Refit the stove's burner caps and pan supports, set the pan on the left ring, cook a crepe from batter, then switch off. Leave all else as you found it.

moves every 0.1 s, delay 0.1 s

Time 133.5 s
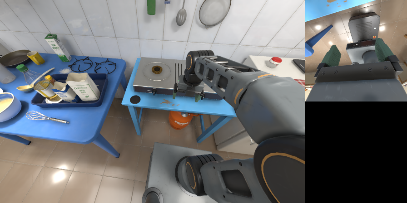C554 R539605331500600500598500482094e545533250 E510555

hold
R500498500
R500493500e500493500
R500487500e500486500
R500481500e500480500
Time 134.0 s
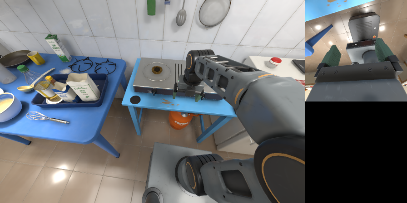C554 R539605331500600500598500482094e545534250 E510555

R500476500e500479499
R500473500e500478499
R500475500e500478499
R500478500e500478500
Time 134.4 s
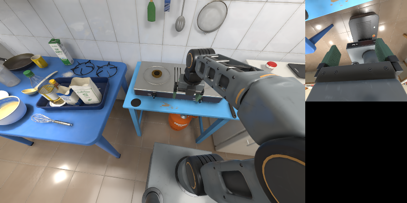C554 R539604331500600500598500482094e545535249 E510555

R500479500e500479500
R500479500e500479500
R500479500e500479500
R500479500e500479500
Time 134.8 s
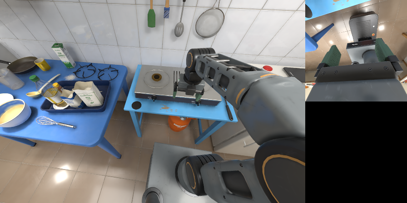C554 R539604331500600500598500482094e545535249 E510555

R500480500e500479500
R500480500e500479500
R501479500e500479500
R501480500e500479500
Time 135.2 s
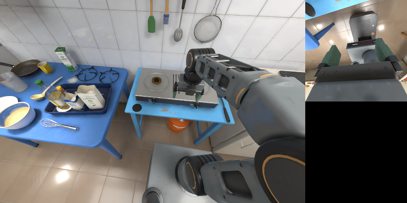C554 R539604331500600500598500482094e545534249 E510555

R500481500e500479501
R500485500e500479502
R500490500e500484502
hold
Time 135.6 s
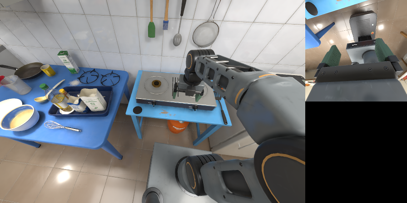C554 R539606331500600500598500482094e545534250 E510555

hold
hold
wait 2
E505498
E524491
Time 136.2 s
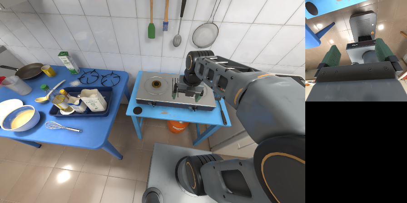C554 R539606331500600500598500482094e545533250 E510555

E549482
E566476
E561478
E540485
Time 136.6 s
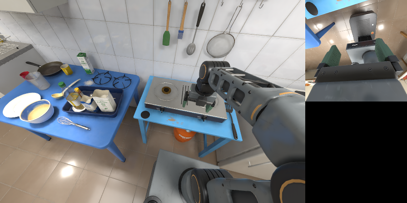C550 R558607321500600500593500464094e548535240 E521551

hold
hold
hold
hold
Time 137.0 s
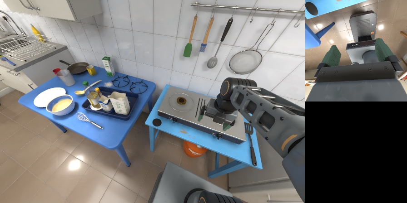C548 R566608314500600500589500455094e548535234 E526549

hold
hold
R491510508
R481522516
R472533524
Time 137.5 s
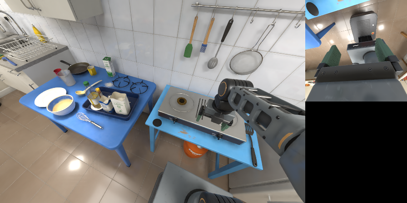C548 R564610316500600500589500455094e549535236 E526549

R466539528500499500500
R463542531
R462543532
R462544532501499501500
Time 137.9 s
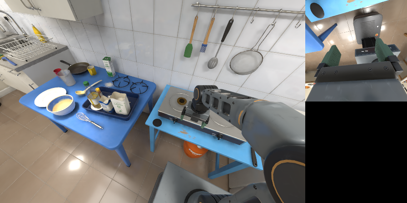C548 R548629330501600499589499455094e549537256 E526549

R462544532
R463544532501499500500
R463544532500499500500
R462545532500499501500
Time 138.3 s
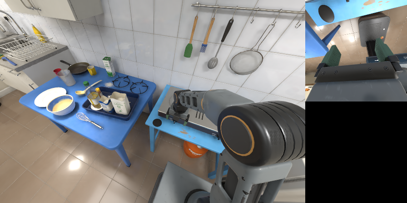C548 R533648344501600499590499457094e543546278 E526549

R463545532501499501500
R463545532
R463545531501499500500
R465545530
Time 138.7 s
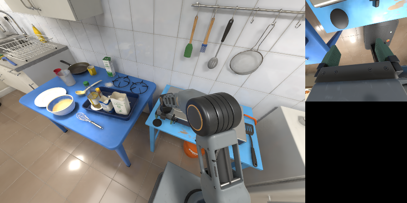C548 R517667357501600500591499458094e533561295 E526549

R469543527500499501500
R478536520
R486527512
R493515506
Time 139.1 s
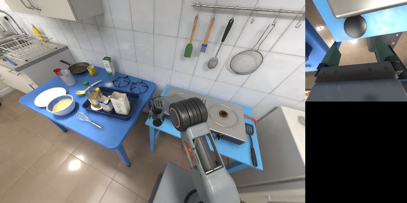C548 R508681365500600499591500459094e528574303 E526549

R497506503501500500500
hold
hold
hold
R504506502
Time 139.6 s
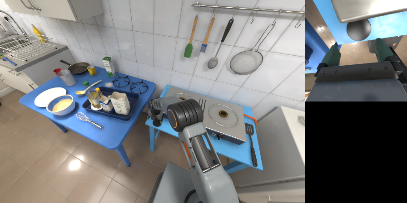C548 R507684366500600500591500459094e526578305 E526549

R508514503
R510521503
R508524503
R505523502
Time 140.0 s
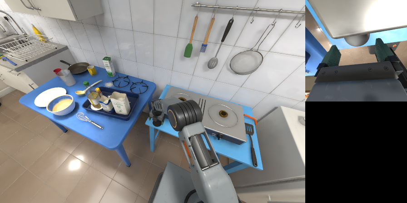C548 R510691368500600500591500459094e527584308 E526549

R502520501
R500515500
R500511500
R500507500
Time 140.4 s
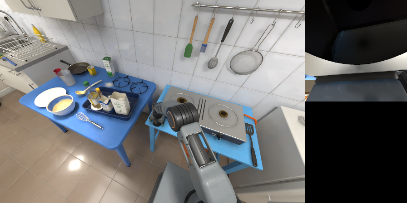C548 R511698368500600500591500459094e527589310 E526549

R500504500
R500504500500500500460
R500504500500500500460
R500504500500500500460
hold
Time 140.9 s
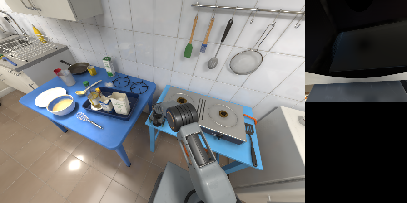C548 R510698368500600500591500459094e527589311 E526549

R500504500500500500460
R501504499500500500460
R501504499500500500490
R501504499500500500490
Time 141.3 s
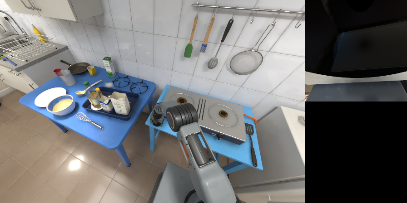C548 R510698368500600500591500459074e527589310 E526549

R501504499500500500490
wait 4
R502493496
R506482491
R513466486
R520458480
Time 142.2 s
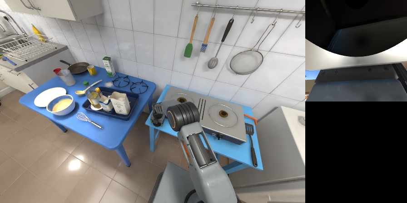C548 R512694365500600500591500459074e529581307 E526549

R527453476
R532452472
R535452471500501500500
R536454470
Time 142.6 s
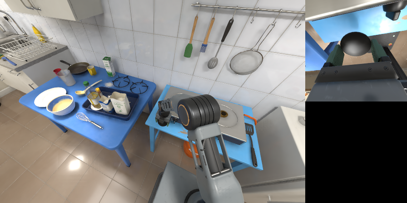C548 R522677357500600500591500459074e534565299 E526549

R537454470499501499500
R537455470499501499500
R536456471
R535458472499501500500
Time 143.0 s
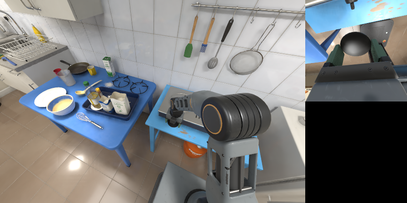C548 R536658344500600501591500458074e543549283 E526549

R529465477
R521474483
R512486491
hold
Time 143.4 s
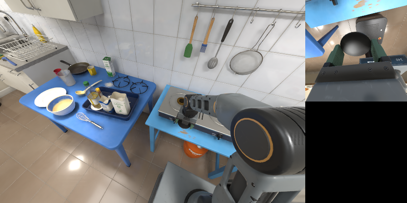C548 R549642333500600500590500457074e549540266 E526549

hold
hold
B500500501
B503500508
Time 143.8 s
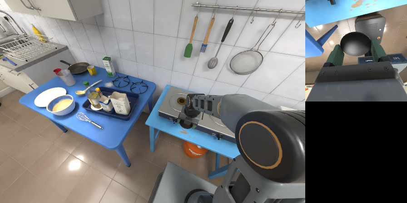C548 R549642333500600500590500457074e549540266 E526549

B507500522
R500500500 B512500539
R499500500 B516501553
B519501563
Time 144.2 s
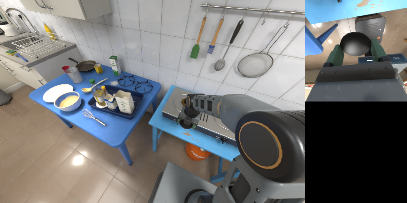C548 R549642333500600500590500457074e549540266 E526549

B522501569
B523502572
B523502574
R499499500 B521502569
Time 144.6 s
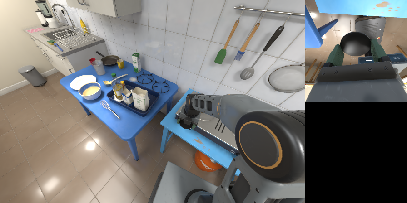C548 R549642333500600500590500457074e549540266 E526549

B519501559
B516501548
R501500500 B512501535
B506500520
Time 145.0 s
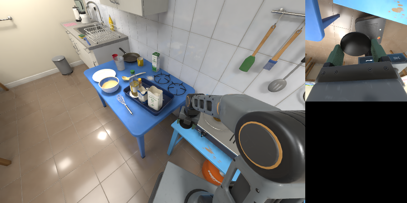C548 R549642333500600500590500457074e549540265 E526549

B504500503
R501499499 B510500487
B522500471
B535499454
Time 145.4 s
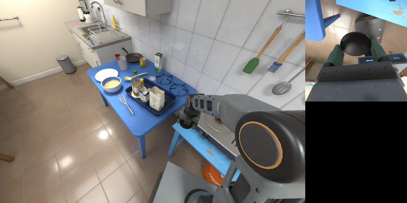C548 R550642333500600500590500457074e549540267 E526549

R502501501 B545498440
R502500501 B552497431
B557496428
B558496427
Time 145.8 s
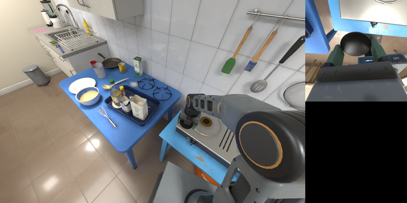C548 R550642333500600500590500457074e549540266 E526549

R501500500 B556496430
B550497437
B542498448
B531498461
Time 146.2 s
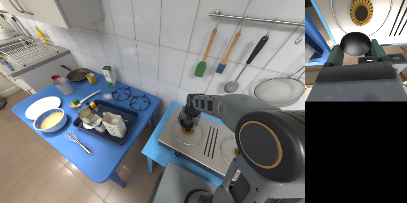C548 R550642333500600500590500457074e547540264 E526549

B519499476
R499499499
R498499498
R498499499
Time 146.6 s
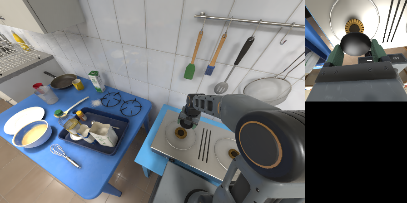C548 R550642333500600500590500457074e549540266 E526549

hold
hold
hold
R498511499
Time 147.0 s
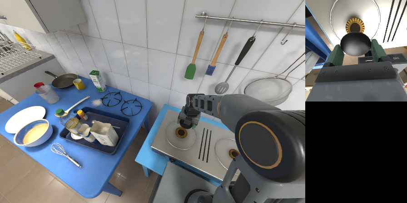C548 R549642333500600500590500457074e549540266 E526549

R497524499
R497537499
R497543499
R498542499
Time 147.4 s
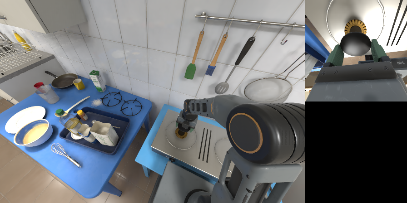C548 R548654333500600499590500457074e549542272 E526549

R499535500
R500526500
R500519500
R500512499
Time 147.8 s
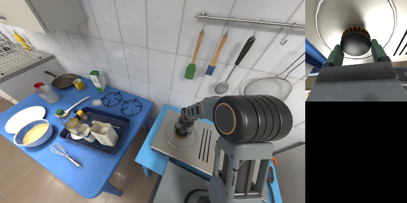C548 R548668333500600500590500457074e548548283 E526549

R500507499500500500516
hold
hold
hold
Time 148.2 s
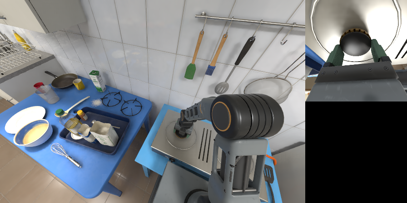C548 R548671333500600500590500457074e548550285 E526549

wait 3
R500500500
hold
hold
R501490500
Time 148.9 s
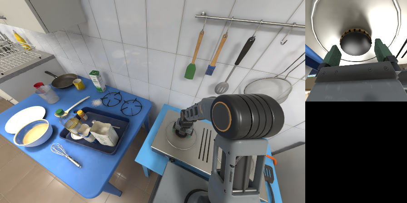C548 R548670333500600500590500457090e548550285 E526549

R505481499500500500485
R516479495501502500500
R529484492502505501500
R545488489503508501500
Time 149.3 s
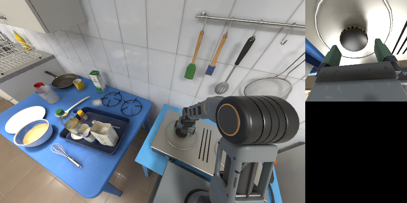C548 R551664332500600500590500456086e550547281 E526549

R556491486504510501500
R561493485505513500500
R563494487506515500500
R565495488506516500500
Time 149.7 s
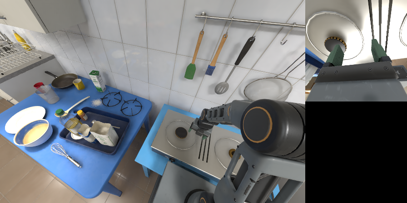C548 R575660325499600507581505441075e561543271 E526549

R566495489507517500500
R566496490508518499500
R566497492508518498500
R567497494507519498500
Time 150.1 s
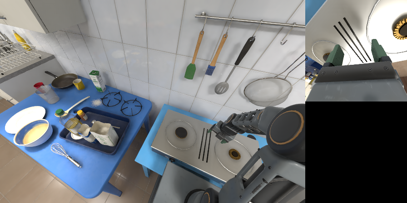C548 R599658321501599517566512426075e568543268 E526549

R568497497507519497500
R568497499507519497500
R569497502507519496500
R569498505507518496500
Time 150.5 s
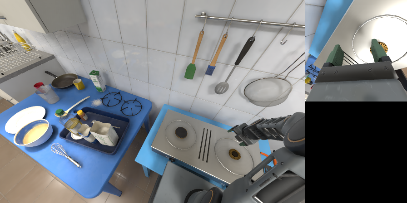C548 R627657318510596526545519413075e579547267 E526549

R568498508507518496500
R567498511506517496500
R566497515505515495500
R564498518505513495500
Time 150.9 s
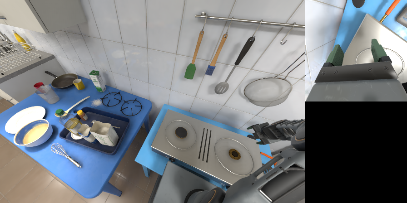C548 R656656321522593530522525406075e591554269 E526549

R560498519504512496500
R550499517503509497500
R537499514502506498500
R520500508
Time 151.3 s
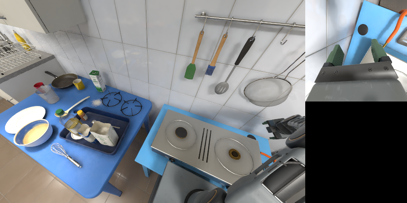C548 R682655327532590530507530405075e604569274 E526549

R507500504
hold
hold
hold
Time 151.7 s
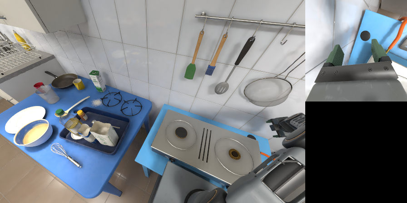C548 R686655329533589530506530405075e605571275 E526549

hold
R499500501
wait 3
R500502501
R500509501e500508500
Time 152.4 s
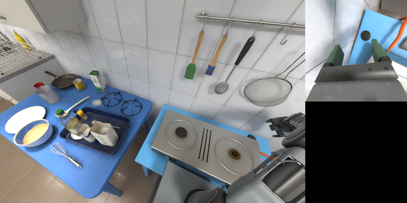C548 R685655329533589531506530405075e605571275 E526549

R500517500e500516500
R500524500e500522500
R500524500e500522500
R500522500e500521500
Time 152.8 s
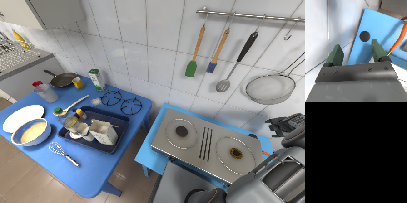C548 R685656329533589530506530405075e605573275 E526549

R500519500e499519500
R500513500e498517499
hold
R500500500
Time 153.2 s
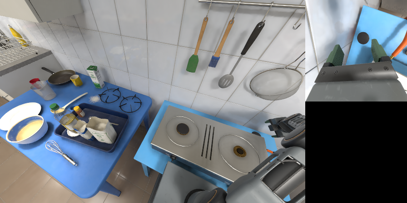C548 R685656329533589530506530405075e605571275 E526549

hold
hold
hold
R500510503497500501494
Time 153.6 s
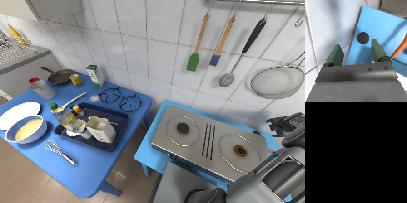C548 R685655329533589530506530405075e605571275 E526549

R499520505494500502500
R500527506491500504500
R501526505489500505500
R501527504487500506500
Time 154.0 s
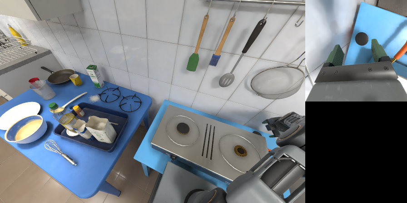C548 R685661331530592524505523403075e607577278 E526549

R501526503486500506500
R501522501488500505500
R501517501491500504500
R500510501495500502500
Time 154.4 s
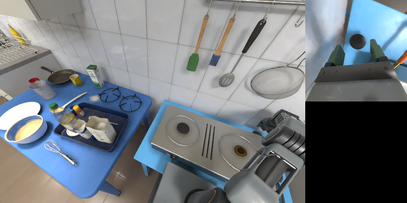C548 R686673332521598504504503400069e610595285 E526549

R500504501497500501500
hold
hold
hold
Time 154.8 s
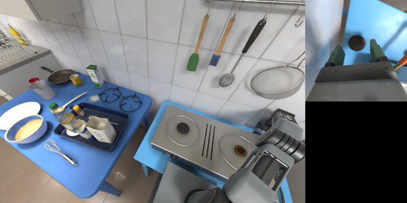C548 R686675332519598500504499400069e611598286 E526549

R500500500
R500502500
R502509500
R503517501
R502520501
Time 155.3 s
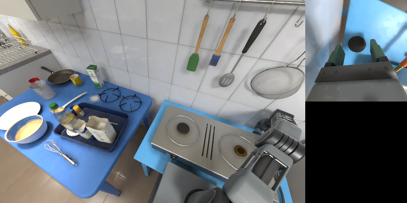C548 R686678333519598500504499400069e611602286 E526549

R501518500
R500512500
R500507500
R500505500
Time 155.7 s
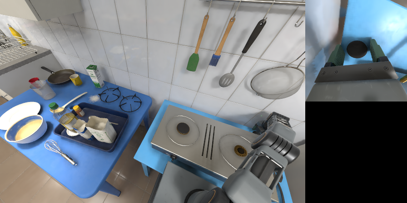C548 R687683333520598500504500400069e612606287 E526549

R500505500500500500460
R500505500500500500460
R500505500500500500460
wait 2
R500505500500500500460
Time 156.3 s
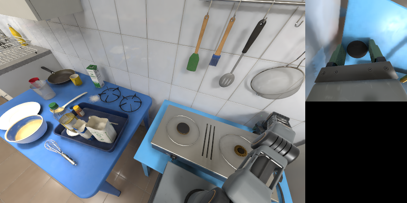C548 R687683333519598500504500400058e612606287 E526549

R500505500500500500460
R500505500500500500490
R500505500500500500490
R500505500500500500490
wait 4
R500494500502500499500
R500482501504500498500
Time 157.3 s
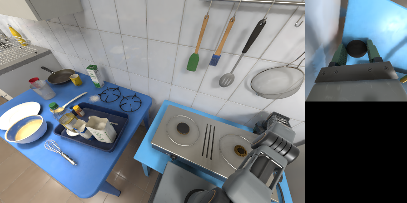C548 R687683333519598500504500400054e612606286 E526549

R501471502508500496500
R501468502511500495500
R501468502514500494500
R500468502515500494500
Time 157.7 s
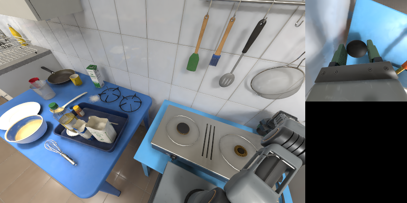C548 R687672333526596513504512401054e610592284 E526549

R500469501515500494500
R501471500515500494500
R501475500513501494500
R499480500509500496500
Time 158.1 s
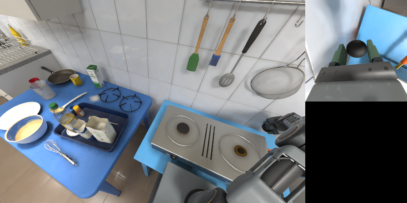C548 R687658334536587535506535407054e606575277 E526549

R489484495504497498500
R476486488499494500500
R463483480495490502500
R455480476492486503500
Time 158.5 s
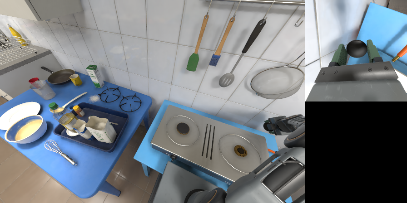C548 R680652331535585539512537408054e602567274 E526549

R450478473489482503500
R448478472487479503500
R448478471486478503500
R448478470486478502500
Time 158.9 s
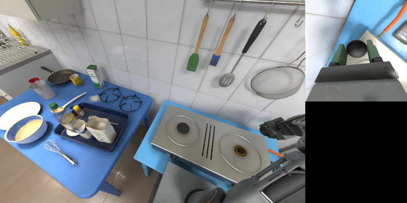C548 R657642318520593531539521410054e586549264 E526549

R448477471487478500500
R449477471487479499500
R452478472488481499500
R455479474490484499500
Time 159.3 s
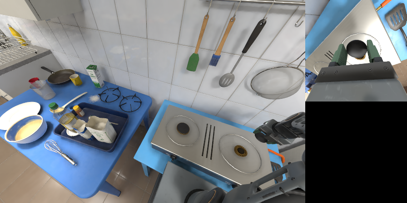C548 R635632307514597519564506424054e570539255 E526549

R464483479493489499500
R474488485495493499500
R486493491497496500500
R494497496
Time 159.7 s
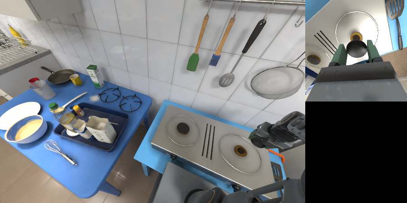C548 R624627300514598514573500432054e559536247 E526549

R498499499
hold
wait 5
R500500499
hold
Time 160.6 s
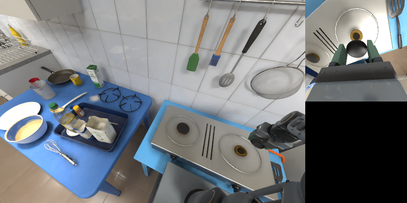C548 R623626300513598514573500432054e559536247 E526549

hold
hold
R499511500
R497525500
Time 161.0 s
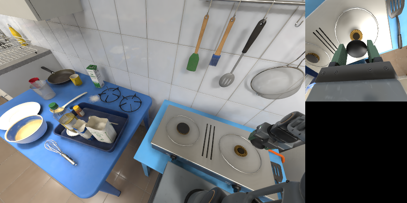C548 R623628300513598514573500432054e559536247 E526549

R496538501
R496544501
R498543500
R499537499
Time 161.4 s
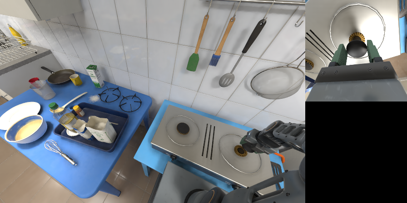C548 R622643300513598514573500432054e564538252 E526549

R500528499
R500520500
R500512500
R500507500500500500517
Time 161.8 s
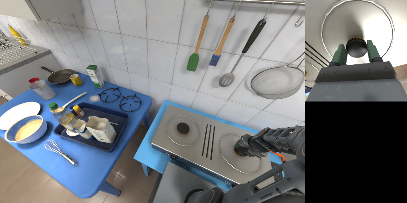C548 R622655300513598514573500432054e572541258 E526549

hold
hold
hold
hold
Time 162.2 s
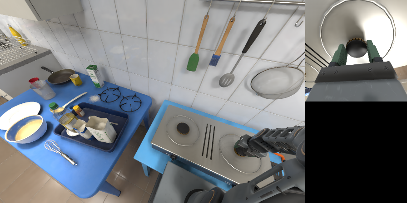C548 R622655300513598514573500432056e573541259 E526549

hold
hold
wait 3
R500498500
R500491500e499492499
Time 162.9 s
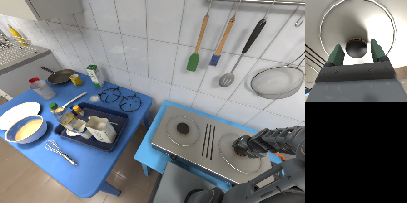C548 R622656300513598514573500432071e573541259 E526549

R500482500e499483499
R500476500e499477499
R500475500e498477498
R500477500e498478499
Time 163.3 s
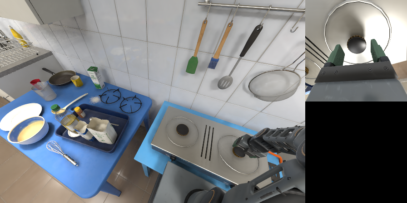C548 R622654300513598514573500432071e572541258 E526549

R500481500e500480500
R500487500e504482503
hold
hold
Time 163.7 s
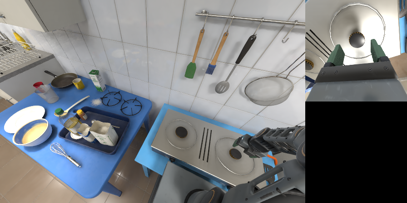C548 R622655300513598514573500432071e572541258 E526549

hold
hold
hold
R507495506
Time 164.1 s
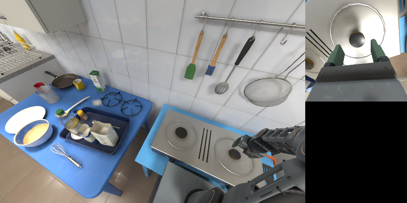C548 R622655300513598514573500432071e573541259 E526549

R514491512500500500461
R519487517
R521486518
R519487517
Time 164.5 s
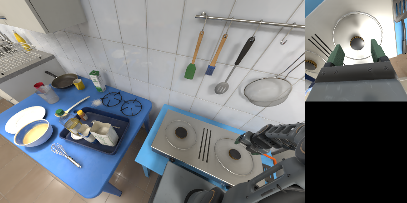C548 R626652304513598514573500432071e574542260 E526549

R515490513
R508494507
R503498502
R501500500
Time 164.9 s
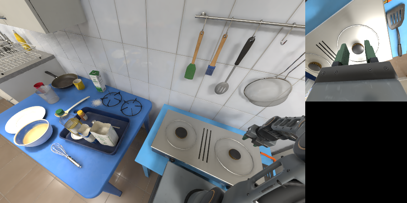C548 R633648309513598514573500432034e576544262 E526549

hold
B499500501
B494500508
B483500522
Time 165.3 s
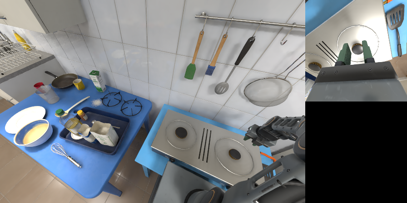C548 R633648309513598514573500432032e576544262 E526549

R498499500 B471499536
B460499545
B452498552
B446498562
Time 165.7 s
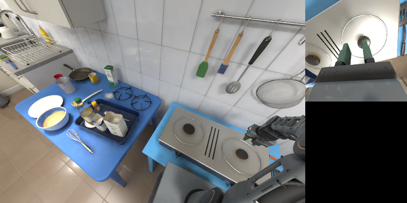C548 R633648310513598514573500432032e576544262 E526549

B443497569
R500500500 B443497570
R500500500500499500500 B446497567
B451498560
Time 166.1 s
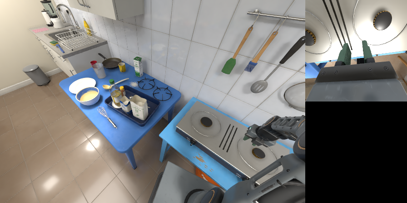C548 R633648310513598514573500432032e576544262 E526549

R501500500500500500500 B459499550
B469500538
B481500524
B494500512
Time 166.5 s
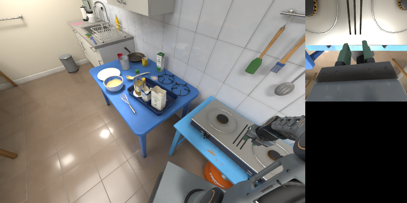C548 R633648310513598514574500432032e576544262 E526549

R501501500 B507500512
B519501525
B530502544
R499500502 B541503559
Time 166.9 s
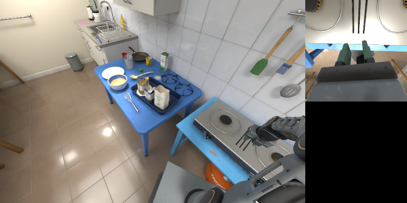C548 R633648309513598514574500432032e576544262 E526549

B549504566
R500500502 B555504572
R500500501 B558505574
B559505575
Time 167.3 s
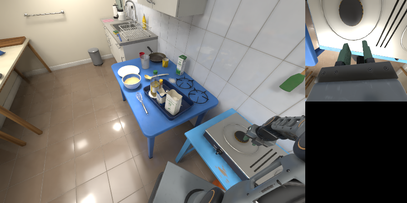C548 R633648310513598514574500432032e576544266 E526549

B556505571
B551504562
B543503551
B533502538
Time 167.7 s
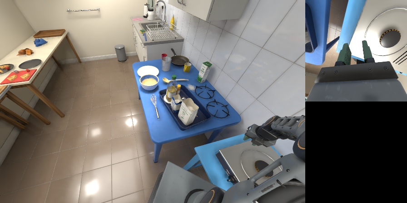C548 R633648310513598514574499432032e576544264 E526549

B521502524
R500499498 B509501509
hold
hold
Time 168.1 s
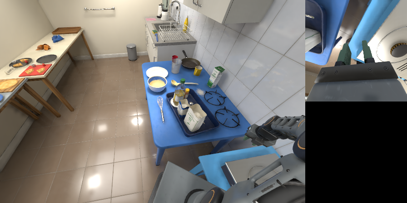C548 R633648309513598513574499432032e576544262 E526549

hold
hold
B500500500 E492500
E469500
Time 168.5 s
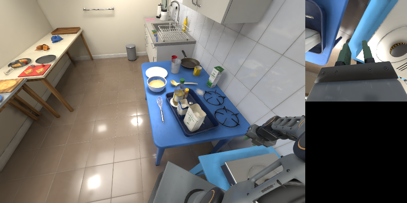C548 R633648309513598514574500432032e576544262 E526549

E436500
E403500
E381500
E376500
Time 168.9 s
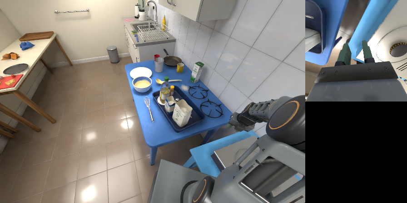C548 R607648343509598517589500455032e565544282 E511549

E390500
E419500
hold
hold
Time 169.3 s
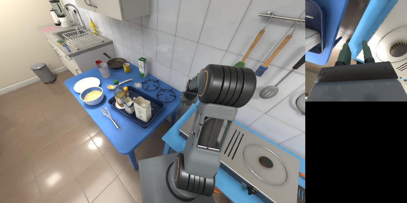C548 R548648378501598519600500497032e537544305 E485549

hold
hold
hold
hold
hold
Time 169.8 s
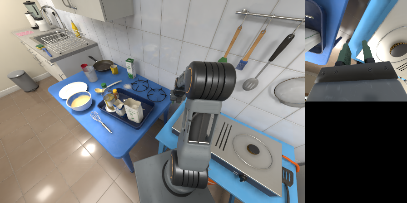C548 R542648380500598519600500502032e534544307 E483549

R493506511
R485514524
R477522537
R472525544501500500500
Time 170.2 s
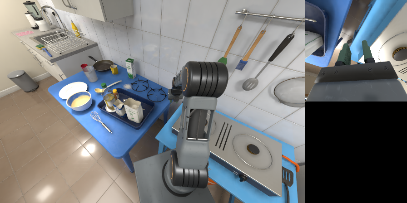C548 R538652387500598519600499502032e533546312 E483549

R469527548
R468528549
R469529549502500501500
R469530548
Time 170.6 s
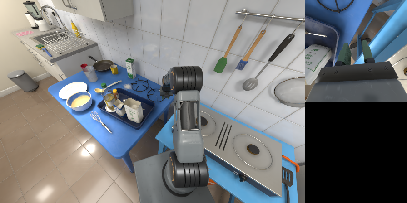C548 R524665410500598520600500502032e526564333 E483549

R471530546
R474530542501499500500
R481526531
R489521519
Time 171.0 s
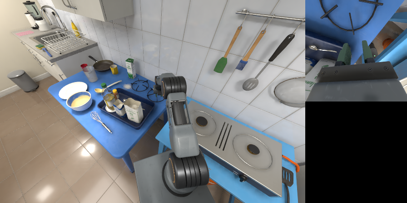C548 R514677427500598521600500502032e521584344 E483549

R495512509
R498506504
R499501502
hold
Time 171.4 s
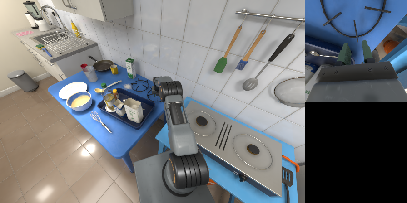C548 R512680430500598521600500502032e520589346 E483549

hold
hold
R501507502
R501516503
R501525504
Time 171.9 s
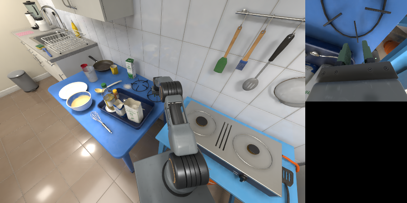C548 R513682430500598521600500502032e520592347 E483549

R501528505
R501528504
R501524503
R500518502
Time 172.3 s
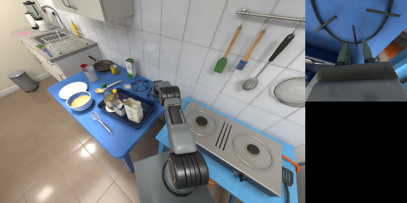C548 R513692432500598521600500502032e520600349 E483549

R500513502
R500508501
R500504501
hold
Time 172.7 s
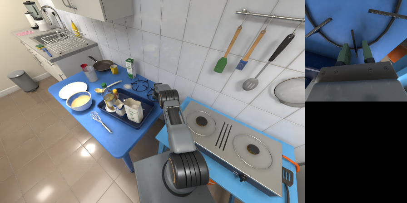C548 R513698433500598521600500502032e520606350 E483549

R500501500
hold
R500500499500500500468
hold
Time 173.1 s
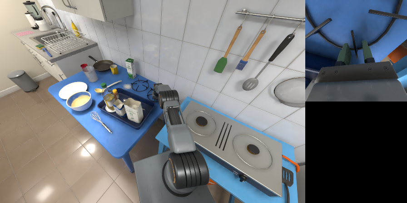C548 R513699433500598521600500502032e520607350 E483549

hold
hold
hold
hold
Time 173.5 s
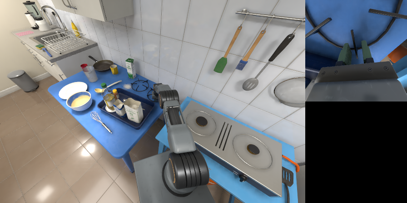C548 R513699433500598521600500502025e520606350 E483549

hold
hold
hold
hold
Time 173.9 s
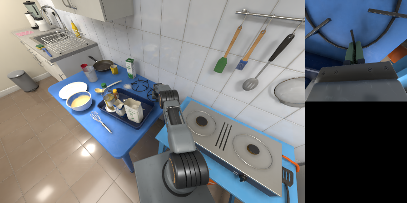C548 R513699433500598521600500502004e520606350 E483549

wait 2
R501488499500501500500
R504474495500503500500
R511459488501508500500
R518453477501513500500
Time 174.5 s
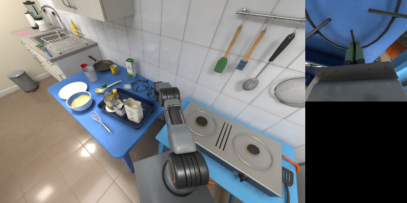C548 R515690430501598521600500497004e521596348 E483549

R524454469501517500500
R529459463501520500500
R532465458500523500500
R534469456500525500500
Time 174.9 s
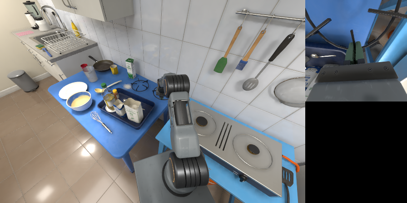C548 R526673415507598520595500468004e525571338 E483549

R534474456500526500500
R534478456500526499500
R534482455500526499500
R534484454500526500500
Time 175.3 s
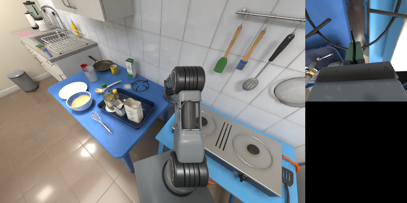C548 R538664398513598517579500439004e529560329 E483549

R535485453500526500500
R536487453500526499500
R537489451500525499500
R537490450500523499500
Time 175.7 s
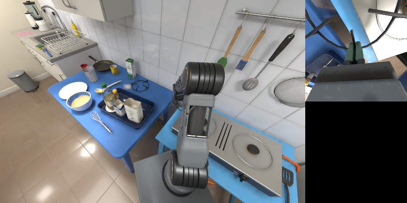C548 R554658375518598510547500412004e536547313 E483549

R537493451500521499500
R535496454500518499500
R527501464500513499500
R519504475500508499500
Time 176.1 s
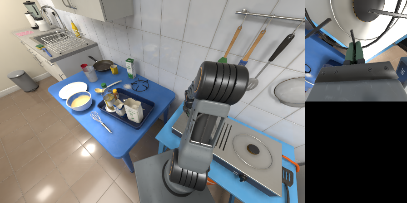C548 R567656358520598505524500403004e539543305 E483549

R510504487
R505501495
R502500498500500499500
hold
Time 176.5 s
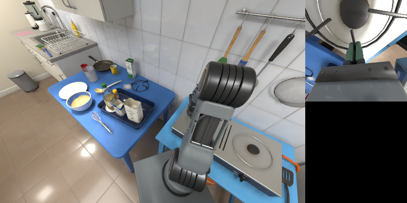C548 R570658353520598504519500402004e541542302 E483549

R500499500
hold
R500500500
R498507497
R496515494
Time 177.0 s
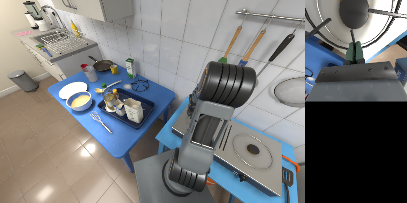C548 R570658353520598504519500402004e541542303 E483549

R496521495
R497522497500500499500
R499518499
R500513499
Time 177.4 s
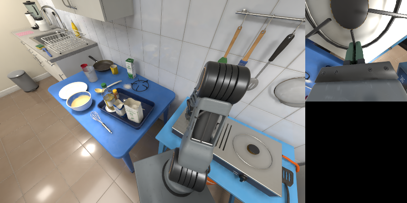C548 R569668351521598504519500402004e543546309 E483549

R500508500
R500505500500500500524
hold
hold
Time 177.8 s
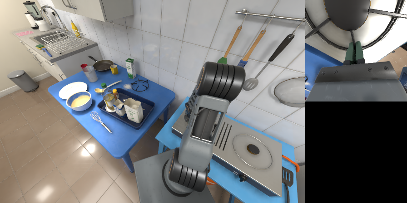C548 R569671351521598504519500402004e544547312 E483549

hold
hold
hold
hold
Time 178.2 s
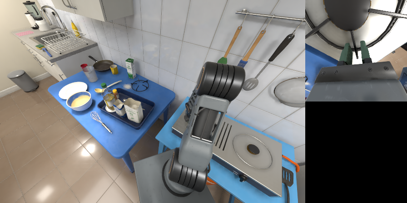C548 R569671351521598504519500402028e544548312 E483549

hold
R498487499
R497474500500499500504
R494463505500498500500
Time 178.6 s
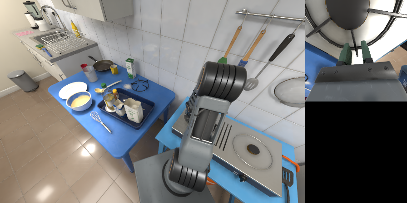C548 R568668350521598504519500402028e543547310 E483549

R490460512500496500500
R483462527500492500500
R476467540500489499500
R471476551500486499500
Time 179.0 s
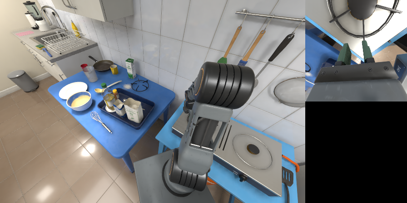C548 R563652359521598506528500404032e538541300 E483549

R469483554500485500500
R469489554500486500500
R471492552500488500500
R476494543500491500500
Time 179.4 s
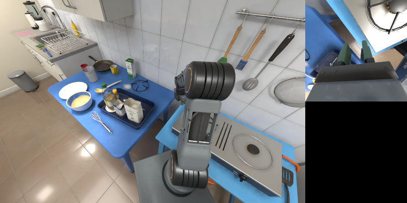C548 R550645381520598510547499412032e534544308 E483549

R482495532500494501500
R491497517
R498499506
R500500501501500500500
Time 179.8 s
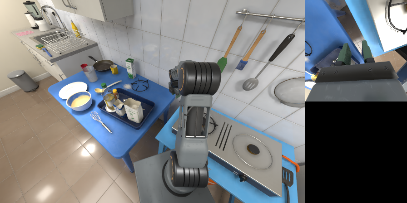C548 R544643393518598511553499415032e531549316 E483549

R500500500
hold
B495500502
B486500505
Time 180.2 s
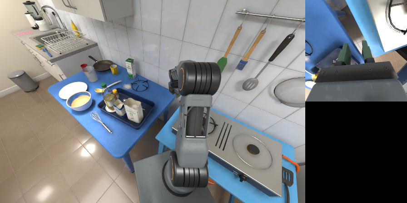C548 R544643393519598511553500415032e531549316 E483549

B475500510
B465499515
B456499519
B448499520
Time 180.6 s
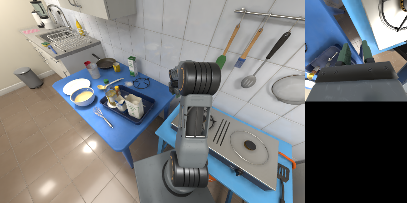C548 R545643393519598511553500415032e531549315 E483549

B441499521
B436498525
B433498527
B431498526
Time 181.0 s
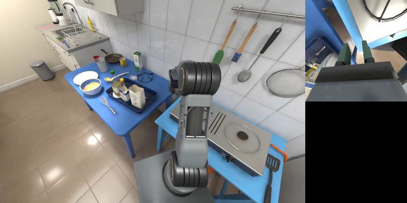C548 R545643393519598511553500415032e531549316 E483549

B430498525
B431498526
B434498525
B438499522
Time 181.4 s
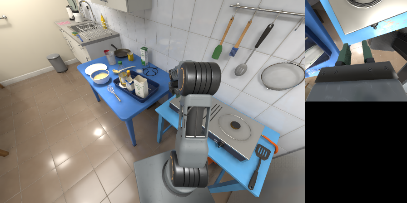C548 R544643393519598511553500415032e531549316 E483549

B444499520
B452499518
B460499517
B469499511
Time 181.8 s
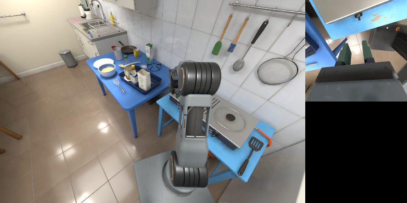C548 R544643393519598511553500415032e531549318 E483549

B479500507
B490500503
B500500504
B508500510
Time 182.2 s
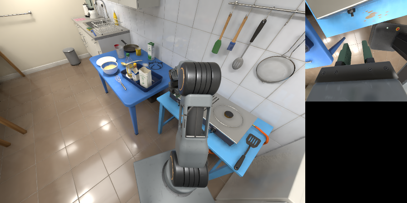C548 R544643393518598511553500415032e531549316 E483549

B515500520
B521500530
R499500500 B527501539
B533501547
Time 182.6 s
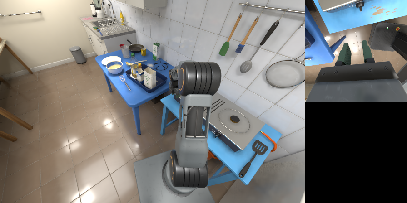C548 R544643393518598511553500415032e531549316 E483549

B539502554
R499500501 B544502560
B549503567
B553504572
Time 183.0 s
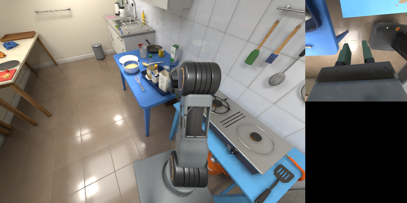C548 R544643393518598511553500415032e533549313 E483549

B557504577
B560505579
R499500500 B561505581
B563505584
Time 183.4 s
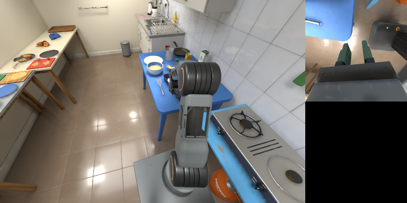C548 R544643393518598511553500415032e531549315 E483549

B564505583
B564506584
B563506583
B561505580
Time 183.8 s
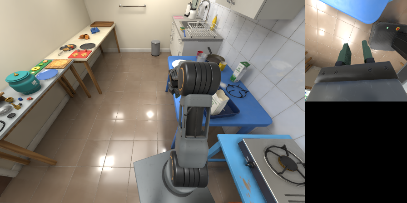C548 R544643393518598511553500415032e534549312 E483549

R500500500 B559505575
B556505573
B553504568
B549504561
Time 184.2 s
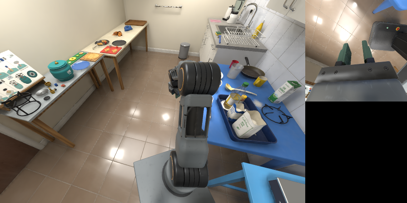C548 R544643393519598511553500415032e531549316 E483549

B544503555
B538503550
R501500499 B532502541
B526502534
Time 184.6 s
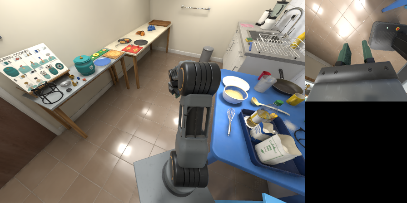C548 R544643393519598511553500415032e531549315 E483549

B520502524
B514501517
R501499499 B507501507
B503501501
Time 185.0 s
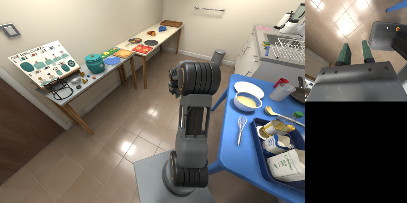C548 R544643393519598511553500415032e531549315 E483549

B504501496
B508501491
B513501483
B517501475
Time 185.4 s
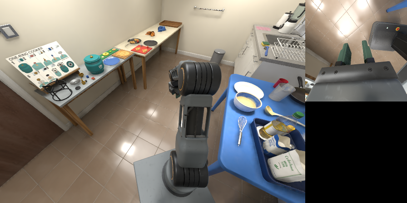C548 R544643393519598511553500415032e531548316 E483549

R501500501 B521500467
B526500460
B530500453
B534499447
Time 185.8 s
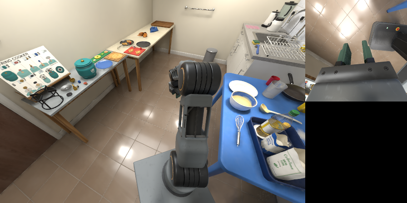C548 R545643393519598511553500415032e531549314 E483549

R501500500 B537498439
B541497435
B545497432
B549496430
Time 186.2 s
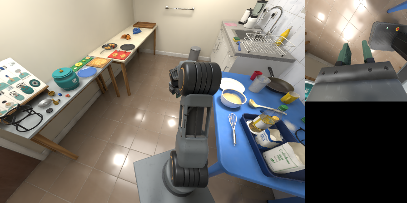C548 R545643393519598511553500415032e531549316 E483549

B552495426
B554495423
R501500500 B557494423
B559494421
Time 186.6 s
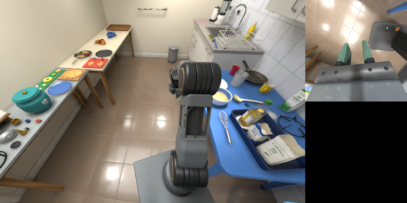C548 R545643393519598511553500415032e531549313 E483549

B562494419
B563493419
B565493417
B566493417
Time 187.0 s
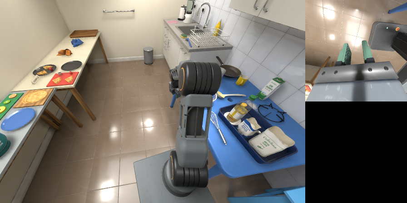C548 R545643393519598511553500415032e531548312 E483549

B568493419
B568493417
B569493416
B569493416
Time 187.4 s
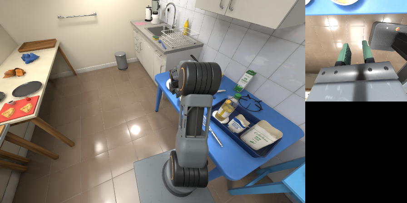C548 R545643393519598511553500415032e531548312 E483549

B569493415
B568493415
B567493416
B566494419
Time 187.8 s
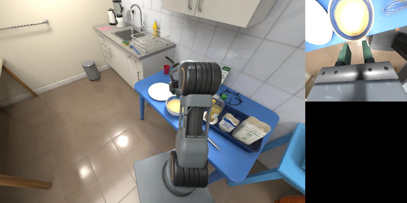C548 R545643393519598511553500415032e532548316 E483549

B566494421
B565494423
B563495424
B560495428
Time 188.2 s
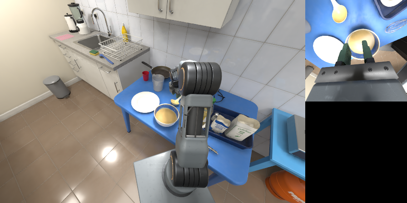C548 R545643393519598511553500415032e531548312 E483549

B558495430
B556496433
B554496438
B551497441
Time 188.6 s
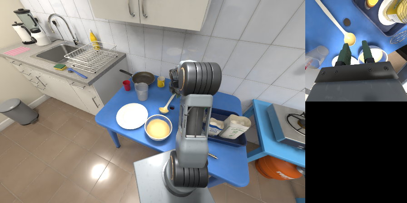C548 R545643393519598511553500415032e531549312 E483549

R500500500 B547497444
B544498450
B541498453
B538498458
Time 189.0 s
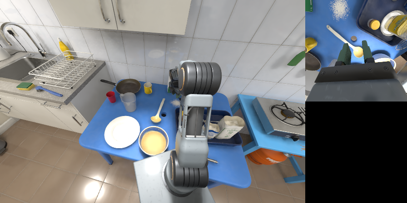C548 R545643393519598511553500415032e531549316 E483549

B534499461
R500500499 B530499468
B526499472
B522500476
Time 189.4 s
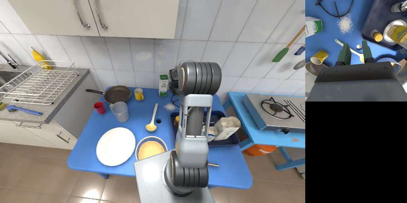C548 R545643393519598511553500415032e531548315 E483549

B518500482
R499499500 B513500486
B509500489
B505500493
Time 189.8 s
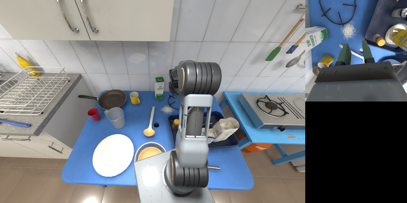C548 R545643393518598511553500415032e531549315 E483549

hold
hold
hold
hold
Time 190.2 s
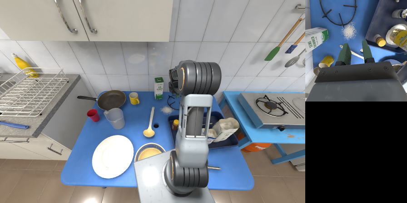C548 R545643393519598511553500415032e531549316 E483549

hold
hold
hold
hold
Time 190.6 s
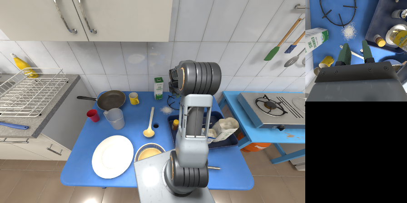C548 R545643393519598511553500415032e531549316 E483549

R499510507
R498521516500499500500
R497533524
R497539528500498500500
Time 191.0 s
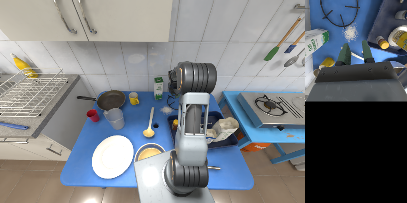C548 R544650399518598511554500416032e531554323 E483549

R496544531
R496546532500498500500
R497545529501498500500
R498540524501498500500
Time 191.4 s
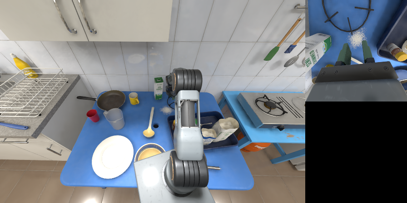C548 R543669411518598511556499417032e531570337 E483549

R499532517
R500523510
R501513505
R501505502
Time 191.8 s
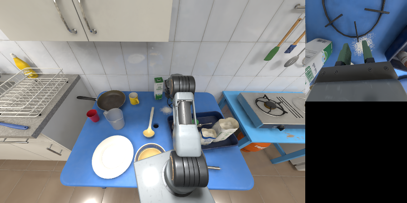C548 R543679416518598512557499418032e531579342 E483549

R500501501
hold
hold
R501508499
R502516498500499500500
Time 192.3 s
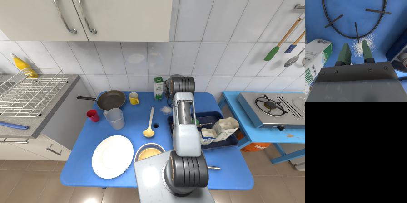C548 R543680417518598512557500418032e531580343 E483549

R503525497
R503528498500499500500
R503528500
R503523502
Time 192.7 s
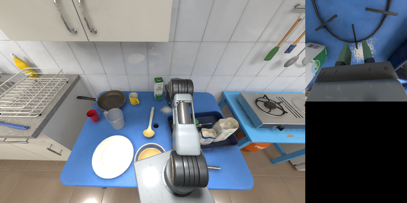C548 R544691416518598512558500418032e531586345 E483549

R502518501
R501513501
R501508500
R501504501
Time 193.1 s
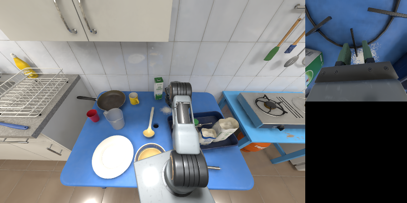C548 R545698416518598512558500419032e532592347 E483549

R500502500
hold
R500500500500500500468
R500499500
hold
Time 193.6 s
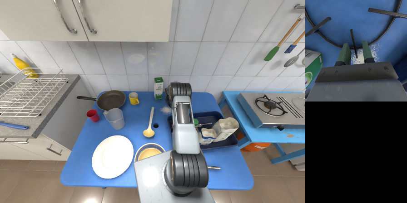C548 R545699416518598512558500418032e532593348 E483549

hold
hold
hold
hold
hold
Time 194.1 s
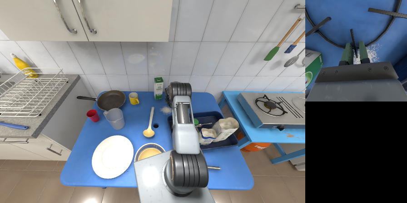C548 R545699416518598512558500419014e532593348 E483549

hold
hold
hold
hold
R502490498
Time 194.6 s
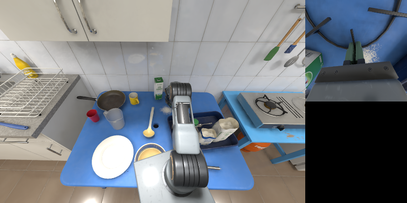C548 R545699416518598512558500418004e532593348 E483549

R505478495
R512464491
R517456485501501499500
R521450481501503499500
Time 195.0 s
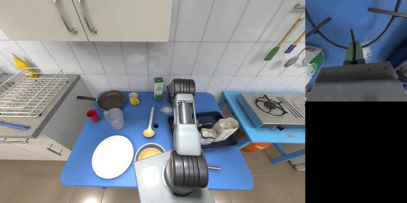C548 R548688413517598512558500418004e533585345 E483549

R524449478500503499500
R526450477500503500500
R526451476500503500500
R527450475500503499500
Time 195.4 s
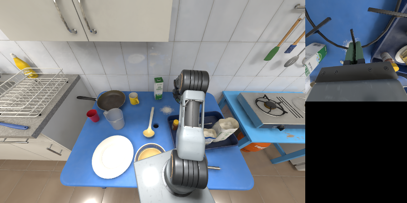C548 R559665402517598512554501416004e539563331 E483549

R527450475500504499500
R528451475500504499500
R528452475500503499500
R528452475500503499500
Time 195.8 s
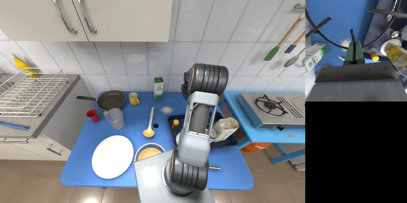C548 R570645391518598510550500413004e542551317 E483549

R528451475500504499500
R528451475500503499500
R528451475500503499500
R527452475500503499500
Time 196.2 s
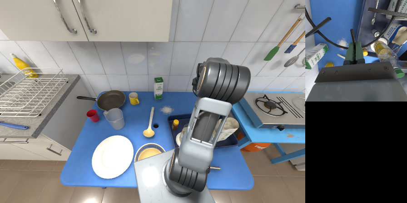C548 R582625380518598509545500411004e542543304 E483549

R526454476
R522461480500501499500
R518471485500501499500
R510483493
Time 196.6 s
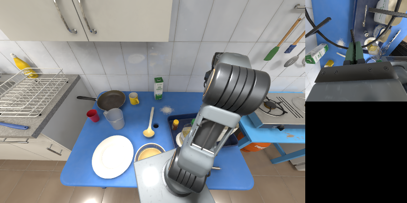C548 R591609372518598509543500410004e542540295 E483549

hold
R500498500
hold
R500499500501501498500
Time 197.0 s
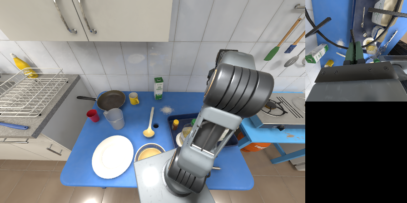C548 R591608371519598508543499410004e542540295 E483549

B498500503
R500499500 B494500508
B489500515
B484500520
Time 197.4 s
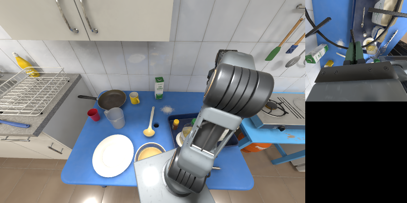C548 R592608371520598509542499409004e542540295 E483549

B479500526
B475499531
B470499537
R499499500 B466499541
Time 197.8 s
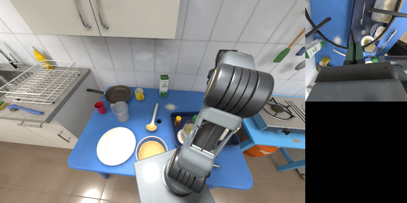C548 R592608371520598509542499409004e542540296 E483549

B462499545
B459498552
R500499500500499499500 B455498557
B451497561
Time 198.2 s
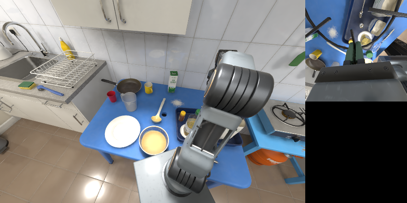C548 R591608371520598509542499409004e542540296 E483549

R500499500 B447497564
B444496568
B442496571
B439496575
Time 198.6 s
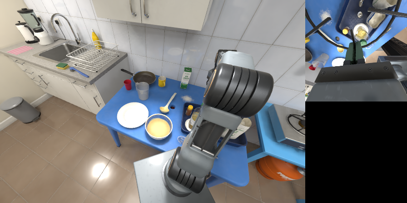C548 R591608371520598508543499410004e542540297 E483549

B437495577
B435495580
B433495582
R500499500 B431495583
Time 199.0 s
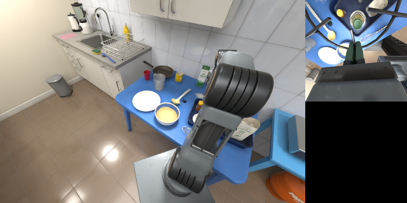C548 R591608371520598508543499410004e542540294 E483549

B430494586
B430494587
B429494586
B429494586
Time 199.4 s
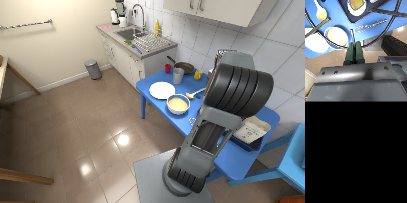C548 R591608371520598508543499410004e542540298 E483549

B429494587
B429493587
B430494585
B431494583
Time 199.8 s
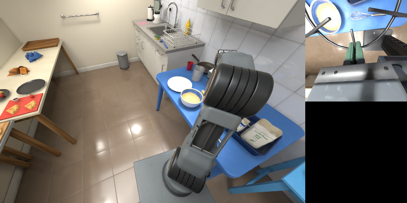C548 R591608371520598508543499410004e542540295 E483549

B432494581
B433494581
B436494578
B439495574
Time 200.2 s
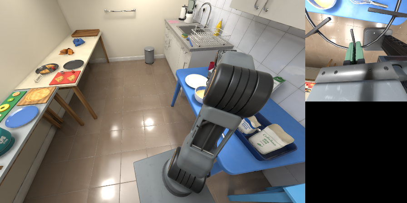C548 R591608371520598509543499410004e542540295 E483549

B441495571
B443495566
B446496564
R501499500 B450496558
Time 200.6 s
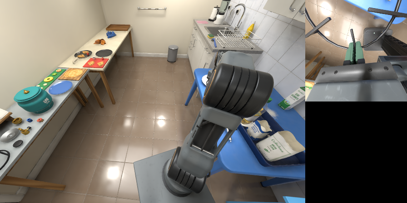C548 R591608371520598508543499410004e542540297 E483549

B453497553
B457497548
B460498543
B464498539
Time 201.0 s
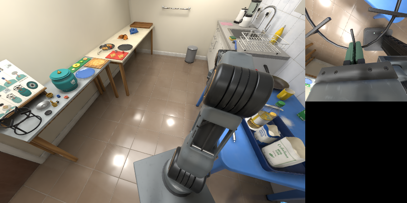C548 R591608371520598509543499410004e542540295 E483549

B469498533
R501499500 B474499527
B478499521
B482499516
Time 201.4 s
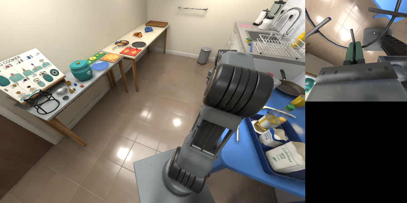C548 R591608371520598508543499410004e542540296 E483549

B486499513
B491500508
B496500504
B497500499
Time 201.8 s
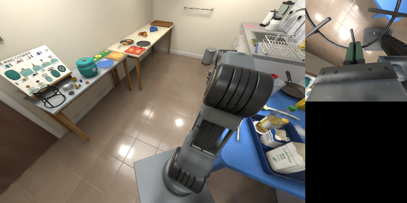C548 R591608371520598509543499410004e542540295 E483549

R500499500 B493500493
B486500483
B478500471
R501498499501501500500 B471501459
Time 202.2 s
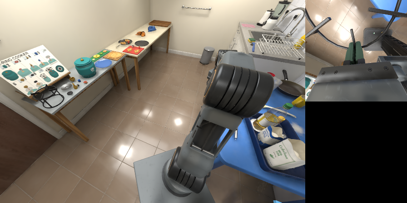C548 R591608371520598508543499410004e541540296 E483549

R502498499 B464502448
B458503440
R501499499 B453503435
B448504429
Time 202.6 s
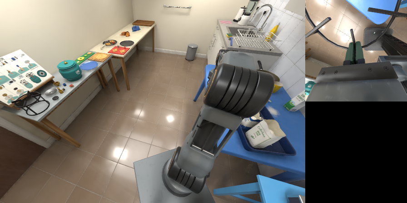C548 R592608371519598509542500409004e542540295 E483549

B443505423
B439506419
B436506418
B433507417
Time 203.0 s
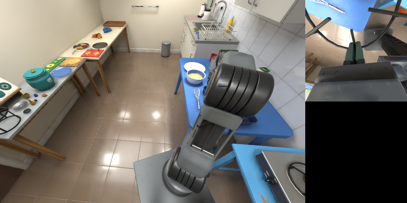C548 R592608371519598509542500409004e540540298 E483549

R500499499 B431507416
B430507415
B430507417
B430507418
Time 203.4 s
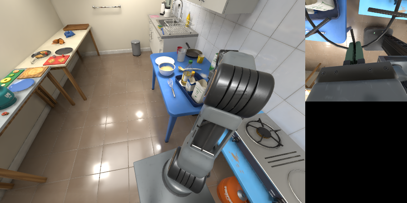C548 R592608371519598509542500409004e542540294 E483549

B431507420
B433506423
B437506427
B440505431
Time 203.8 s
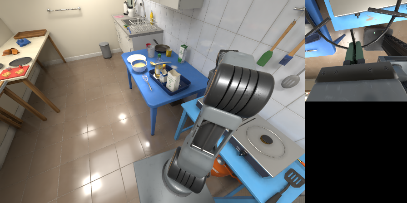C548 R592608371519598509542500409004e540540298 E483549

B444505435
B449504441
B454504447
R499499502 B460503455
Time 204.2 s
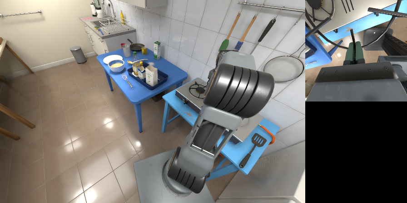C548 R592608371519598509542500409004e540540297 E483549

B466503463
R498499501 B473502472
B479502481
B486502491
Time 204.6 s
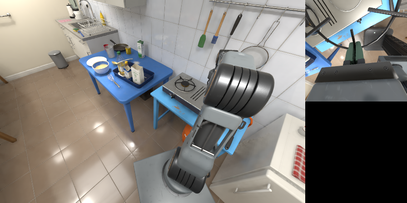C548 R592608371519598509542500409004e541540296 E483549

B494501497
R499499501
hold
hold
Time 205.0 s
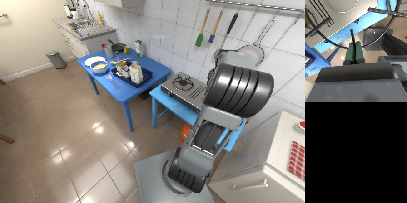C548 R591608371519598509542500409004e542540294 E483549

hold
hold
hold
hold
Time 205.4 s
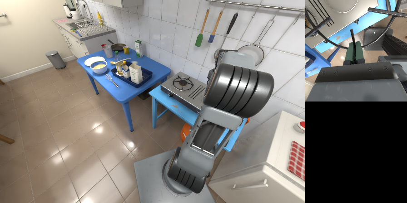C548 R591608371519598509542500409004e542540294 E483549

hold
hold
R505511506 B500500500
R511523512500498499500
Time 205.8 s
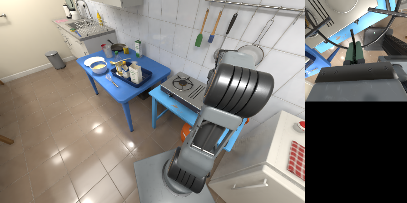C548 R592608371519598509542500409004e542540295 E483549

R517535519500497499500
R519541522501496499500
R520545523501496499500
R521546524501495499500
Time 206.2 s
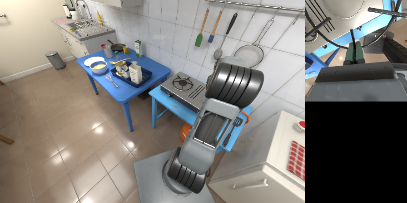C548 R599624379519598509547499412004e548545304 E483549

R522546525501495499500
R522545524501495499500
R521544524501496499500
R520542522501496499500
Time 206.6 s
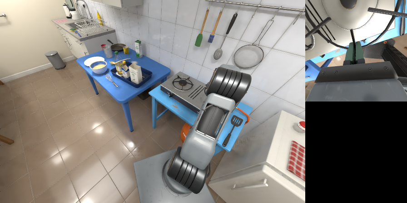C548 R609646390518598511554500416004e559560321 E483549

R516534519501497499500
R512525513
R506513508501499499500
R503505503
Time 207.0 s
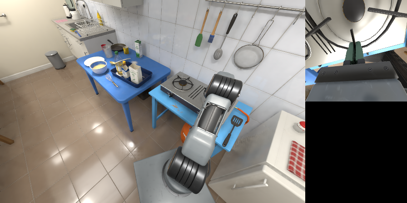C548 R614658396517598511556500417004e564570327 E483549

hold
hold
hold
R500507497
R500516495
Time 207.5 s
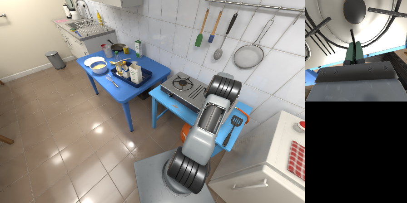C548 R615658396518598512557500418004e564571328 E483549

R500522494
R500521497
R500519498
R500514499
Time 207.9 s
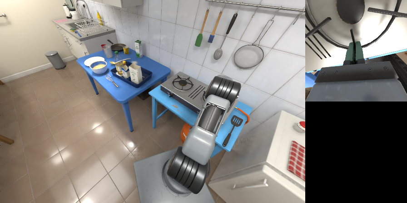C548 R615667394518598512557500418004e566573329 E483549

R500508500
R500505500500500500524
hold
hold
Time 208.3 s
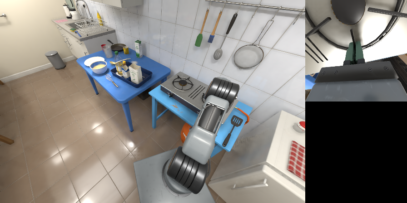C548 R615671394518598512557500418004e566575330 E483549

hold
hold
hold
hold
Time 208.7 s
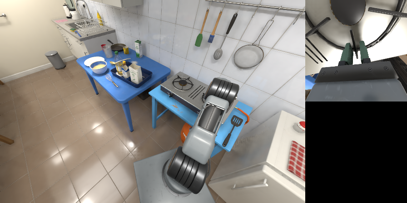C548 R615671394518598512557500418028e566576330 E483549

hold
hold
hold
R498488499
R496474498500500500524
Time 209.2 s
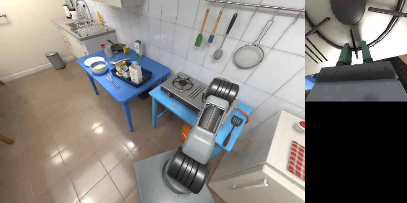C548 R614670394517598512557500418028e566574329 E483549

R492462497500497500500
R486459496500493500500
R472459492500488499500
R458462487500483499500
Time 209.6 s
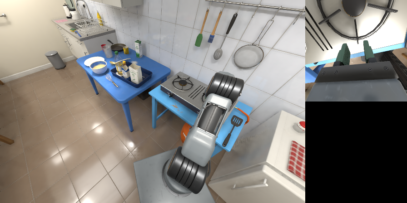C548 R608653392517598514564500423047e560562323 E483549

R449469485499480499500
R445476484499478499500
R441483483499476499500
R439487482500474499500
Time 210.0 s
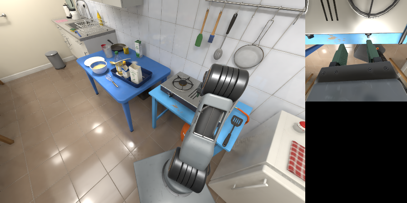C548 R588643387515597518582498443052e550551315 E483549

R439491482500472499500
R439494482500471499500
R439496483500470499500
R440498483500470499500
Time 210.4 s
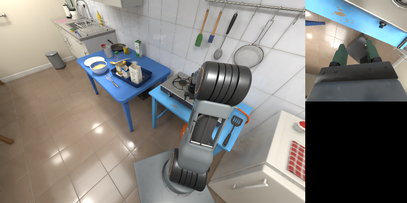C548 R562639380509597522598496481052e539542303 E483549

R441500483500470499500
R442501483501470500500
R443502484501470500500
R443503484501470500500
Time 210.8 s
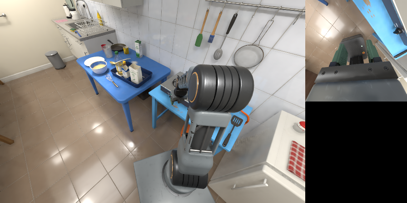C548 R535639372499597525595494529052e531538293 E483549

R443504484501469500500
R443505483501469500500
R443505483501470500500
R442505483502470500500
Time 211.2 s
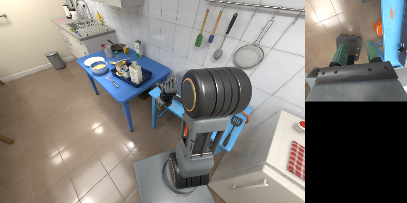C548 R514641366490596524577492563052e528538290 E483549

R441506482502469500500
R440506482501469500500
R438506482501470501500
R438507481501471501500
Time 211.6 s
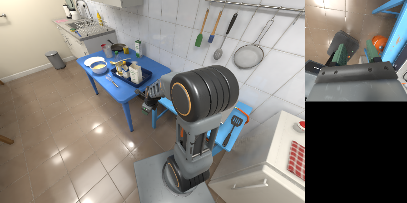C548 R489643359480596520543490590052e523538291 E483549

R438507481502472501500
R437507481501473501500
R437506481501475502500
R438506481501476502500
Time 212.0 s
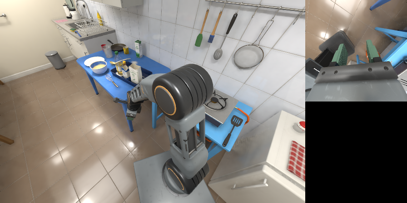C548 R460646351472595512501488599052e512541295 E483549

R439505481501479501500
R442504482500482501500
R452502485500486501500
R464501489500491501500
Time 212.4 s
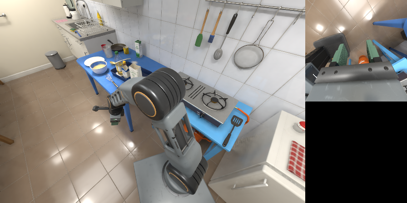C548 R437647344470595505475487596052e501546297 E483549

R480501494500495501500
hold
R499500500
hold
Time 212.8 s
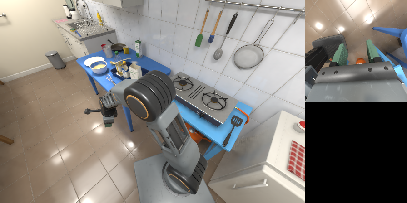C548 R432648342469595503471487595052e498547298 E483549

hold
B504500505
B510500512
B518500522
B525501530
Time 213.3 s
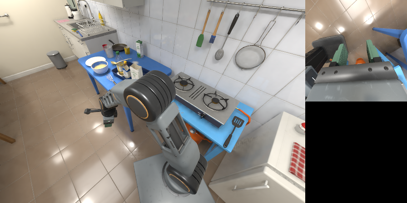C548 R431647342468595504471487595052e497547298 E483549

B532501539
R499500500 B539502546
B545502552
B550503560
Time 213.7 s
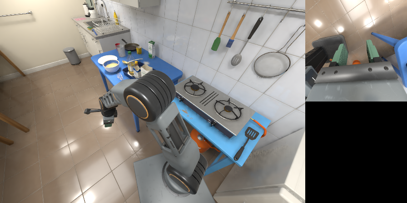C548 R431647342468595504471487595052e497547298 E483549

B555503566
B559504572
R499501500 B563504576
B565505580
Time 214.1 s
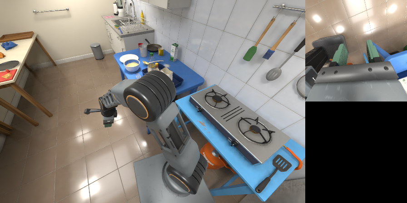C548 R431647342469595503471487595052e497547298 E483549

B567505582
B569505583
B569505583
R500500500 B568506583
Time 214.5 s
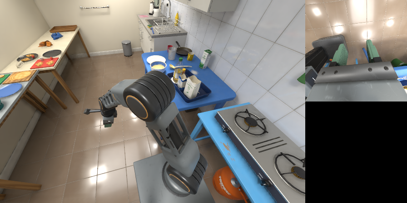C548 R431648342469595503471487595052e497547298 E483549

B567506582
B565505577
B561505572
B557504569
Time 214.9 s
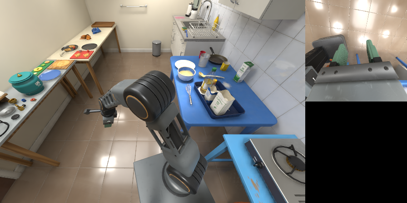C548 R431648342469595503471487595052e497547298 E483549

B553504564
B549503557
B543503551
B536502542
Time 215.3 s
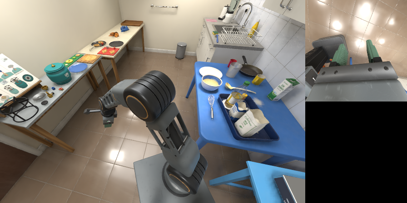C548 R431648342469595503471487595052e497547298 E483549

R501499500 B529502534
B522501524
B515501516
R501500500 B508501507
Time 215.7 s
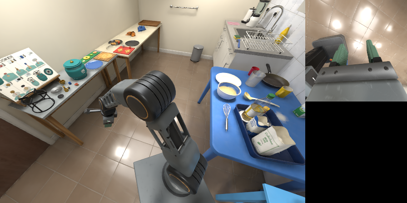C548 R431648342469595503471487595052e498547298 E483549

B504501502
B506501498
B513501494
B521501488
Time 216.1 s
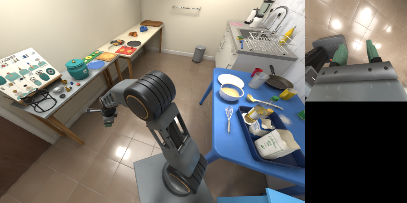C548 R431647342469595504471487595052e497547299 E483549

B528500479
R500500501 B534500472
B540499467
B546499464
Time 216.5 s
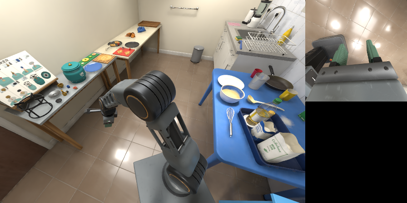C548 R431648342469595504471487595052e498547298 E483549

R501500501 B552498460
B557497458
B561496456
R500500501 B565496456
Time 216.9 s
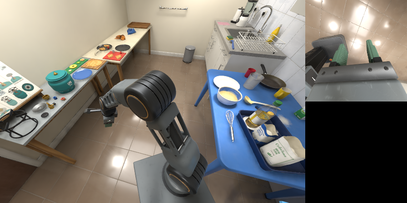C548 R432647343469595504471487595052e498547298 E483549

B568496457
B571496456
B573495455
B574495455
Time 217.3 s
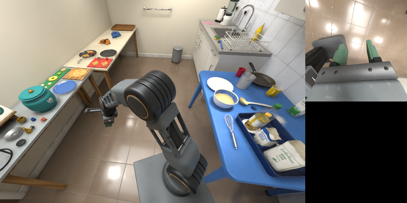C548 R432647343469595504471487595052e497547303 E483549

B575495457
B575496460
B574496460
B573496460
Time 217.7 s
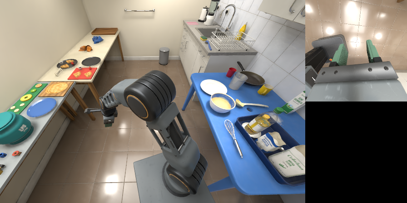C548 R432648342469595503471487595052e497547302 E483549

B571496460
B568496463
B564497465
B561497468
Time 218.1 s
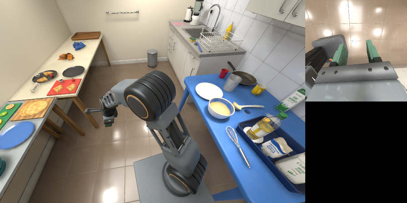C548 R432648342469595503471487595052e498547298 E483549

B556497470
B551498472
B546498477
B540498480
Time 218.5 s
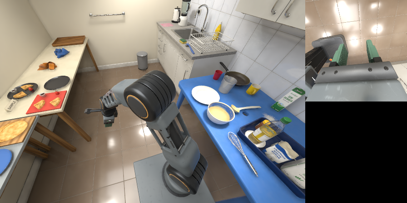C548 R432648342469595503471487595052e497547300 E483549

B534499483
R500500498 B527499489
B520499493
B513499495
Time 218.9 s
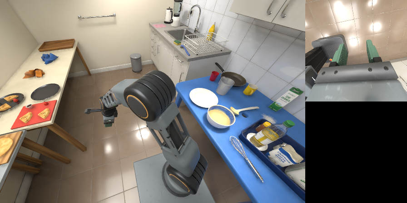C548 R432648342469595503471487595052e498547298 E483549

R500499500 B507499498
hold
hold
hold
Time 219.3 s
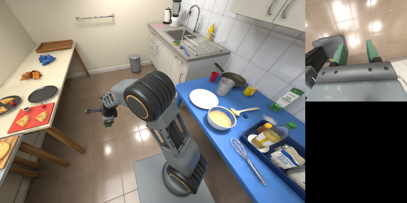C548 R431648342469595503471487595052e498547298 E483549

hold
B500500500
B502500498
B506500493
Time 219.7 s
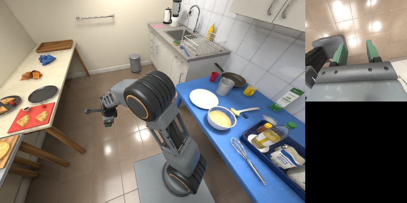C548 R431648342469595503471487595052e498547298 E483549

B512500485
B519500479
B525500474
B530499469
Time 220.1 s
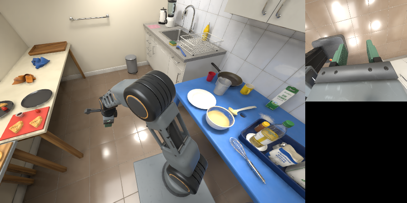C548 R431647342469595504471487595052e498547298 E483549

R501500501 B535499463
B541499456
B545499450
B550498442
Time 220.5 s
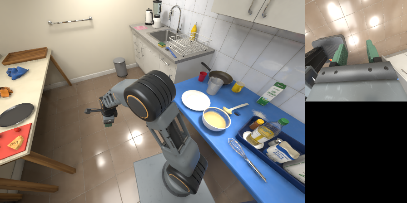C548 R432647343469595504471487595052e498547298 E483549

R500500501 B554497436
B558497431
B561496428
B564496423
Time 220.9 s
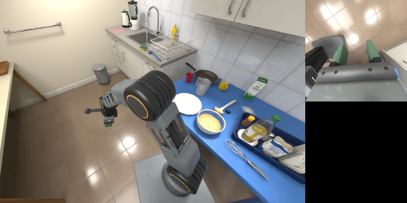C548 R432648343469595503471487595052e498547298 E483549

R501500501 B567495420
B569495418
B571495416
B571494415
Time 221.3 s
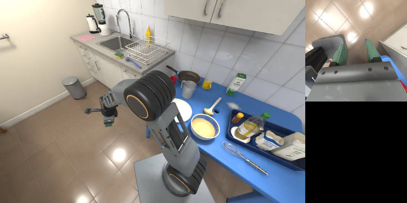C548 R432648343469595503471487595052e498547298 E483549

B572494413
B572494414
B572494417
B571494416
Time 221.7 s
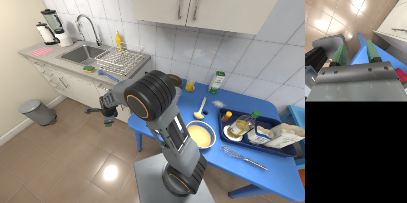C548 R432648343469595503471487595052e498547303 E483549

B569494418
B567494421
B565495425
B562495429
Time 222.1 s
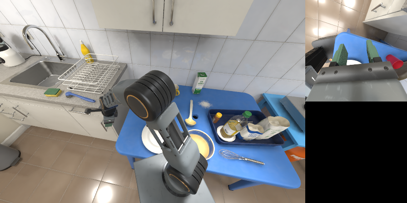C548 R432648343469595503471487595052e498547298 E483549

B559496433
B555496437
B551497443
B546497448
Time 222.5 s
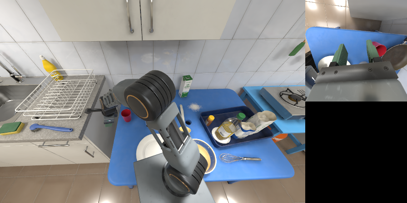C548 R432648343469595503471487595052e498547301 E483549

B541497455
R500500499 B536498461
B531498469
B526499475
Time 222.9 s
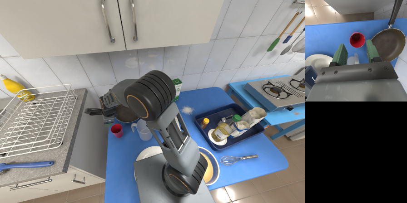C548 R432648343469595503471487595052e498547298 E483549

R500499499 B520499482
B514499489
R499499498 B507499494
hold
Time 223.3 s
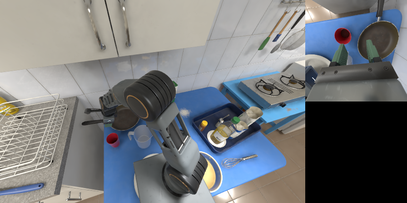C548 R432648342469595503471487595052e498547298 E483549

R500500499
hold
hold
hold
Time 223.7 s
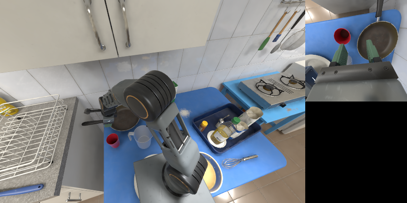C548 R431648342469595503471487595052e498547298 E483549

hold
hold
hold
hold
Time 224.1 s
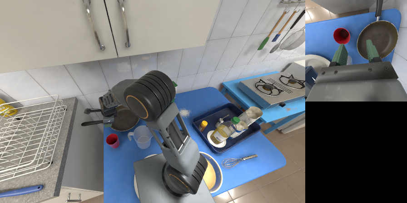C548 R431648342469595503471487595052e498547298 E483549

R489508508 B500500500
R477518517501500500500
R465528526502500501500
R459532531
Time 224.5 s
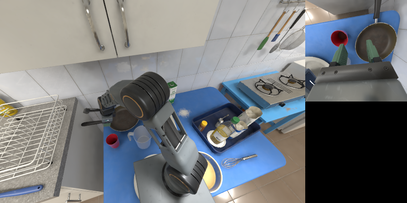C548 R427651346469595504471487595052e493551301 E483549

R456536533502501501500
R455538534503501502500
R457538532503501502500
R462537529503500502500
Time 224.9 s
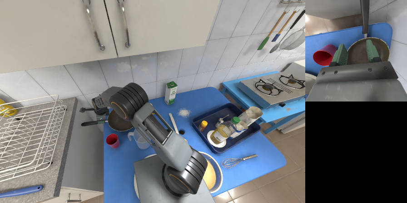C548 R409666359467594507472483594052e479570312 E483549

R472532521
R483525512
R492514506
R497506503
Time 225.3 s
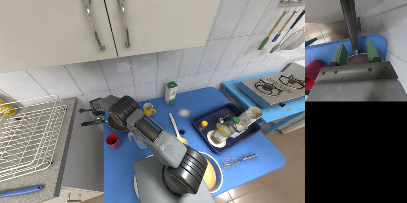C548 R397680369466594509472481594052e470592318 E483549

R499501501
hold
hold
R500512500
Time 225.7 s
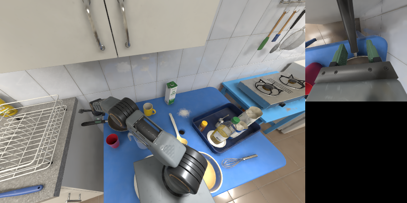C548 R396681369466594509472480594052e470592318 E483549

R500524501500501500496
R500531501500500499500
R500529500501499498500
R503521494501498494500
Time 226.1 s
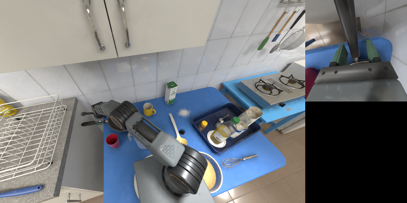C548 R396691370467594509472481594052e469598319 E483549

R506510489501496489500
R507502487501495486497
R509500486502494485500
R510500486502493484500
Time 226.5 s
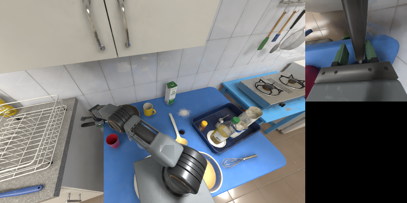C548 R399695365484598509462485591045e466603316 E483549

R510500486503493484496
R510500487504494484500
R511500487504494485497
R511499487504493485500
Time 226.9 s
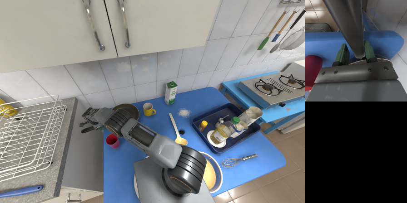C548 R403695360503599513452490587038e464604313 E483549

R511499488504493485500
R511499489505493486500
R511498490505493487500
R509498491504494489500
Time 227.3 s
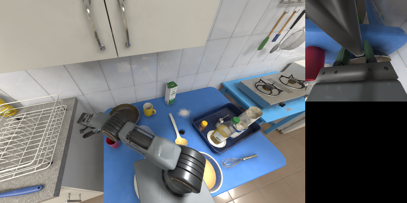C548 R407694355522595521442496581038e461606309 E483549

R507498494503495491500
R504500496502497495500
R502500498501499498500
hold
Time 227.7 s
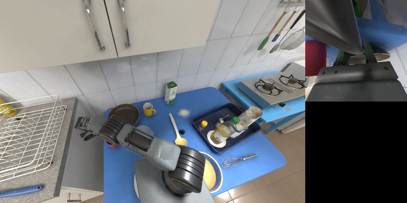C548 R409694352531592526437499577038e459606306 E483549

hold
R500504503500497500500
R500507506500494499500
R500507505
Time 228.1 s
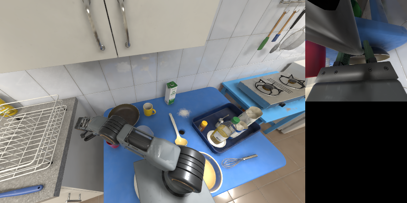C548 R409695353531591527433500575038e459607306 E483549

R500504502500498500500
hold
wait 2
R500500500500500500462
hold
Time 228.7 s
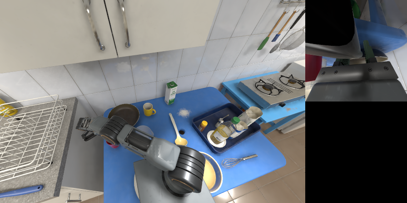C548 R409696354530591528432500573038e459608306 E483549

hold
hold
hold
hold
hold
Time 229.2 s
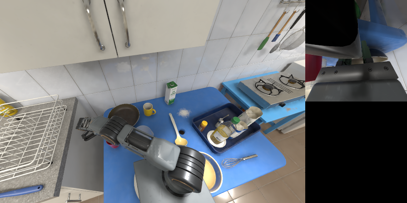C548 R409696354530591528432500573028e459608306 E483549

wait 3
R500490500
R500478500
R501463500500502500500
R502453500500503499500
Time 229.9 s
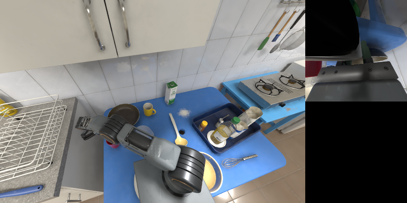C548 R409693354530592527432500573028e460605306 E483549

R505445500502504498500
R508442499502505498500
R515443498502506498500
R522446497502506498500
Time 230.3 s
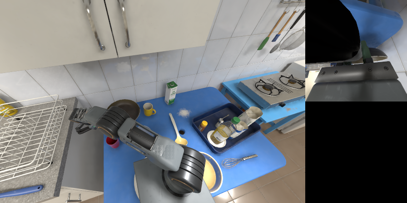C548 R411672354530592524437500578028e463589305 E483549

R532452495501507498500
R539457494501508498500
R546465494501508497500
R550472493502507497500
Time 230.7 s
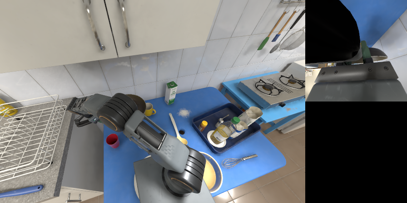C548 R426650351532593520447500585028e477564302 E483549

R554478493502508497500
R555482493501508497500
R556487493501508496500
R557490492501508496500
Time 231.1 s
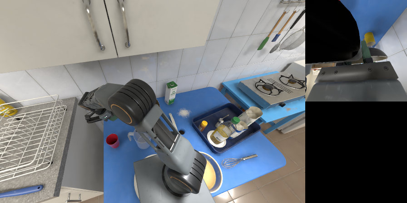C548 R448642348534593516457500590028e492550298 E483549

R557493492501508497500
R557495492501508497500
R557497492501507496500
R557499492501506496500
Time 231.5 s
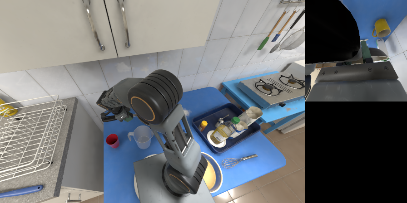C548 R468640344536593513466500594028e502544294 E483549

R554503493501505497500
R548506493501505497500
R534510495500504496500
R521512497
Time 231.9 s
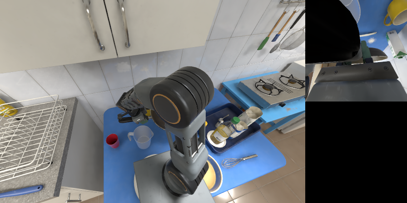C548 R490642341536593510474500596028e514539289 E483549

R510509499
R504502500501501497500
hold
R500498500501500497500
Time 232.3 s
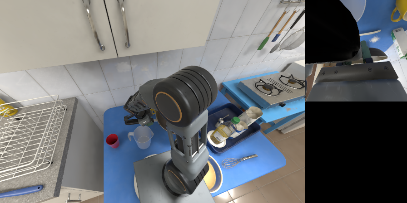C548 R496646340538592509476501597028e514539290 E483549

R500499500501499496500
hold
R500498500
B499500500
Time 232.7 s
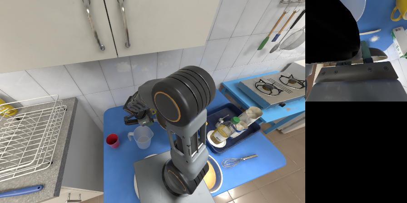C548 R496646340539591509475501597028e514539290 E483549

B493500502
R500498500501500497500 B482500504
B468500507
B455500509
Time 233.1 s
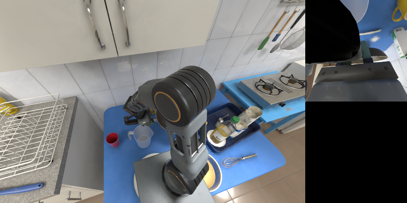C548 R496646340540591509475501597028e514539288 E483549

B446499512
B440499513
R501498499 B436499513
B436500512
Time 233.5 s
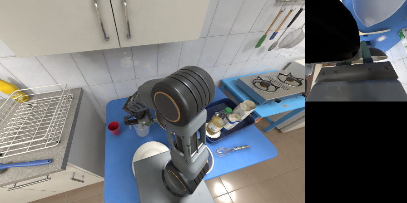C548 R496646340540591510475500597028e515539287 E483549

B439499513
B445499513
B454500511
B465500506
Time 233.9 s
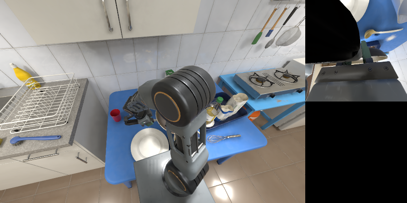C548 R496646340540591510476500597028e514539290 E483549

R500498502500500497500 B478500505
hold
R500499501 B497500503
B496500507
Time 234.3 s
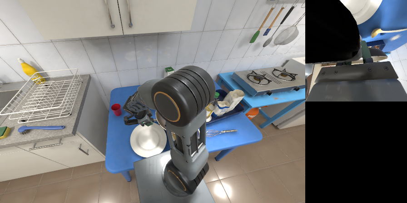C548 R496646340540591509476501597028e514539291 E483549

B491500511
B487500516
B483500519
B480500523
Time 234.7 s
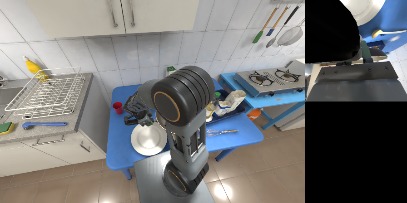C548 R496646340540591509476501597028e514539290 E483549

B476499526
B472499530
B469499533
R500497499 B466499535
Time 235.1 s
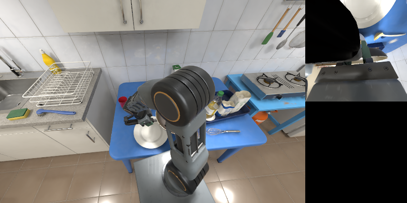C548 R496646340540591509475501597028e514539290 E483549

B462499540
B459498545
B456498549
B453498551
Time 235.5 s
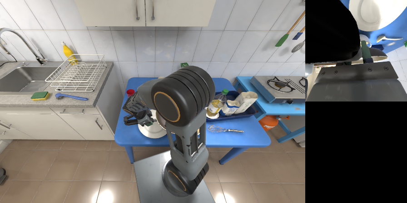C548 R496646340540591509476501597028e514539290 E483549

B450498553
B447497558
B444497561
B442496563
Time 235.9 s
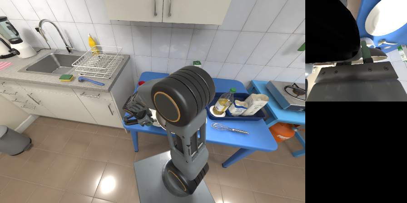C548 R496646339540591509475501597028e514539287 E483549

B440496565
R500498500 B437496568
B435496568
B433495573
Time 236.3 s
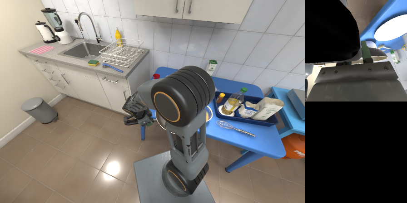C548 R496646340540591509475501597028e514539290 E483549

B431495575
B429495576
R501498499 B428495576
B426494580
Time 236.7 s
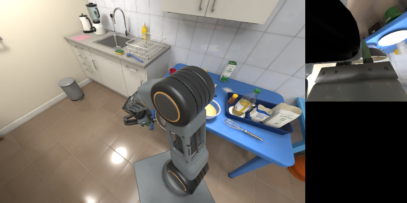C548 R496646340540591509475501597028e514539290 E483549

B425494581
B424494581
B424494581
B423493583
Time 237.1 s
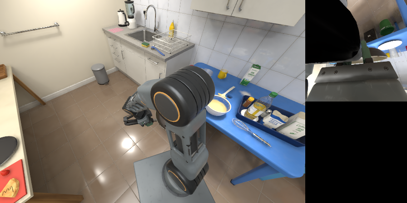C548 R496646339540591509476501597028e514539286 E483549

B423493584
B422493583
B422493582
B422493582
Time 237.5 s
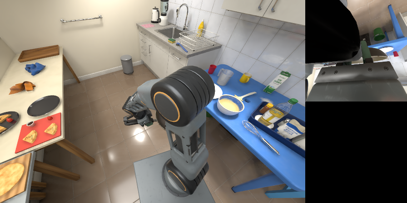C548 R496646339540591509476501597028e514539285 E483549

B422493582
B423493581
B423493581
B424494579
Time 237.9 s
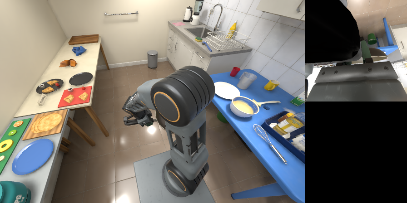C548 R496646340540591509475501597028e514539286 E483549

B425494577
B427494576
B428494575
B429495572
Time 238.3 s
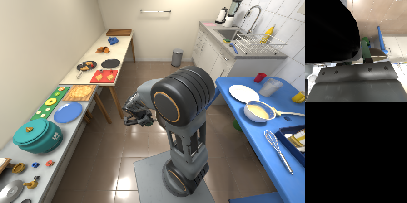C548 R496646339540591509475501597028e514539286 E483549

B430495570
B432495569
B434496568
B436496564
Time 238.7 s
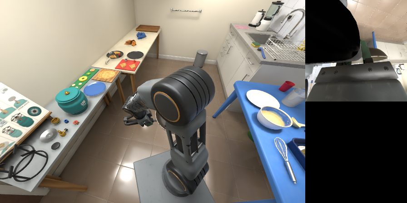C548 R496646339540591509475501597028e514539290 E483549

B438496563
B441497561
B444497557
B446497555
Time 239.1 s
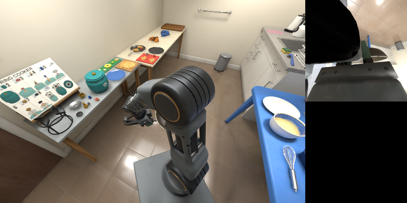C548 R496646340540591509475501597028e514539291 E483549

B448497554
R501498500 B451498549
B454498546
B457499543
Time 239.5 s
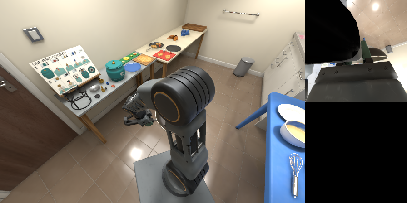C548 R496646340540591509476501597028e514539291 E483549

B461499541
B464499537
B467499535
B470499530
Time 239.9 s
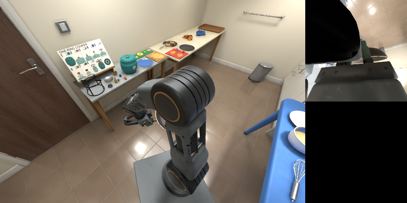C548 R496646340540591509476501597028e514539290 E483549

B474500526
B477500522
R501498501 B481500520
B484500518
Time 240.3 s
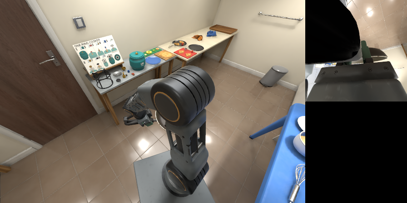C548 R496646340540591509475501597028e514539289 E483549

B488500514
B492500510
B496500507
B498500503
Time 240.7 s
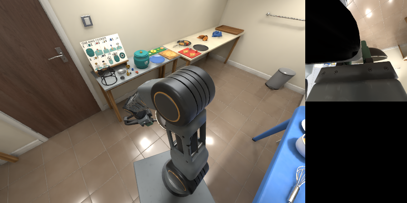C548 R496646340540591509476501597028e514539290 E483549

B496500496
B492500488
B488500478
B483501470
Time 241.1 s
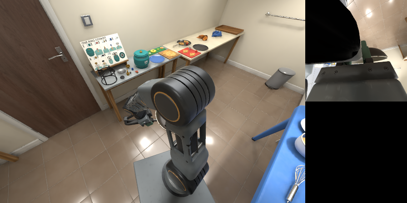C548 R496646340540591509475501597028e514539290 E483549

R501498500 B479501462
B474501456
R501498500 B471502449
R501498500 B467502442
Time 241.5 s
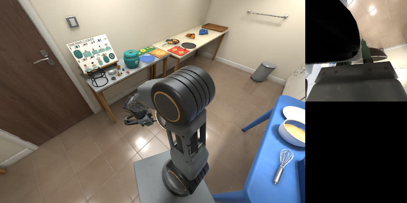C548 R496646340540591509475501597028e514539290 E483549

R501498500501501498500 B464503437
B460503433
R501498499 B457503428
R501498500501500497500 B455504425
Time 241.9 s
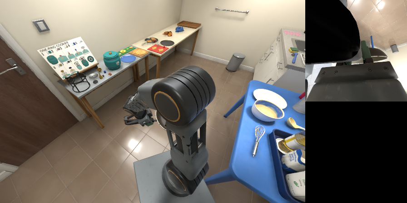C548 R496646340539591509476501597028e514539290 E483549

B453504421
B451504419
B450504418
B449505415
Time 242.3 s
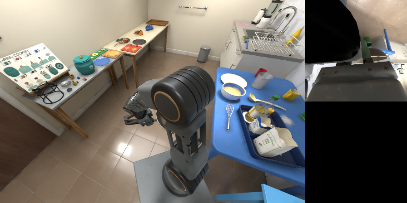C548 R496646340540591509476501597028e514539290 E483549

B449505414
B448505415
B448505417
B449505418
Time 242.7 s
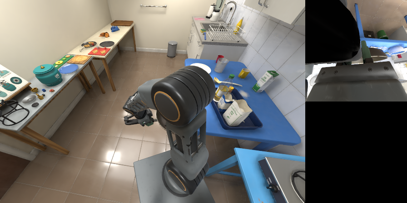C548 R496646340540591509476500597028e514539290 E483549

B451505420
B452504422
B453504425
B455504428
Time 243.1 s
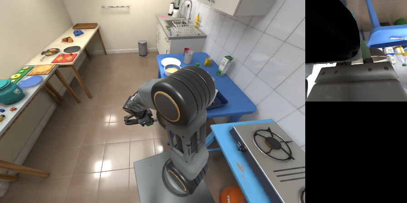C548 R496646340540591509476500597028e514539290 E483549

B458504431
B462503437
B465503443
B468503449
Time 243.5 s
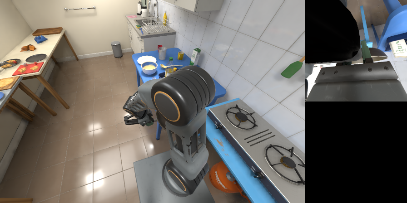C548 R496646340540591509476500597028e514539290 E483549

B472502456
B476502464
R499498500 B480502470
B484502476
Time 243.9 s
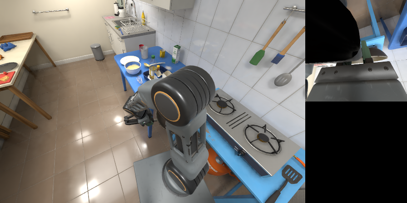C548 R496646340540591509476500597028e515539290 E483549

B488501484
B493501490
hold
R500498500
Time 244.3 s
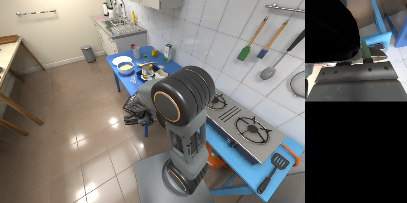C548 R496646340540591509476500597028e514539291 E483549

hold
hold
R511499509 B500500500
R522500519501502497500
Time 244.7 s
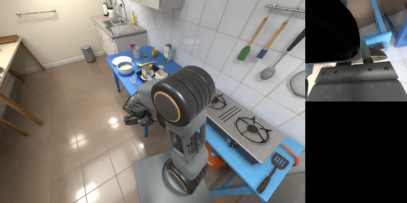C548 R496646340540591509476500597028e514539291 E483549

R534501528501504497500
R539501533501504497500
R543500536501505497500
R544500537501506497500
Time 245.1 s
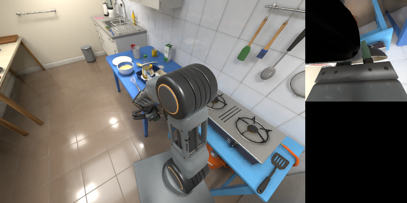C548 R509647350540591508480500598028e517540295 E483549

R544501537501506497500
R543501537501506497500
R544500537501507497500
R544500537501507497500
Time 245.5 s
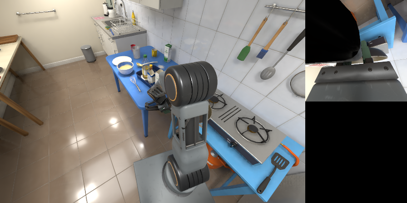C548 R527649365540591505488500599028e521543304 E483549

R544501537501507497500
R544501537501507497500
R544500537501507497500
R543500537501506497500
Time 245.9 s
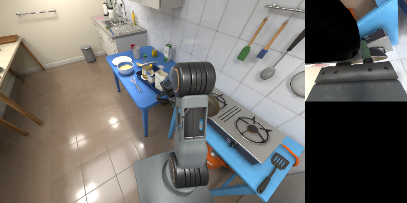C548 R548650382540591500500500600028e529551318 E483549

R543501537500506497500
R544501537500506497500
R544500538501506497500
R543500538501505497500
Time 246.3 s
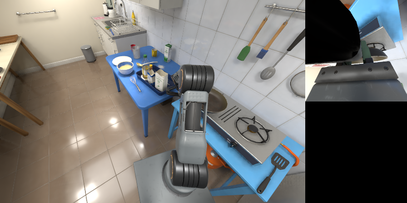C548 R567652396540591496509501600028e537561330 E483549

R542500537501505497500
R540501534501504497500
R533500528501503497500
R525499521
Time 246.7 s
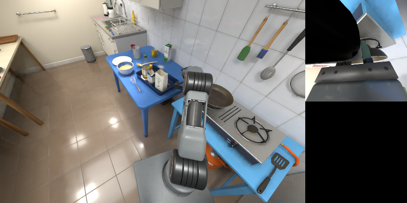C548 R584653411540591494516500599028e545576339 E483549

R514497513
R506497506
hold
R500497500499501497500
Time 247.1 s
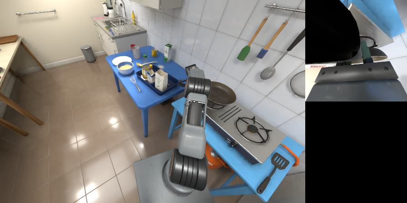C548 R589653415540591494516499599028e547580341 E483549

hold
hold
R498505499499499495500
R497511498498499493500
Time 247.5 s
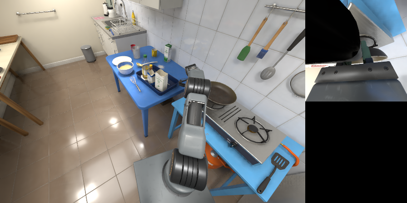C548 R589653415540591493517500598028e547581341 E483549

R497514498498500494500
R499511499
R501507499
R501505499499500500527
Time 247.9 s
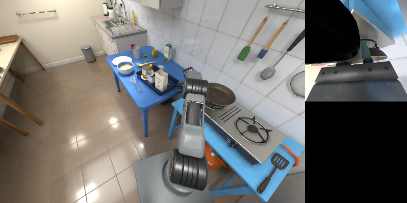C548 R588659415544589492517501599028e546583342 E483549

hold
hold
hold
hold
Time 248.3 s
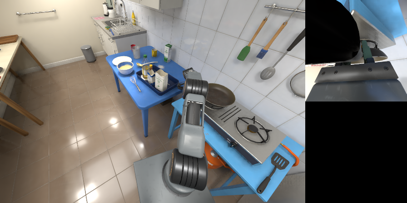C548 R589660415544589491517501599040e546584343 E483549

hold
hold
hold
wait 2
R500488500
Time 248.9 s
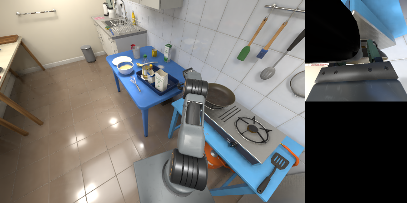C548 R589660415544589491517502599055e546584343 E483549

R500474500500500499475
R500457500500498498500
R500448498500496496500
R499444493500494492500
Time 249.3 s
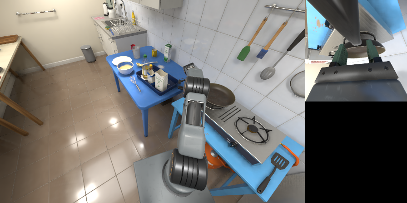C548 R589644414547588492514501599043e545576339 E483549

R497449485499492489500
R494466478499491488500
R492485473500491489500
R491507468500489487500
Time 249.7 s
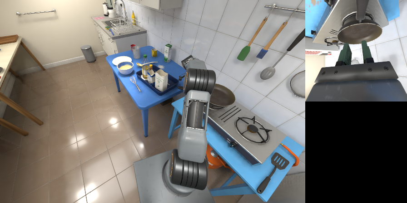C548 R586629406561579498502501600030e540560329 E483549

R490522466501487484500
R491532467501486483500
R492536471502486483500
R494539474503486483500
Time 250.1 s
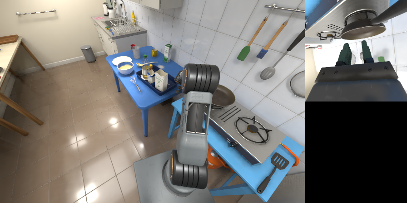C548 R583639394576564511485501599030e536554323 E483549

R494541477505486483500
R494541478506486483500
R494543480506486484500
R494544481507487485500
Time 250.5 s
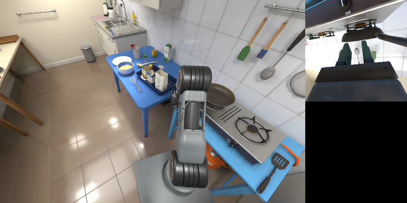C548 R580656384585543531465501594030e534558327 E483549

R495546483507488487500
R497546485506489489500
R501542489505492492500
R507530496504495495500
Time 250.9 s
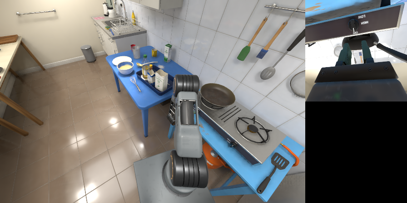C548 R578677377584522550449501586030e535582344 E483549

R511517502
R509507503
R504503502
hold
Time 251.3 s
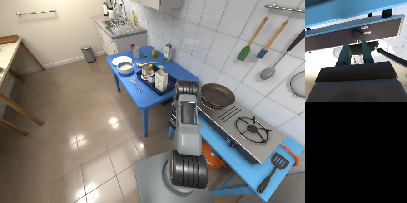C548 R582682377583520552447500585030e538588346 E483549

hold
hold
R506502506
R512505512
R517507514
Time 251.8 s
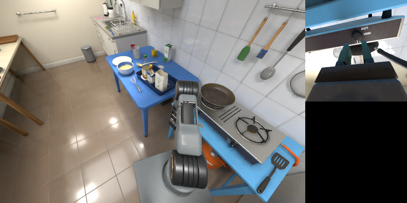C548 R583683379583520552447500585030e540589346 E483549

R518506514
R516505511
R512503508
R507501505
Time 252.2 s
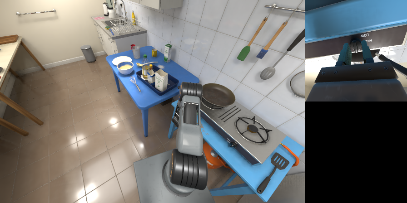C548 R590685384583520552447500585030e544592346 E483549

R504501503
hold
R501501501500500500470
hold
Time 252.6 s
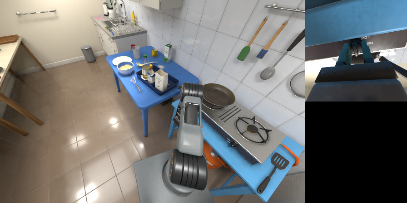C548 R592685385584519551447500585030e546592346 E483549

hold
hold
hold
hold
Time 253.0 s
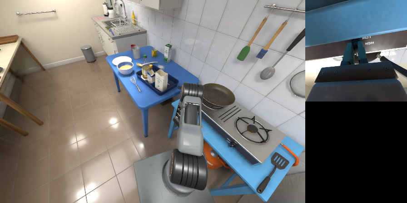C548 R592685385584519551448501585010e546592346 E483549

R501500503500499501500
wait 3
R501500503496498499500
R501500503492497496500
R501500503488495493500
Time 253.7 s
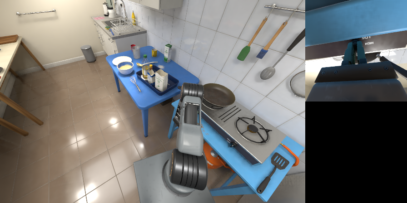C548 R592685384584519550448502585010e545592346 E483549

R501500504484494491500
R501500504480492488500
R501500504476491486500
R501500504474490484500
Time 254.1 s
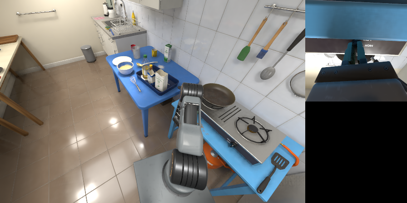C548 R592685384585519549448527581010e545592346 E483549

R501500504472489483500
R501501504471489483500
R501501505470489483500
R500501505470489484500
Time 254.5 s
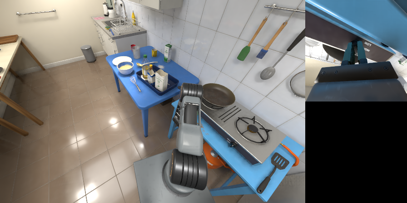C548 R592685384586518548455571554011e545593347 E483549

R500501505471489485500
R500501505473489486500
R500501505475490488500
R500502505478491490500
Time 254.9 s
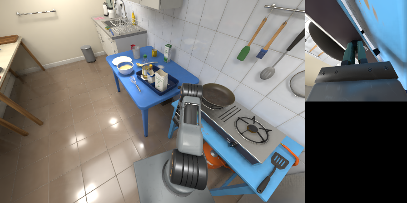C548 R592685384586517549469593522012e545593347 E483549

R499502505481492492500
R499502505485493495500
R499502505489493497516
hold
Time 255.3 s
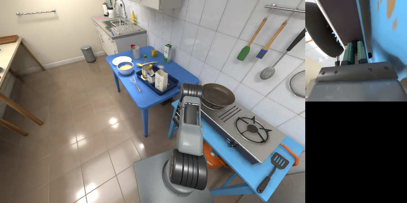C548 R592685384586517548483598496012e545593347 E483549

hold
hold
hold
hold
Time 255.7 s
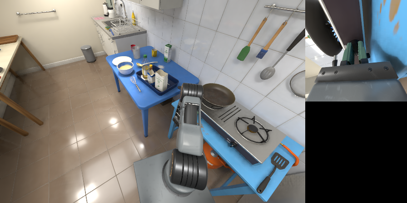C548 R592686384585519550484598490023e545593346 E483549

R501499504
hold
hold
hold
R493496497
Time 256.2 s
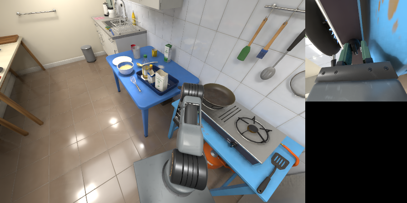C548 R592686384584520551483598490027e546592346 E483549

R486492491501501501517
R488485486506507504500
R495477487512513506500
R502472487517517507500
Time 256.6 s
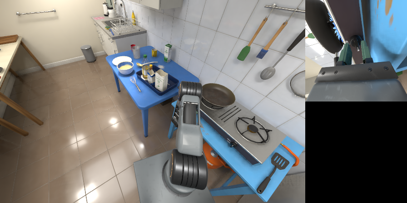C548 R588682381585520549480598494028e542589345 E483549

R506471487519519508500
R508472486521520508500
R507474486521521507500
R506477486521521507500
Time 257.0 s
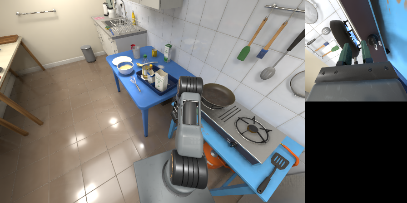C548 R590669375594519527472591532036e538576341 E483549

R504480486522521506500
R503482486522520506500
R502484487521520506500
R500486487521520506500
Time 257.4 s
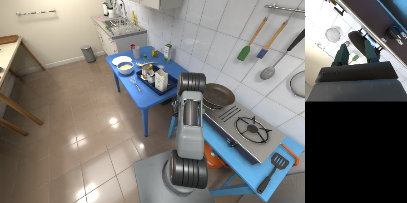C548 R591662369597522508478575562044e538571337 E483549

R499488487522521505500
R497489488522521504500
R495491489521521504500
R493493491521521505500
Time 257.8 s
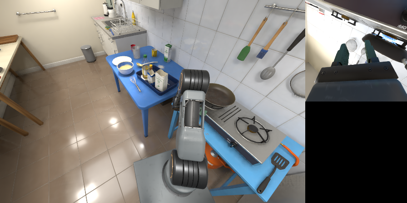C548 R591656364595530487496550587044e537565333 E483549

R492493492521521505500
R491494493521521504500
R489495495521521504500
R487496498520521504500
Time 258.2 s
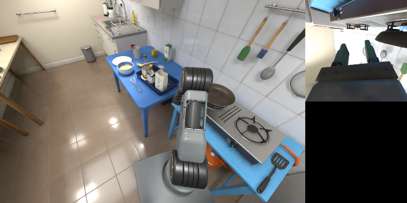C548 R587653360586542470522521595044e537561330 E483549

R486497499520522504500
R485497501520522504500
R483497503520522504500
R482497506519523504500
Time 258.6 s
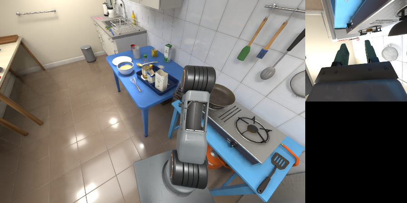C548 R580652360570559460555492583044e537557326 E483549

R481497508518523505500
R480496511518523505500
R479495513519524505500
R477494516518524506500
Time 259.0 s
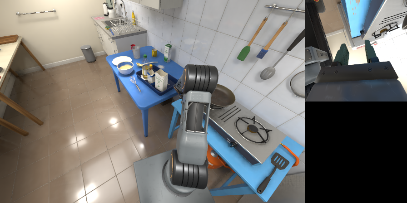C548 R572650364552574457580477556044e536555324 E483549

R477493518517524507500
R476492521517524507500
R475490524516524507500
R474487527516524508500
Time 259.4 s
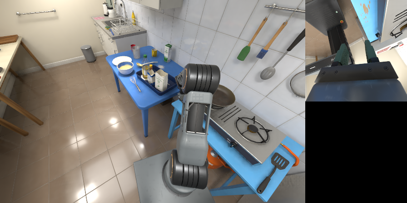C548 R562647373530588464595475517044e536554322 E483549

R473485530516524509500
R472482533516523510500
R472479534515522511500
R475479531512518510500
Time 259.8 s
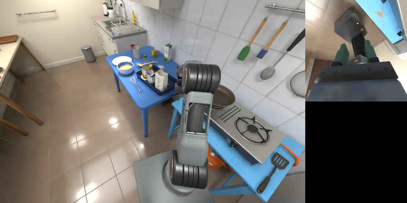C548 R552641384511597477598485483044e536553322 E483549

R481482525510513508500
R489490515506507504500
hold
hold
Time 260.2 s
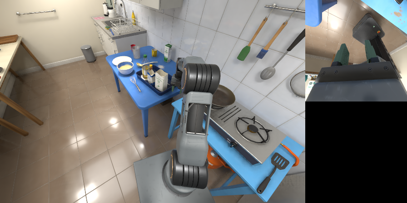C548 R544634395497600491593500462044e535553321 E483549

hold
hold
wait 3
B501500502
B506500509
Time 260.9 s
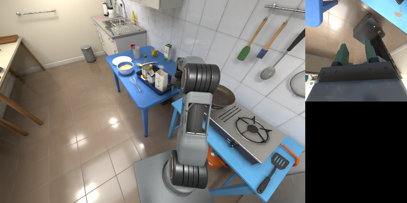C548 R544634395497600491593500463044e535553321 E483549

B513500519
B519501531
B525501540
R499500500 B532501548
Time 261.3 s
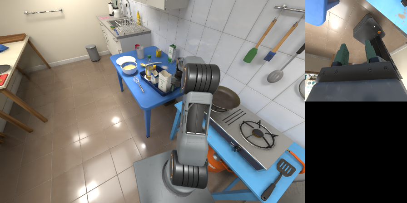C548 R544634395497600491593500463044e534553323 E483549

B537502555
R499501501 B542502564
B546503569
B549503573
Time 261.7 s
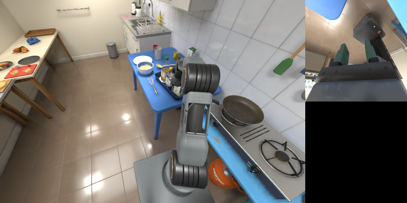C548 R544634395497600491593500463044e533553324 E483549

B552504579
B554504581
R499500500 B555504582
R499500500 B555504581
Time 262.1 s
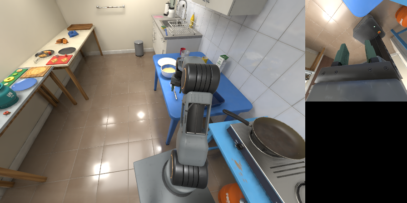C548 R544634395497600491593500463044e535553321 E483549

B554504582
B552504580
B550504576
B547504570
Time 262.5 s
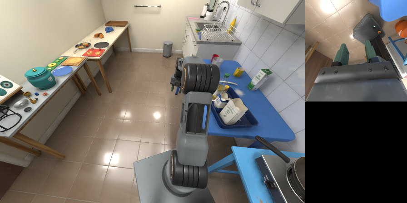C548 R544634395497600491593500463044e535553321 E483549

B543503563
B539503556
R501499499 B534502548
B528502541
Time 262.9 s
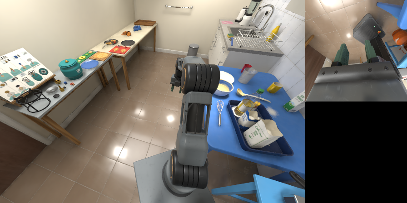C548 R544634395497600491593500463044e533553323 E483549

B521501531
R501500499 B515501522
R501500500 B508501512
R502500500 B504501504
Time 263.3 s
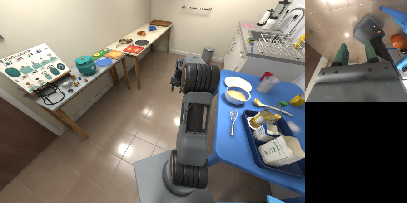C548 R544634395497600491593499463044e535553321 E483549

B504501497
B509501491
B515501483
B521500475
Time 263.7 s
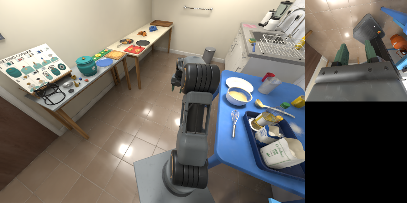C548 R544634395497600491593500463044e535553323 E483549

R501500500 B526500466
B531500460
B536499453
B542498446
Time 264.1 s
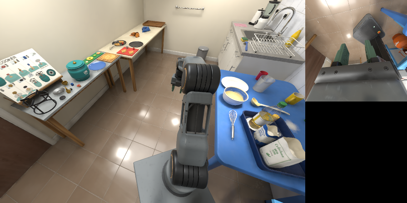C548 R544634395497600491593500463044e536553324 E483549

B546498441
B550497438
B554496433
R501500500 B559495429
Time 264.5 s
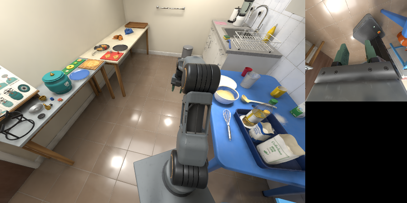C548 R545634395497600491593500463044e536553324 E483549

B562495427
B565494425
R501500500 B568494423
B571494421
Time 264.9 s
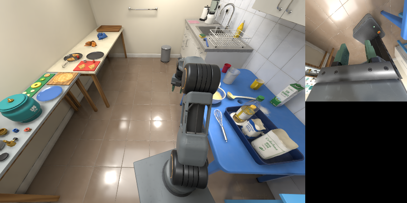C548 R545634395497600491593500463044e536553325 E483549

B572493421
B574493418
B575493419
B576493420
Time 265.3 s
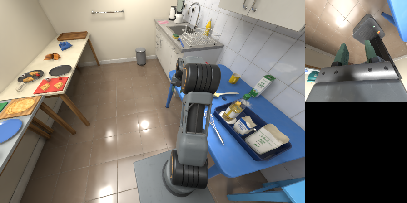C548 R545634395497600491593500463044e536553325 E483549

B576493418
B576493418
B576493419
B576493420
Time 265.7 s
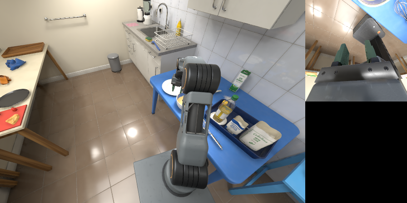C548 R545634395497600491593500463044e536553321 E483549

B574494421
B572494422
B570494424
B568494427
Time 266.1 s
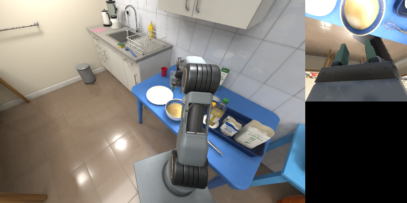C548 R545634395497600491593500463044e537553325 E483549

B565495431
R500500500 B562495435
B559496439
B555496443
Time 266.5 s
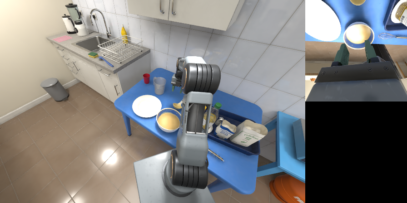C548 R545634395497600491593500463044e536553324 E483549

B551497449
B547497453
B542498459
B537498463
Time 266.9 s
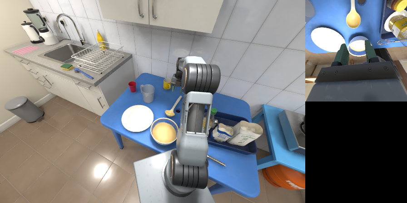C548 R545634395497600491593500463044e536553323 E483549

R500499499 B532498470
B528499475
R499500500 B522499483
B517499488
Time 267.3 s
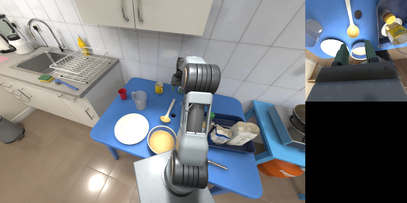C548 R545634395497600491593500463044e535553321 E483549

R499500499 B511500491
B506500495
hold
hold
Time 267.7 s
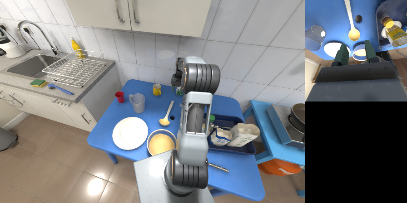C548 R544634394497599491593500463044e535553321 E483549

hold
hold
hold
hold
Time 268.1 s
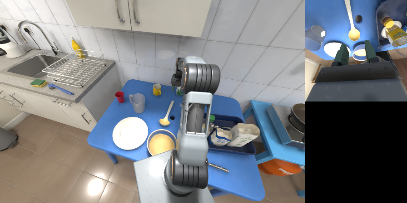C548 R544634395497600491593500463044e535553321 E483549

hold
hold
hold
R499514504
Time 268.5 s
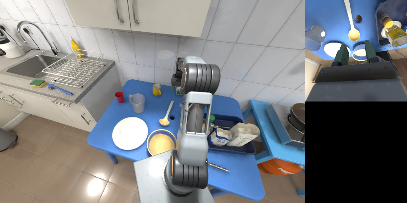C548 R544634395497600491593500463044e535553321 E483549

R498530509
R497546513
R496554515
R496558516
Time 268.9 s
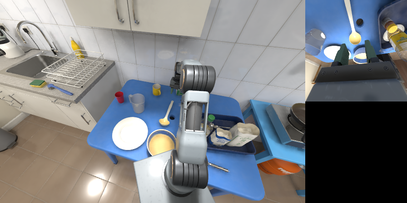C548 R543648399497599490593500463044e536562330 E483549

R496560517
R496559516
R496555514
R497543509
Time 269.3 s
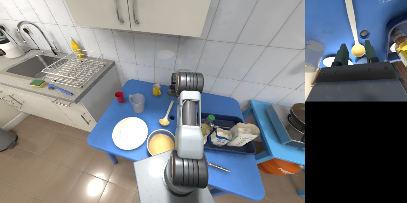C548 R542673405497599490593499463044e536578342 E483549

R498530505
R499516503
R500507501
hold
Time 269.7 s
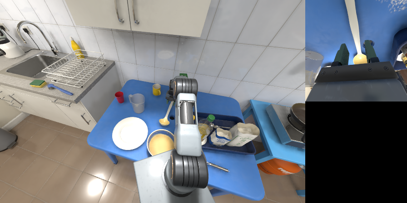C548 R541684407497599490593499463044e535584344 E483549

hold
hold
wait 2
R501511501
R502523502500501500500
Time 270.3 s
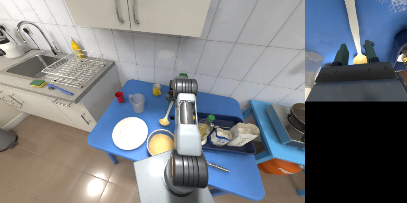C548 R541685407497600491593500463044e535584345 E483549

R502531502
R501531502
R501527501
R500521500
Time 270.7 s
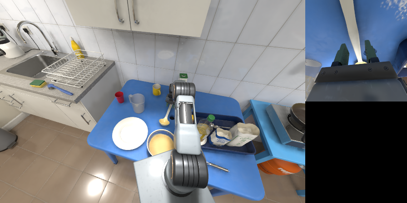C548 R542696408497599490592500462044e536593347 E483549

R500512500
R500506500
R500503500
hold
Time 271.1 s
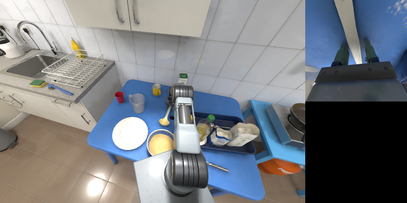C548 R542702408497599491592500462044e536598349 E483549

hold
R500499500500500500460
R500500500500500500460
R500500500500500500460
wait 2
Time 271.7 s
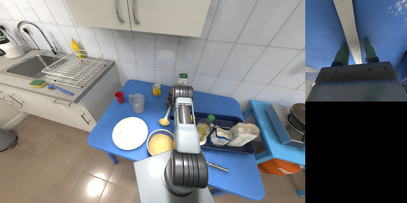C548 R542702408497600491592500462044e536598349 E483549

R500500500500500500465
hold
hold
hold
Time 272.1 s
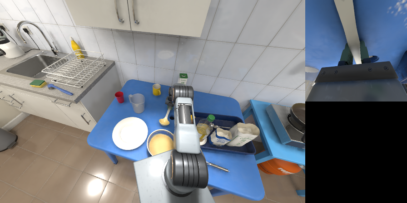C548 R542702408497600491592500462021e536598349 E483549

hold
R497488499
R493474497501498500500
R485461494503493499500
R477455490504488499500
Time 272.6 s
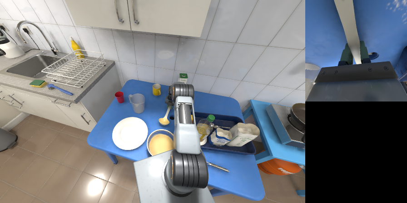C548 R541697408497600492593500463021e535593347 E483549

R470452488506484499500
R466453485507481499500
R463456484507478499500
R461458483508477499500
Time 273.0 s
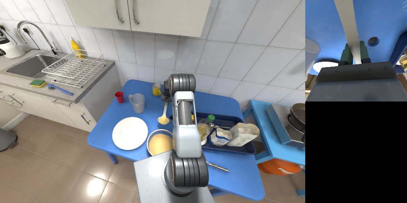C548 R527676402500600502599500488021e526568336 E483549

R461461482509477500500
R462463482509477501500
R463465482508476502500
R463467482508476503500
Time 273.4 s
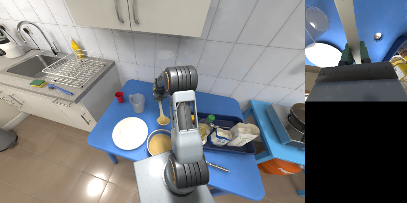C548 R510659395497599515597499523021e521554322 E483549

R464468481508477504500
R464469480508477505500
R464470479507476505500
R464471479507476506500
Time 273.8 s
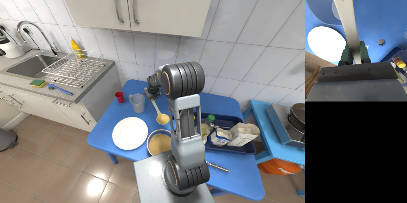C548 R495646387485596524584499555021e519545309 E483549

R463471478507476507500
R463471476506476507500
R462470474505476507500
R462470473504476508500
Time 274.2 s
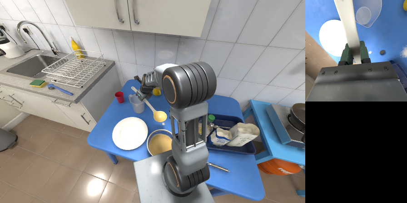C548 R479633378468591525560499580021e519540298 E483549

R461469471504476509500
R459469469503476509500
R458468467502477509500
R458468466501478509500
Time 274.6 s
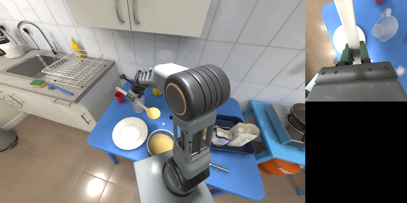C548 R464622367452586518533499594021e520538291 E483549

R459468464501480508500
R461470464500483507500
R468475469499487506500
R476481477499491504500
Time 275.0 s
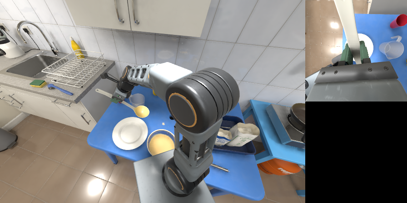C548 R445608351438579503502499600021e521537284 E483549

R487489488499495502500
hold
R499500500
hold
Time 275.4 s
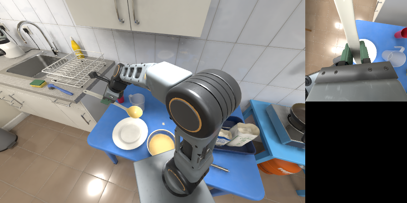C548 R440604346436577498496499600021e521537284 E483549

hold
B496500495
B488500486
B479501473
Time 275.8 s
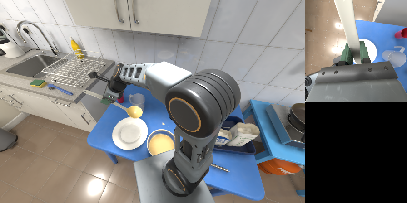C548 R440604346436577498496500600021e521537283 E483549

R502499499 B471501462
B464502452
R501500500 B457502445
B451503437
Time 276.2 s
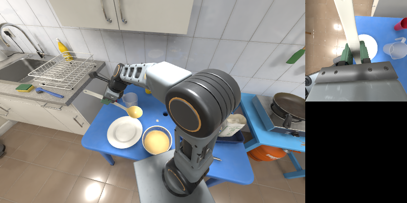C548 R440604346436577498496500600021e521537283 E483549

R501500500 B445504432
B441504425
B438505423
B436505420
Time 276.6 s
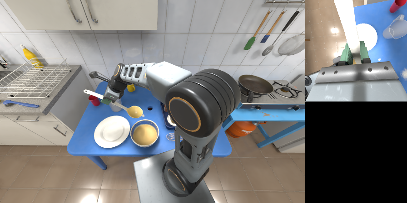C548 R440604346436577498496500600021e520537284 E483549

R500499500 B435505419
B435505421
B436505422
B439505425
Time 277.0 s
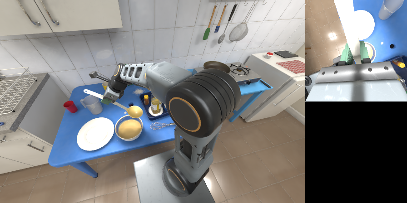C548 R440604347436577498496500600021e522537281 E483549

B443504430
B448504436
B454503444
R499501500 B461502452
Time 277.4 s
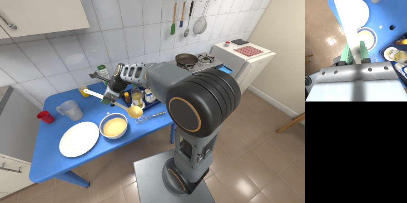C548 R440604347436577498496499600021e522537282 E483549

B468502462
B476502470
B484501481
R499500501 B493501492
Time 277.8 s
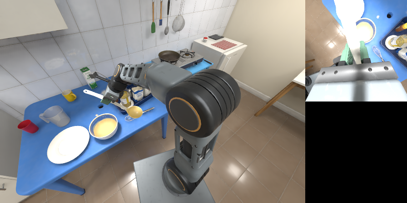C548 R440604346436577498496499600021e520537284 E483549

R498500500
hold
hold
hold
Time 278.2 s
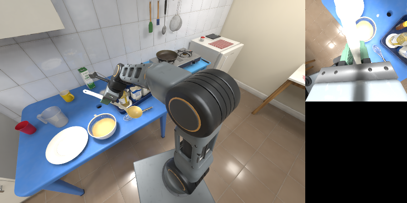C548 R440604346436577498496500600021e520537284 E483549

hold
hold
hold
hold
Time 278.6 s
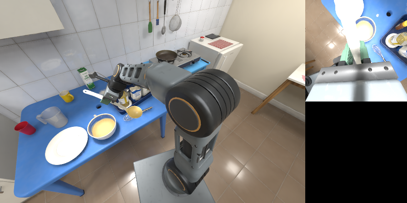C548 R440604346436577498496500600021e520537284 E483549

R488507499500499500500 B500500500
R475515499500498500500
R463523499500497500500
R457526498500496500500
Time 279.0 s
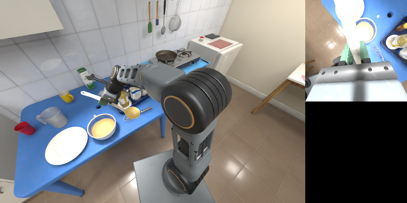C548 R435607346436577497495500600021e517538287 E483549

R453528497500494500500
R452529497500493500500
R452530497500493500500
R452529497501494501500
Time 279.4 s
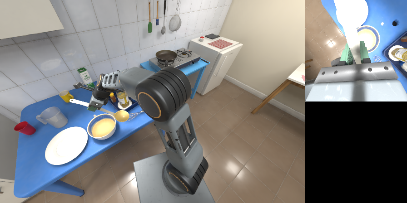C548 R413620345437577491485500599021e499547299 E483549

R452529497501494501500
R452529497500493500500
R453528498500494500500
R455527498500495501500
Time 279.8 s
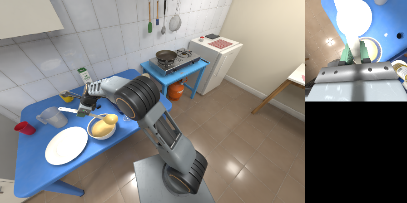C548 R396631345438577486477499597021e487557304 E483549

R463522498500497501500
R472517499500498500500
R485508500
hold
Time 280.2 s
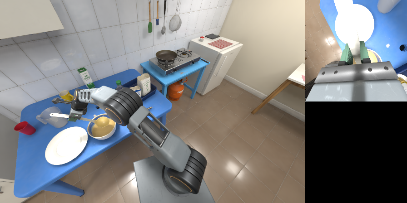C548 R379641344439577482471500596021e474572308 E483549

hold
hold
R500500500
hold
R499504503500500501500
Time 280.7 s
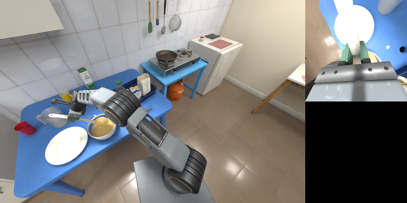C548 R378641344439577482472499596021e474572308 E483549

R497511509500500502500
R498518511499500503500
R501524506499500504500
R504528502499500505500
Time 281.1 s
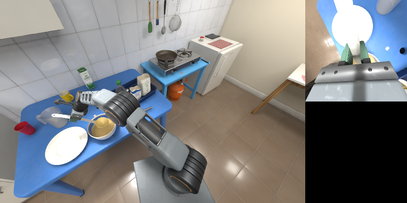C548 R378647347436575482472499596021e473576310 E483549

R505530501498500505500
R505528502498500504500
R504527501499500503500
R500523500501500499500
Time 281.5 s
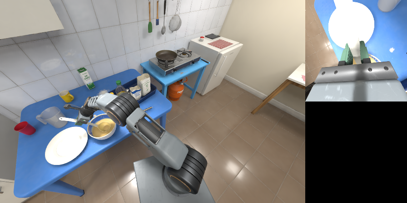C548 R379659348431570480472499596021e472580313 E483549

R495519498502500494500
R491514497503500491500
R491512497503500491500
R493509498502500493500
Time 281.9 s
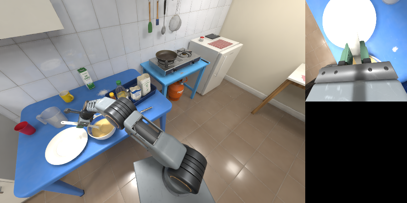C548 R377667347440578483471499596022e468588313 E483549

R497505499
hold
hold
R500496500
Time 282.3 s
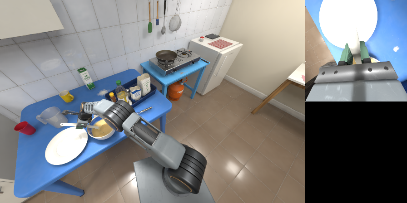C548 R376669347442580483471499596022e467590312 E483549

R500489500
R500483500
R500482500
R500482500
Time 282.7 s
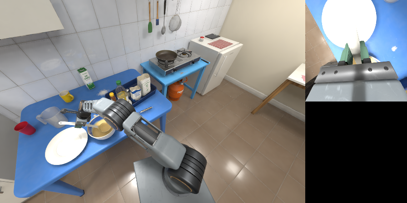C548 R376664347442579483471499596022e468588312 E483549

R500482500
R500481500
R500482500
R500482500
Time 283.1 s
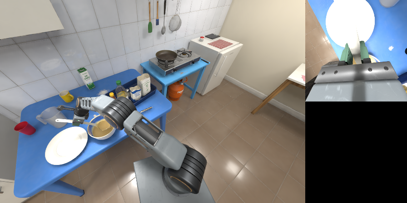C548 R376656347441579483471499596022e469584311 E483549

R501483500
R501482500
R500483500
R500487500
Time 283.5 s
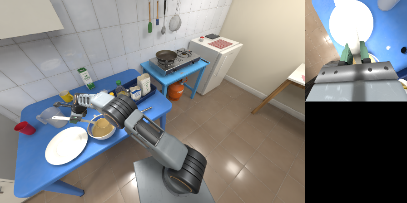C548 R376649347442579483471499596022e470580310 E483549

R500493500
hold
hold
hold
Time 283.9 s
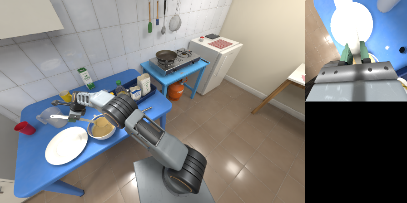C548 R376647347441579483471499596022e471579310 E483549

hold
hold
hold
R499499499501500498500
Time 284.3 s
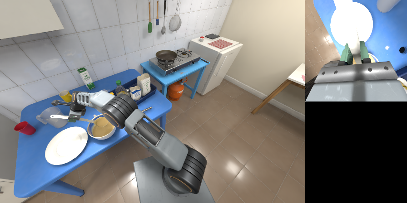C548 R376647347441579483471499596022e471579310 E483549

R498499499502500495500
R496499498502500493500
R495499498502500493500
R495499498502500493500
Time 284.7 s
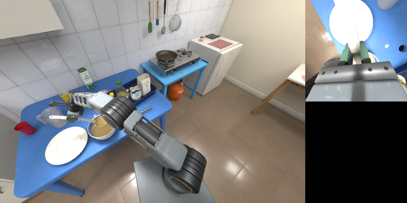C548 R374646346447584485471499596022e469580309 E483549

R496499498502500493500
R496499499502500493500
R496498499503500493500
R497499499502500495500
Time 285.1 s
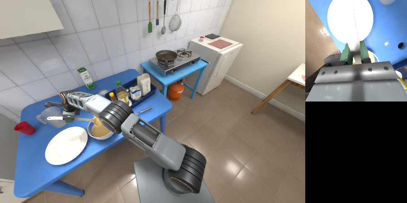C548 R372646346457590488471499596022e465588308 E483549

hold
hold
hold
hold
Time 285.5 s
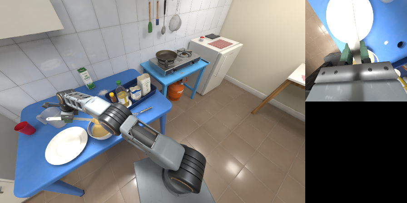C548 R372646346459590488471499596022e465589308 E483549

R500499500500500499500
hold
hold
hold
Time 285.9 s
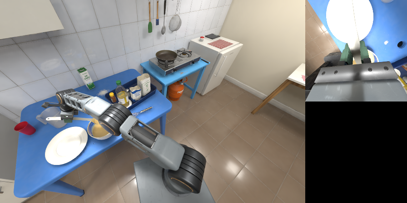C548 R372646346459590488471500596022e465590308 E483549

hold
hold
hold
hold
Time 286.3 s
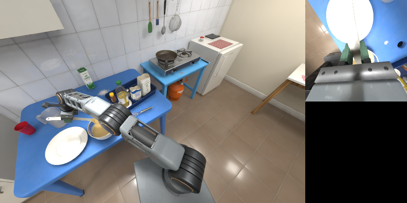C548 R372646346459590488471500596022e465590308 E483549

hold
hold
hold
hold
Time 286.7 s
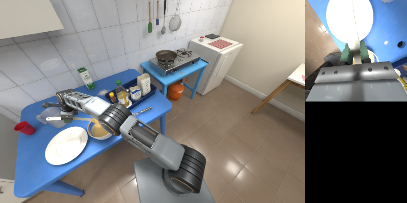C548 R372646346459590488471500596022e465590308 E483549

hold
hold
hold
hold
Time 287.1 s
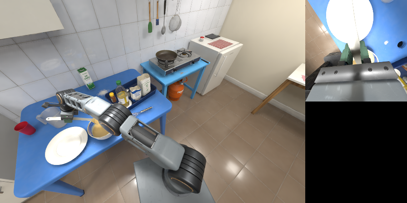C548 R372646346459590488471500596022e465590308 E483549

R506490497
R512480495
R518471493
R519469492
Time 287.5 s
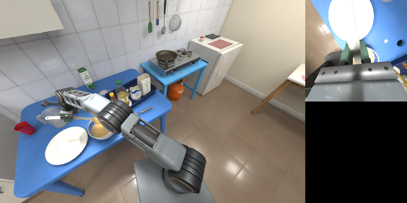C548 R375641344459590488471499596022e466584307 E483549

R519467491
R520467491
R520467491
R520467491
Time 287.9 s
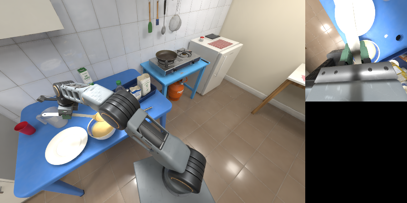C548 R383627340459590488472499596022e474569304 E483549

R520467491
R520467491
R519467491
R519467491
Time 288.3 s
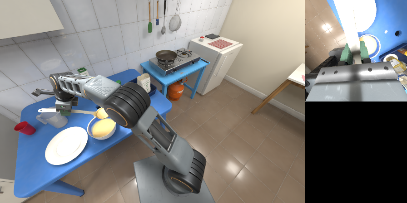C548 R391613336459590488472499596022e483557299 E483549

R519468492
R518470492
R516474493
R512479495
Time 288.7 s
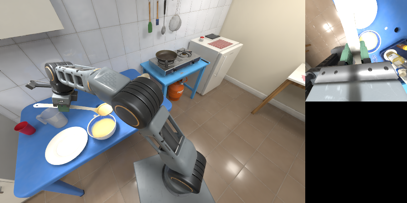C548 R400599332459590488472499596022e492548294 E483549

R507489497
R502496499
R500500500
hold
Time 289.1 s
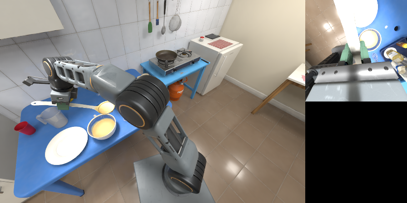C548 R401596331459590488471500596022e494547293 E483549

hold
B501500496
B502500489
B504500480
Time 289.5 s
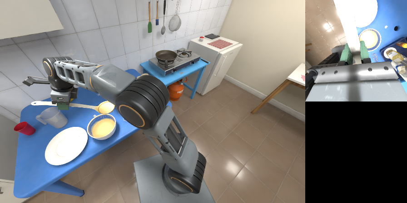C548 R401596332459590488471499596022e494547293 E483549

B506500472
R501499501 B507500465
B508500457
R501499501 B510500450
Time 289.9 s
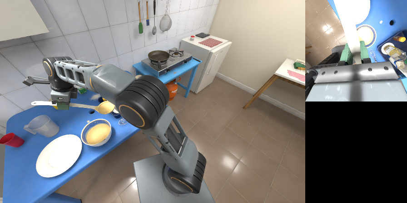C548 R401596332459590488471500596022e494547293 E483549

B512499444
B513499438
R501500501 B513499433
B514499429
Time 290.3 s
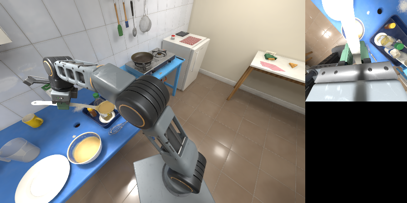C548 R401596332459590488471500596022e493547291 E483549

B516499424
B517499420
B517499417
B517498415
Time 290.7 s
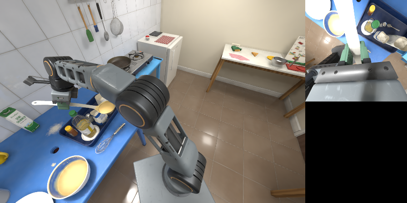C548 R402596332459590488471500596022e494547293 E483549

B517498414
B518498414
B518498414
B517498415
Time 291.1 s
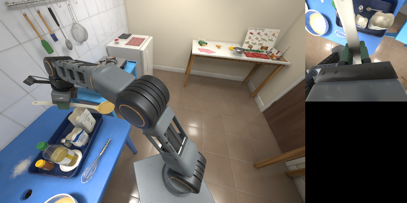C548 R402596332459590488471500596022e494547293 E483549

B517498417
R501499500 B517498420
B516498424
B515499428
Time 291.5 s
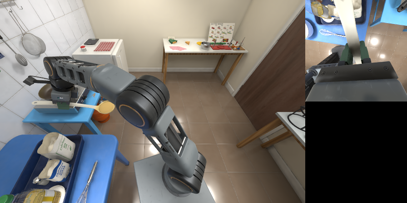C548 R402596332459590488471500596022e494547293 E483549

B514499432
B513499436
R500500499 B512499441
B511499448
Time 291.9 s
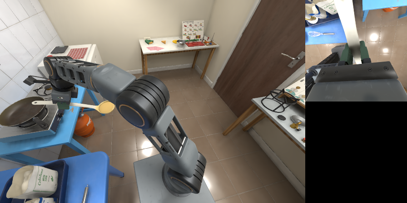C548 R402596332459590488471500596022e493547292 E483549

B509499455
B507499462
B506499469
B505499476
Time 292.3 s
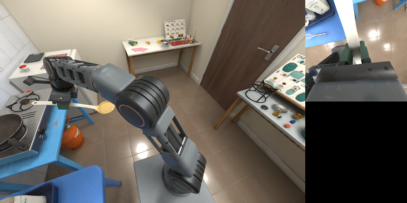C548 R401596332459590488471500596022e494547293 E483549

B503499484
R500499498 B501499493
B502499500
R500500499 B506499504
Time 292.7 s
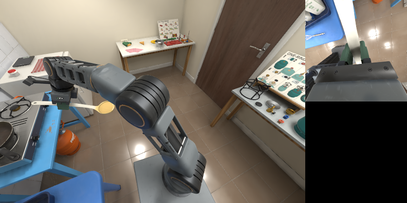C548 R401596331459590488471500596022e494547293 E483549

B512499510
B518499516
B523500523
B528500529
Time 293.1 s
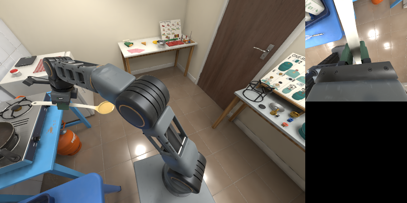C548 R401596332459590488471499596022e494547292 E483549

B534501534
R499500500 B539501538
R499500500 B544502543
B549502545
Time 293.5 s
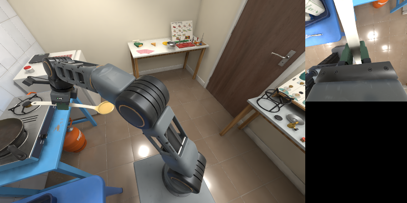C548 R401596331459590488471499596022e495547291 E483549

B553503549
B557503551
B561504554
B564504554
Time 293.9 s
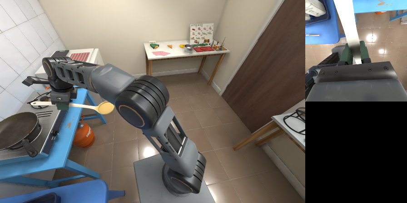C548 R401596331459590488471499596022e494547293 E483549

R500500500 B567505556
B570505557
B572505558
B573505557
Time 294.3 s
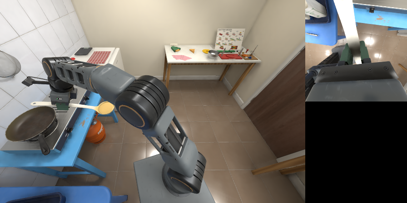C548 R401596331459590488471499596022e494547293 E483549

B575505558
B576505559
B577505559
B576505559
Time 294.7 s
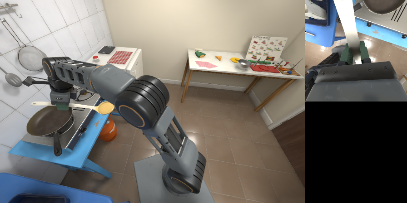C548 R401596331459590488471500596022e496547290 E483549

B576505558
B575505558
B574505556
B572505555
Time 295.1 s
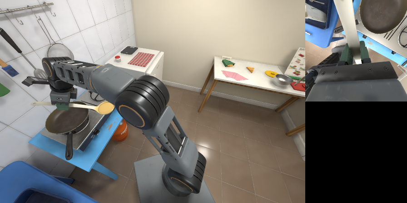C548 R401596331459590488471500596022e494547293 E483549

B570505553
B567504551
B564504548
B561504546
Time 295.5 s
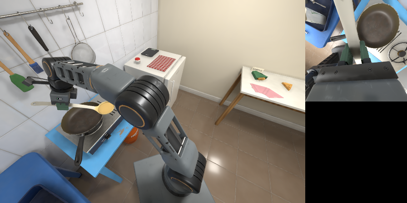C548 R401596331459590488471500596022e495547290 E483549

B558504544
B554503538
B549502534
R501499500 B544502530
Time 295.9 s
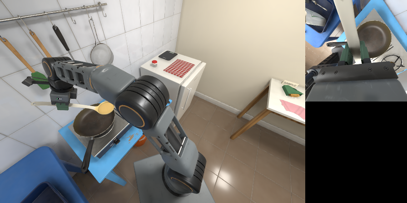C548 R401596331459590488471500596022e495547291 E483549

B540502528
B535501523
B530501517
R501499501 B524501513
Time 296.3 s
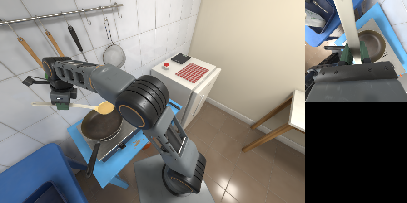C548 R401596331459590488471500596022e495547291 E483549

B519501510
B513500506
B507500503
hold
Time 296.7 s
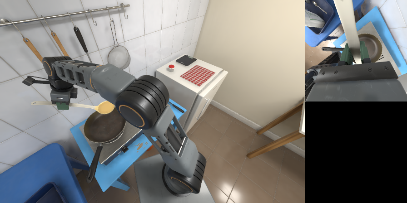C548 R401596331459590488471500596022e494547292 E483549

hold
hold
hold
R494509498 B500500500
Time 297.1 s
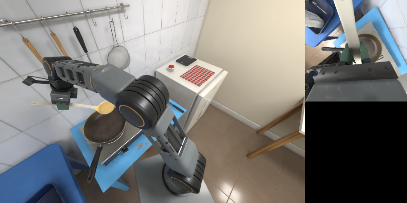C548 R401596332459590488471500596022e494547293 E483549

R487518495
R480527492
R478529492
R478531491500499500500
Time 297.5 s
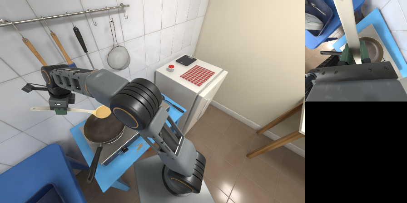C548 R395604329459590488471500596022e490550294 E483549

R478531491
R478530492
R479529492
R483525493
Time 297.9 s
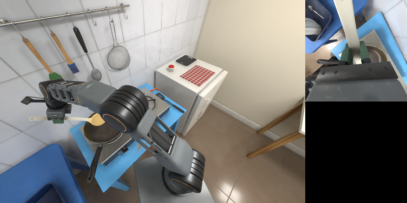C548 R385617326459590487470500595022e482556295 E483549

R487519495500499500500
R495509501496500503500
R503502506492500506500
R508498509489500508500
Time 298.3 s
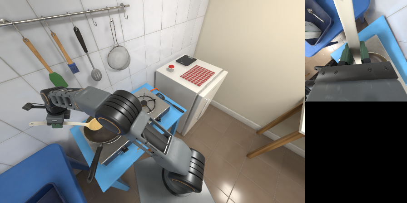C548 R381624325455587482470504595022e478561297 E483549

R509497510487500509500
R509497511487500509500
R510496512487500509500
R511493513487500509500
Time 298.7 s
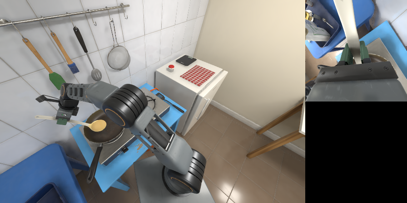C548 R384623329444577469469515594022e480560301 E483549

R511490515487500510500
R512489516487499510500
R513488516487500510500
R513488517486500509500
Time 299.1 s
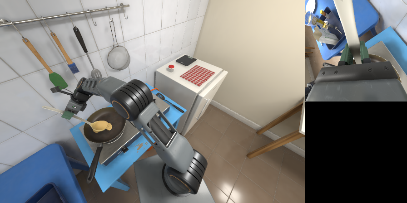C548 R389619335434560456465528590022e484560306 E483549

R513487517487500510500
R513489518487500510500
R514490518487500510500
R515493519486500510500
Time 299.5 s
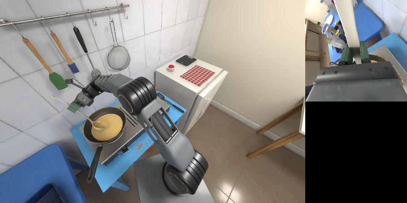C548 R395614343426540446460539583021e487562313 E483549

R515495520487500510500
R515496521487500510500
R516496521487500510500
R516497520486500510500
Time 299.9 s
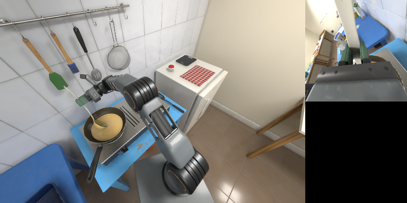C548 R402612351421517441454547575021e489567320 E483549

R516497520486500510500
R516500520487500510500
R516502521487500510500
R515504521487500511500
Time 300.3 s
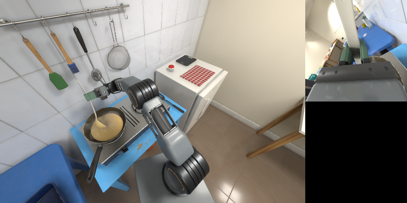C548 R409611360420494440446553565021e490574327 E483549

R515505521486500511500
R515506520486500510500
R515505520487500510500
R514504518489500509500
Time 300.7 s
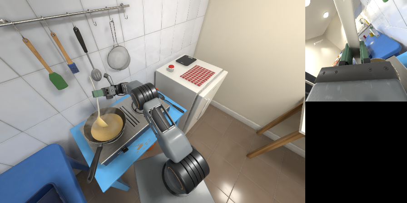C548 R415613368423470443438556554021e491584333 E483549

R511504515491500507500
R507502508494500504500
hold
hold
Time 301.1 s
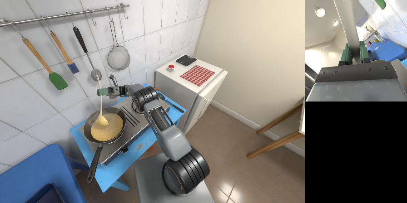C548 R419615373427457447433556548021e491591337 E483549

hold
hold
hold
R500500500
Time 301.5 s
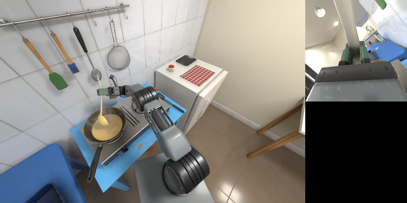C548 R419614373427457447433556548021e491591337 E483549

R499500499
R495498494504500497500
R490496487508500494500
R485494480512500491500
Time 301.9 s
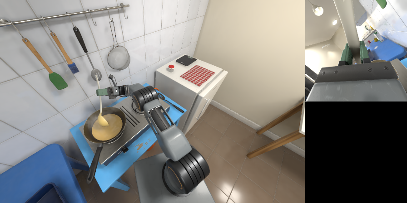C548 R418614371425462446434556550021e491590336 E483549

R483494477514500489500
R482494476515500488500
R482495476516500488500
R482496477516500488500
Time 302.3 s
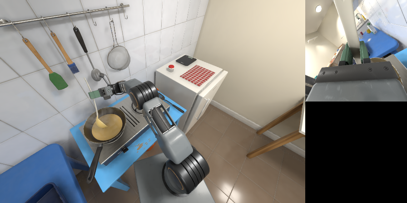C548 R410612362421485440443555561021e490580331 E483549

R482496476515500488500
R483497476515500488500
R482499476515500488500
R482500477515500488500
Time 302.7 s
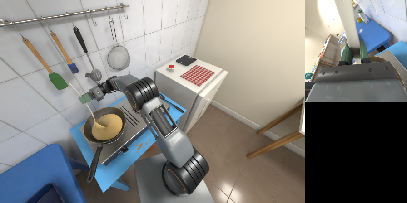C548 R403611352421513440453549573021e489569322 E483549

R483500477516500488500
R484501478516500488500
R484502478515500488500
R484504479515500488500
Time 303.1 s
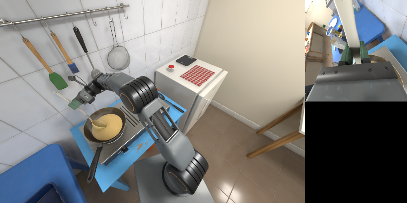C548 R395611343426540446460539583021e488562314 E483549

R485504480515500488500
R486504481515500489500
R486504482515500489500
R488504485512500491500
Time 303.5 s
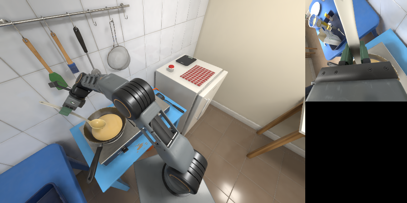C548 R388613334435563457466526590021e486559306 E483549

R491503489509500493500
R496502494505500496500
hold
hold
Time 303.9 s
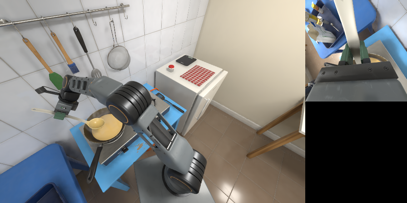C548 R385614330441573465468519593021e483558302 E483549

hold
hold
R515501504501504498500
R531502508502509496500
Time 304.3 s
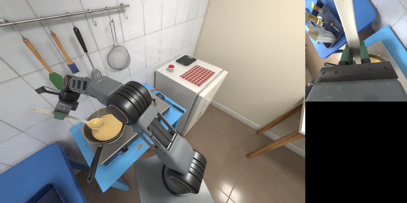C548 R386614330441573465468519593021e483558302 E483549

R546502511503514493500
R552505513503518491500
R553507514503521490500
R552507513503522489500
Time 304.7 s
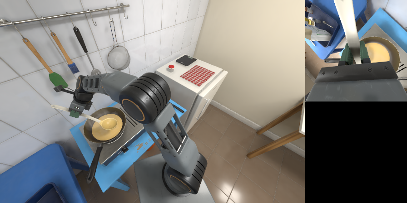C548 R405616335443580481492517598021e495548297 E483549

R548507513502522488500
R545508512501522488500
R544509511500522488500
R543509510499522488500
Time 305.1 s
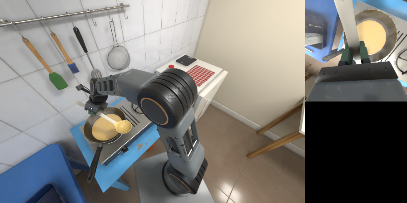C548 R427620340455589502530513594021e509540289 E483549

R542509510498523488500
R542510510497523488500
R542510509496523489500
R541511509495522489500
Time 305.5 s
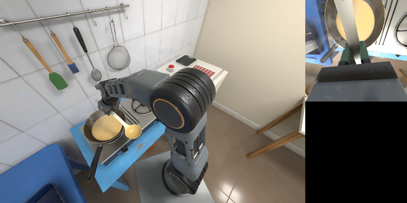C548 R443623343470595509557510581021e513539287 E483549

R541512509495522489500
R542513508494523490500
R543514508493523491500
R543515508492522491500
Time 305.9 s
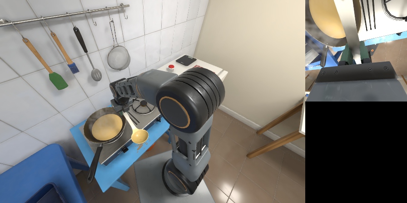C548 R461628346486599508582507558021e516538287 E483549

R545518508491522492500
R546521508491522492500
R546525508492521493500
R542528508492518495500
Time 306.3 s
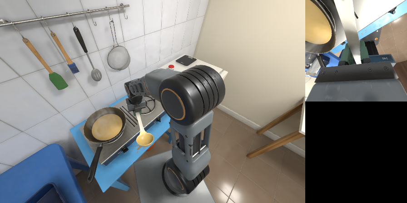C548 R482638350499600497597502524021e518539292 E483549

R532527505494514497500
R519523503496509498500
R508513501
R502505500
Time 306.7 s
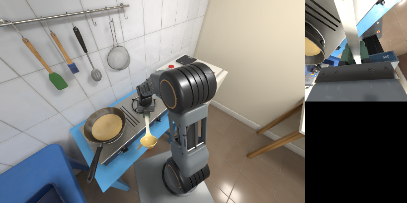C548 R491647351501599490599500510021e517541298 E483549

hold
hold
hold
hold
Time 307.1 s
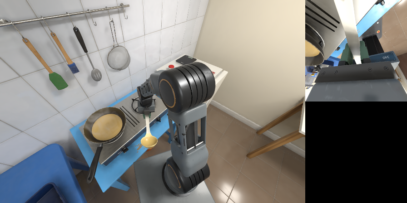C548 R492648351501600490599500510021e517541299 E483549

R500499501
hold
hold
hold
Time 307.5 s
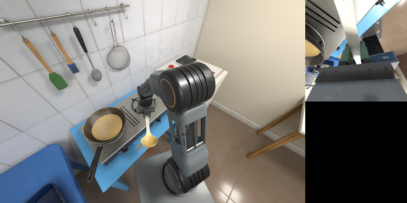C548 R492647351501600490599500510021e517541299 E483549

B498500498
B493500494
B486500487
R500499499 B478500480
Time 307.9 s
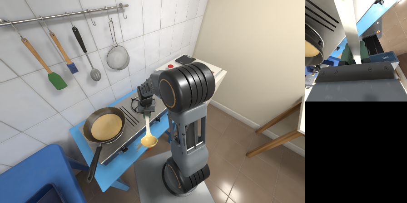C548 R492647351501599490599500510021e517541298 E483549

B471501473
B464501466
R501500500 B457502461
B451502457
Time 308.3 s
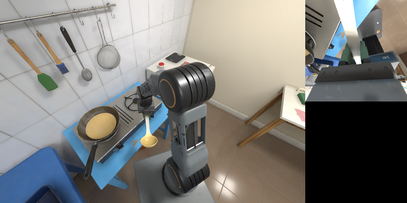C548 R491647351501599490599500510021e516541300 E483549

R501499499500501500500 B446502451
B441503447
R500500500 B436503442
B432504439
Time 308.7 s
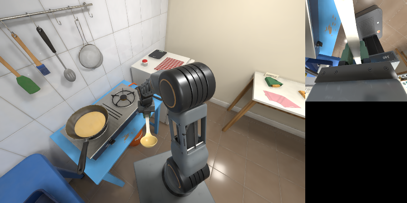C548 R492647351501599490600500509021e517541298 E483549

B430504437
B428505435
B427505435
B426505434
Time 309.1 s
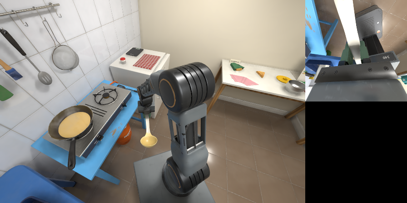C548 R492647351501599490600500509021e517541299 E483549

B427505435
B428505436
B430504438
B432504441
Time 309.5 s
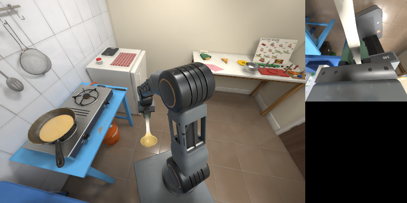C548 R492647351501600490600500509021e515541302 E483549

B435504443
B440504445
B445503452
B451503457
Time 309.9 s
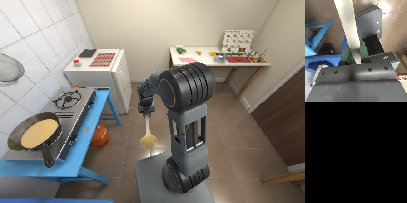C548 R492647351501600490600500509021e515541301 E483549

B456502462
B463502467
B470501475
B477501481
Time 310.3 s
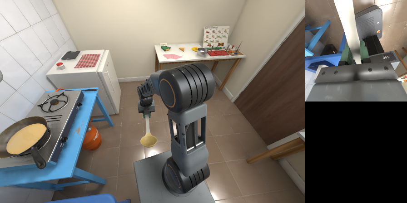C548 R492647352501600490600500509021e516541300 E483549

R499500500 B484501488
B492501494
B496501501
B492501509
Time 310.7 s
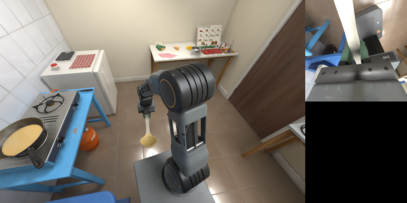C548 R491647351501600490600500509021e517541299 E483549

B484500519
R500499498500499500500 B475500533
B467499546
B459498557
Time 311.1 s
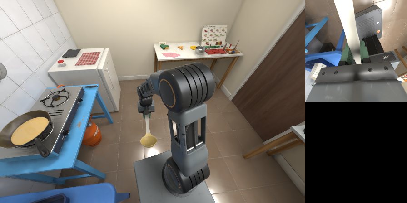C548 R491647351501599490599500510021e517541300 E483549

R500499499 B452497567
B446496573
B441495578
R500500499 B437494582
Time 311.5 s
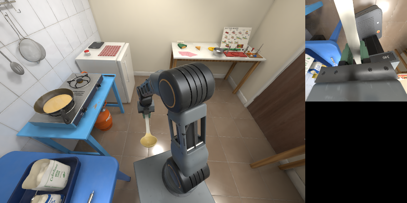C548 R491647351501599490599500510021e517541302 E483549

B435494584
B433494584
B432493584
B432493583
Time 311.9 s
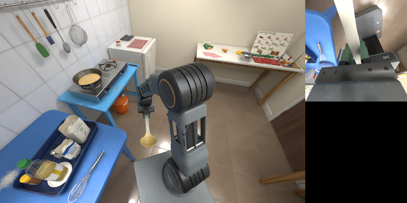C548 R491647351501599490599500510021e517541303 E483549

R500499500 B434494580
B437494573
B440495570
B445495564
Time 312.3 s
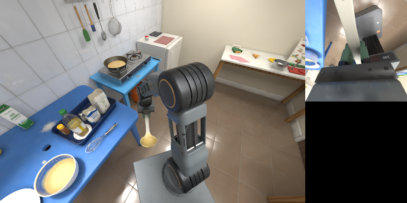C548 R491647351501599490599500510021e517541299 E483549

R501500501 B451496556
B458497548
B466497538
B474498530
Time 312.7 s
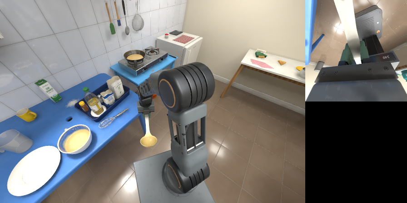C548 R491647351501600490599500510021e517541301 E483549

B482498520
R501500501 B490498509
B499498505
B507498508
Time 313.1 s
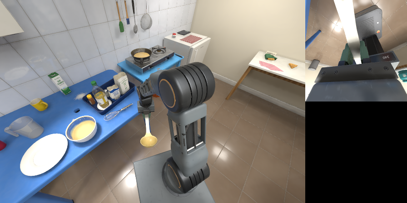C548 R491647351501600490599500510021e517541299 E483549

R500501501 B515499519
B522499534
B529500547
R499500500 B536501556
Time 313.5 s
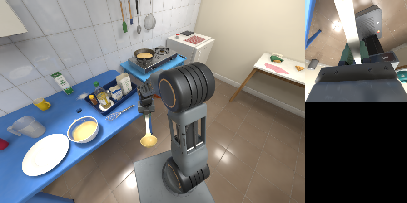C548 R491647351501600490599500510021e517541299 E483549

B543502565
B548503571
B553504577
R499500500 B558505582
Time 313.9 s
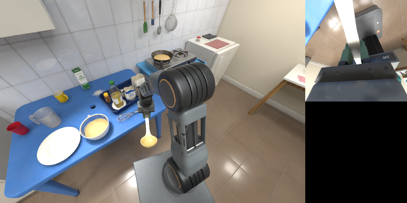C548 R491647351501599490599500510021e517541299 E483549

B563506586
B566507588
B568507588
B570508588
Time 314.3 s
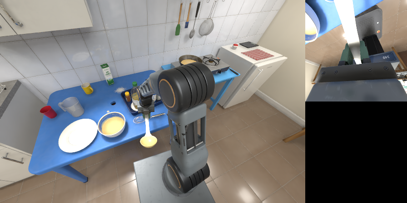C548 R491647351501599490599500510021e519541296 E483549

B570508587
B570508585
B568507580
B566507577
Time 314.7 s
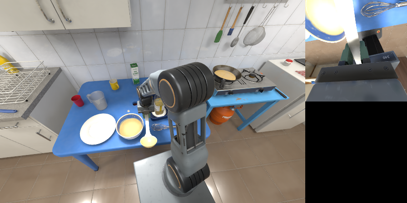C548 R491647351501599490599500510021e517541299 E483549

B563506573
B560506568
B555505562
B550504556
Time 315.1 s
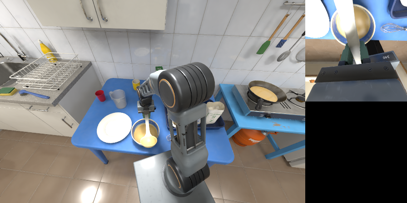C548 R491647351501599490599500510021e517541298 E483549

B544504549
B538503542
B530503533
R501499499 B523502522
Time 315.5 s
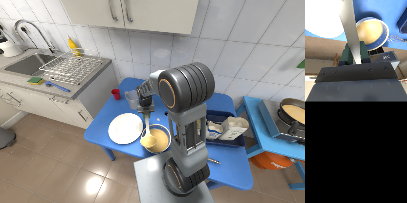C548 R491647351501599490599500510021e518541297 E483549

B516502514
R501500500 B509502505
R501500500
hold
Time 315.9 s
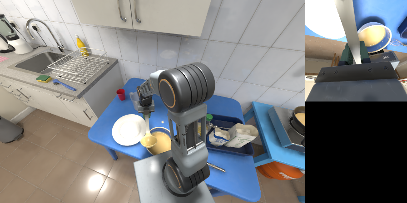C548 R491647351501599490599500510021e517541298 E483549

hold
hold
R508506511500501500500 B500500500
R517512522500503500500
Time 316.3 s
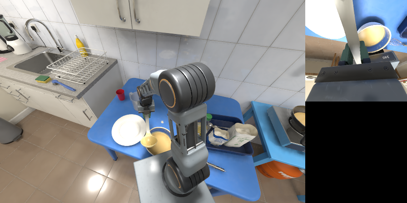C548 R492647352501599490599500510021e517541299 E483549

R524516533500505500500
R528518538500507500500
R530520540500508500500
R531520541500509500500
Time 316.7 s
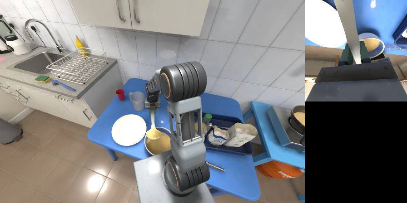C548 R502654365500599490600500502021e518546309 E483549

R531520541501510499500
R531521541501511499500
R530522541500511500500
R529523541500511500500
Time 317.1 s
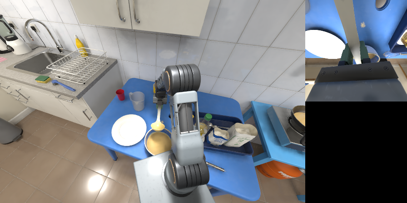C548 R516663382499599490599500487021e522555323 E483549

R529525540501511500500
R529528539501511499500
R527531537500510499500
R525533535500509500500
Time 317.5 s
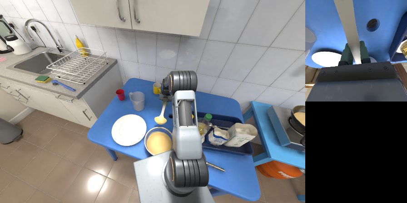C548 R530676400498599490595499470021e529574339 E483549

R523537532501508500500
R520540527501507500500
R514539520501505500500
R509534513
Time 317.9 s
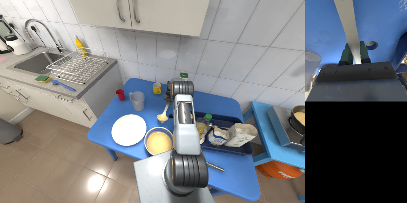C548 R538690411496599490592500462021e533589346 E483549

R504526507
R501520503
R500513501
R500507500500500500521
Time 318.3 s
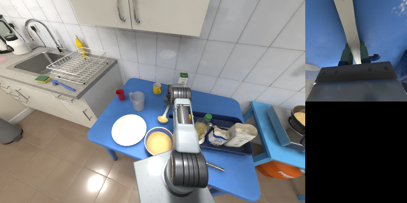C548 R540701413496600491592500461021e535601349 E483549

R500503500
hold
hold
hold
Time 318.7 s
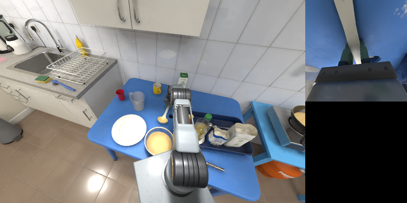C548 R540702413496600491592500461030e535603350 E483549

hold
hold
hold
hold
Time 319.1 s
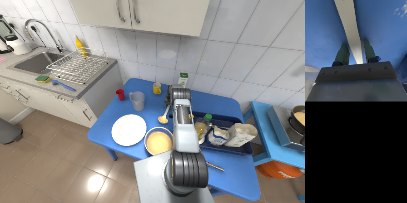C548 R540702413496600491592500461042e535603350 E483549

hold
R500487500
R499474500500501501488
R498461499504507507500
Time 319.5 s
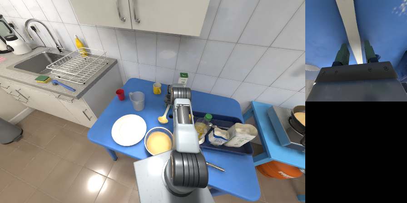C548 R540699413496600491592500460042e535601349 E483549

R497456498508513513500
R496455498511516516500
R495460498512517517500
R495464498514518517500
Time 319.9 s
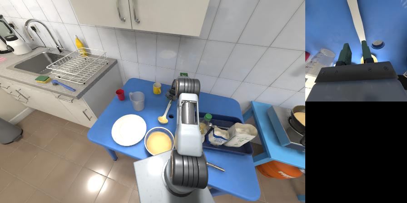C548 R538679413475596509579526444030e539579342 E483549

R496465497515518517500
R495467497515517515500
R496470497515516513500
R496473496514515511500
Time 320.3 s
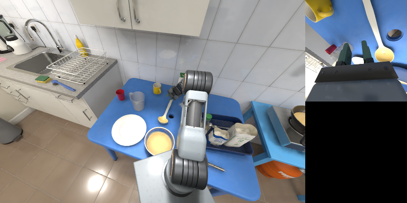C548 R536665411462584538555554436030e541565332 E483549

R497474494514513509500
R496474493513512507500
R496474492512512507500
R495475489511510506500
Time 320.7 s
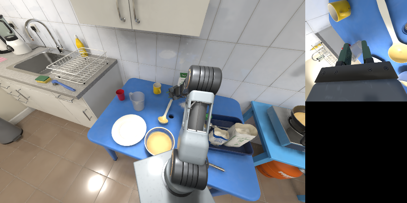C548 R534656409462572558538569439030e541558326 E483549

R496478488510508504500
R497486492506505502500
hold
hold
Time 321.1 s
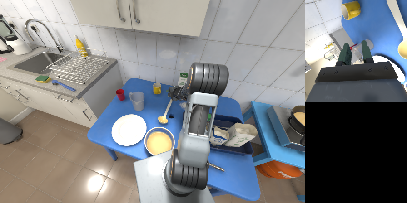C548 R533648405465563570529578444030e539551318 E483549

hold
hold
B495500504
B485500512
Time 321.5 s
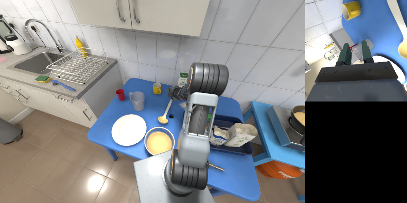C548 R533648405465563569529578444030e539551318 E483549

B473499524
R500499498 B463499536
R499499499 B454498543
B446497548
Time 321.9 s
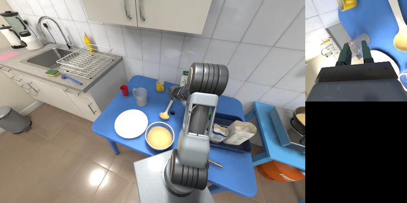C548 R533648405465563569529578444030e539551318 E483549

R499499499 B439496554
B435496556
B432496556
B431496557
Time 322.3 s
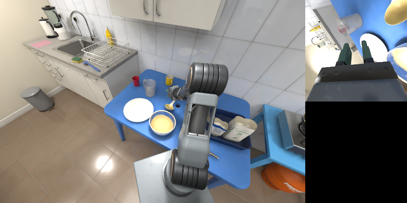C548 R532648405465563569529578444030e539551318 E483549

B432496557
B435496554
B440496549
B446497542
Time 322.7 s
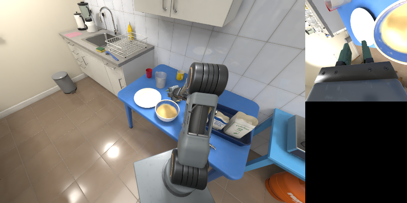C548 R532648405465563569529578444030e539551321 E483549

B454497535
R501501501 B463498527
B474498519
R501501501 B485499509
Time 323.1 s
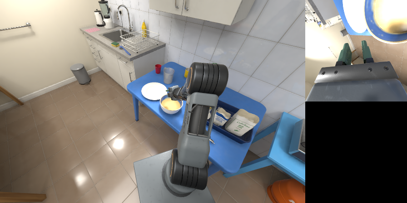C548 R532648405465563570529578444030e539551319 E483549

B493499501
R501500501 B492499492
B484499480
B473500466
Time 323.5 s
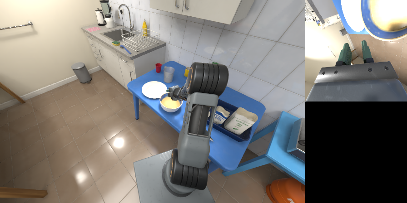C548 R533649405465563569529578444030e538551318 E483549

B463501451
R502500499 B455502439
B448503431
B442504424
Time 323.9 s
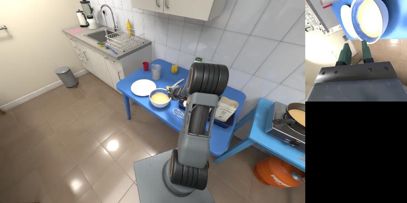C548 R533648405465563569529578444030e537551321 E483549

B438505419
R501499500500501500500 B436505417
B435506417
B435506419
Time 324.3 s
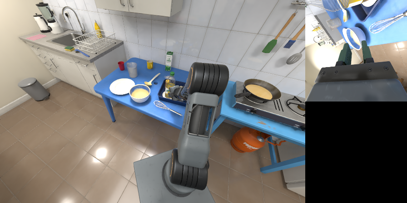C548 R533648405465563570528578444030e536551322 E483549

B437505422
R499500500 B442505430
B448504437
B455503446
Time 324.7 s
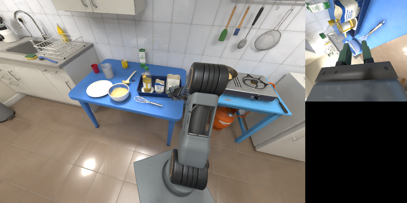C548 R533648405465563570528578444030e536551321 E483549

R499500500 B463503459
R498500500 B472502468
B483502482
R498501501500499500500 B494501493
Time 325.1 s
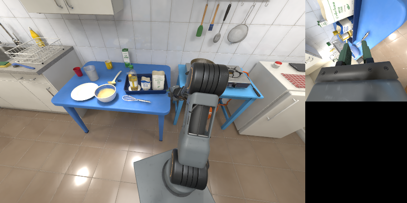C548 R533648405465563570528578444030e538551319 E483549

B505501492
B516501479
B528500461
R501501501 B539499444
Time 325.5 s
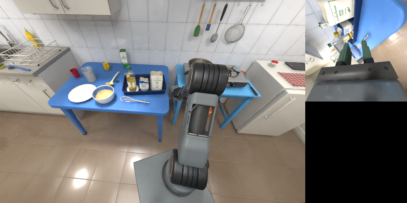C548 R533648405465563570529578444030e538551318 E483549

B547498433
B553497426
R501500501 B558496420
B560496418
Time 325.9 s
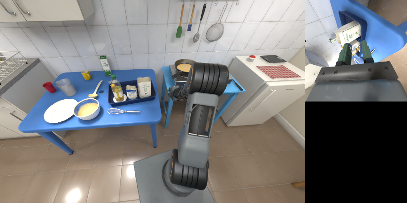C548 R533648405465563570529578444030e539551319 E483549

B559495421
R500500499500501500500 B555496425
B550496434
R500499499500500500500 B542497445
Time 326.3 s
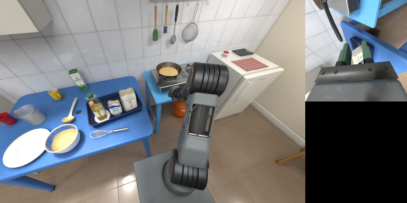C548 R533648405465563570528578444030e539551318 E483549

R500499499 B533498458
R500499499 B522498474
B510499489
R499499499
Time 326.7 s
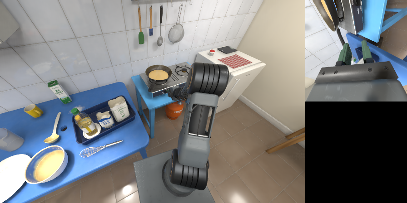C548 R533648405465563569528578444030e539551317 E483549

R499499499
hold
hold
hold
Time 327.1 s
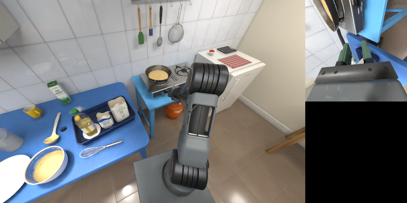C548 R533648405465563570528578444030e539551318 E483549

R504511508503500502500 B500500500
R508523517506500503500
R513534525511501506500
R514537529516502508500
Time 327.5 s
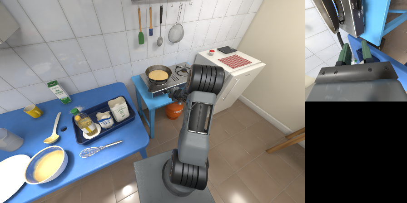C548 R536656411463555575524584451030e542559327 E483549

R514541530518502509500
R512542530519502509500
R508541528517501508500
R505539527514501507500
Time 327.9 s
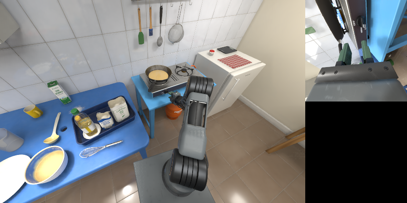C548 R540672422460532586514595471030e548578339 E483549

R501530524509501504500
R498519519505501502500
R497509511
R498504505
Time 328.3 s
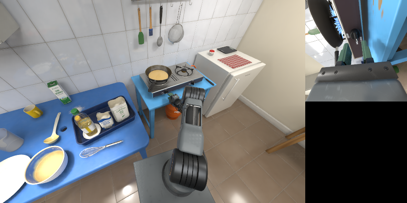C548 R541683432459520589509598482030e549600347 E483549

hold
hold
hold
hold
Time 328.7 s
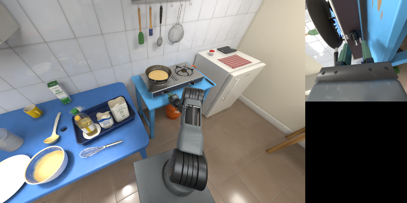C548 R541683432459520589509598482030e549600347 E483549

hold
hold
hold
hold
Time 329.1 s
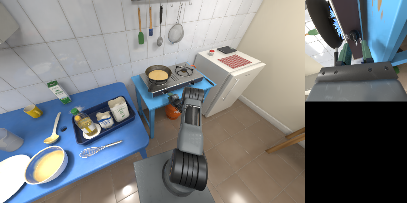C548 R541683432459520589509598482030e549600347 E483549

hold
hold
hold
hold
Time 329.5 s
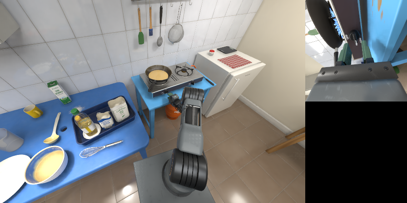C548 R541683432459520589509598482030e549600347 E483549

hold
hold
hold
hold
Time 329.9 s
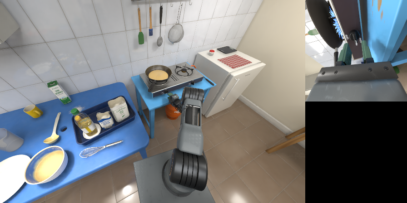C548 R541683432459520589509598482030e549600347 E483549

hold
hold
hold
hold
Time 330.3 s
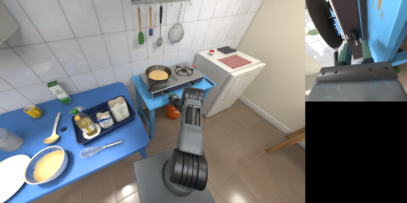C548 R541683432459520589509598482030e549600347 E483549

hold
hold
hold
hold
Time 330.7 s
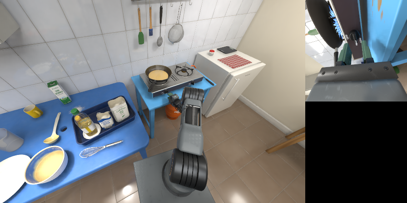C548 R541683432459520589509598482030e549600347 E483549

hold
hold
hold
hold
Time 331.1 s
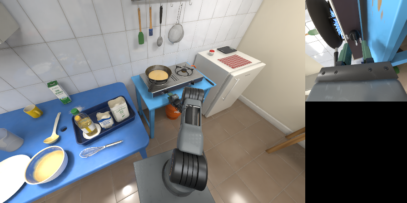C548 R541683432459520589509598482030e549600347 E483549

hold
hold
hold
hold
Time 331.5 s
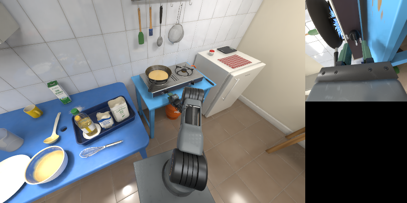C548 R541683432459520589509598482030e549600347 E483549

hold
hold
hold
hold
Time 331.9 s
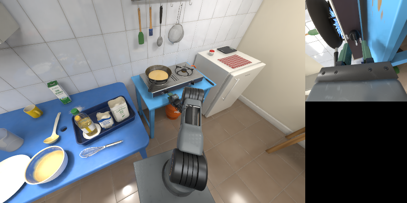C548 R541683432459520589509598482030e549600347 E483549

hold
hold
hold
hold
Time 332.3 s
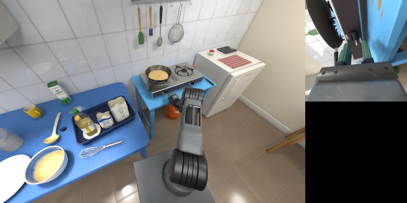C548 R541683432459520589509598482030e549600347 E483549

hold
hold
hold
hold
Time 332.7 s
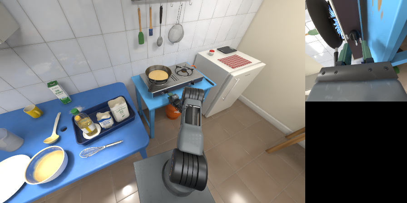C548 R541683432459520589509598482030e549600347 E483549

hold
hold
hold
hold
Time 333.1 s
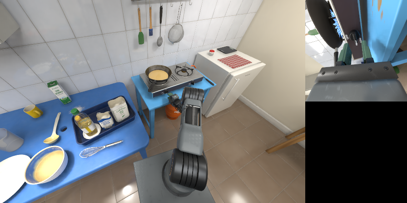C548 R541683432459520589509598482030e549600347 E483549

hold
hold
hold
hold
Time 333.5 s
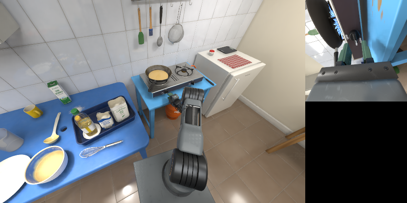C548 R541683432459520589509598482030e549600347 E483549

hold
hold
hold
hold
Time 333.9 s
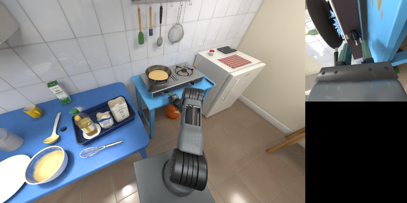C548 R541683432459520589509598482030e549600347 E483549

hold
hold
hold
hold
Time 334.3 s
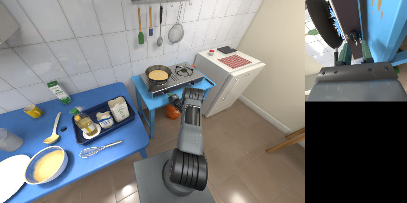C548 R541683432459520589509598482030e549600347 E483549

hold
hold
hold
hold
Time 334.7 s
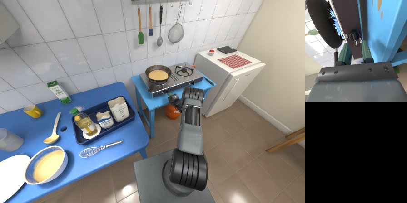C548 R541683432459520589509598482030e549600347 E483549

hold
hold
hold
hold
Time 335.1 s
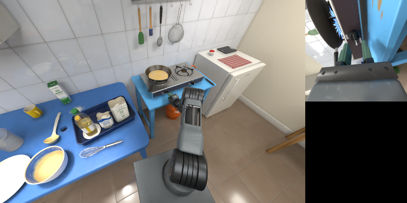C548 R541683432459520589509598482030e549600347 E483549

hold
hold
hold
hold
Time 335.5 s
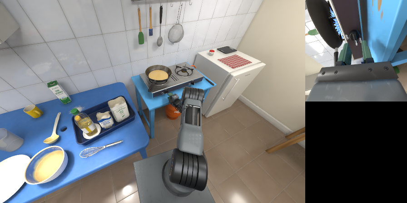C548 R541683432459520589509598482030e549600347 E483549

hold
hold
hold
hold
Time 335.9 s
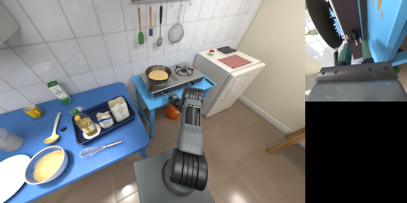C548 R541683432459520589509598482030e549600347 E483549

hold
hold
hold
hold
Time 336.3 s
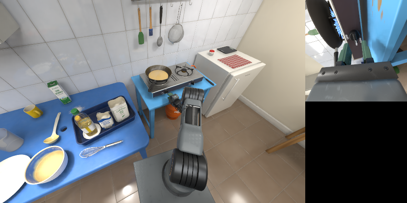C548 R541683432459520589509598482030e549600347 E483549

hold
hold
hold
hold
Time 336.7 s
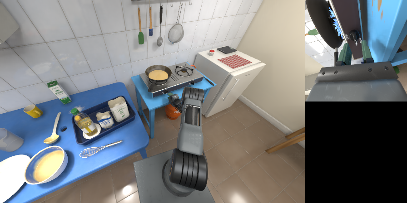C548 R541683432459520589509598482030e549600347 E483549

hold
hold
hold
hold
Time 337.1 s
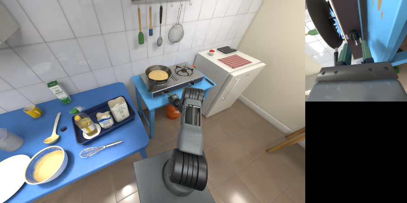C548 R541683432459520589509598482030e549600347 E483549

hold
hold
hold
hold
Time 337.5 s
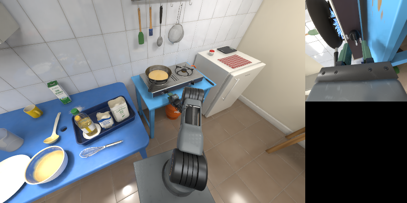C548 R541683432459520589509598482030e549600347 E483549

hold
hold
hold
hold
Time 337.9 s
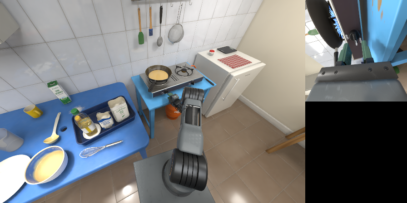C548 R541683432459520589509598482030e549600347 E483549

hold
hold
hold
hold
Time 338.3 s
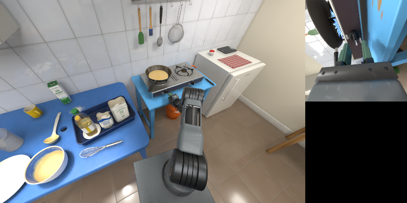C548 R541683432459520589509598482030e549600347 E483549

hold
hold
hold
hold
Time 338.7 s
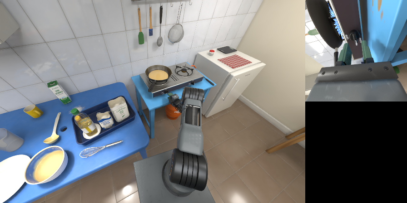C548 R541683432459520589509598482030e549600347 E483549

hold
hold
hold
hold
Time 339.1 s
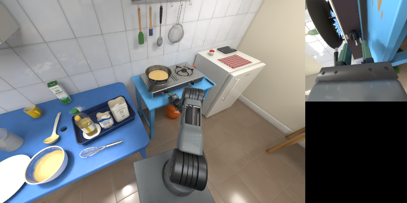C548 R541683432459520589509598482030e549600347 E483549

hold
hold
hold
hold
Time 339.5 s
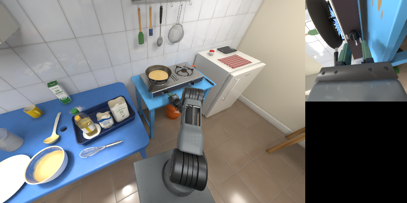C548 R541683432459520589509598482030e549600347 E483549

hold
hold
hold
hold
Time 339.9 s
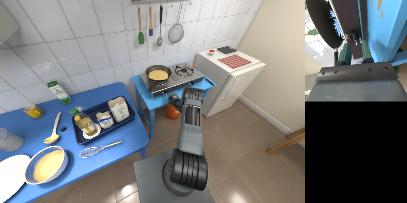C548 R541683432459520589509598482030e549600347 E483549

hold
hold
hold
hold
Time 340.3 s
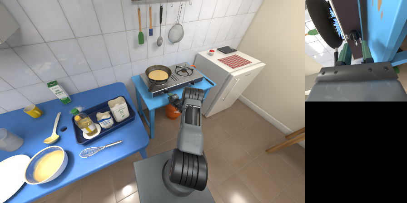C548 R541683432459520589509598482030e549600347 E483549

hold
hold
hold
hold
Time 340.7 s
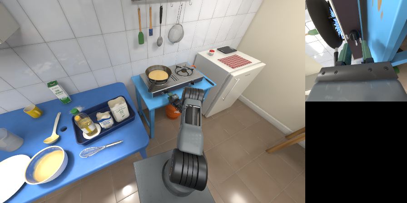C548 R541683432459520589509598482030e549600347 E483549

hold
hold
hold
hold
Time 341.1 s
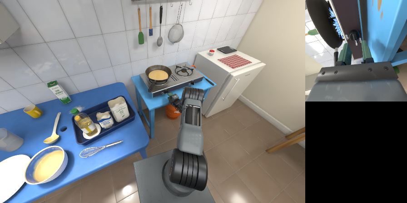C548 R541683432459520589509598482030e549600347 E483549

hold
hold
hold
hold
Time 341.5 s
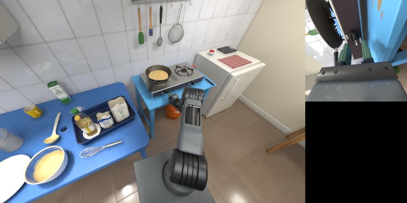C548 R541683432459520589509598482030e549600347 E483549

hold
hold
hold
hold
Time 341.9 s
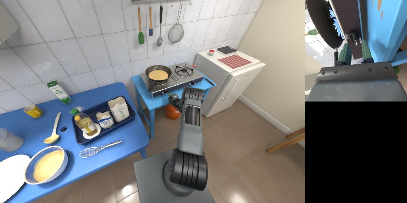C548 R541683432459520589509598482030e549600347 E483549

hold
hold
hold
hold
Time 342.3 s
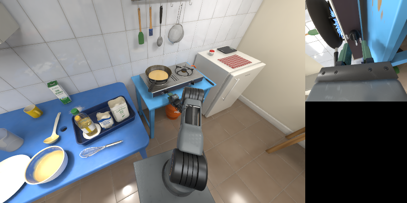C548 R541683432459520589509598482030e549600347 E483549

hold
hold
hold
hold
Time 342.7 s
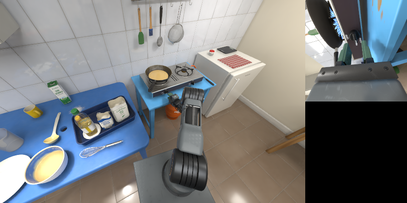C548 R541683432459520589509598482030e549600347 E483549

hold
hold
hold
hold
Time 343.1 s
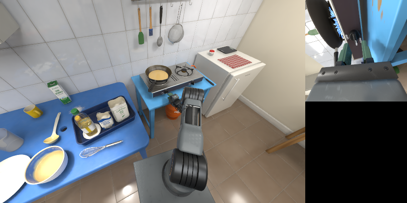C548 R541683432459520589509598482030e549600347 E483549

hold
hold
hold
hold
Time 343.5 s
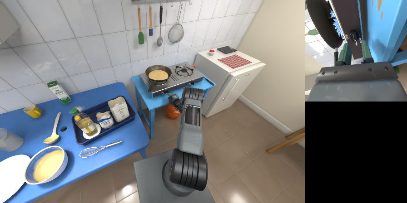C548 R541683432459520589509598482030e549600347 E483549

hold
hold
hold
hold
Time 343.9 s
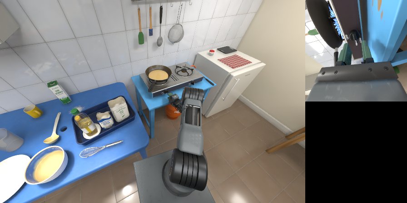C548 R541683432459520589509598482030e549600347 E483549

hold
hold
hold
hold
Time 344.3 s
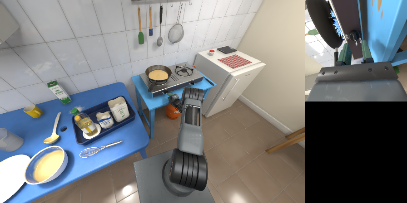C548 R541683432459520589509598482030e549600347 E483549

hold
hold
hold
hold
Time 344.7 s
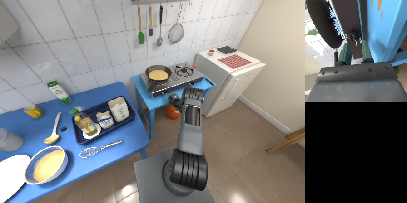C548 R541683432459520589509598482030e549600347 E483549

hold
hold
hold
hold
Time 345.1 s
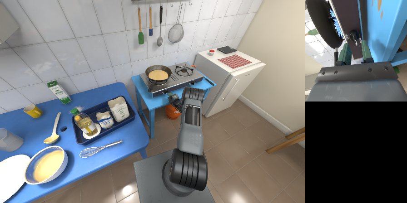C548 R541683432459520589509598482030e549600347 E483549

hold
hold
hold
hold
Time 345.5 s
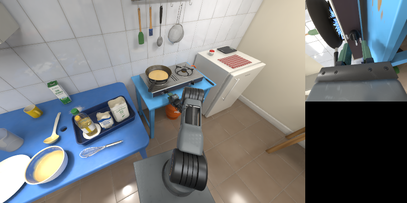C548 R541683432459520589509598482030e549600347 E483549

hold
hold
hold
hold
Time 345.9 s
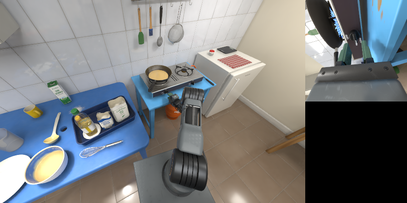C548 R541683432459520589509598482030e549600347 E483549

hold
hold
hold
hold
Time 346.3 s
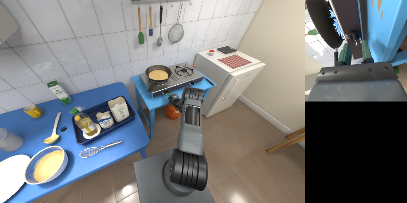C548 R541683432459520589509598482030e549600347 E483549

hold
hold
hold
hold
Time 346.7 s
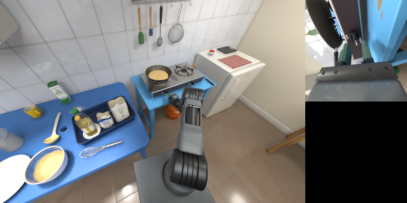C548 R541683432459520589509598482030e549600347 E483549

hold
hold
hold
hold
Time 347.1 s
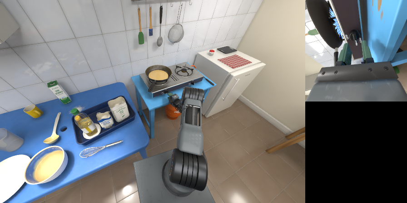C548 R541683432459520589509598482030e549600347 E483549

hold
hold
hold
hold
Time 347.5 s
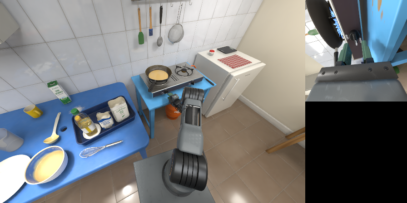C548 R541683432459520589509598482030e549600347 E483549

hold
hold
hold
hold
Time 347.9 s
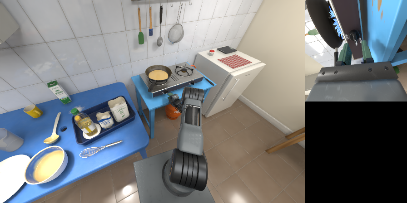C548 R541683432459520589509598482030e549600347 E483549

hold
hold
hold
hold
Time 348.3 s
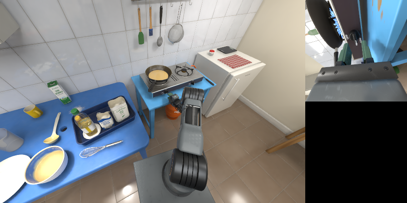C548 R541683432459520589509598482030e549600347 E483549

hold
hold
hold
hold
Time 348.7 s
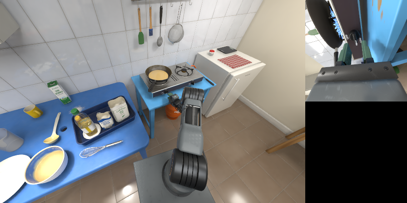C548 R541683432459520589509598482030e549600347 E483549

hold
hold
hold
hold
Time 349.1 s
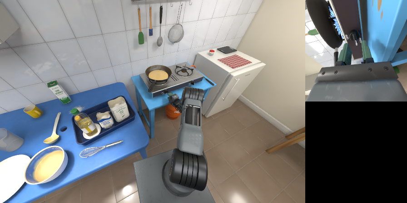C548 R541683432459520589509598482030e549600347 E483549

hold
hold
hold
hold
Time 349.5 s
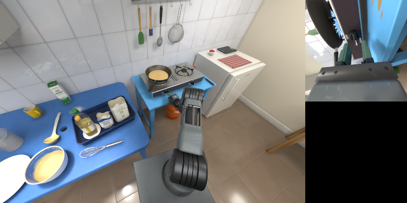C548 R541683432459520589509598482030e549600347 E483549

hold
hold
hold
hold
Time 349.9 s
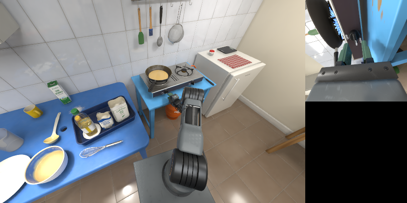C548 R541683432459520589509598482030e549600347 E483549

hold
hold
hold
hold
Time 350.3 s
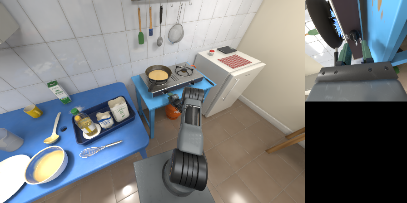C548 R541683432459520589509598482030e549600347 E483549

hold
hold
hold
hold
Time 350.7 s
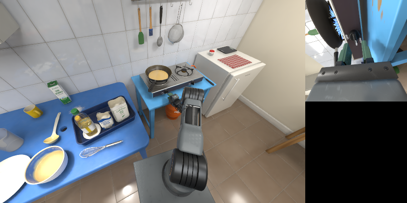C548 R541683432459520589509598482030e549600347 E483549

hold
hold
hold
hold
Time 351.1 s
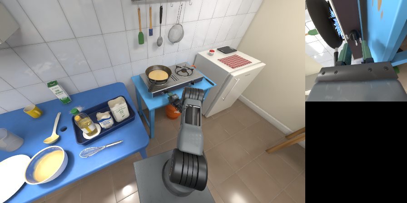C548 R541683432459520589509598482030e549600347 E483549

hold
hold
hold
hold
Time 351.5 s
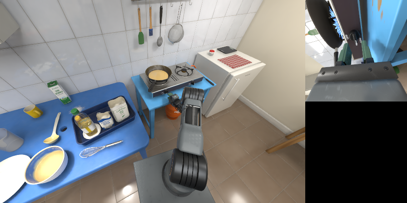C548 R541683432459520589509598482030e549600347 E483549

hold
hold
hold
hold
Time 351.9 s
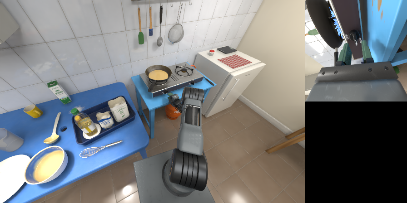C548 R541683432459520589509598482030e549600347 E483549

hold
hold
hold
hold
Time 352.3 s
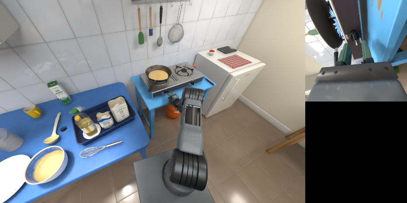C548 R541683432459520589509598482030e549600347 E483549

hold
hold
hold
hold
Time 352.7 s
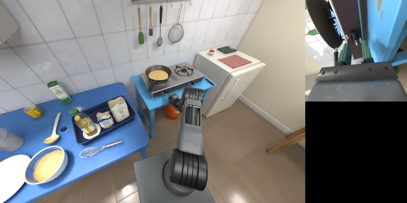C548 R541683432459520589509598482030e549600347 E483549

hold
hold
hold
hold
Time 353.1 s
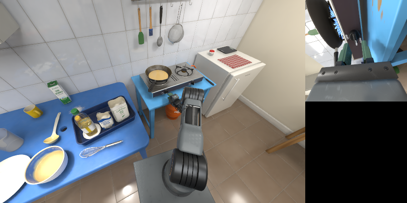C548 R541683432459520589509598482030e549600347 E483549

hold
hold
hold
hold
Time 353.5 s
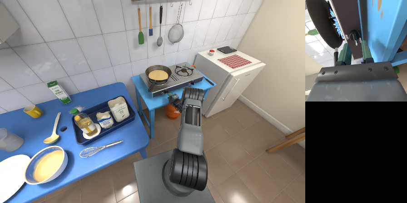C548 R541683432459520589509598482030e549600347 E483549

hold
hold
hold
hold
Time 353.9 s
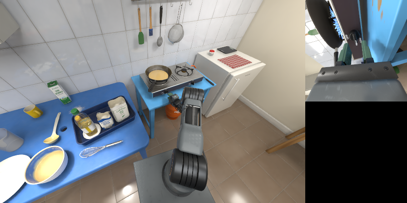C548 R541683432459520589509598482030e549600347 E483549

hold
hold
hold
hold
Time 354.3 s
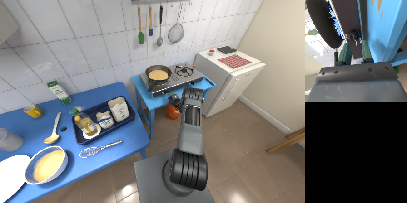C548 R541683432459520589509598482030e549600347 E483549

hold
hold
hold
hold
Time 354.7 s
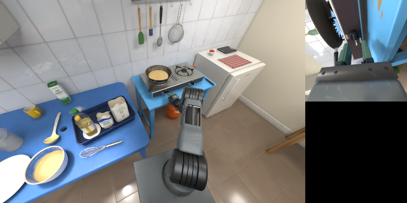C548 R541683432459520589509598482030e549600347 E483549

hold
hold
hold
hold
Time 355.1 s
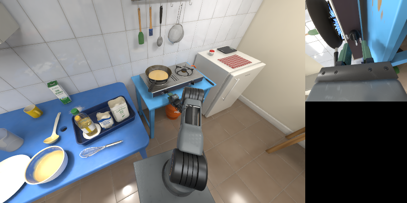C548 R541683432459520589509598482030e549600347 E483549

hold
hold
hold
hold
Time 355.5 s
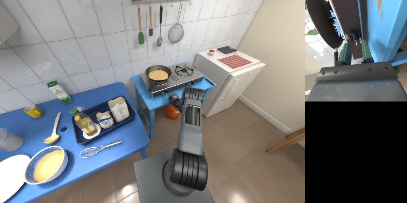C548 R541683432459520589509598482030e549600347 E483549

hold
hold
hold
hold
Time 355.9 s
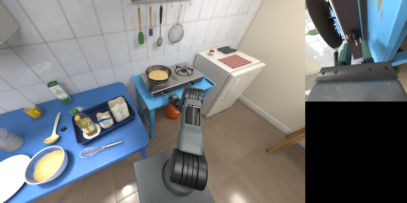C548 R541683432459520589509598482030e549600347 E483549

hold
hold
hold
hold
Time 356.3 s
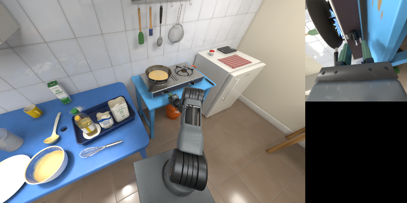C548 R541683432459520589509598482030e549600347 E483549

hold
hold
hold
hold
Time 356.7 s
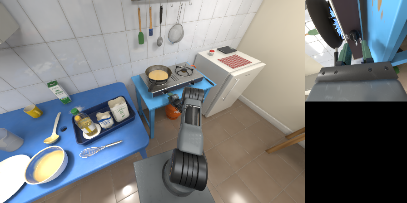C548 R541683432459520589509598482030e549600347 E483549

hold
hold
hold
hold
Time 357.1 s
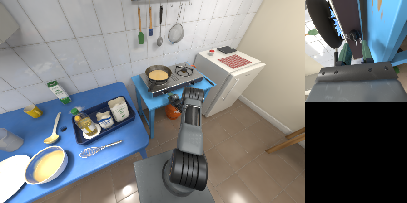C548 R541683432459520589509598482030e549600347 E483549

hold
hold
hold
hold
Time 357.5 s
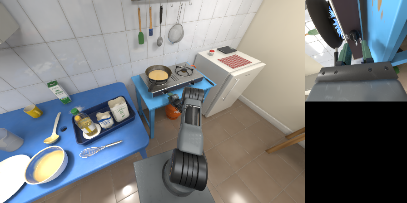C548 R541683432459520589509598482030e549600347 E483549

hold
hold
hold
hold
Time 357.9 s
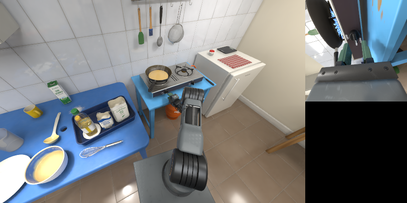C548 R541683432459520589509598482030e549600347 E483549

hold
hold
hold
hold
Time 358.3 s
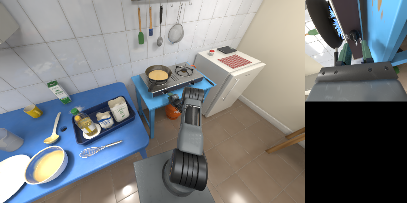C548 R541683432459520589509598482030e549600347 E483549

hold
hold
hold
hold
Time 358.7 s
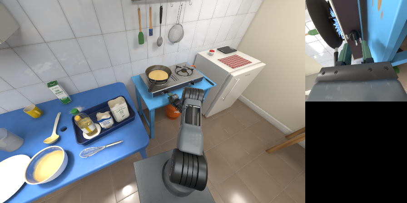C548 R541683432459520589509598482030e549600347 E483549

hold
hold
hold
hold
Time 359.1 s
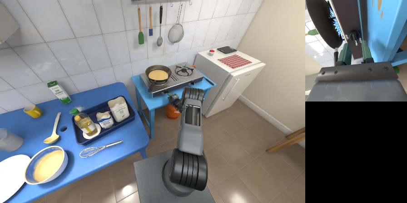C548 R541683432459520589509598482030e549600347 E483549

hold
hold
hold
hold
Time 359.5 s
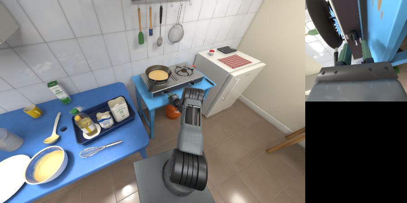C548 R541683432459520589509598482030e549600347 E483549

hold
hold
hold
hold
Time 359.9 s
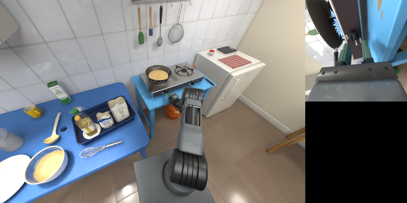C548 R541683432459520589509598482030e549600347 E483549

hold
hold
hold
hold
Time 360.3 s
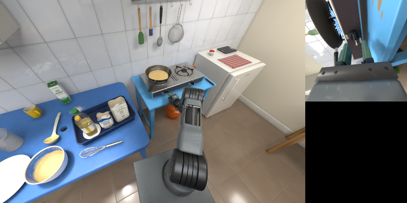C548 R541683432459520589509598482030e549600347 E483549

hold
hold
hold
hold
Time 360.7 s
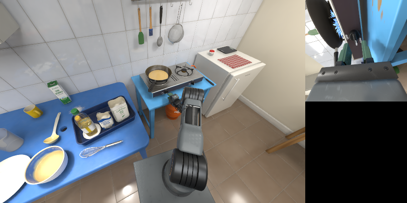C548 R541683432459520589509598482030e549600347 E483549

hold
hold
hold
hold
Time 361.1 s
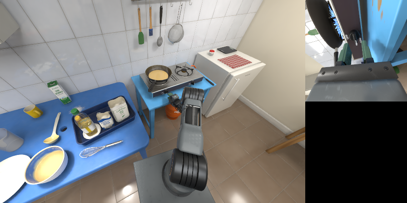C548 R541683432459520589509598482030e549600347 E483549

hold
hold
hold
hold
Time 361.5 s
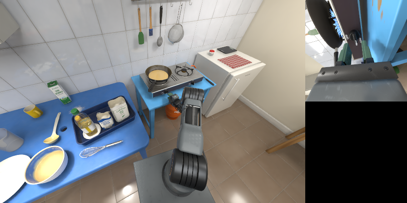C548 R541683432459520589509598482030e549600347 E483549

hold
hold
hold
hold
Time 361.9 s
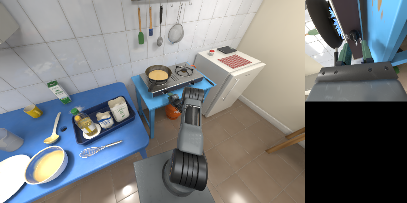C548 R541683432459520589509598482030e549600347 E483549

hold
hold
hold
hold
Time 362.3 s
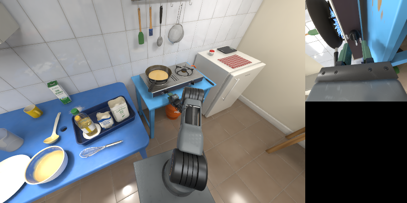C548 R541683432459520589509598482030e549600347 E483549

hold
hold
hold
hold
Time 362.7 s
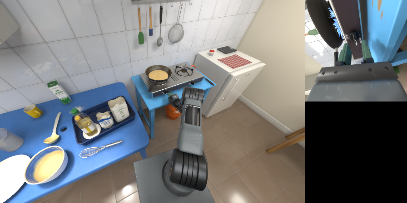C548 R541683432459520589509598482030e549600347 E483549

hold
hold
hold
hold
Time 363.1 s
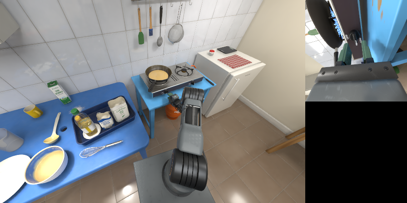C548 R541683432459520589509598482030e549600347 E483549

hold
hold
hold
hold
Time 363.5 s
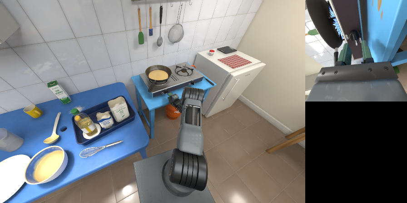C548 R541683432459520589509598482030e549600347 E483549

hold
hold
hold
hold
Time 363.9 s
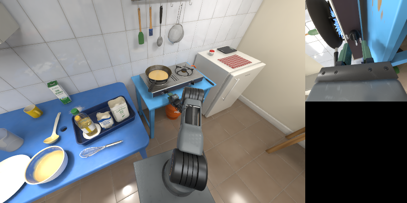C548 R541683432459520589509598482030e549600347 E483549

hold
hold
hold
hold
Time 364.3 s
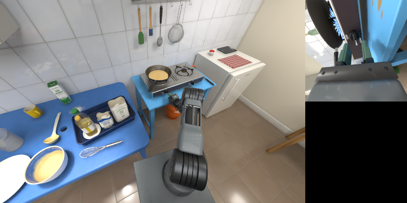C548 R541683432459520589509598482030e549600347 E483549

hold
hold
hold
hold
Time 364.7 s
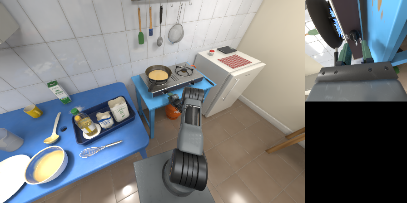C548 R541683432459520589509598482030e549600347 E483549

hold
hold
hold
hold
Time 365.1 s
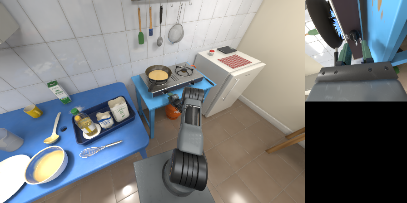C548 R541683432459520589509598482030e549600347 E483549

hold
hold
hold
hold
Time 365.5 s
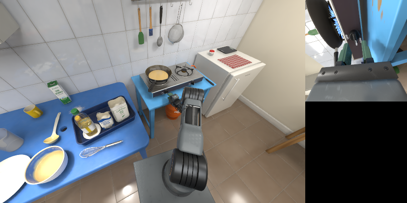C548 R541683432459520589509598482030e549600347 E483549

hold
hold
hold
hold
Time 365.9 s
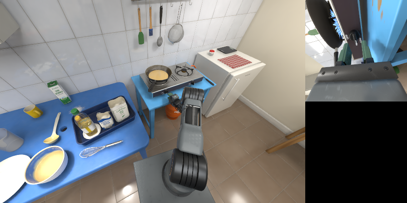C548 R541683432459520589509598482030e549600347 E483549

hold
hold
hold
hold
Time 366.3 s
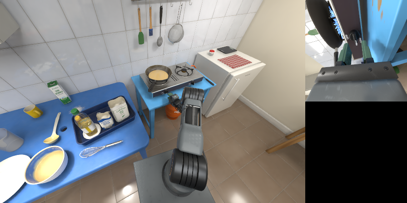C548 R541683432459520589509598482030e549600347 E483549

hold
hold
hold
hold
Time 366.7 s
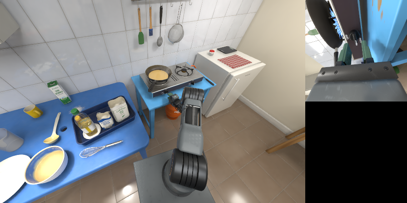C548 R541683432459520589509598482030e549600347 E483549

hold
hold
hold
hold
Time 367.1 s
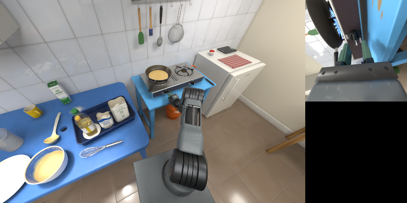C548 R541683432459520589509598482030e549600347 E483549

hold
hold
hold
hold
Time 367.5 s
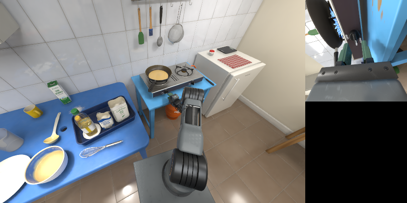C548 R541683432459520589509598482030e549600347 E483549

hold
hold
hold
hold
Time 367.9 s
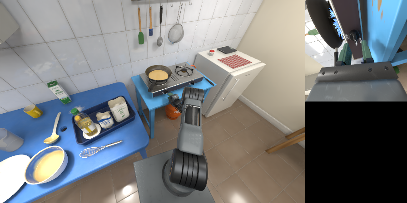C548 R541683432459520589509598482030e549600347 E483549

hold
hold
hold
hold
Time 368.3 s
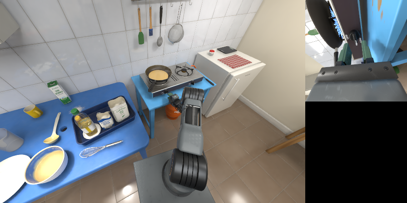C548 R541683432459520589509598482030e549600347 E483549

hold
hold
hold
hold
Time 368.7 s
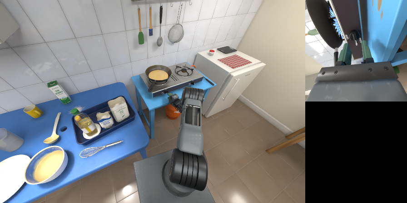C548 R541683432459520589509598482030e549600347 E483549

hold
hold
hold
hold
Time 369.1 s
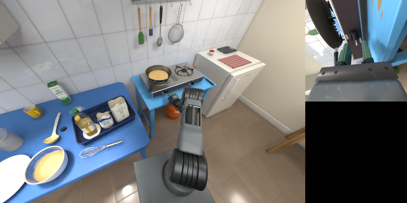C548 R541683432459520589509598482030e549600347 E483549

hold
hold
hold
hold
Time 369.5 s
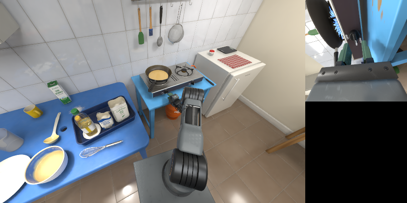C548 R541683432459520589509598482030e549600347 E483549

hold
hold
hold
hold
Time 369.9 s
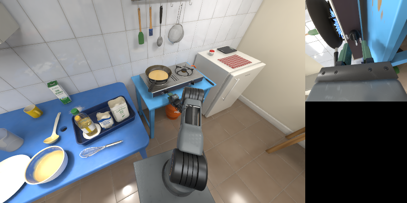C548 R541683432459520589509598482030e549600347 E483549

hold
hold
hold
hold
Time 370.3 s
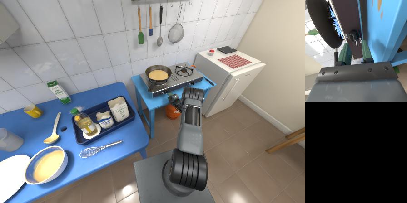C548 R541683432459520589509598482030e549600347 E483549

hold
hold
hold
hold
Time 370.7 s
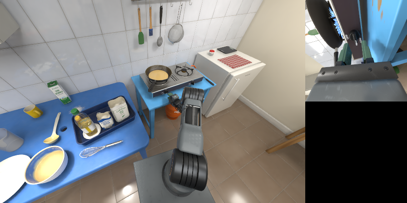C548 R541683432459520589509598482030e549600347 E483549

hold
hold
hold
hold
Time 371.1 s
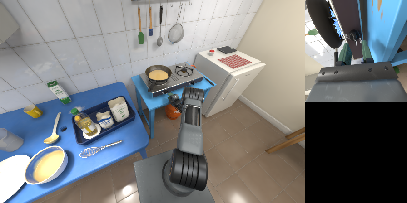C548 R541683432459520589509598482030e549600347 E483549

hold
hold
hold
hold
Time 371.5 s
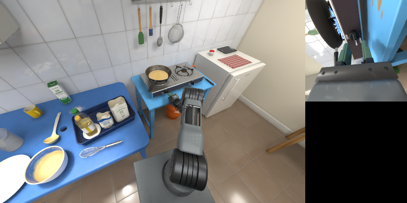C548 R541683432459520589509598482030e549600347 E483549

hold
hold
hold
hold
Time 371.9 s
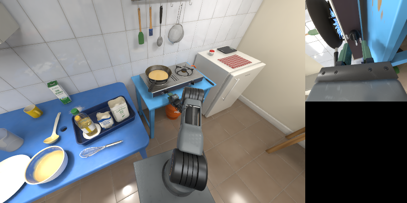C548 R541683432459520589509598482030e549600347 E483549

hold
hold
hold
hold
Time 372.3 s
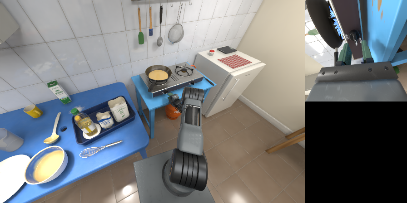C548 R541683432459520589509598482030e549600347 E483549

hold
hold
hold
hold
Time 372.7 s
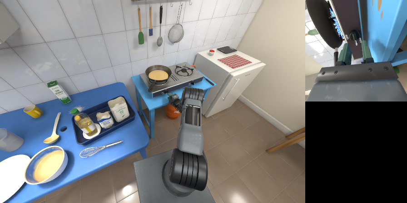C548 R541683432459520589509598482030e549600347 E483549

hold
hold
hold
hold
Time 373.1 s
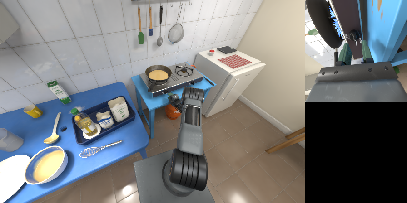C548 R541683432459520589509598482030e549600347 E483549

hold
hold
hold
hold
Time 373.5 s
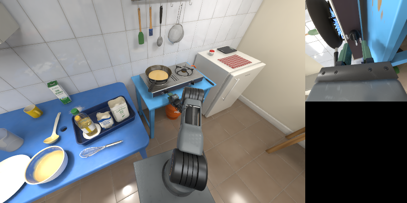C548 R541683432459520589509598482030e549600347 E483549

hold
hold
hold
hold
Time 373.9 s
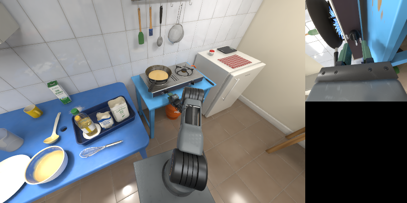C548 R541683432459520589509598482030e549600347 E483549

hold
hold
hold
hold
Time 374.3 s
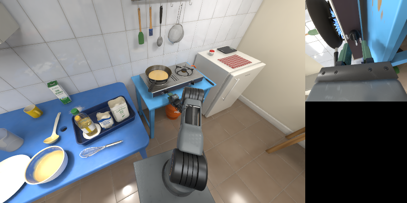C548 R541683432459520589509598482030e549600347 E483549

hold
hold
hold
hold
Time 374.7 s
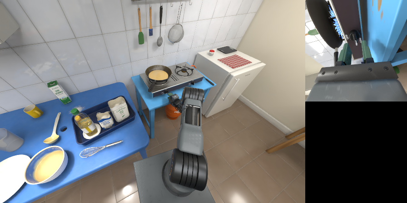C548 R541683432459520589509598482030e549600347 E483549

hold
hold
hold
hold
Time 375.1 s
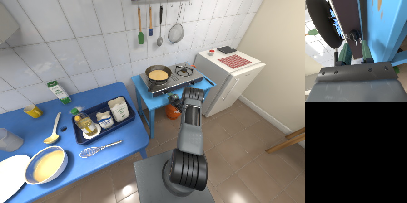C548 R541683432459520589509598482030e549600347 E483549

hold
hold
hold
hold
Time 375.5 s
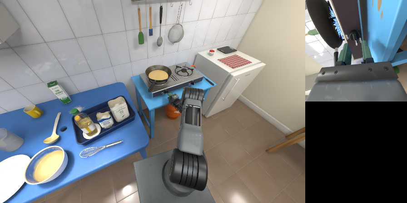C548 R541683432459520589509598482030e549600347 E483549

hold
hold
hold
hold
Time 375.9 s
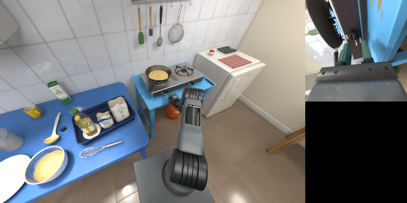C548 R541683432459520589509598482030e549600347 E483549

hold
hold
hold
hold
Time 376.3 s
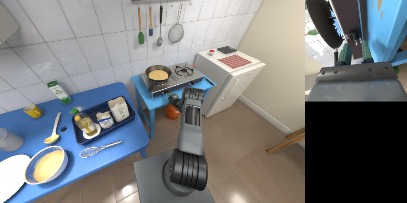C548 R541683432459520589509598482030e549600347 E483549

hold
hold
hold
hold
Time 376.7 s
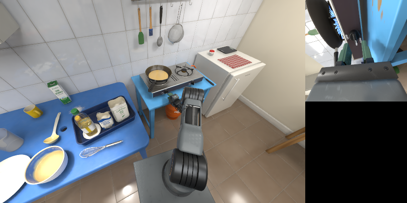C548 R541683432459520589509598482030e549600347 E483549

hold
hold
hold
hold
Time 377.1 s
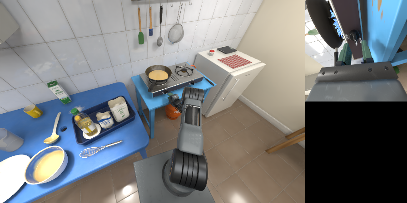C548 R541683432459520589509598482030e549600347 E483549

hold
hold
hold
hold
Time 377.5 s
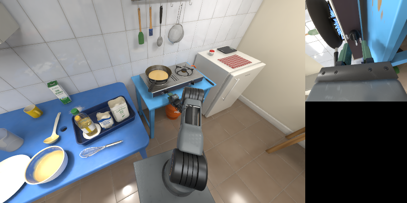C548 R541683432459520589509598482030e549600347 E483549

hold
hold
hold
hold
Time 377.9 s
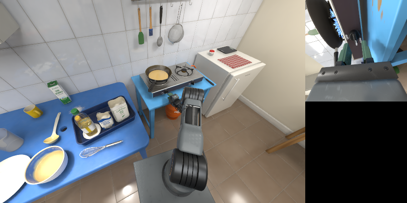C548 R541683432459520589509598482030e549600347 E483549

hold
hold
hold
hold
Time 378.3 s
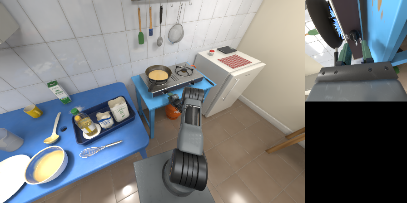C548 R541683432459520589509598482030e549600347 E483549

hold
hold
hold
hold
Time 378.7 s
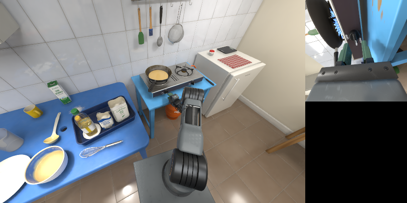C548 R541683432459520589509598482030e549600347 E483549

hold
hold
hold
hold
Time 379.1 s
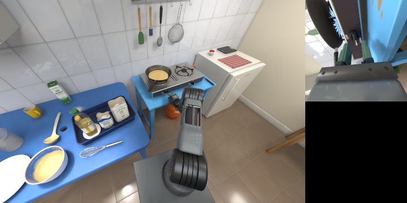C548 R541683432459520589509598482030e549600347 E483549

hold
hold
hold
hold
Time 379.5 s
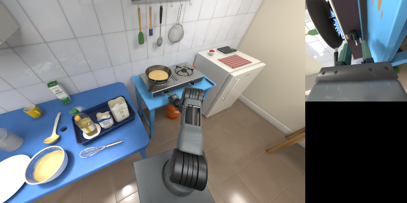C548 R541683432459520589509598482030e549600347 E483549

hold
hold
hold
hold
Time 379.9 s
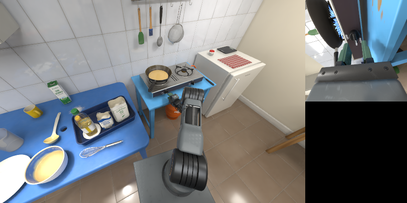C548 R541683432459520589509598482030e549600347 E483549

hold
hold
hold
hold
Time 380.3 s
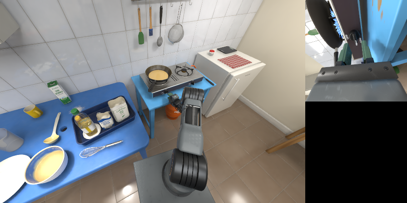C548 R541683432459520589509598482030e549600347 E483549

hold
hold
hold
hold
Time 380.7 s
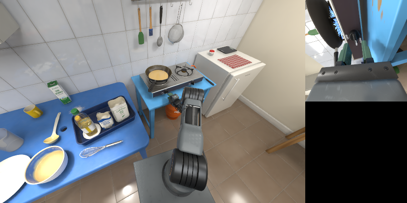C548 R541683432459520589509598482030e549600347 E483549

hold
hold
hold
hold
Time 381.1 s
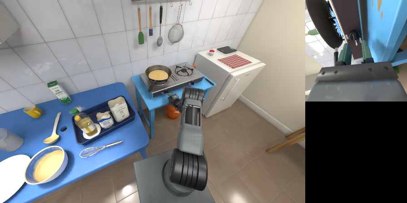C548 R541683432459520589509598482030e549600347 E483549

hold
hold
hold
hold
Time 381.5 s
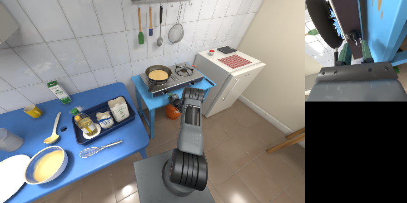C548 R541683432459520589509598482030e549600347 E483549

hold
hold
hold
hold
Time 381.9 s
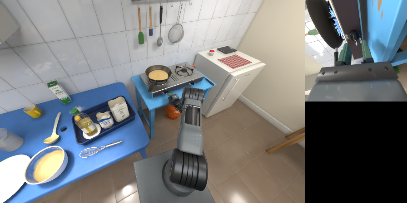C548 R541683432459520589509598482030e549600347 E483549

hold
hold
hold
hold
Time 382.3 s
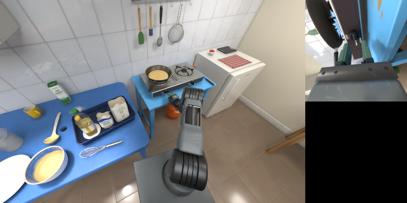C548 R541683432459520589509598482030e549600347 E483549

hold
hold
hold
hold
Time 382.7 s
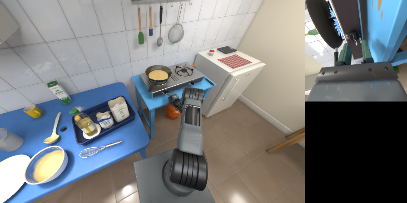C548 R541683432459520589509598482030e549600347 E483549

hold
hold
hold
hold
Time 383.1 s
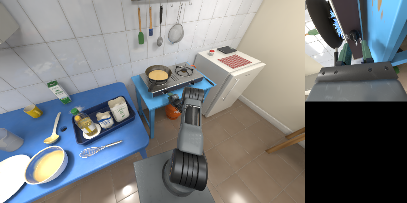C548 R541683432459520589509598482030e549600347 E483549

hold
hold
hold
hold
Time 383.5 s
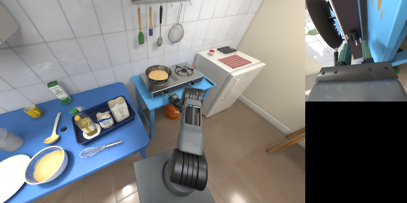C548 R541683432459520589509598482030e549600347 E483549

hold
hold
hold
hold
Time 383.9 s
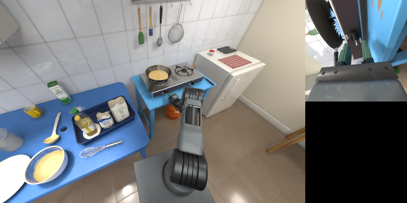C548 R541683432459520589509598482030e549600347 E483549

hold
hold
hold
hold
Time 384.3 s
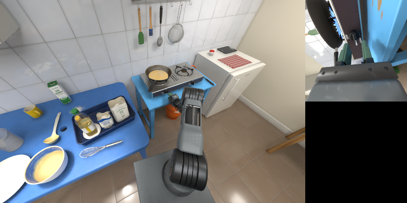C548 R541683432459520589509598482030e549600347 E483549

hold
hold
hold
hold
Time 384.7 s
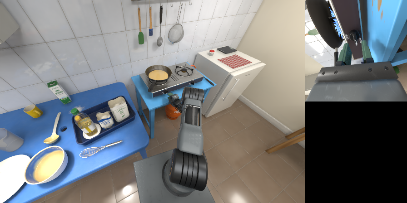C548 R541683432459520589509598482030e549600347 E483549

hold
hold
hold
hold
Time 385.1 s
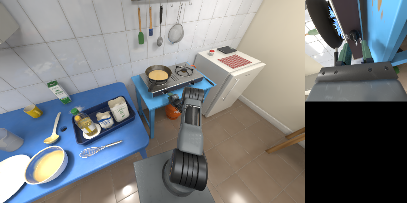C548 R541683432459520589509598482030e549600347 E483549

hold
hold
hold
hold
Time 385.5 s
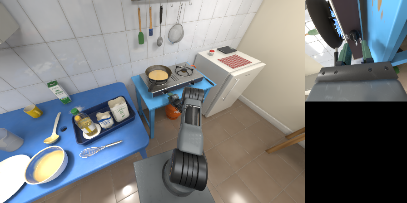C548 R541683432459520589509598482030e549600347 E483549

hold
hold
hold
hold
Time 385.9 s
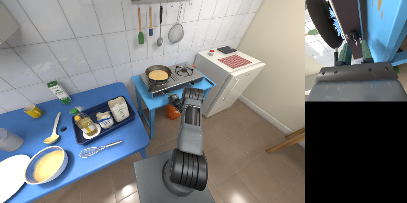C548 R541683432459520589509598482030e549600347 E483549

hold
hold
hold
hold
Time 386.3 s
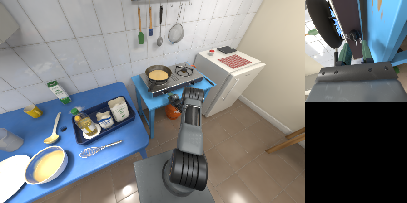C548 R541683432459520589509598482030e549600347 E483549

hold
hold
hold
hold
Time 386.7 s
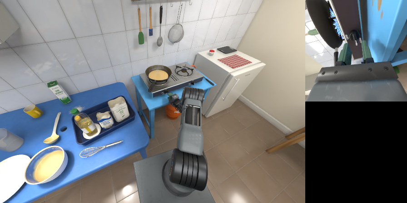C548 R541683432459520589509598482030e549600347 E483549

hold
hold
hold
hold
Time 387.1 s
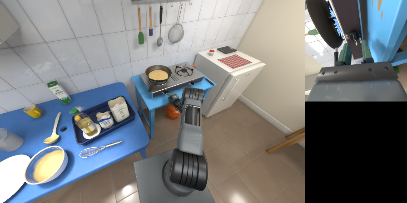C548 R541683432459520589509598482030e549600347 E483549

hold
hold
hold
hold
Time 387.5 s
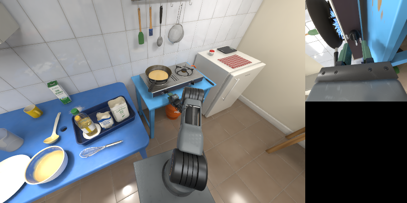C548 R541683432459520589509598482030e549600347 E483549

hold
hold
hold
hold
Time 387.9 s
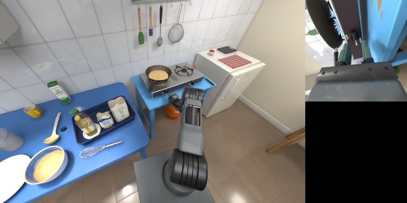C548 R541683432459520589509598482030e549600347 E483549

hold
hold
hold
hold
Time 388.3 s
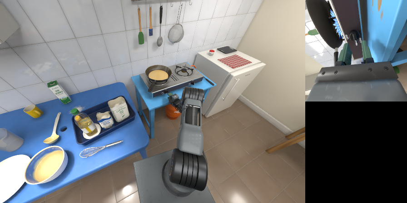C548 R541683432459520589509598482030e549600347 E483549

hold
hold
hold
hold
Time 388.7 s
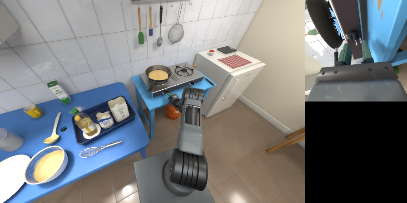C548 R541683432459520589509598482030e549600347 E483549

hold
hold
hold
hold
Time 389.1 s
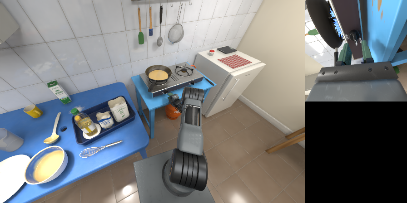C548 R541683432459520589509598482030e549600347 E483549

hold
hold
hold
hold
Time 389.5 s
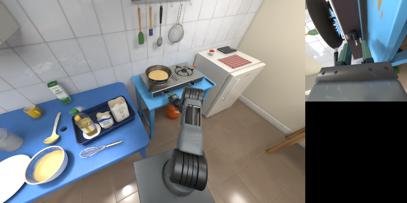C548 R541683432459520589509598482030e549600347 E483549

hold
hold
hold
hold
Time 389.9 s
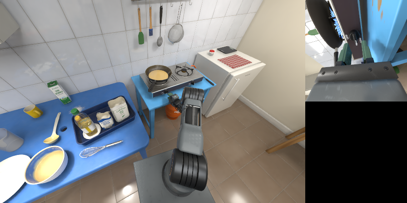C548 R541683432459520589509598482030e549600347 E483549

hold
hold
hold
hold
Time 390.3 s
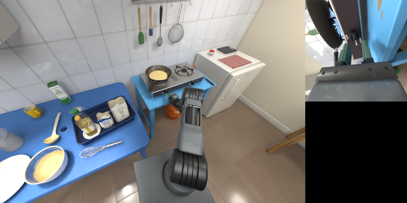C548 R541683432459520589509598482030e549600347 E483549

hold
hold
hold
hold
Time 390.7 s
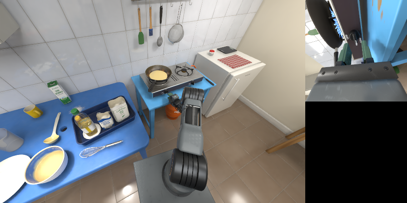C548 R541683432459520589509598482030e549600347 E483549

hold
hold
hold
hold
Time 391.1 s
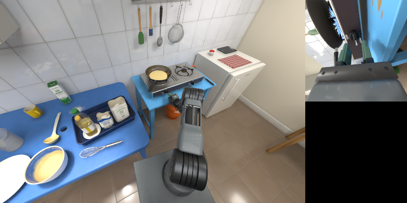C548 R541683432459520589509598482030e549600347 E483549

hold
hold
hold
hold
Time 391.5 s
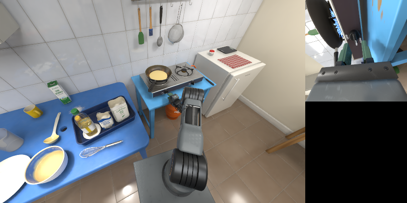C548 R541683432459520589509598482030e549600347 E483549

hold
hold
hold
hold
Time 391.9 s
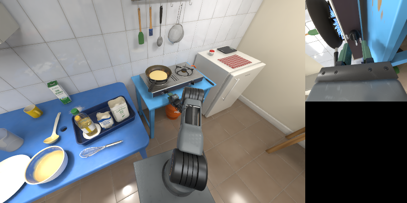C548 R541683432459520589509598482030e549600347 E483549

hold
hold
hold
hold
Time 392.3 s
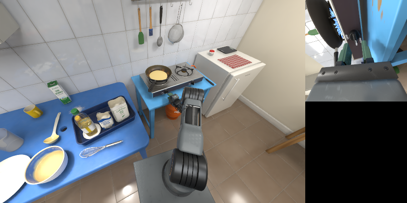C548 R541683432459520589509598482030e549600347 E483549

hold
hold
hold
hold
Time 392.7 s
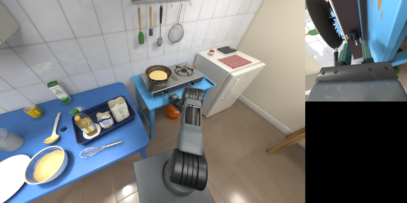C548 R541683432459520589509598482030e549600347 E483549

hold
hold
hold
hold
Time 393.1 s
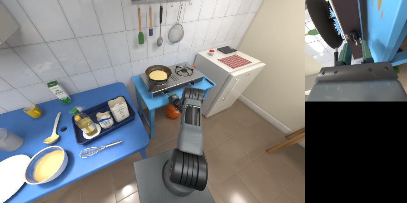C548 R541683432459520589509598482030e549600347 E483549

hold
hold
hold
hold
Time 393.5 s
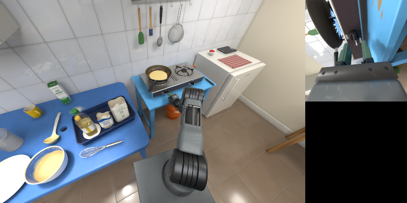C548 R541683432459520589509598482030e549600347 E483549

hold
hold
hold
hold
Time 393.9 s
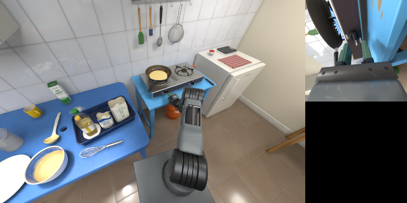C548 R541683432459520589509598482030e549600347 E483549

hold
hold
hold
hold
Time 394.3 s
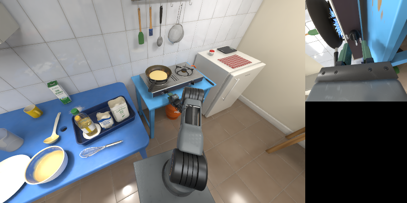C548 R541683432459520589509598482030e549600347 E483549

hold
hold
hold
hold
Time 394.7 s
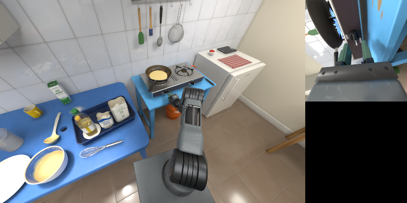C548 R541683432459520589509598482030e549600347 E483549

hold
hold
hold
hold
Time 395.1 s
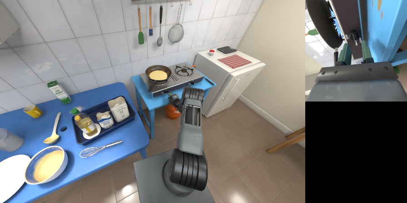C548 R541683432459520589509598482030e549600347 E483549

hold
hold
hold
hold
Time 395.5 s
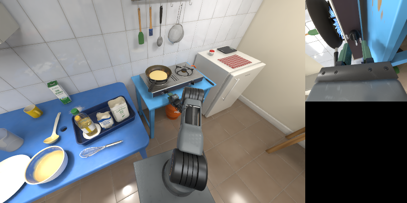C548 R541683432459520589509598482030e549600347 E483549

hold
hold
hold
hold
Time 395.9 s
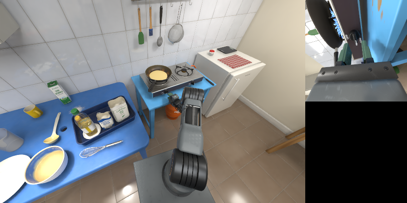C548 R541683432459520589509598482030e549600347 E483549

hold
hold
hold
hold
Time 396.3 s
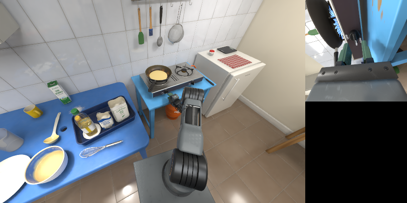C548 R541683432459520589509598482030e549600347 E483549

hold
hold
hold
hold
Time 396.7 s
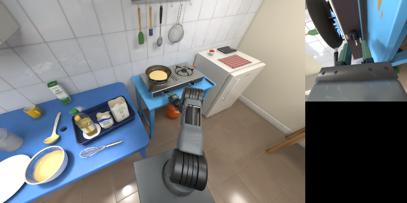C548 R541683432459520589509598482030e549600347 E483549

hold
hold
hold
hold
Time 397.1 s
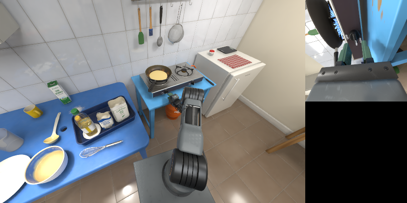C548 R541683432459520589509598482030e549600347 E483549

hold
hold
hold
hold
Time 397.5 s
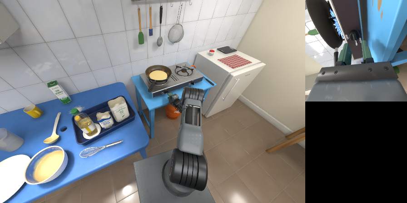C548 R541683432459520589509598482030e549600347 E483549

hold
hold
hold
hold
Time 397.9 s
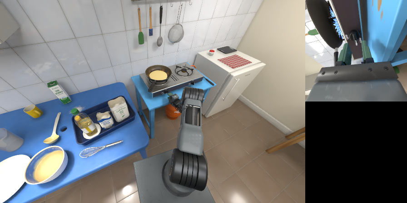C548 R541683432459520589509598482030e549600347 E483549

hold
hold
hold
hold
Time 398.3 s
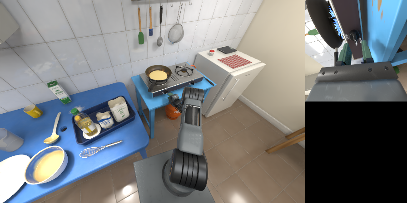C548 R541683432459520589509598482030e549600347 E483549

hold
hold
hold
hold
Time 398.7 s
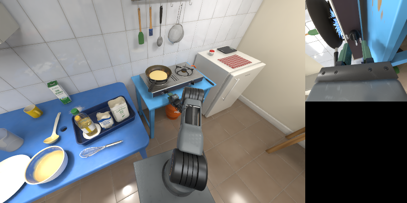C548 R541683432459520589509598482030e549600347 E483549

hold
hold
hold
hold
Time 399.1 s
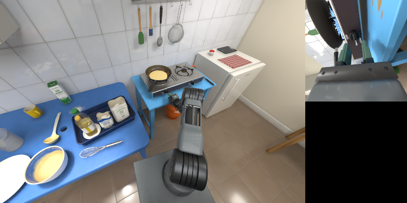C548 R541683432459520589509598482030e549600347 E483549

hold
hold
hold
hold
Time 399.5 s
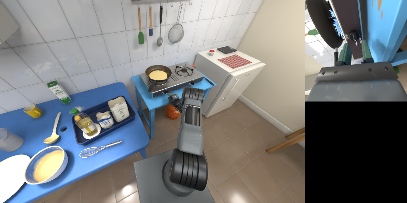C548 R541683432459520589509598482030e549600347 E483549

hold
hold
hold
hold
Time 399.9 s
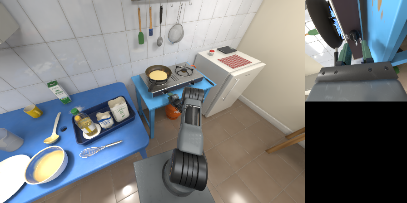C548 R541683432459520589509598482030e549600347 E483549

hold
hold
hold
hold
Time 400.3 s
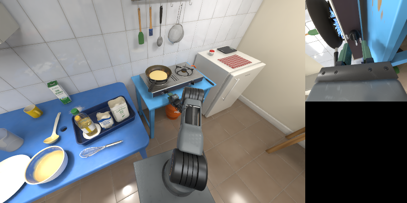C548 R541683432459520589509598482030e549600347 E483549

hold
hold
hold
hold
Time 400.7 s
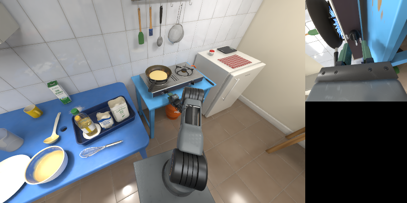C548 R541683432459520589509598482030e549600347 E483549

hold
hold
hold
hold
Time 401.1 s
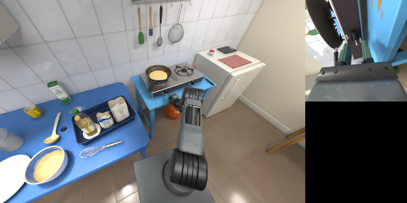C548 R541683432459520589509598482030e549600347 E483549

hold
hold
hold
hold
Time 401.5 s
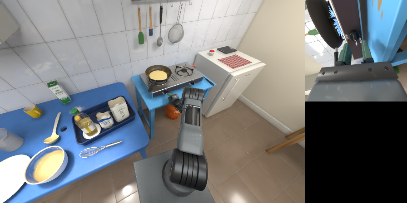C548 R541683432459520589509598482030e549600347 E483549

hold
hold
hold
hold
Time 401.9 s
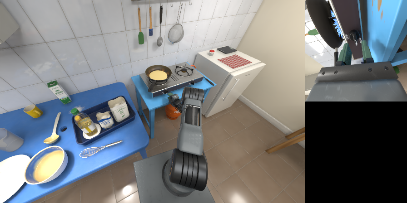C548 R541683432459520589509598482030e549600347 E483549

hold
hold
hold
hold
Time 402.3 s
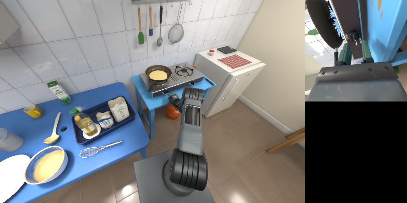C548 R541683432459520589509598482030e549600347 E483549

hold
hold
hold
hold
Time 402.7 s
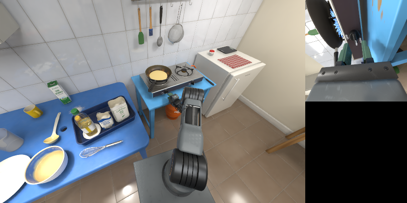C548 R541683432459520589509598482030e549600347 E483549

hold
hold
hold
hold
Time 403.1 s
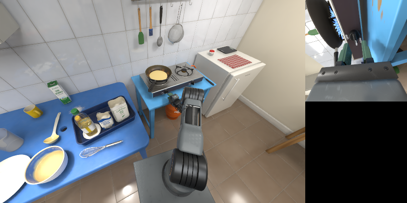C548 R541683432459520589509598482030e549600347 E483549

hold
hold
hold
hold
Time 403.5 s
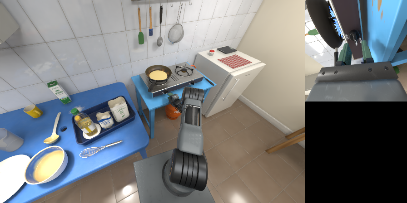C548 R541683432459520589509598482030e549600347 E483549

hold
hold
hold
hold
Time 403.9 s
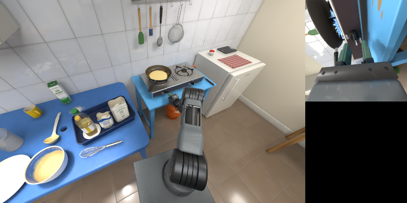C548 R541683432459520589509598482030e549600347 E483549

hold
hold
hold
hold
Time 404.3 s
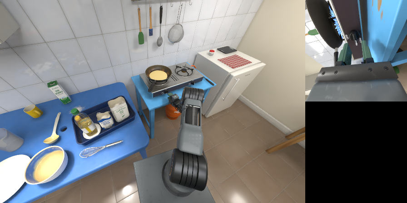C548 R541683432459520589509598482030e549600347 E483549

hold
hold
hold
hold
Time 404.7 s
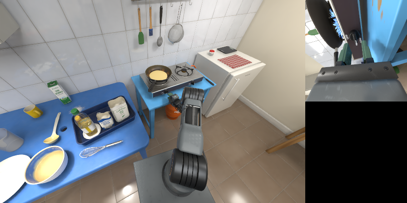C548 R541683432459520589509598482030e549600347 E483549

hold
hold
hold
hold
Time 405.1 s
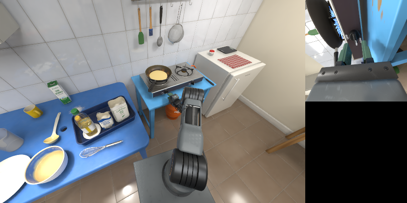C548 R541683432459520589509598482030e549600347 E483549

hold
hold
hold
hold
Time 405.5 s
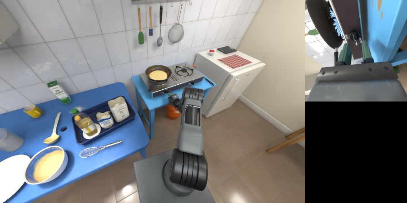C548 R541683432459520589509598482030e549600347 E483549

hold
hold
hold
hold
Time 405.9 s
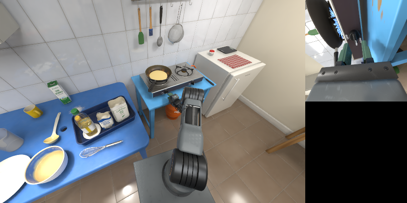C548 R541683432459520589509598482030e549600347 E483549

hold
hold
hold
hold
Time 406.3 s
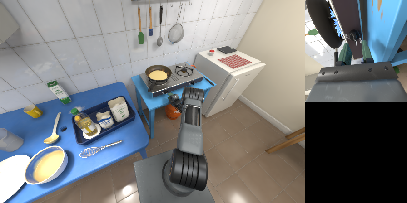C548 R541683432459520589509598482030e549600347 E483549

hold
hold
hold
hold
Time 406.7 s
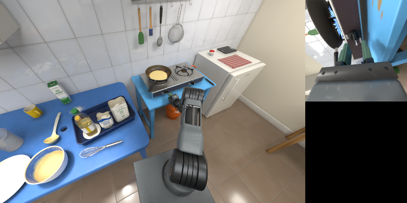C548 R541683432459520589509598482030e549600347 E483549

hold
hold
hold
hold
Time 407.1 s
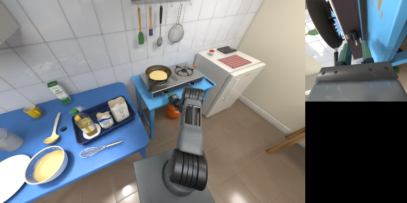C548 R541683432459520589509598482030e549600347 E483549

hold
hold
hold
hold
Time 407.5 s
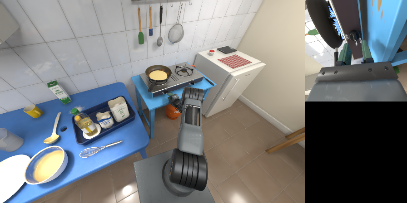C548 R541683432459520589509598482030e549600347 E483549

hold
hold
hold
hold
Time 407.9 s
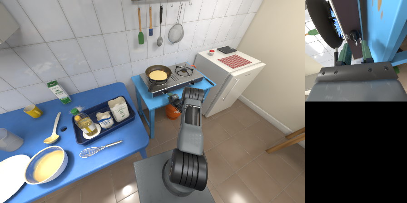C548 R541683432459520589509598482030e549600347 E483549

hold
hold
hold
hold
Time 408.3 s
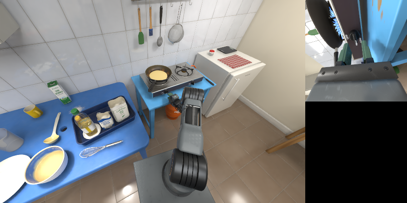C548 R541683432459520589509598482030e549600347 E483549

hold
hold
hold
hold
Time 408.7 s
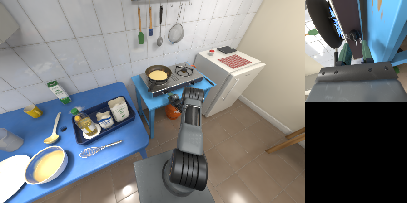C548 R541683432459520589509598482030e549600347 E483549

hold
hold
hold
hold
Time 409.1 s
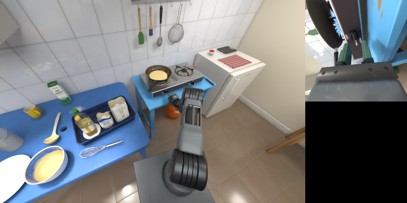C548 R541683432459520589509598482030e549600347 E483549

hold
hold
hold
hold
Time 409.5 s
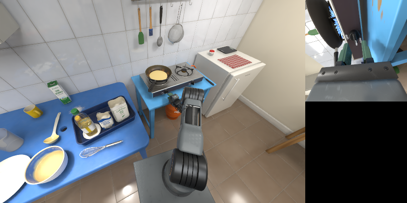C548 R541683432459520589509598482030e549600347 E483549

hold
hold
hold
hold
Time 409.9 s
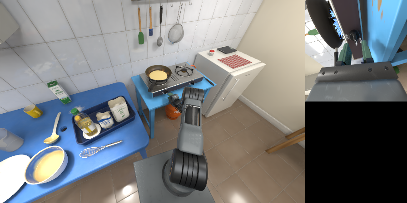C548 R541683432459520589509598482030e549600347 E483549

hold
hold
hold
hold
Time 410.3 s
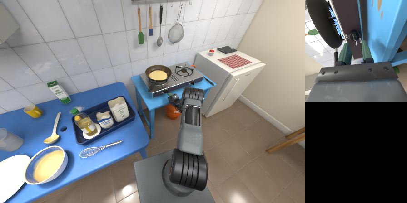C548 R541683432459520589509598482030e549600347 E483549

hold
hold
hold
hold
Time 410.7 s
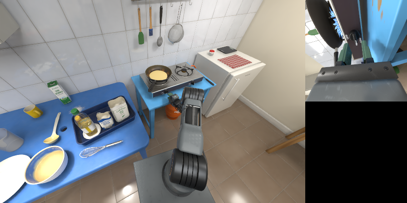C548 R541683432459520589509598482030e549600347 E483549

hold
hold
hold
hold
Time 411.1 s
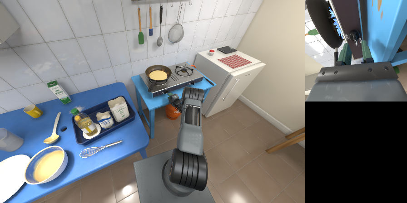C548 R541683432459520589509598482030e549600347 E483549

hold
hold
hold
hold
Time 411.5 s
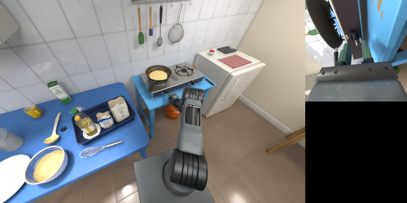C548 R541683432459520589509598482030e549600347 E483549

hold
hold
hold
hold
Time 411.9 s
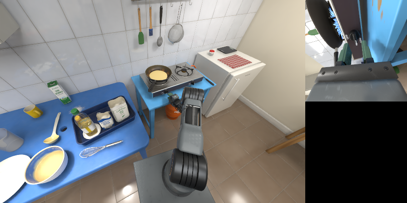C548 R541683432459520589509598482030e549600347 E483549

hold
hold
hold
hold
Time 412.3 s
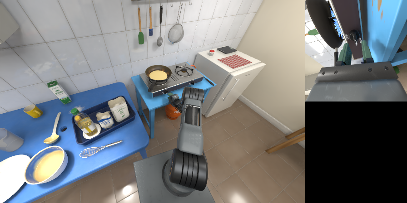C548 R541683432459520589509598482030e549600347 E483549

hold
hold
hold
hold
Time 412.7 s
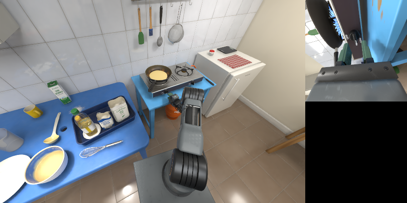C548 R541683432459520589509598482030e549600347 E483549

hold
hold
hold
hold
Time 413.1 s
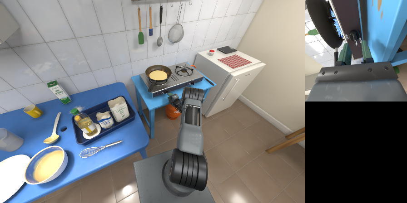C548 R541683432459520589509598482030e549600347 E483549

hold
hold
hold
hold
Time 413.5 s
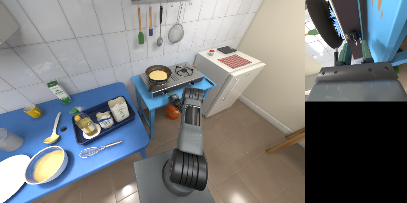C548 R541683432459520589509598482030e549600347 E483549

hold
hold
hold
hold
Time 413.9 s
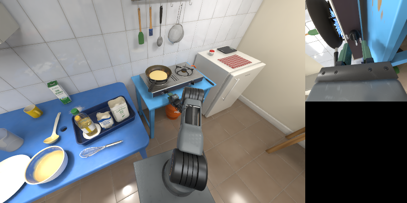C548 R541683432459520589509598482030e549600347 E483549

hold
hold
hold
hold
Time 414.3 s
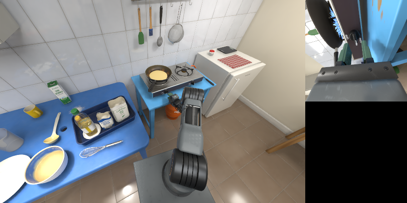C548 R541683432459520589509598482030e549600347 E483549

hold
hold
hold
hold
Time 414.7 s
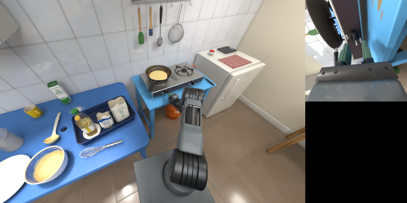C548 R541683432459520589509598482030e549600347 E483549

hold
hold
hold
hold
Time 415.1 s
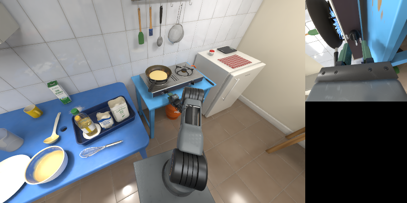C548 R541683432459520589509598482030e549600347 E483549

hold
hold
hold
hold
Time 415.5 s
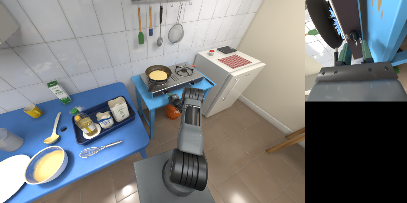C548 R541683432459520589509598482030e549600347 E483549

hold
hold
hold
hold
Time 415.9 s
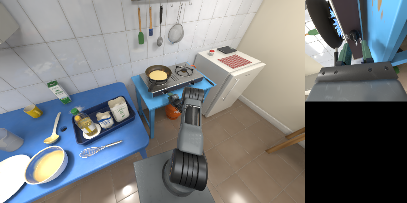C548 R541683432459520589509598482030e549600347 E483549

hold
hold
hold
hold
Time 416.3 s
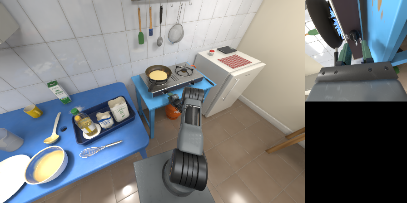C548 R541683432459520589509598482030e549600347 E483549

hold
hold
hold
hold
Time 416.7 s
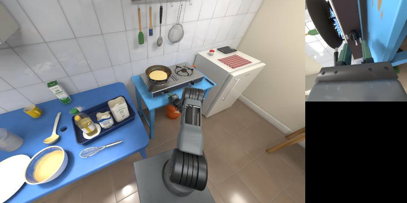C548 R541683432459520589509598482030e549600347 E483549

hold
hold
hold
hold
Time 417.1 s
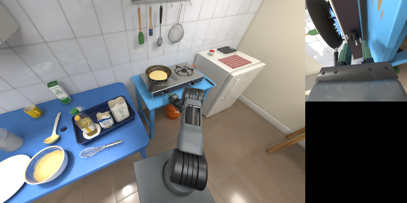C548 R541683432459520589509598482030e549600347 E483549

hold
hold
hold
hold
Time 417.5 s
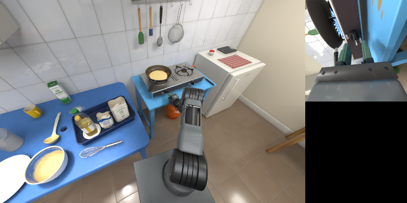C548 R541683432459520589509598482030e549600347 E483549

hold
hold
hold
hold
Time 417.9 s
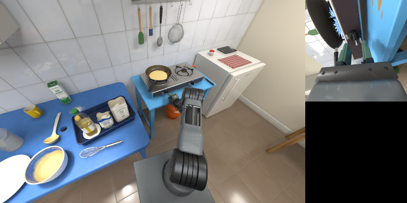C548 R541683432459520589509598482030e549600347 E483549

hold
hold
hold
hold
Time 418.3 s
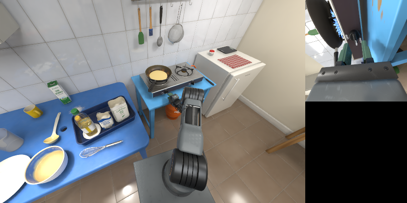C548 R541683432459520589509598482030e549600347 E483549

hold
hold
hold
hold
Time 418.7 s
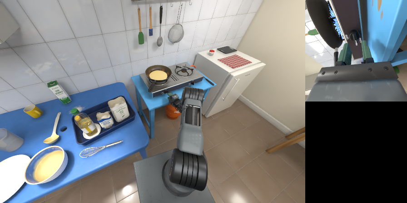C548 R541683432459520589509598482030e549600347 E483549

hold
hold
hold
hold
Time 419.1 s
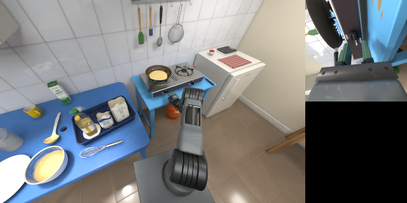C548 R541683432459520589509598482030e549600347 E483549

hold
hold
hold
hold
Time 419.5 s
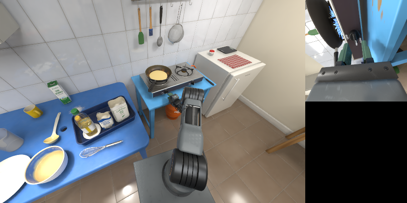C548 R541683432459520589509598482030e549600347 E483549

hold
hold
hold
hold
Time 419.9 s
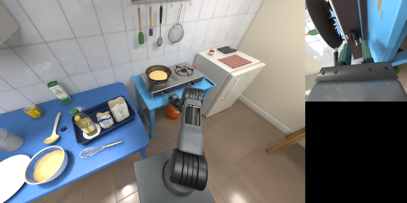C548 R541683432459520589509598482030e549600347 E483549

hold
hold
hold
hold
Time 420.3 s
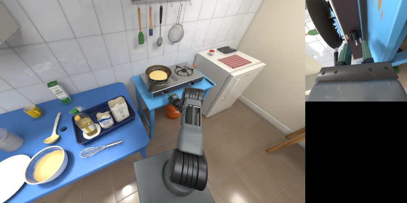C548 R541683432459520589509598482030e549600347 E483549

hold
hold
hold
hold
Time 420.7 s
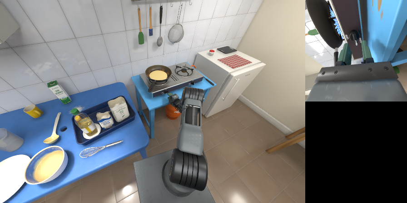C548 R541683432459520589509598482030e549600347 E483549

hold
hold
hold
hold
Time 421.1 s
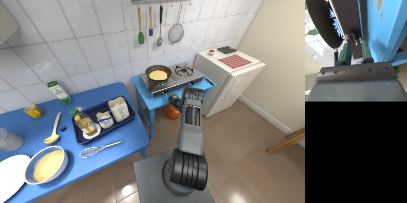C548 R541683432459520589509598482030e549600347 E483549

hold
hold
hold
hold
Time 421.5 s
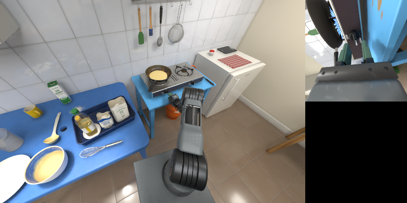C548 R541683432459520589509598482030e549600347 E483549

hold
hold
hold
hold
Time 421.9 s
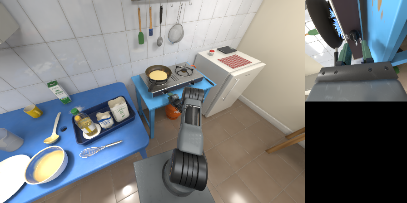C548 R541683432459520589509598482030e549600347 E483549

hold
hold
hold
hold
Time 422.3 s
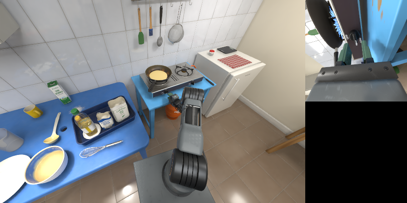C548 R541683432459520589509598482030e549600347 E483549

hold
hold
hold
hold
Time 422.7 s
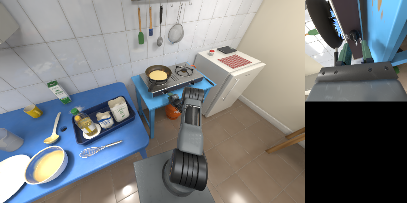C548 R541683432459520589509598482030e549600347 E483549

hold
hold
hold
hold
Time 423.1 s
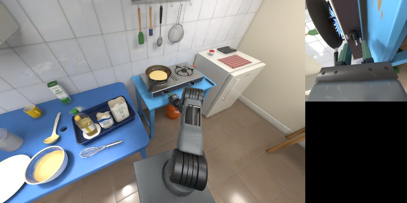C548 R541683432459520589509598482030e549600347 E483549

hold
hold
hold
hold
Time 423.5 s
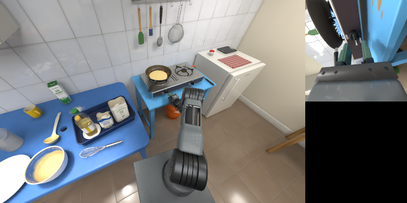C548 R541683432459520589509598482030e549600347 E483549

hold
hold
hold
hold
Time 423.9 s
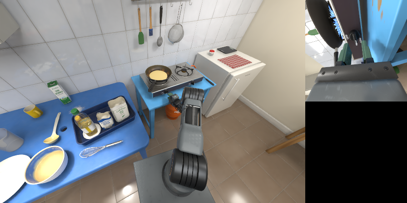C548 R541683432459520589509598482030e549600347 E483549

hold
hold
hold
hold
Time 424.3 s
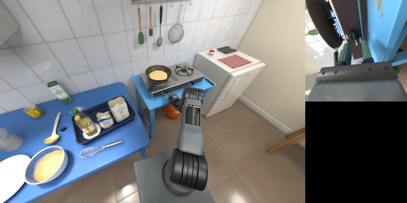C548 R541683432459520589509598482030e549600347 E483549

hold
hold
hold
hold
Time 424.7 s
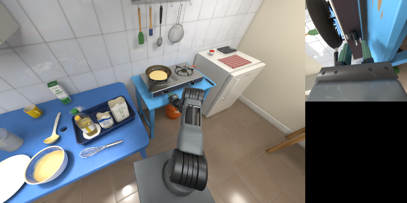C548 R541683432459520589509598482030e549600347 E483549

hold
hold
hold
hold
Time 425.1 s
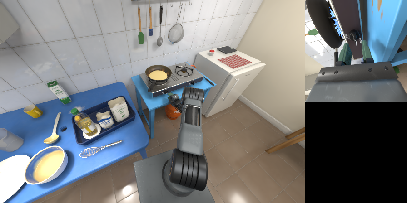C548 R541683432459520589509598482030e549600347 E483549

hold
hold
hold
hold
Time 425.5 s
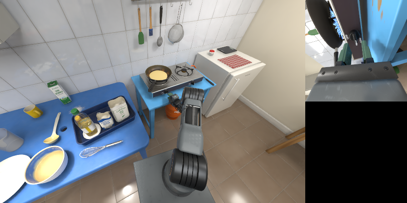C548 R541683432459520589509598482030e549600347 E483549

hold
hold
hold
hold
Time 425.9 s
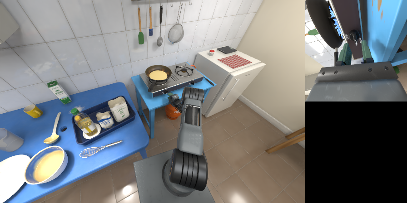C548 R541683432459520589509598482030e549600347 E483549

hold
hold
hold
hold
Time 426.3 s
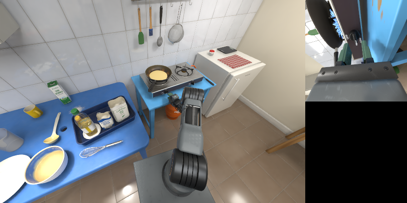C548 R541683432459520589509598482030e549600347 E483549

hold
hold
hold
hold
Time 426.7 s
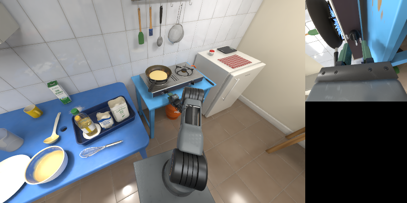C548 R541683432459520589509598482030e549600347 E483549

hold
hold
hold
hold
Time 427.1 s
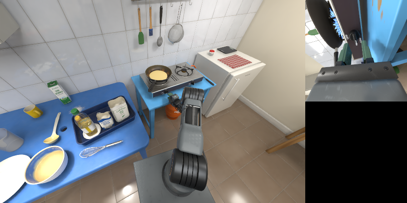C548 R541683432459520589509598482030e549600347 E483549

hold
hold
hold
hold
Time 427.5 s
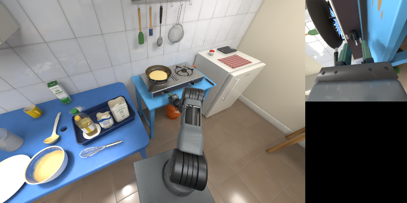C548 R541683432459520589509598482030e549600347 E483549

hold
hold
hold
hold
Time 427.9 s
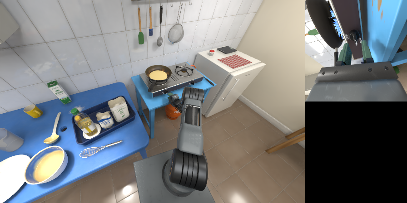C548 R541683432459520589509598482030e549600347 E483549

hold
hold
hold
hold
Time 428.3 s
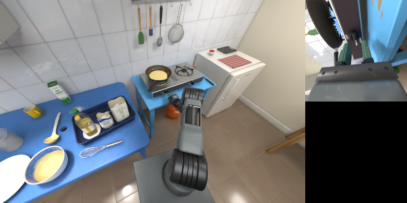C548 R541683432459520589509598482030e549600347 E483549

hold
hold
hold
R497502507
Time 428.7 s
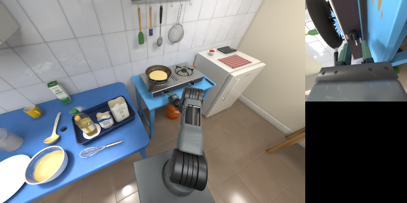C548 R541683432459520589509598482030e549600347 E483549

R494503514
R492504518
R492504518
R493503516499500501500
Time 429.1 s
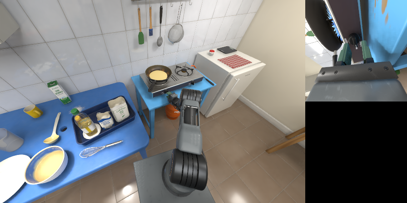C548 R538685438459520589509598482030e547603348 E483549

R494503512
R497501507500500500500
R498501503
hold
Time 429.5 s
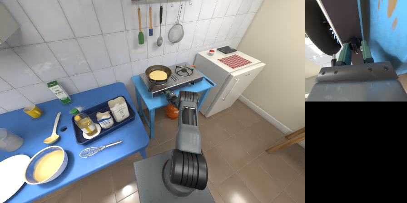C548 R536686443459520589508598482030e545608349 E483549

hold
R501500500500500500470
hold
hold
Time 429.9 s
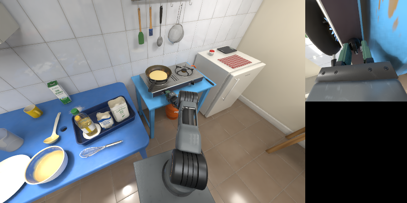C548 R536686443459520589508598482030e545608349 E483549

hold
hold
hold
hold
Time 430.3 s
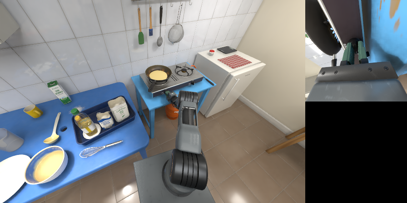C548 R536685443459519589508598482012e545608349 E483549

hold
hold
hold
R500503500497501504500
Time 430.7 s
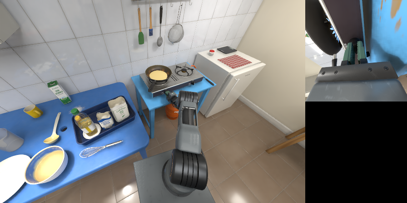C548 R536685443459519589508598483011e545608349 E483549

R500503500494502508500
R500503500492503513500
R500503500490505516500
R500503500487507520500
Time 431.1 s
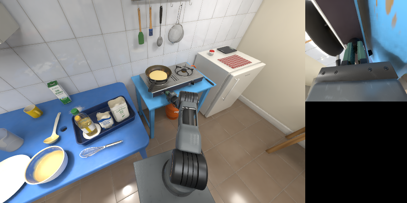C548 R536685443456518588491597476011e545609349 E483549

R500503500485508524500
R500503500483509527500
R500503500483508529500
R499504501483507530500
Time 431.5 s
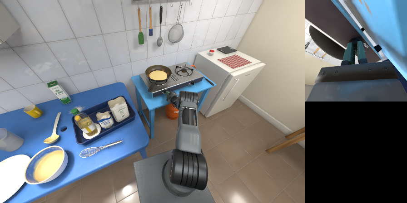C548 R536685443458518589453580462011e545608349 E483549

R499504501482507530500
R499504501482507530500
R499504501483507529500
R498504502484506527500
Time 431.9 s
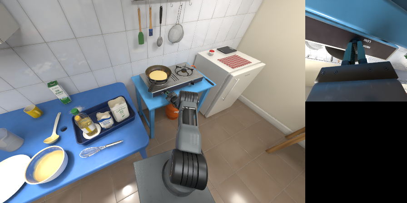C548 R536685443459518589421543455010e545608349 E483549

R498504502485505525500
R498504502487504521500
R498504502489504517500
R498504502491503512500
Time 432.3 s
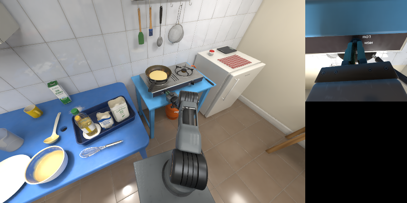C548 R537685443459518589411511456010e545608349 E483549

R498504502493502508518
R498504502496501504500
R498504502497500502500
hold
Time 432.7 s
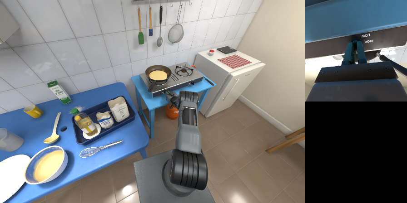C548 R537685443459518589409501458010e545608349 E483549

hold
hold
hold
hold
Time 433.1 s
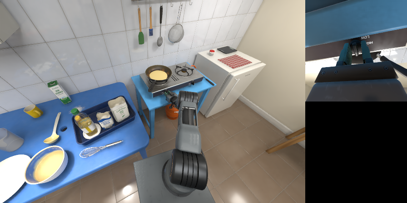C548 R536686443459520589409498458028e545608349 E483549

hold
hold
R501500499
hold
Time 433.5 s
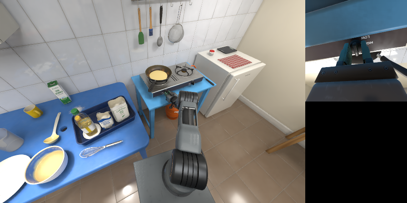C548 R536686443459520589409498458028e545608349 E483549

hold
hold
R505498490
R510495479500500500540
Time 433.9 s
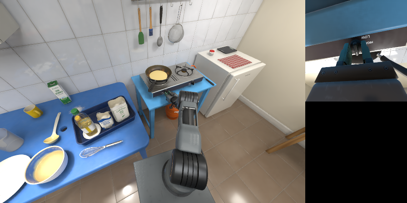C548 R537685441459520589409498458028e546607348 E483549

R514493471500500500540
R515493468500500500540
R517492466500500500540
R517492466500500500533
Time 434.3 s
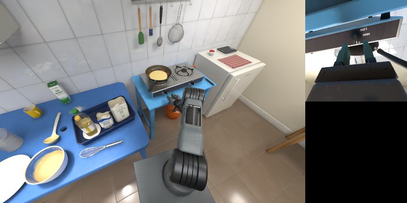C548 R542683430459520589409498458041e549600347 E483549

R514493471
R510495478
R506498488
hold
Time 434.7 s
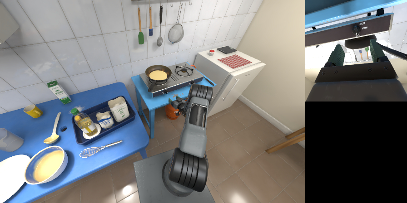C548 R548680418459520589409498459070e555592343 E483549

hold
hold
hold
hold
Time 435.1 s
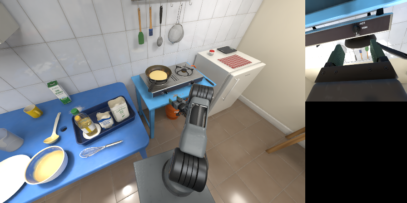C548 R548680418459520589409498458070e555592343 E483549

hold
hold
hold
hold
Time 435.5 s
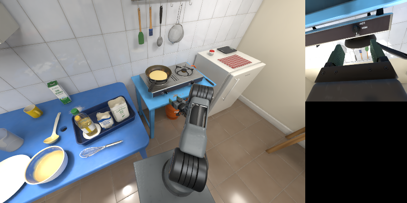C548 R548680418459520589409498458070e555592343 E483549

hold
hold
hold
hold
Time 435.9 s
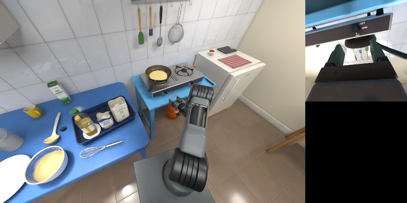C548 R548680418459520589409498458070e555592343 E483549

hold
hold
hold
hold
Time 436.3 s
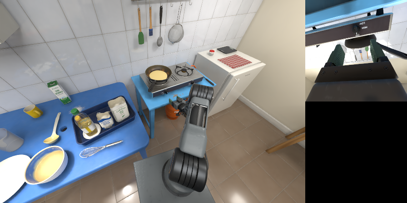C548 R548680418459520589409498458070e555592343 E483549

hold
hold
hold
hold
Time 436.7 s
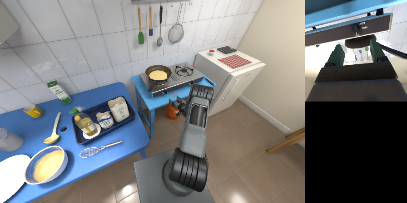C548 R548680418459520589409498458070e555592343 E483549

done
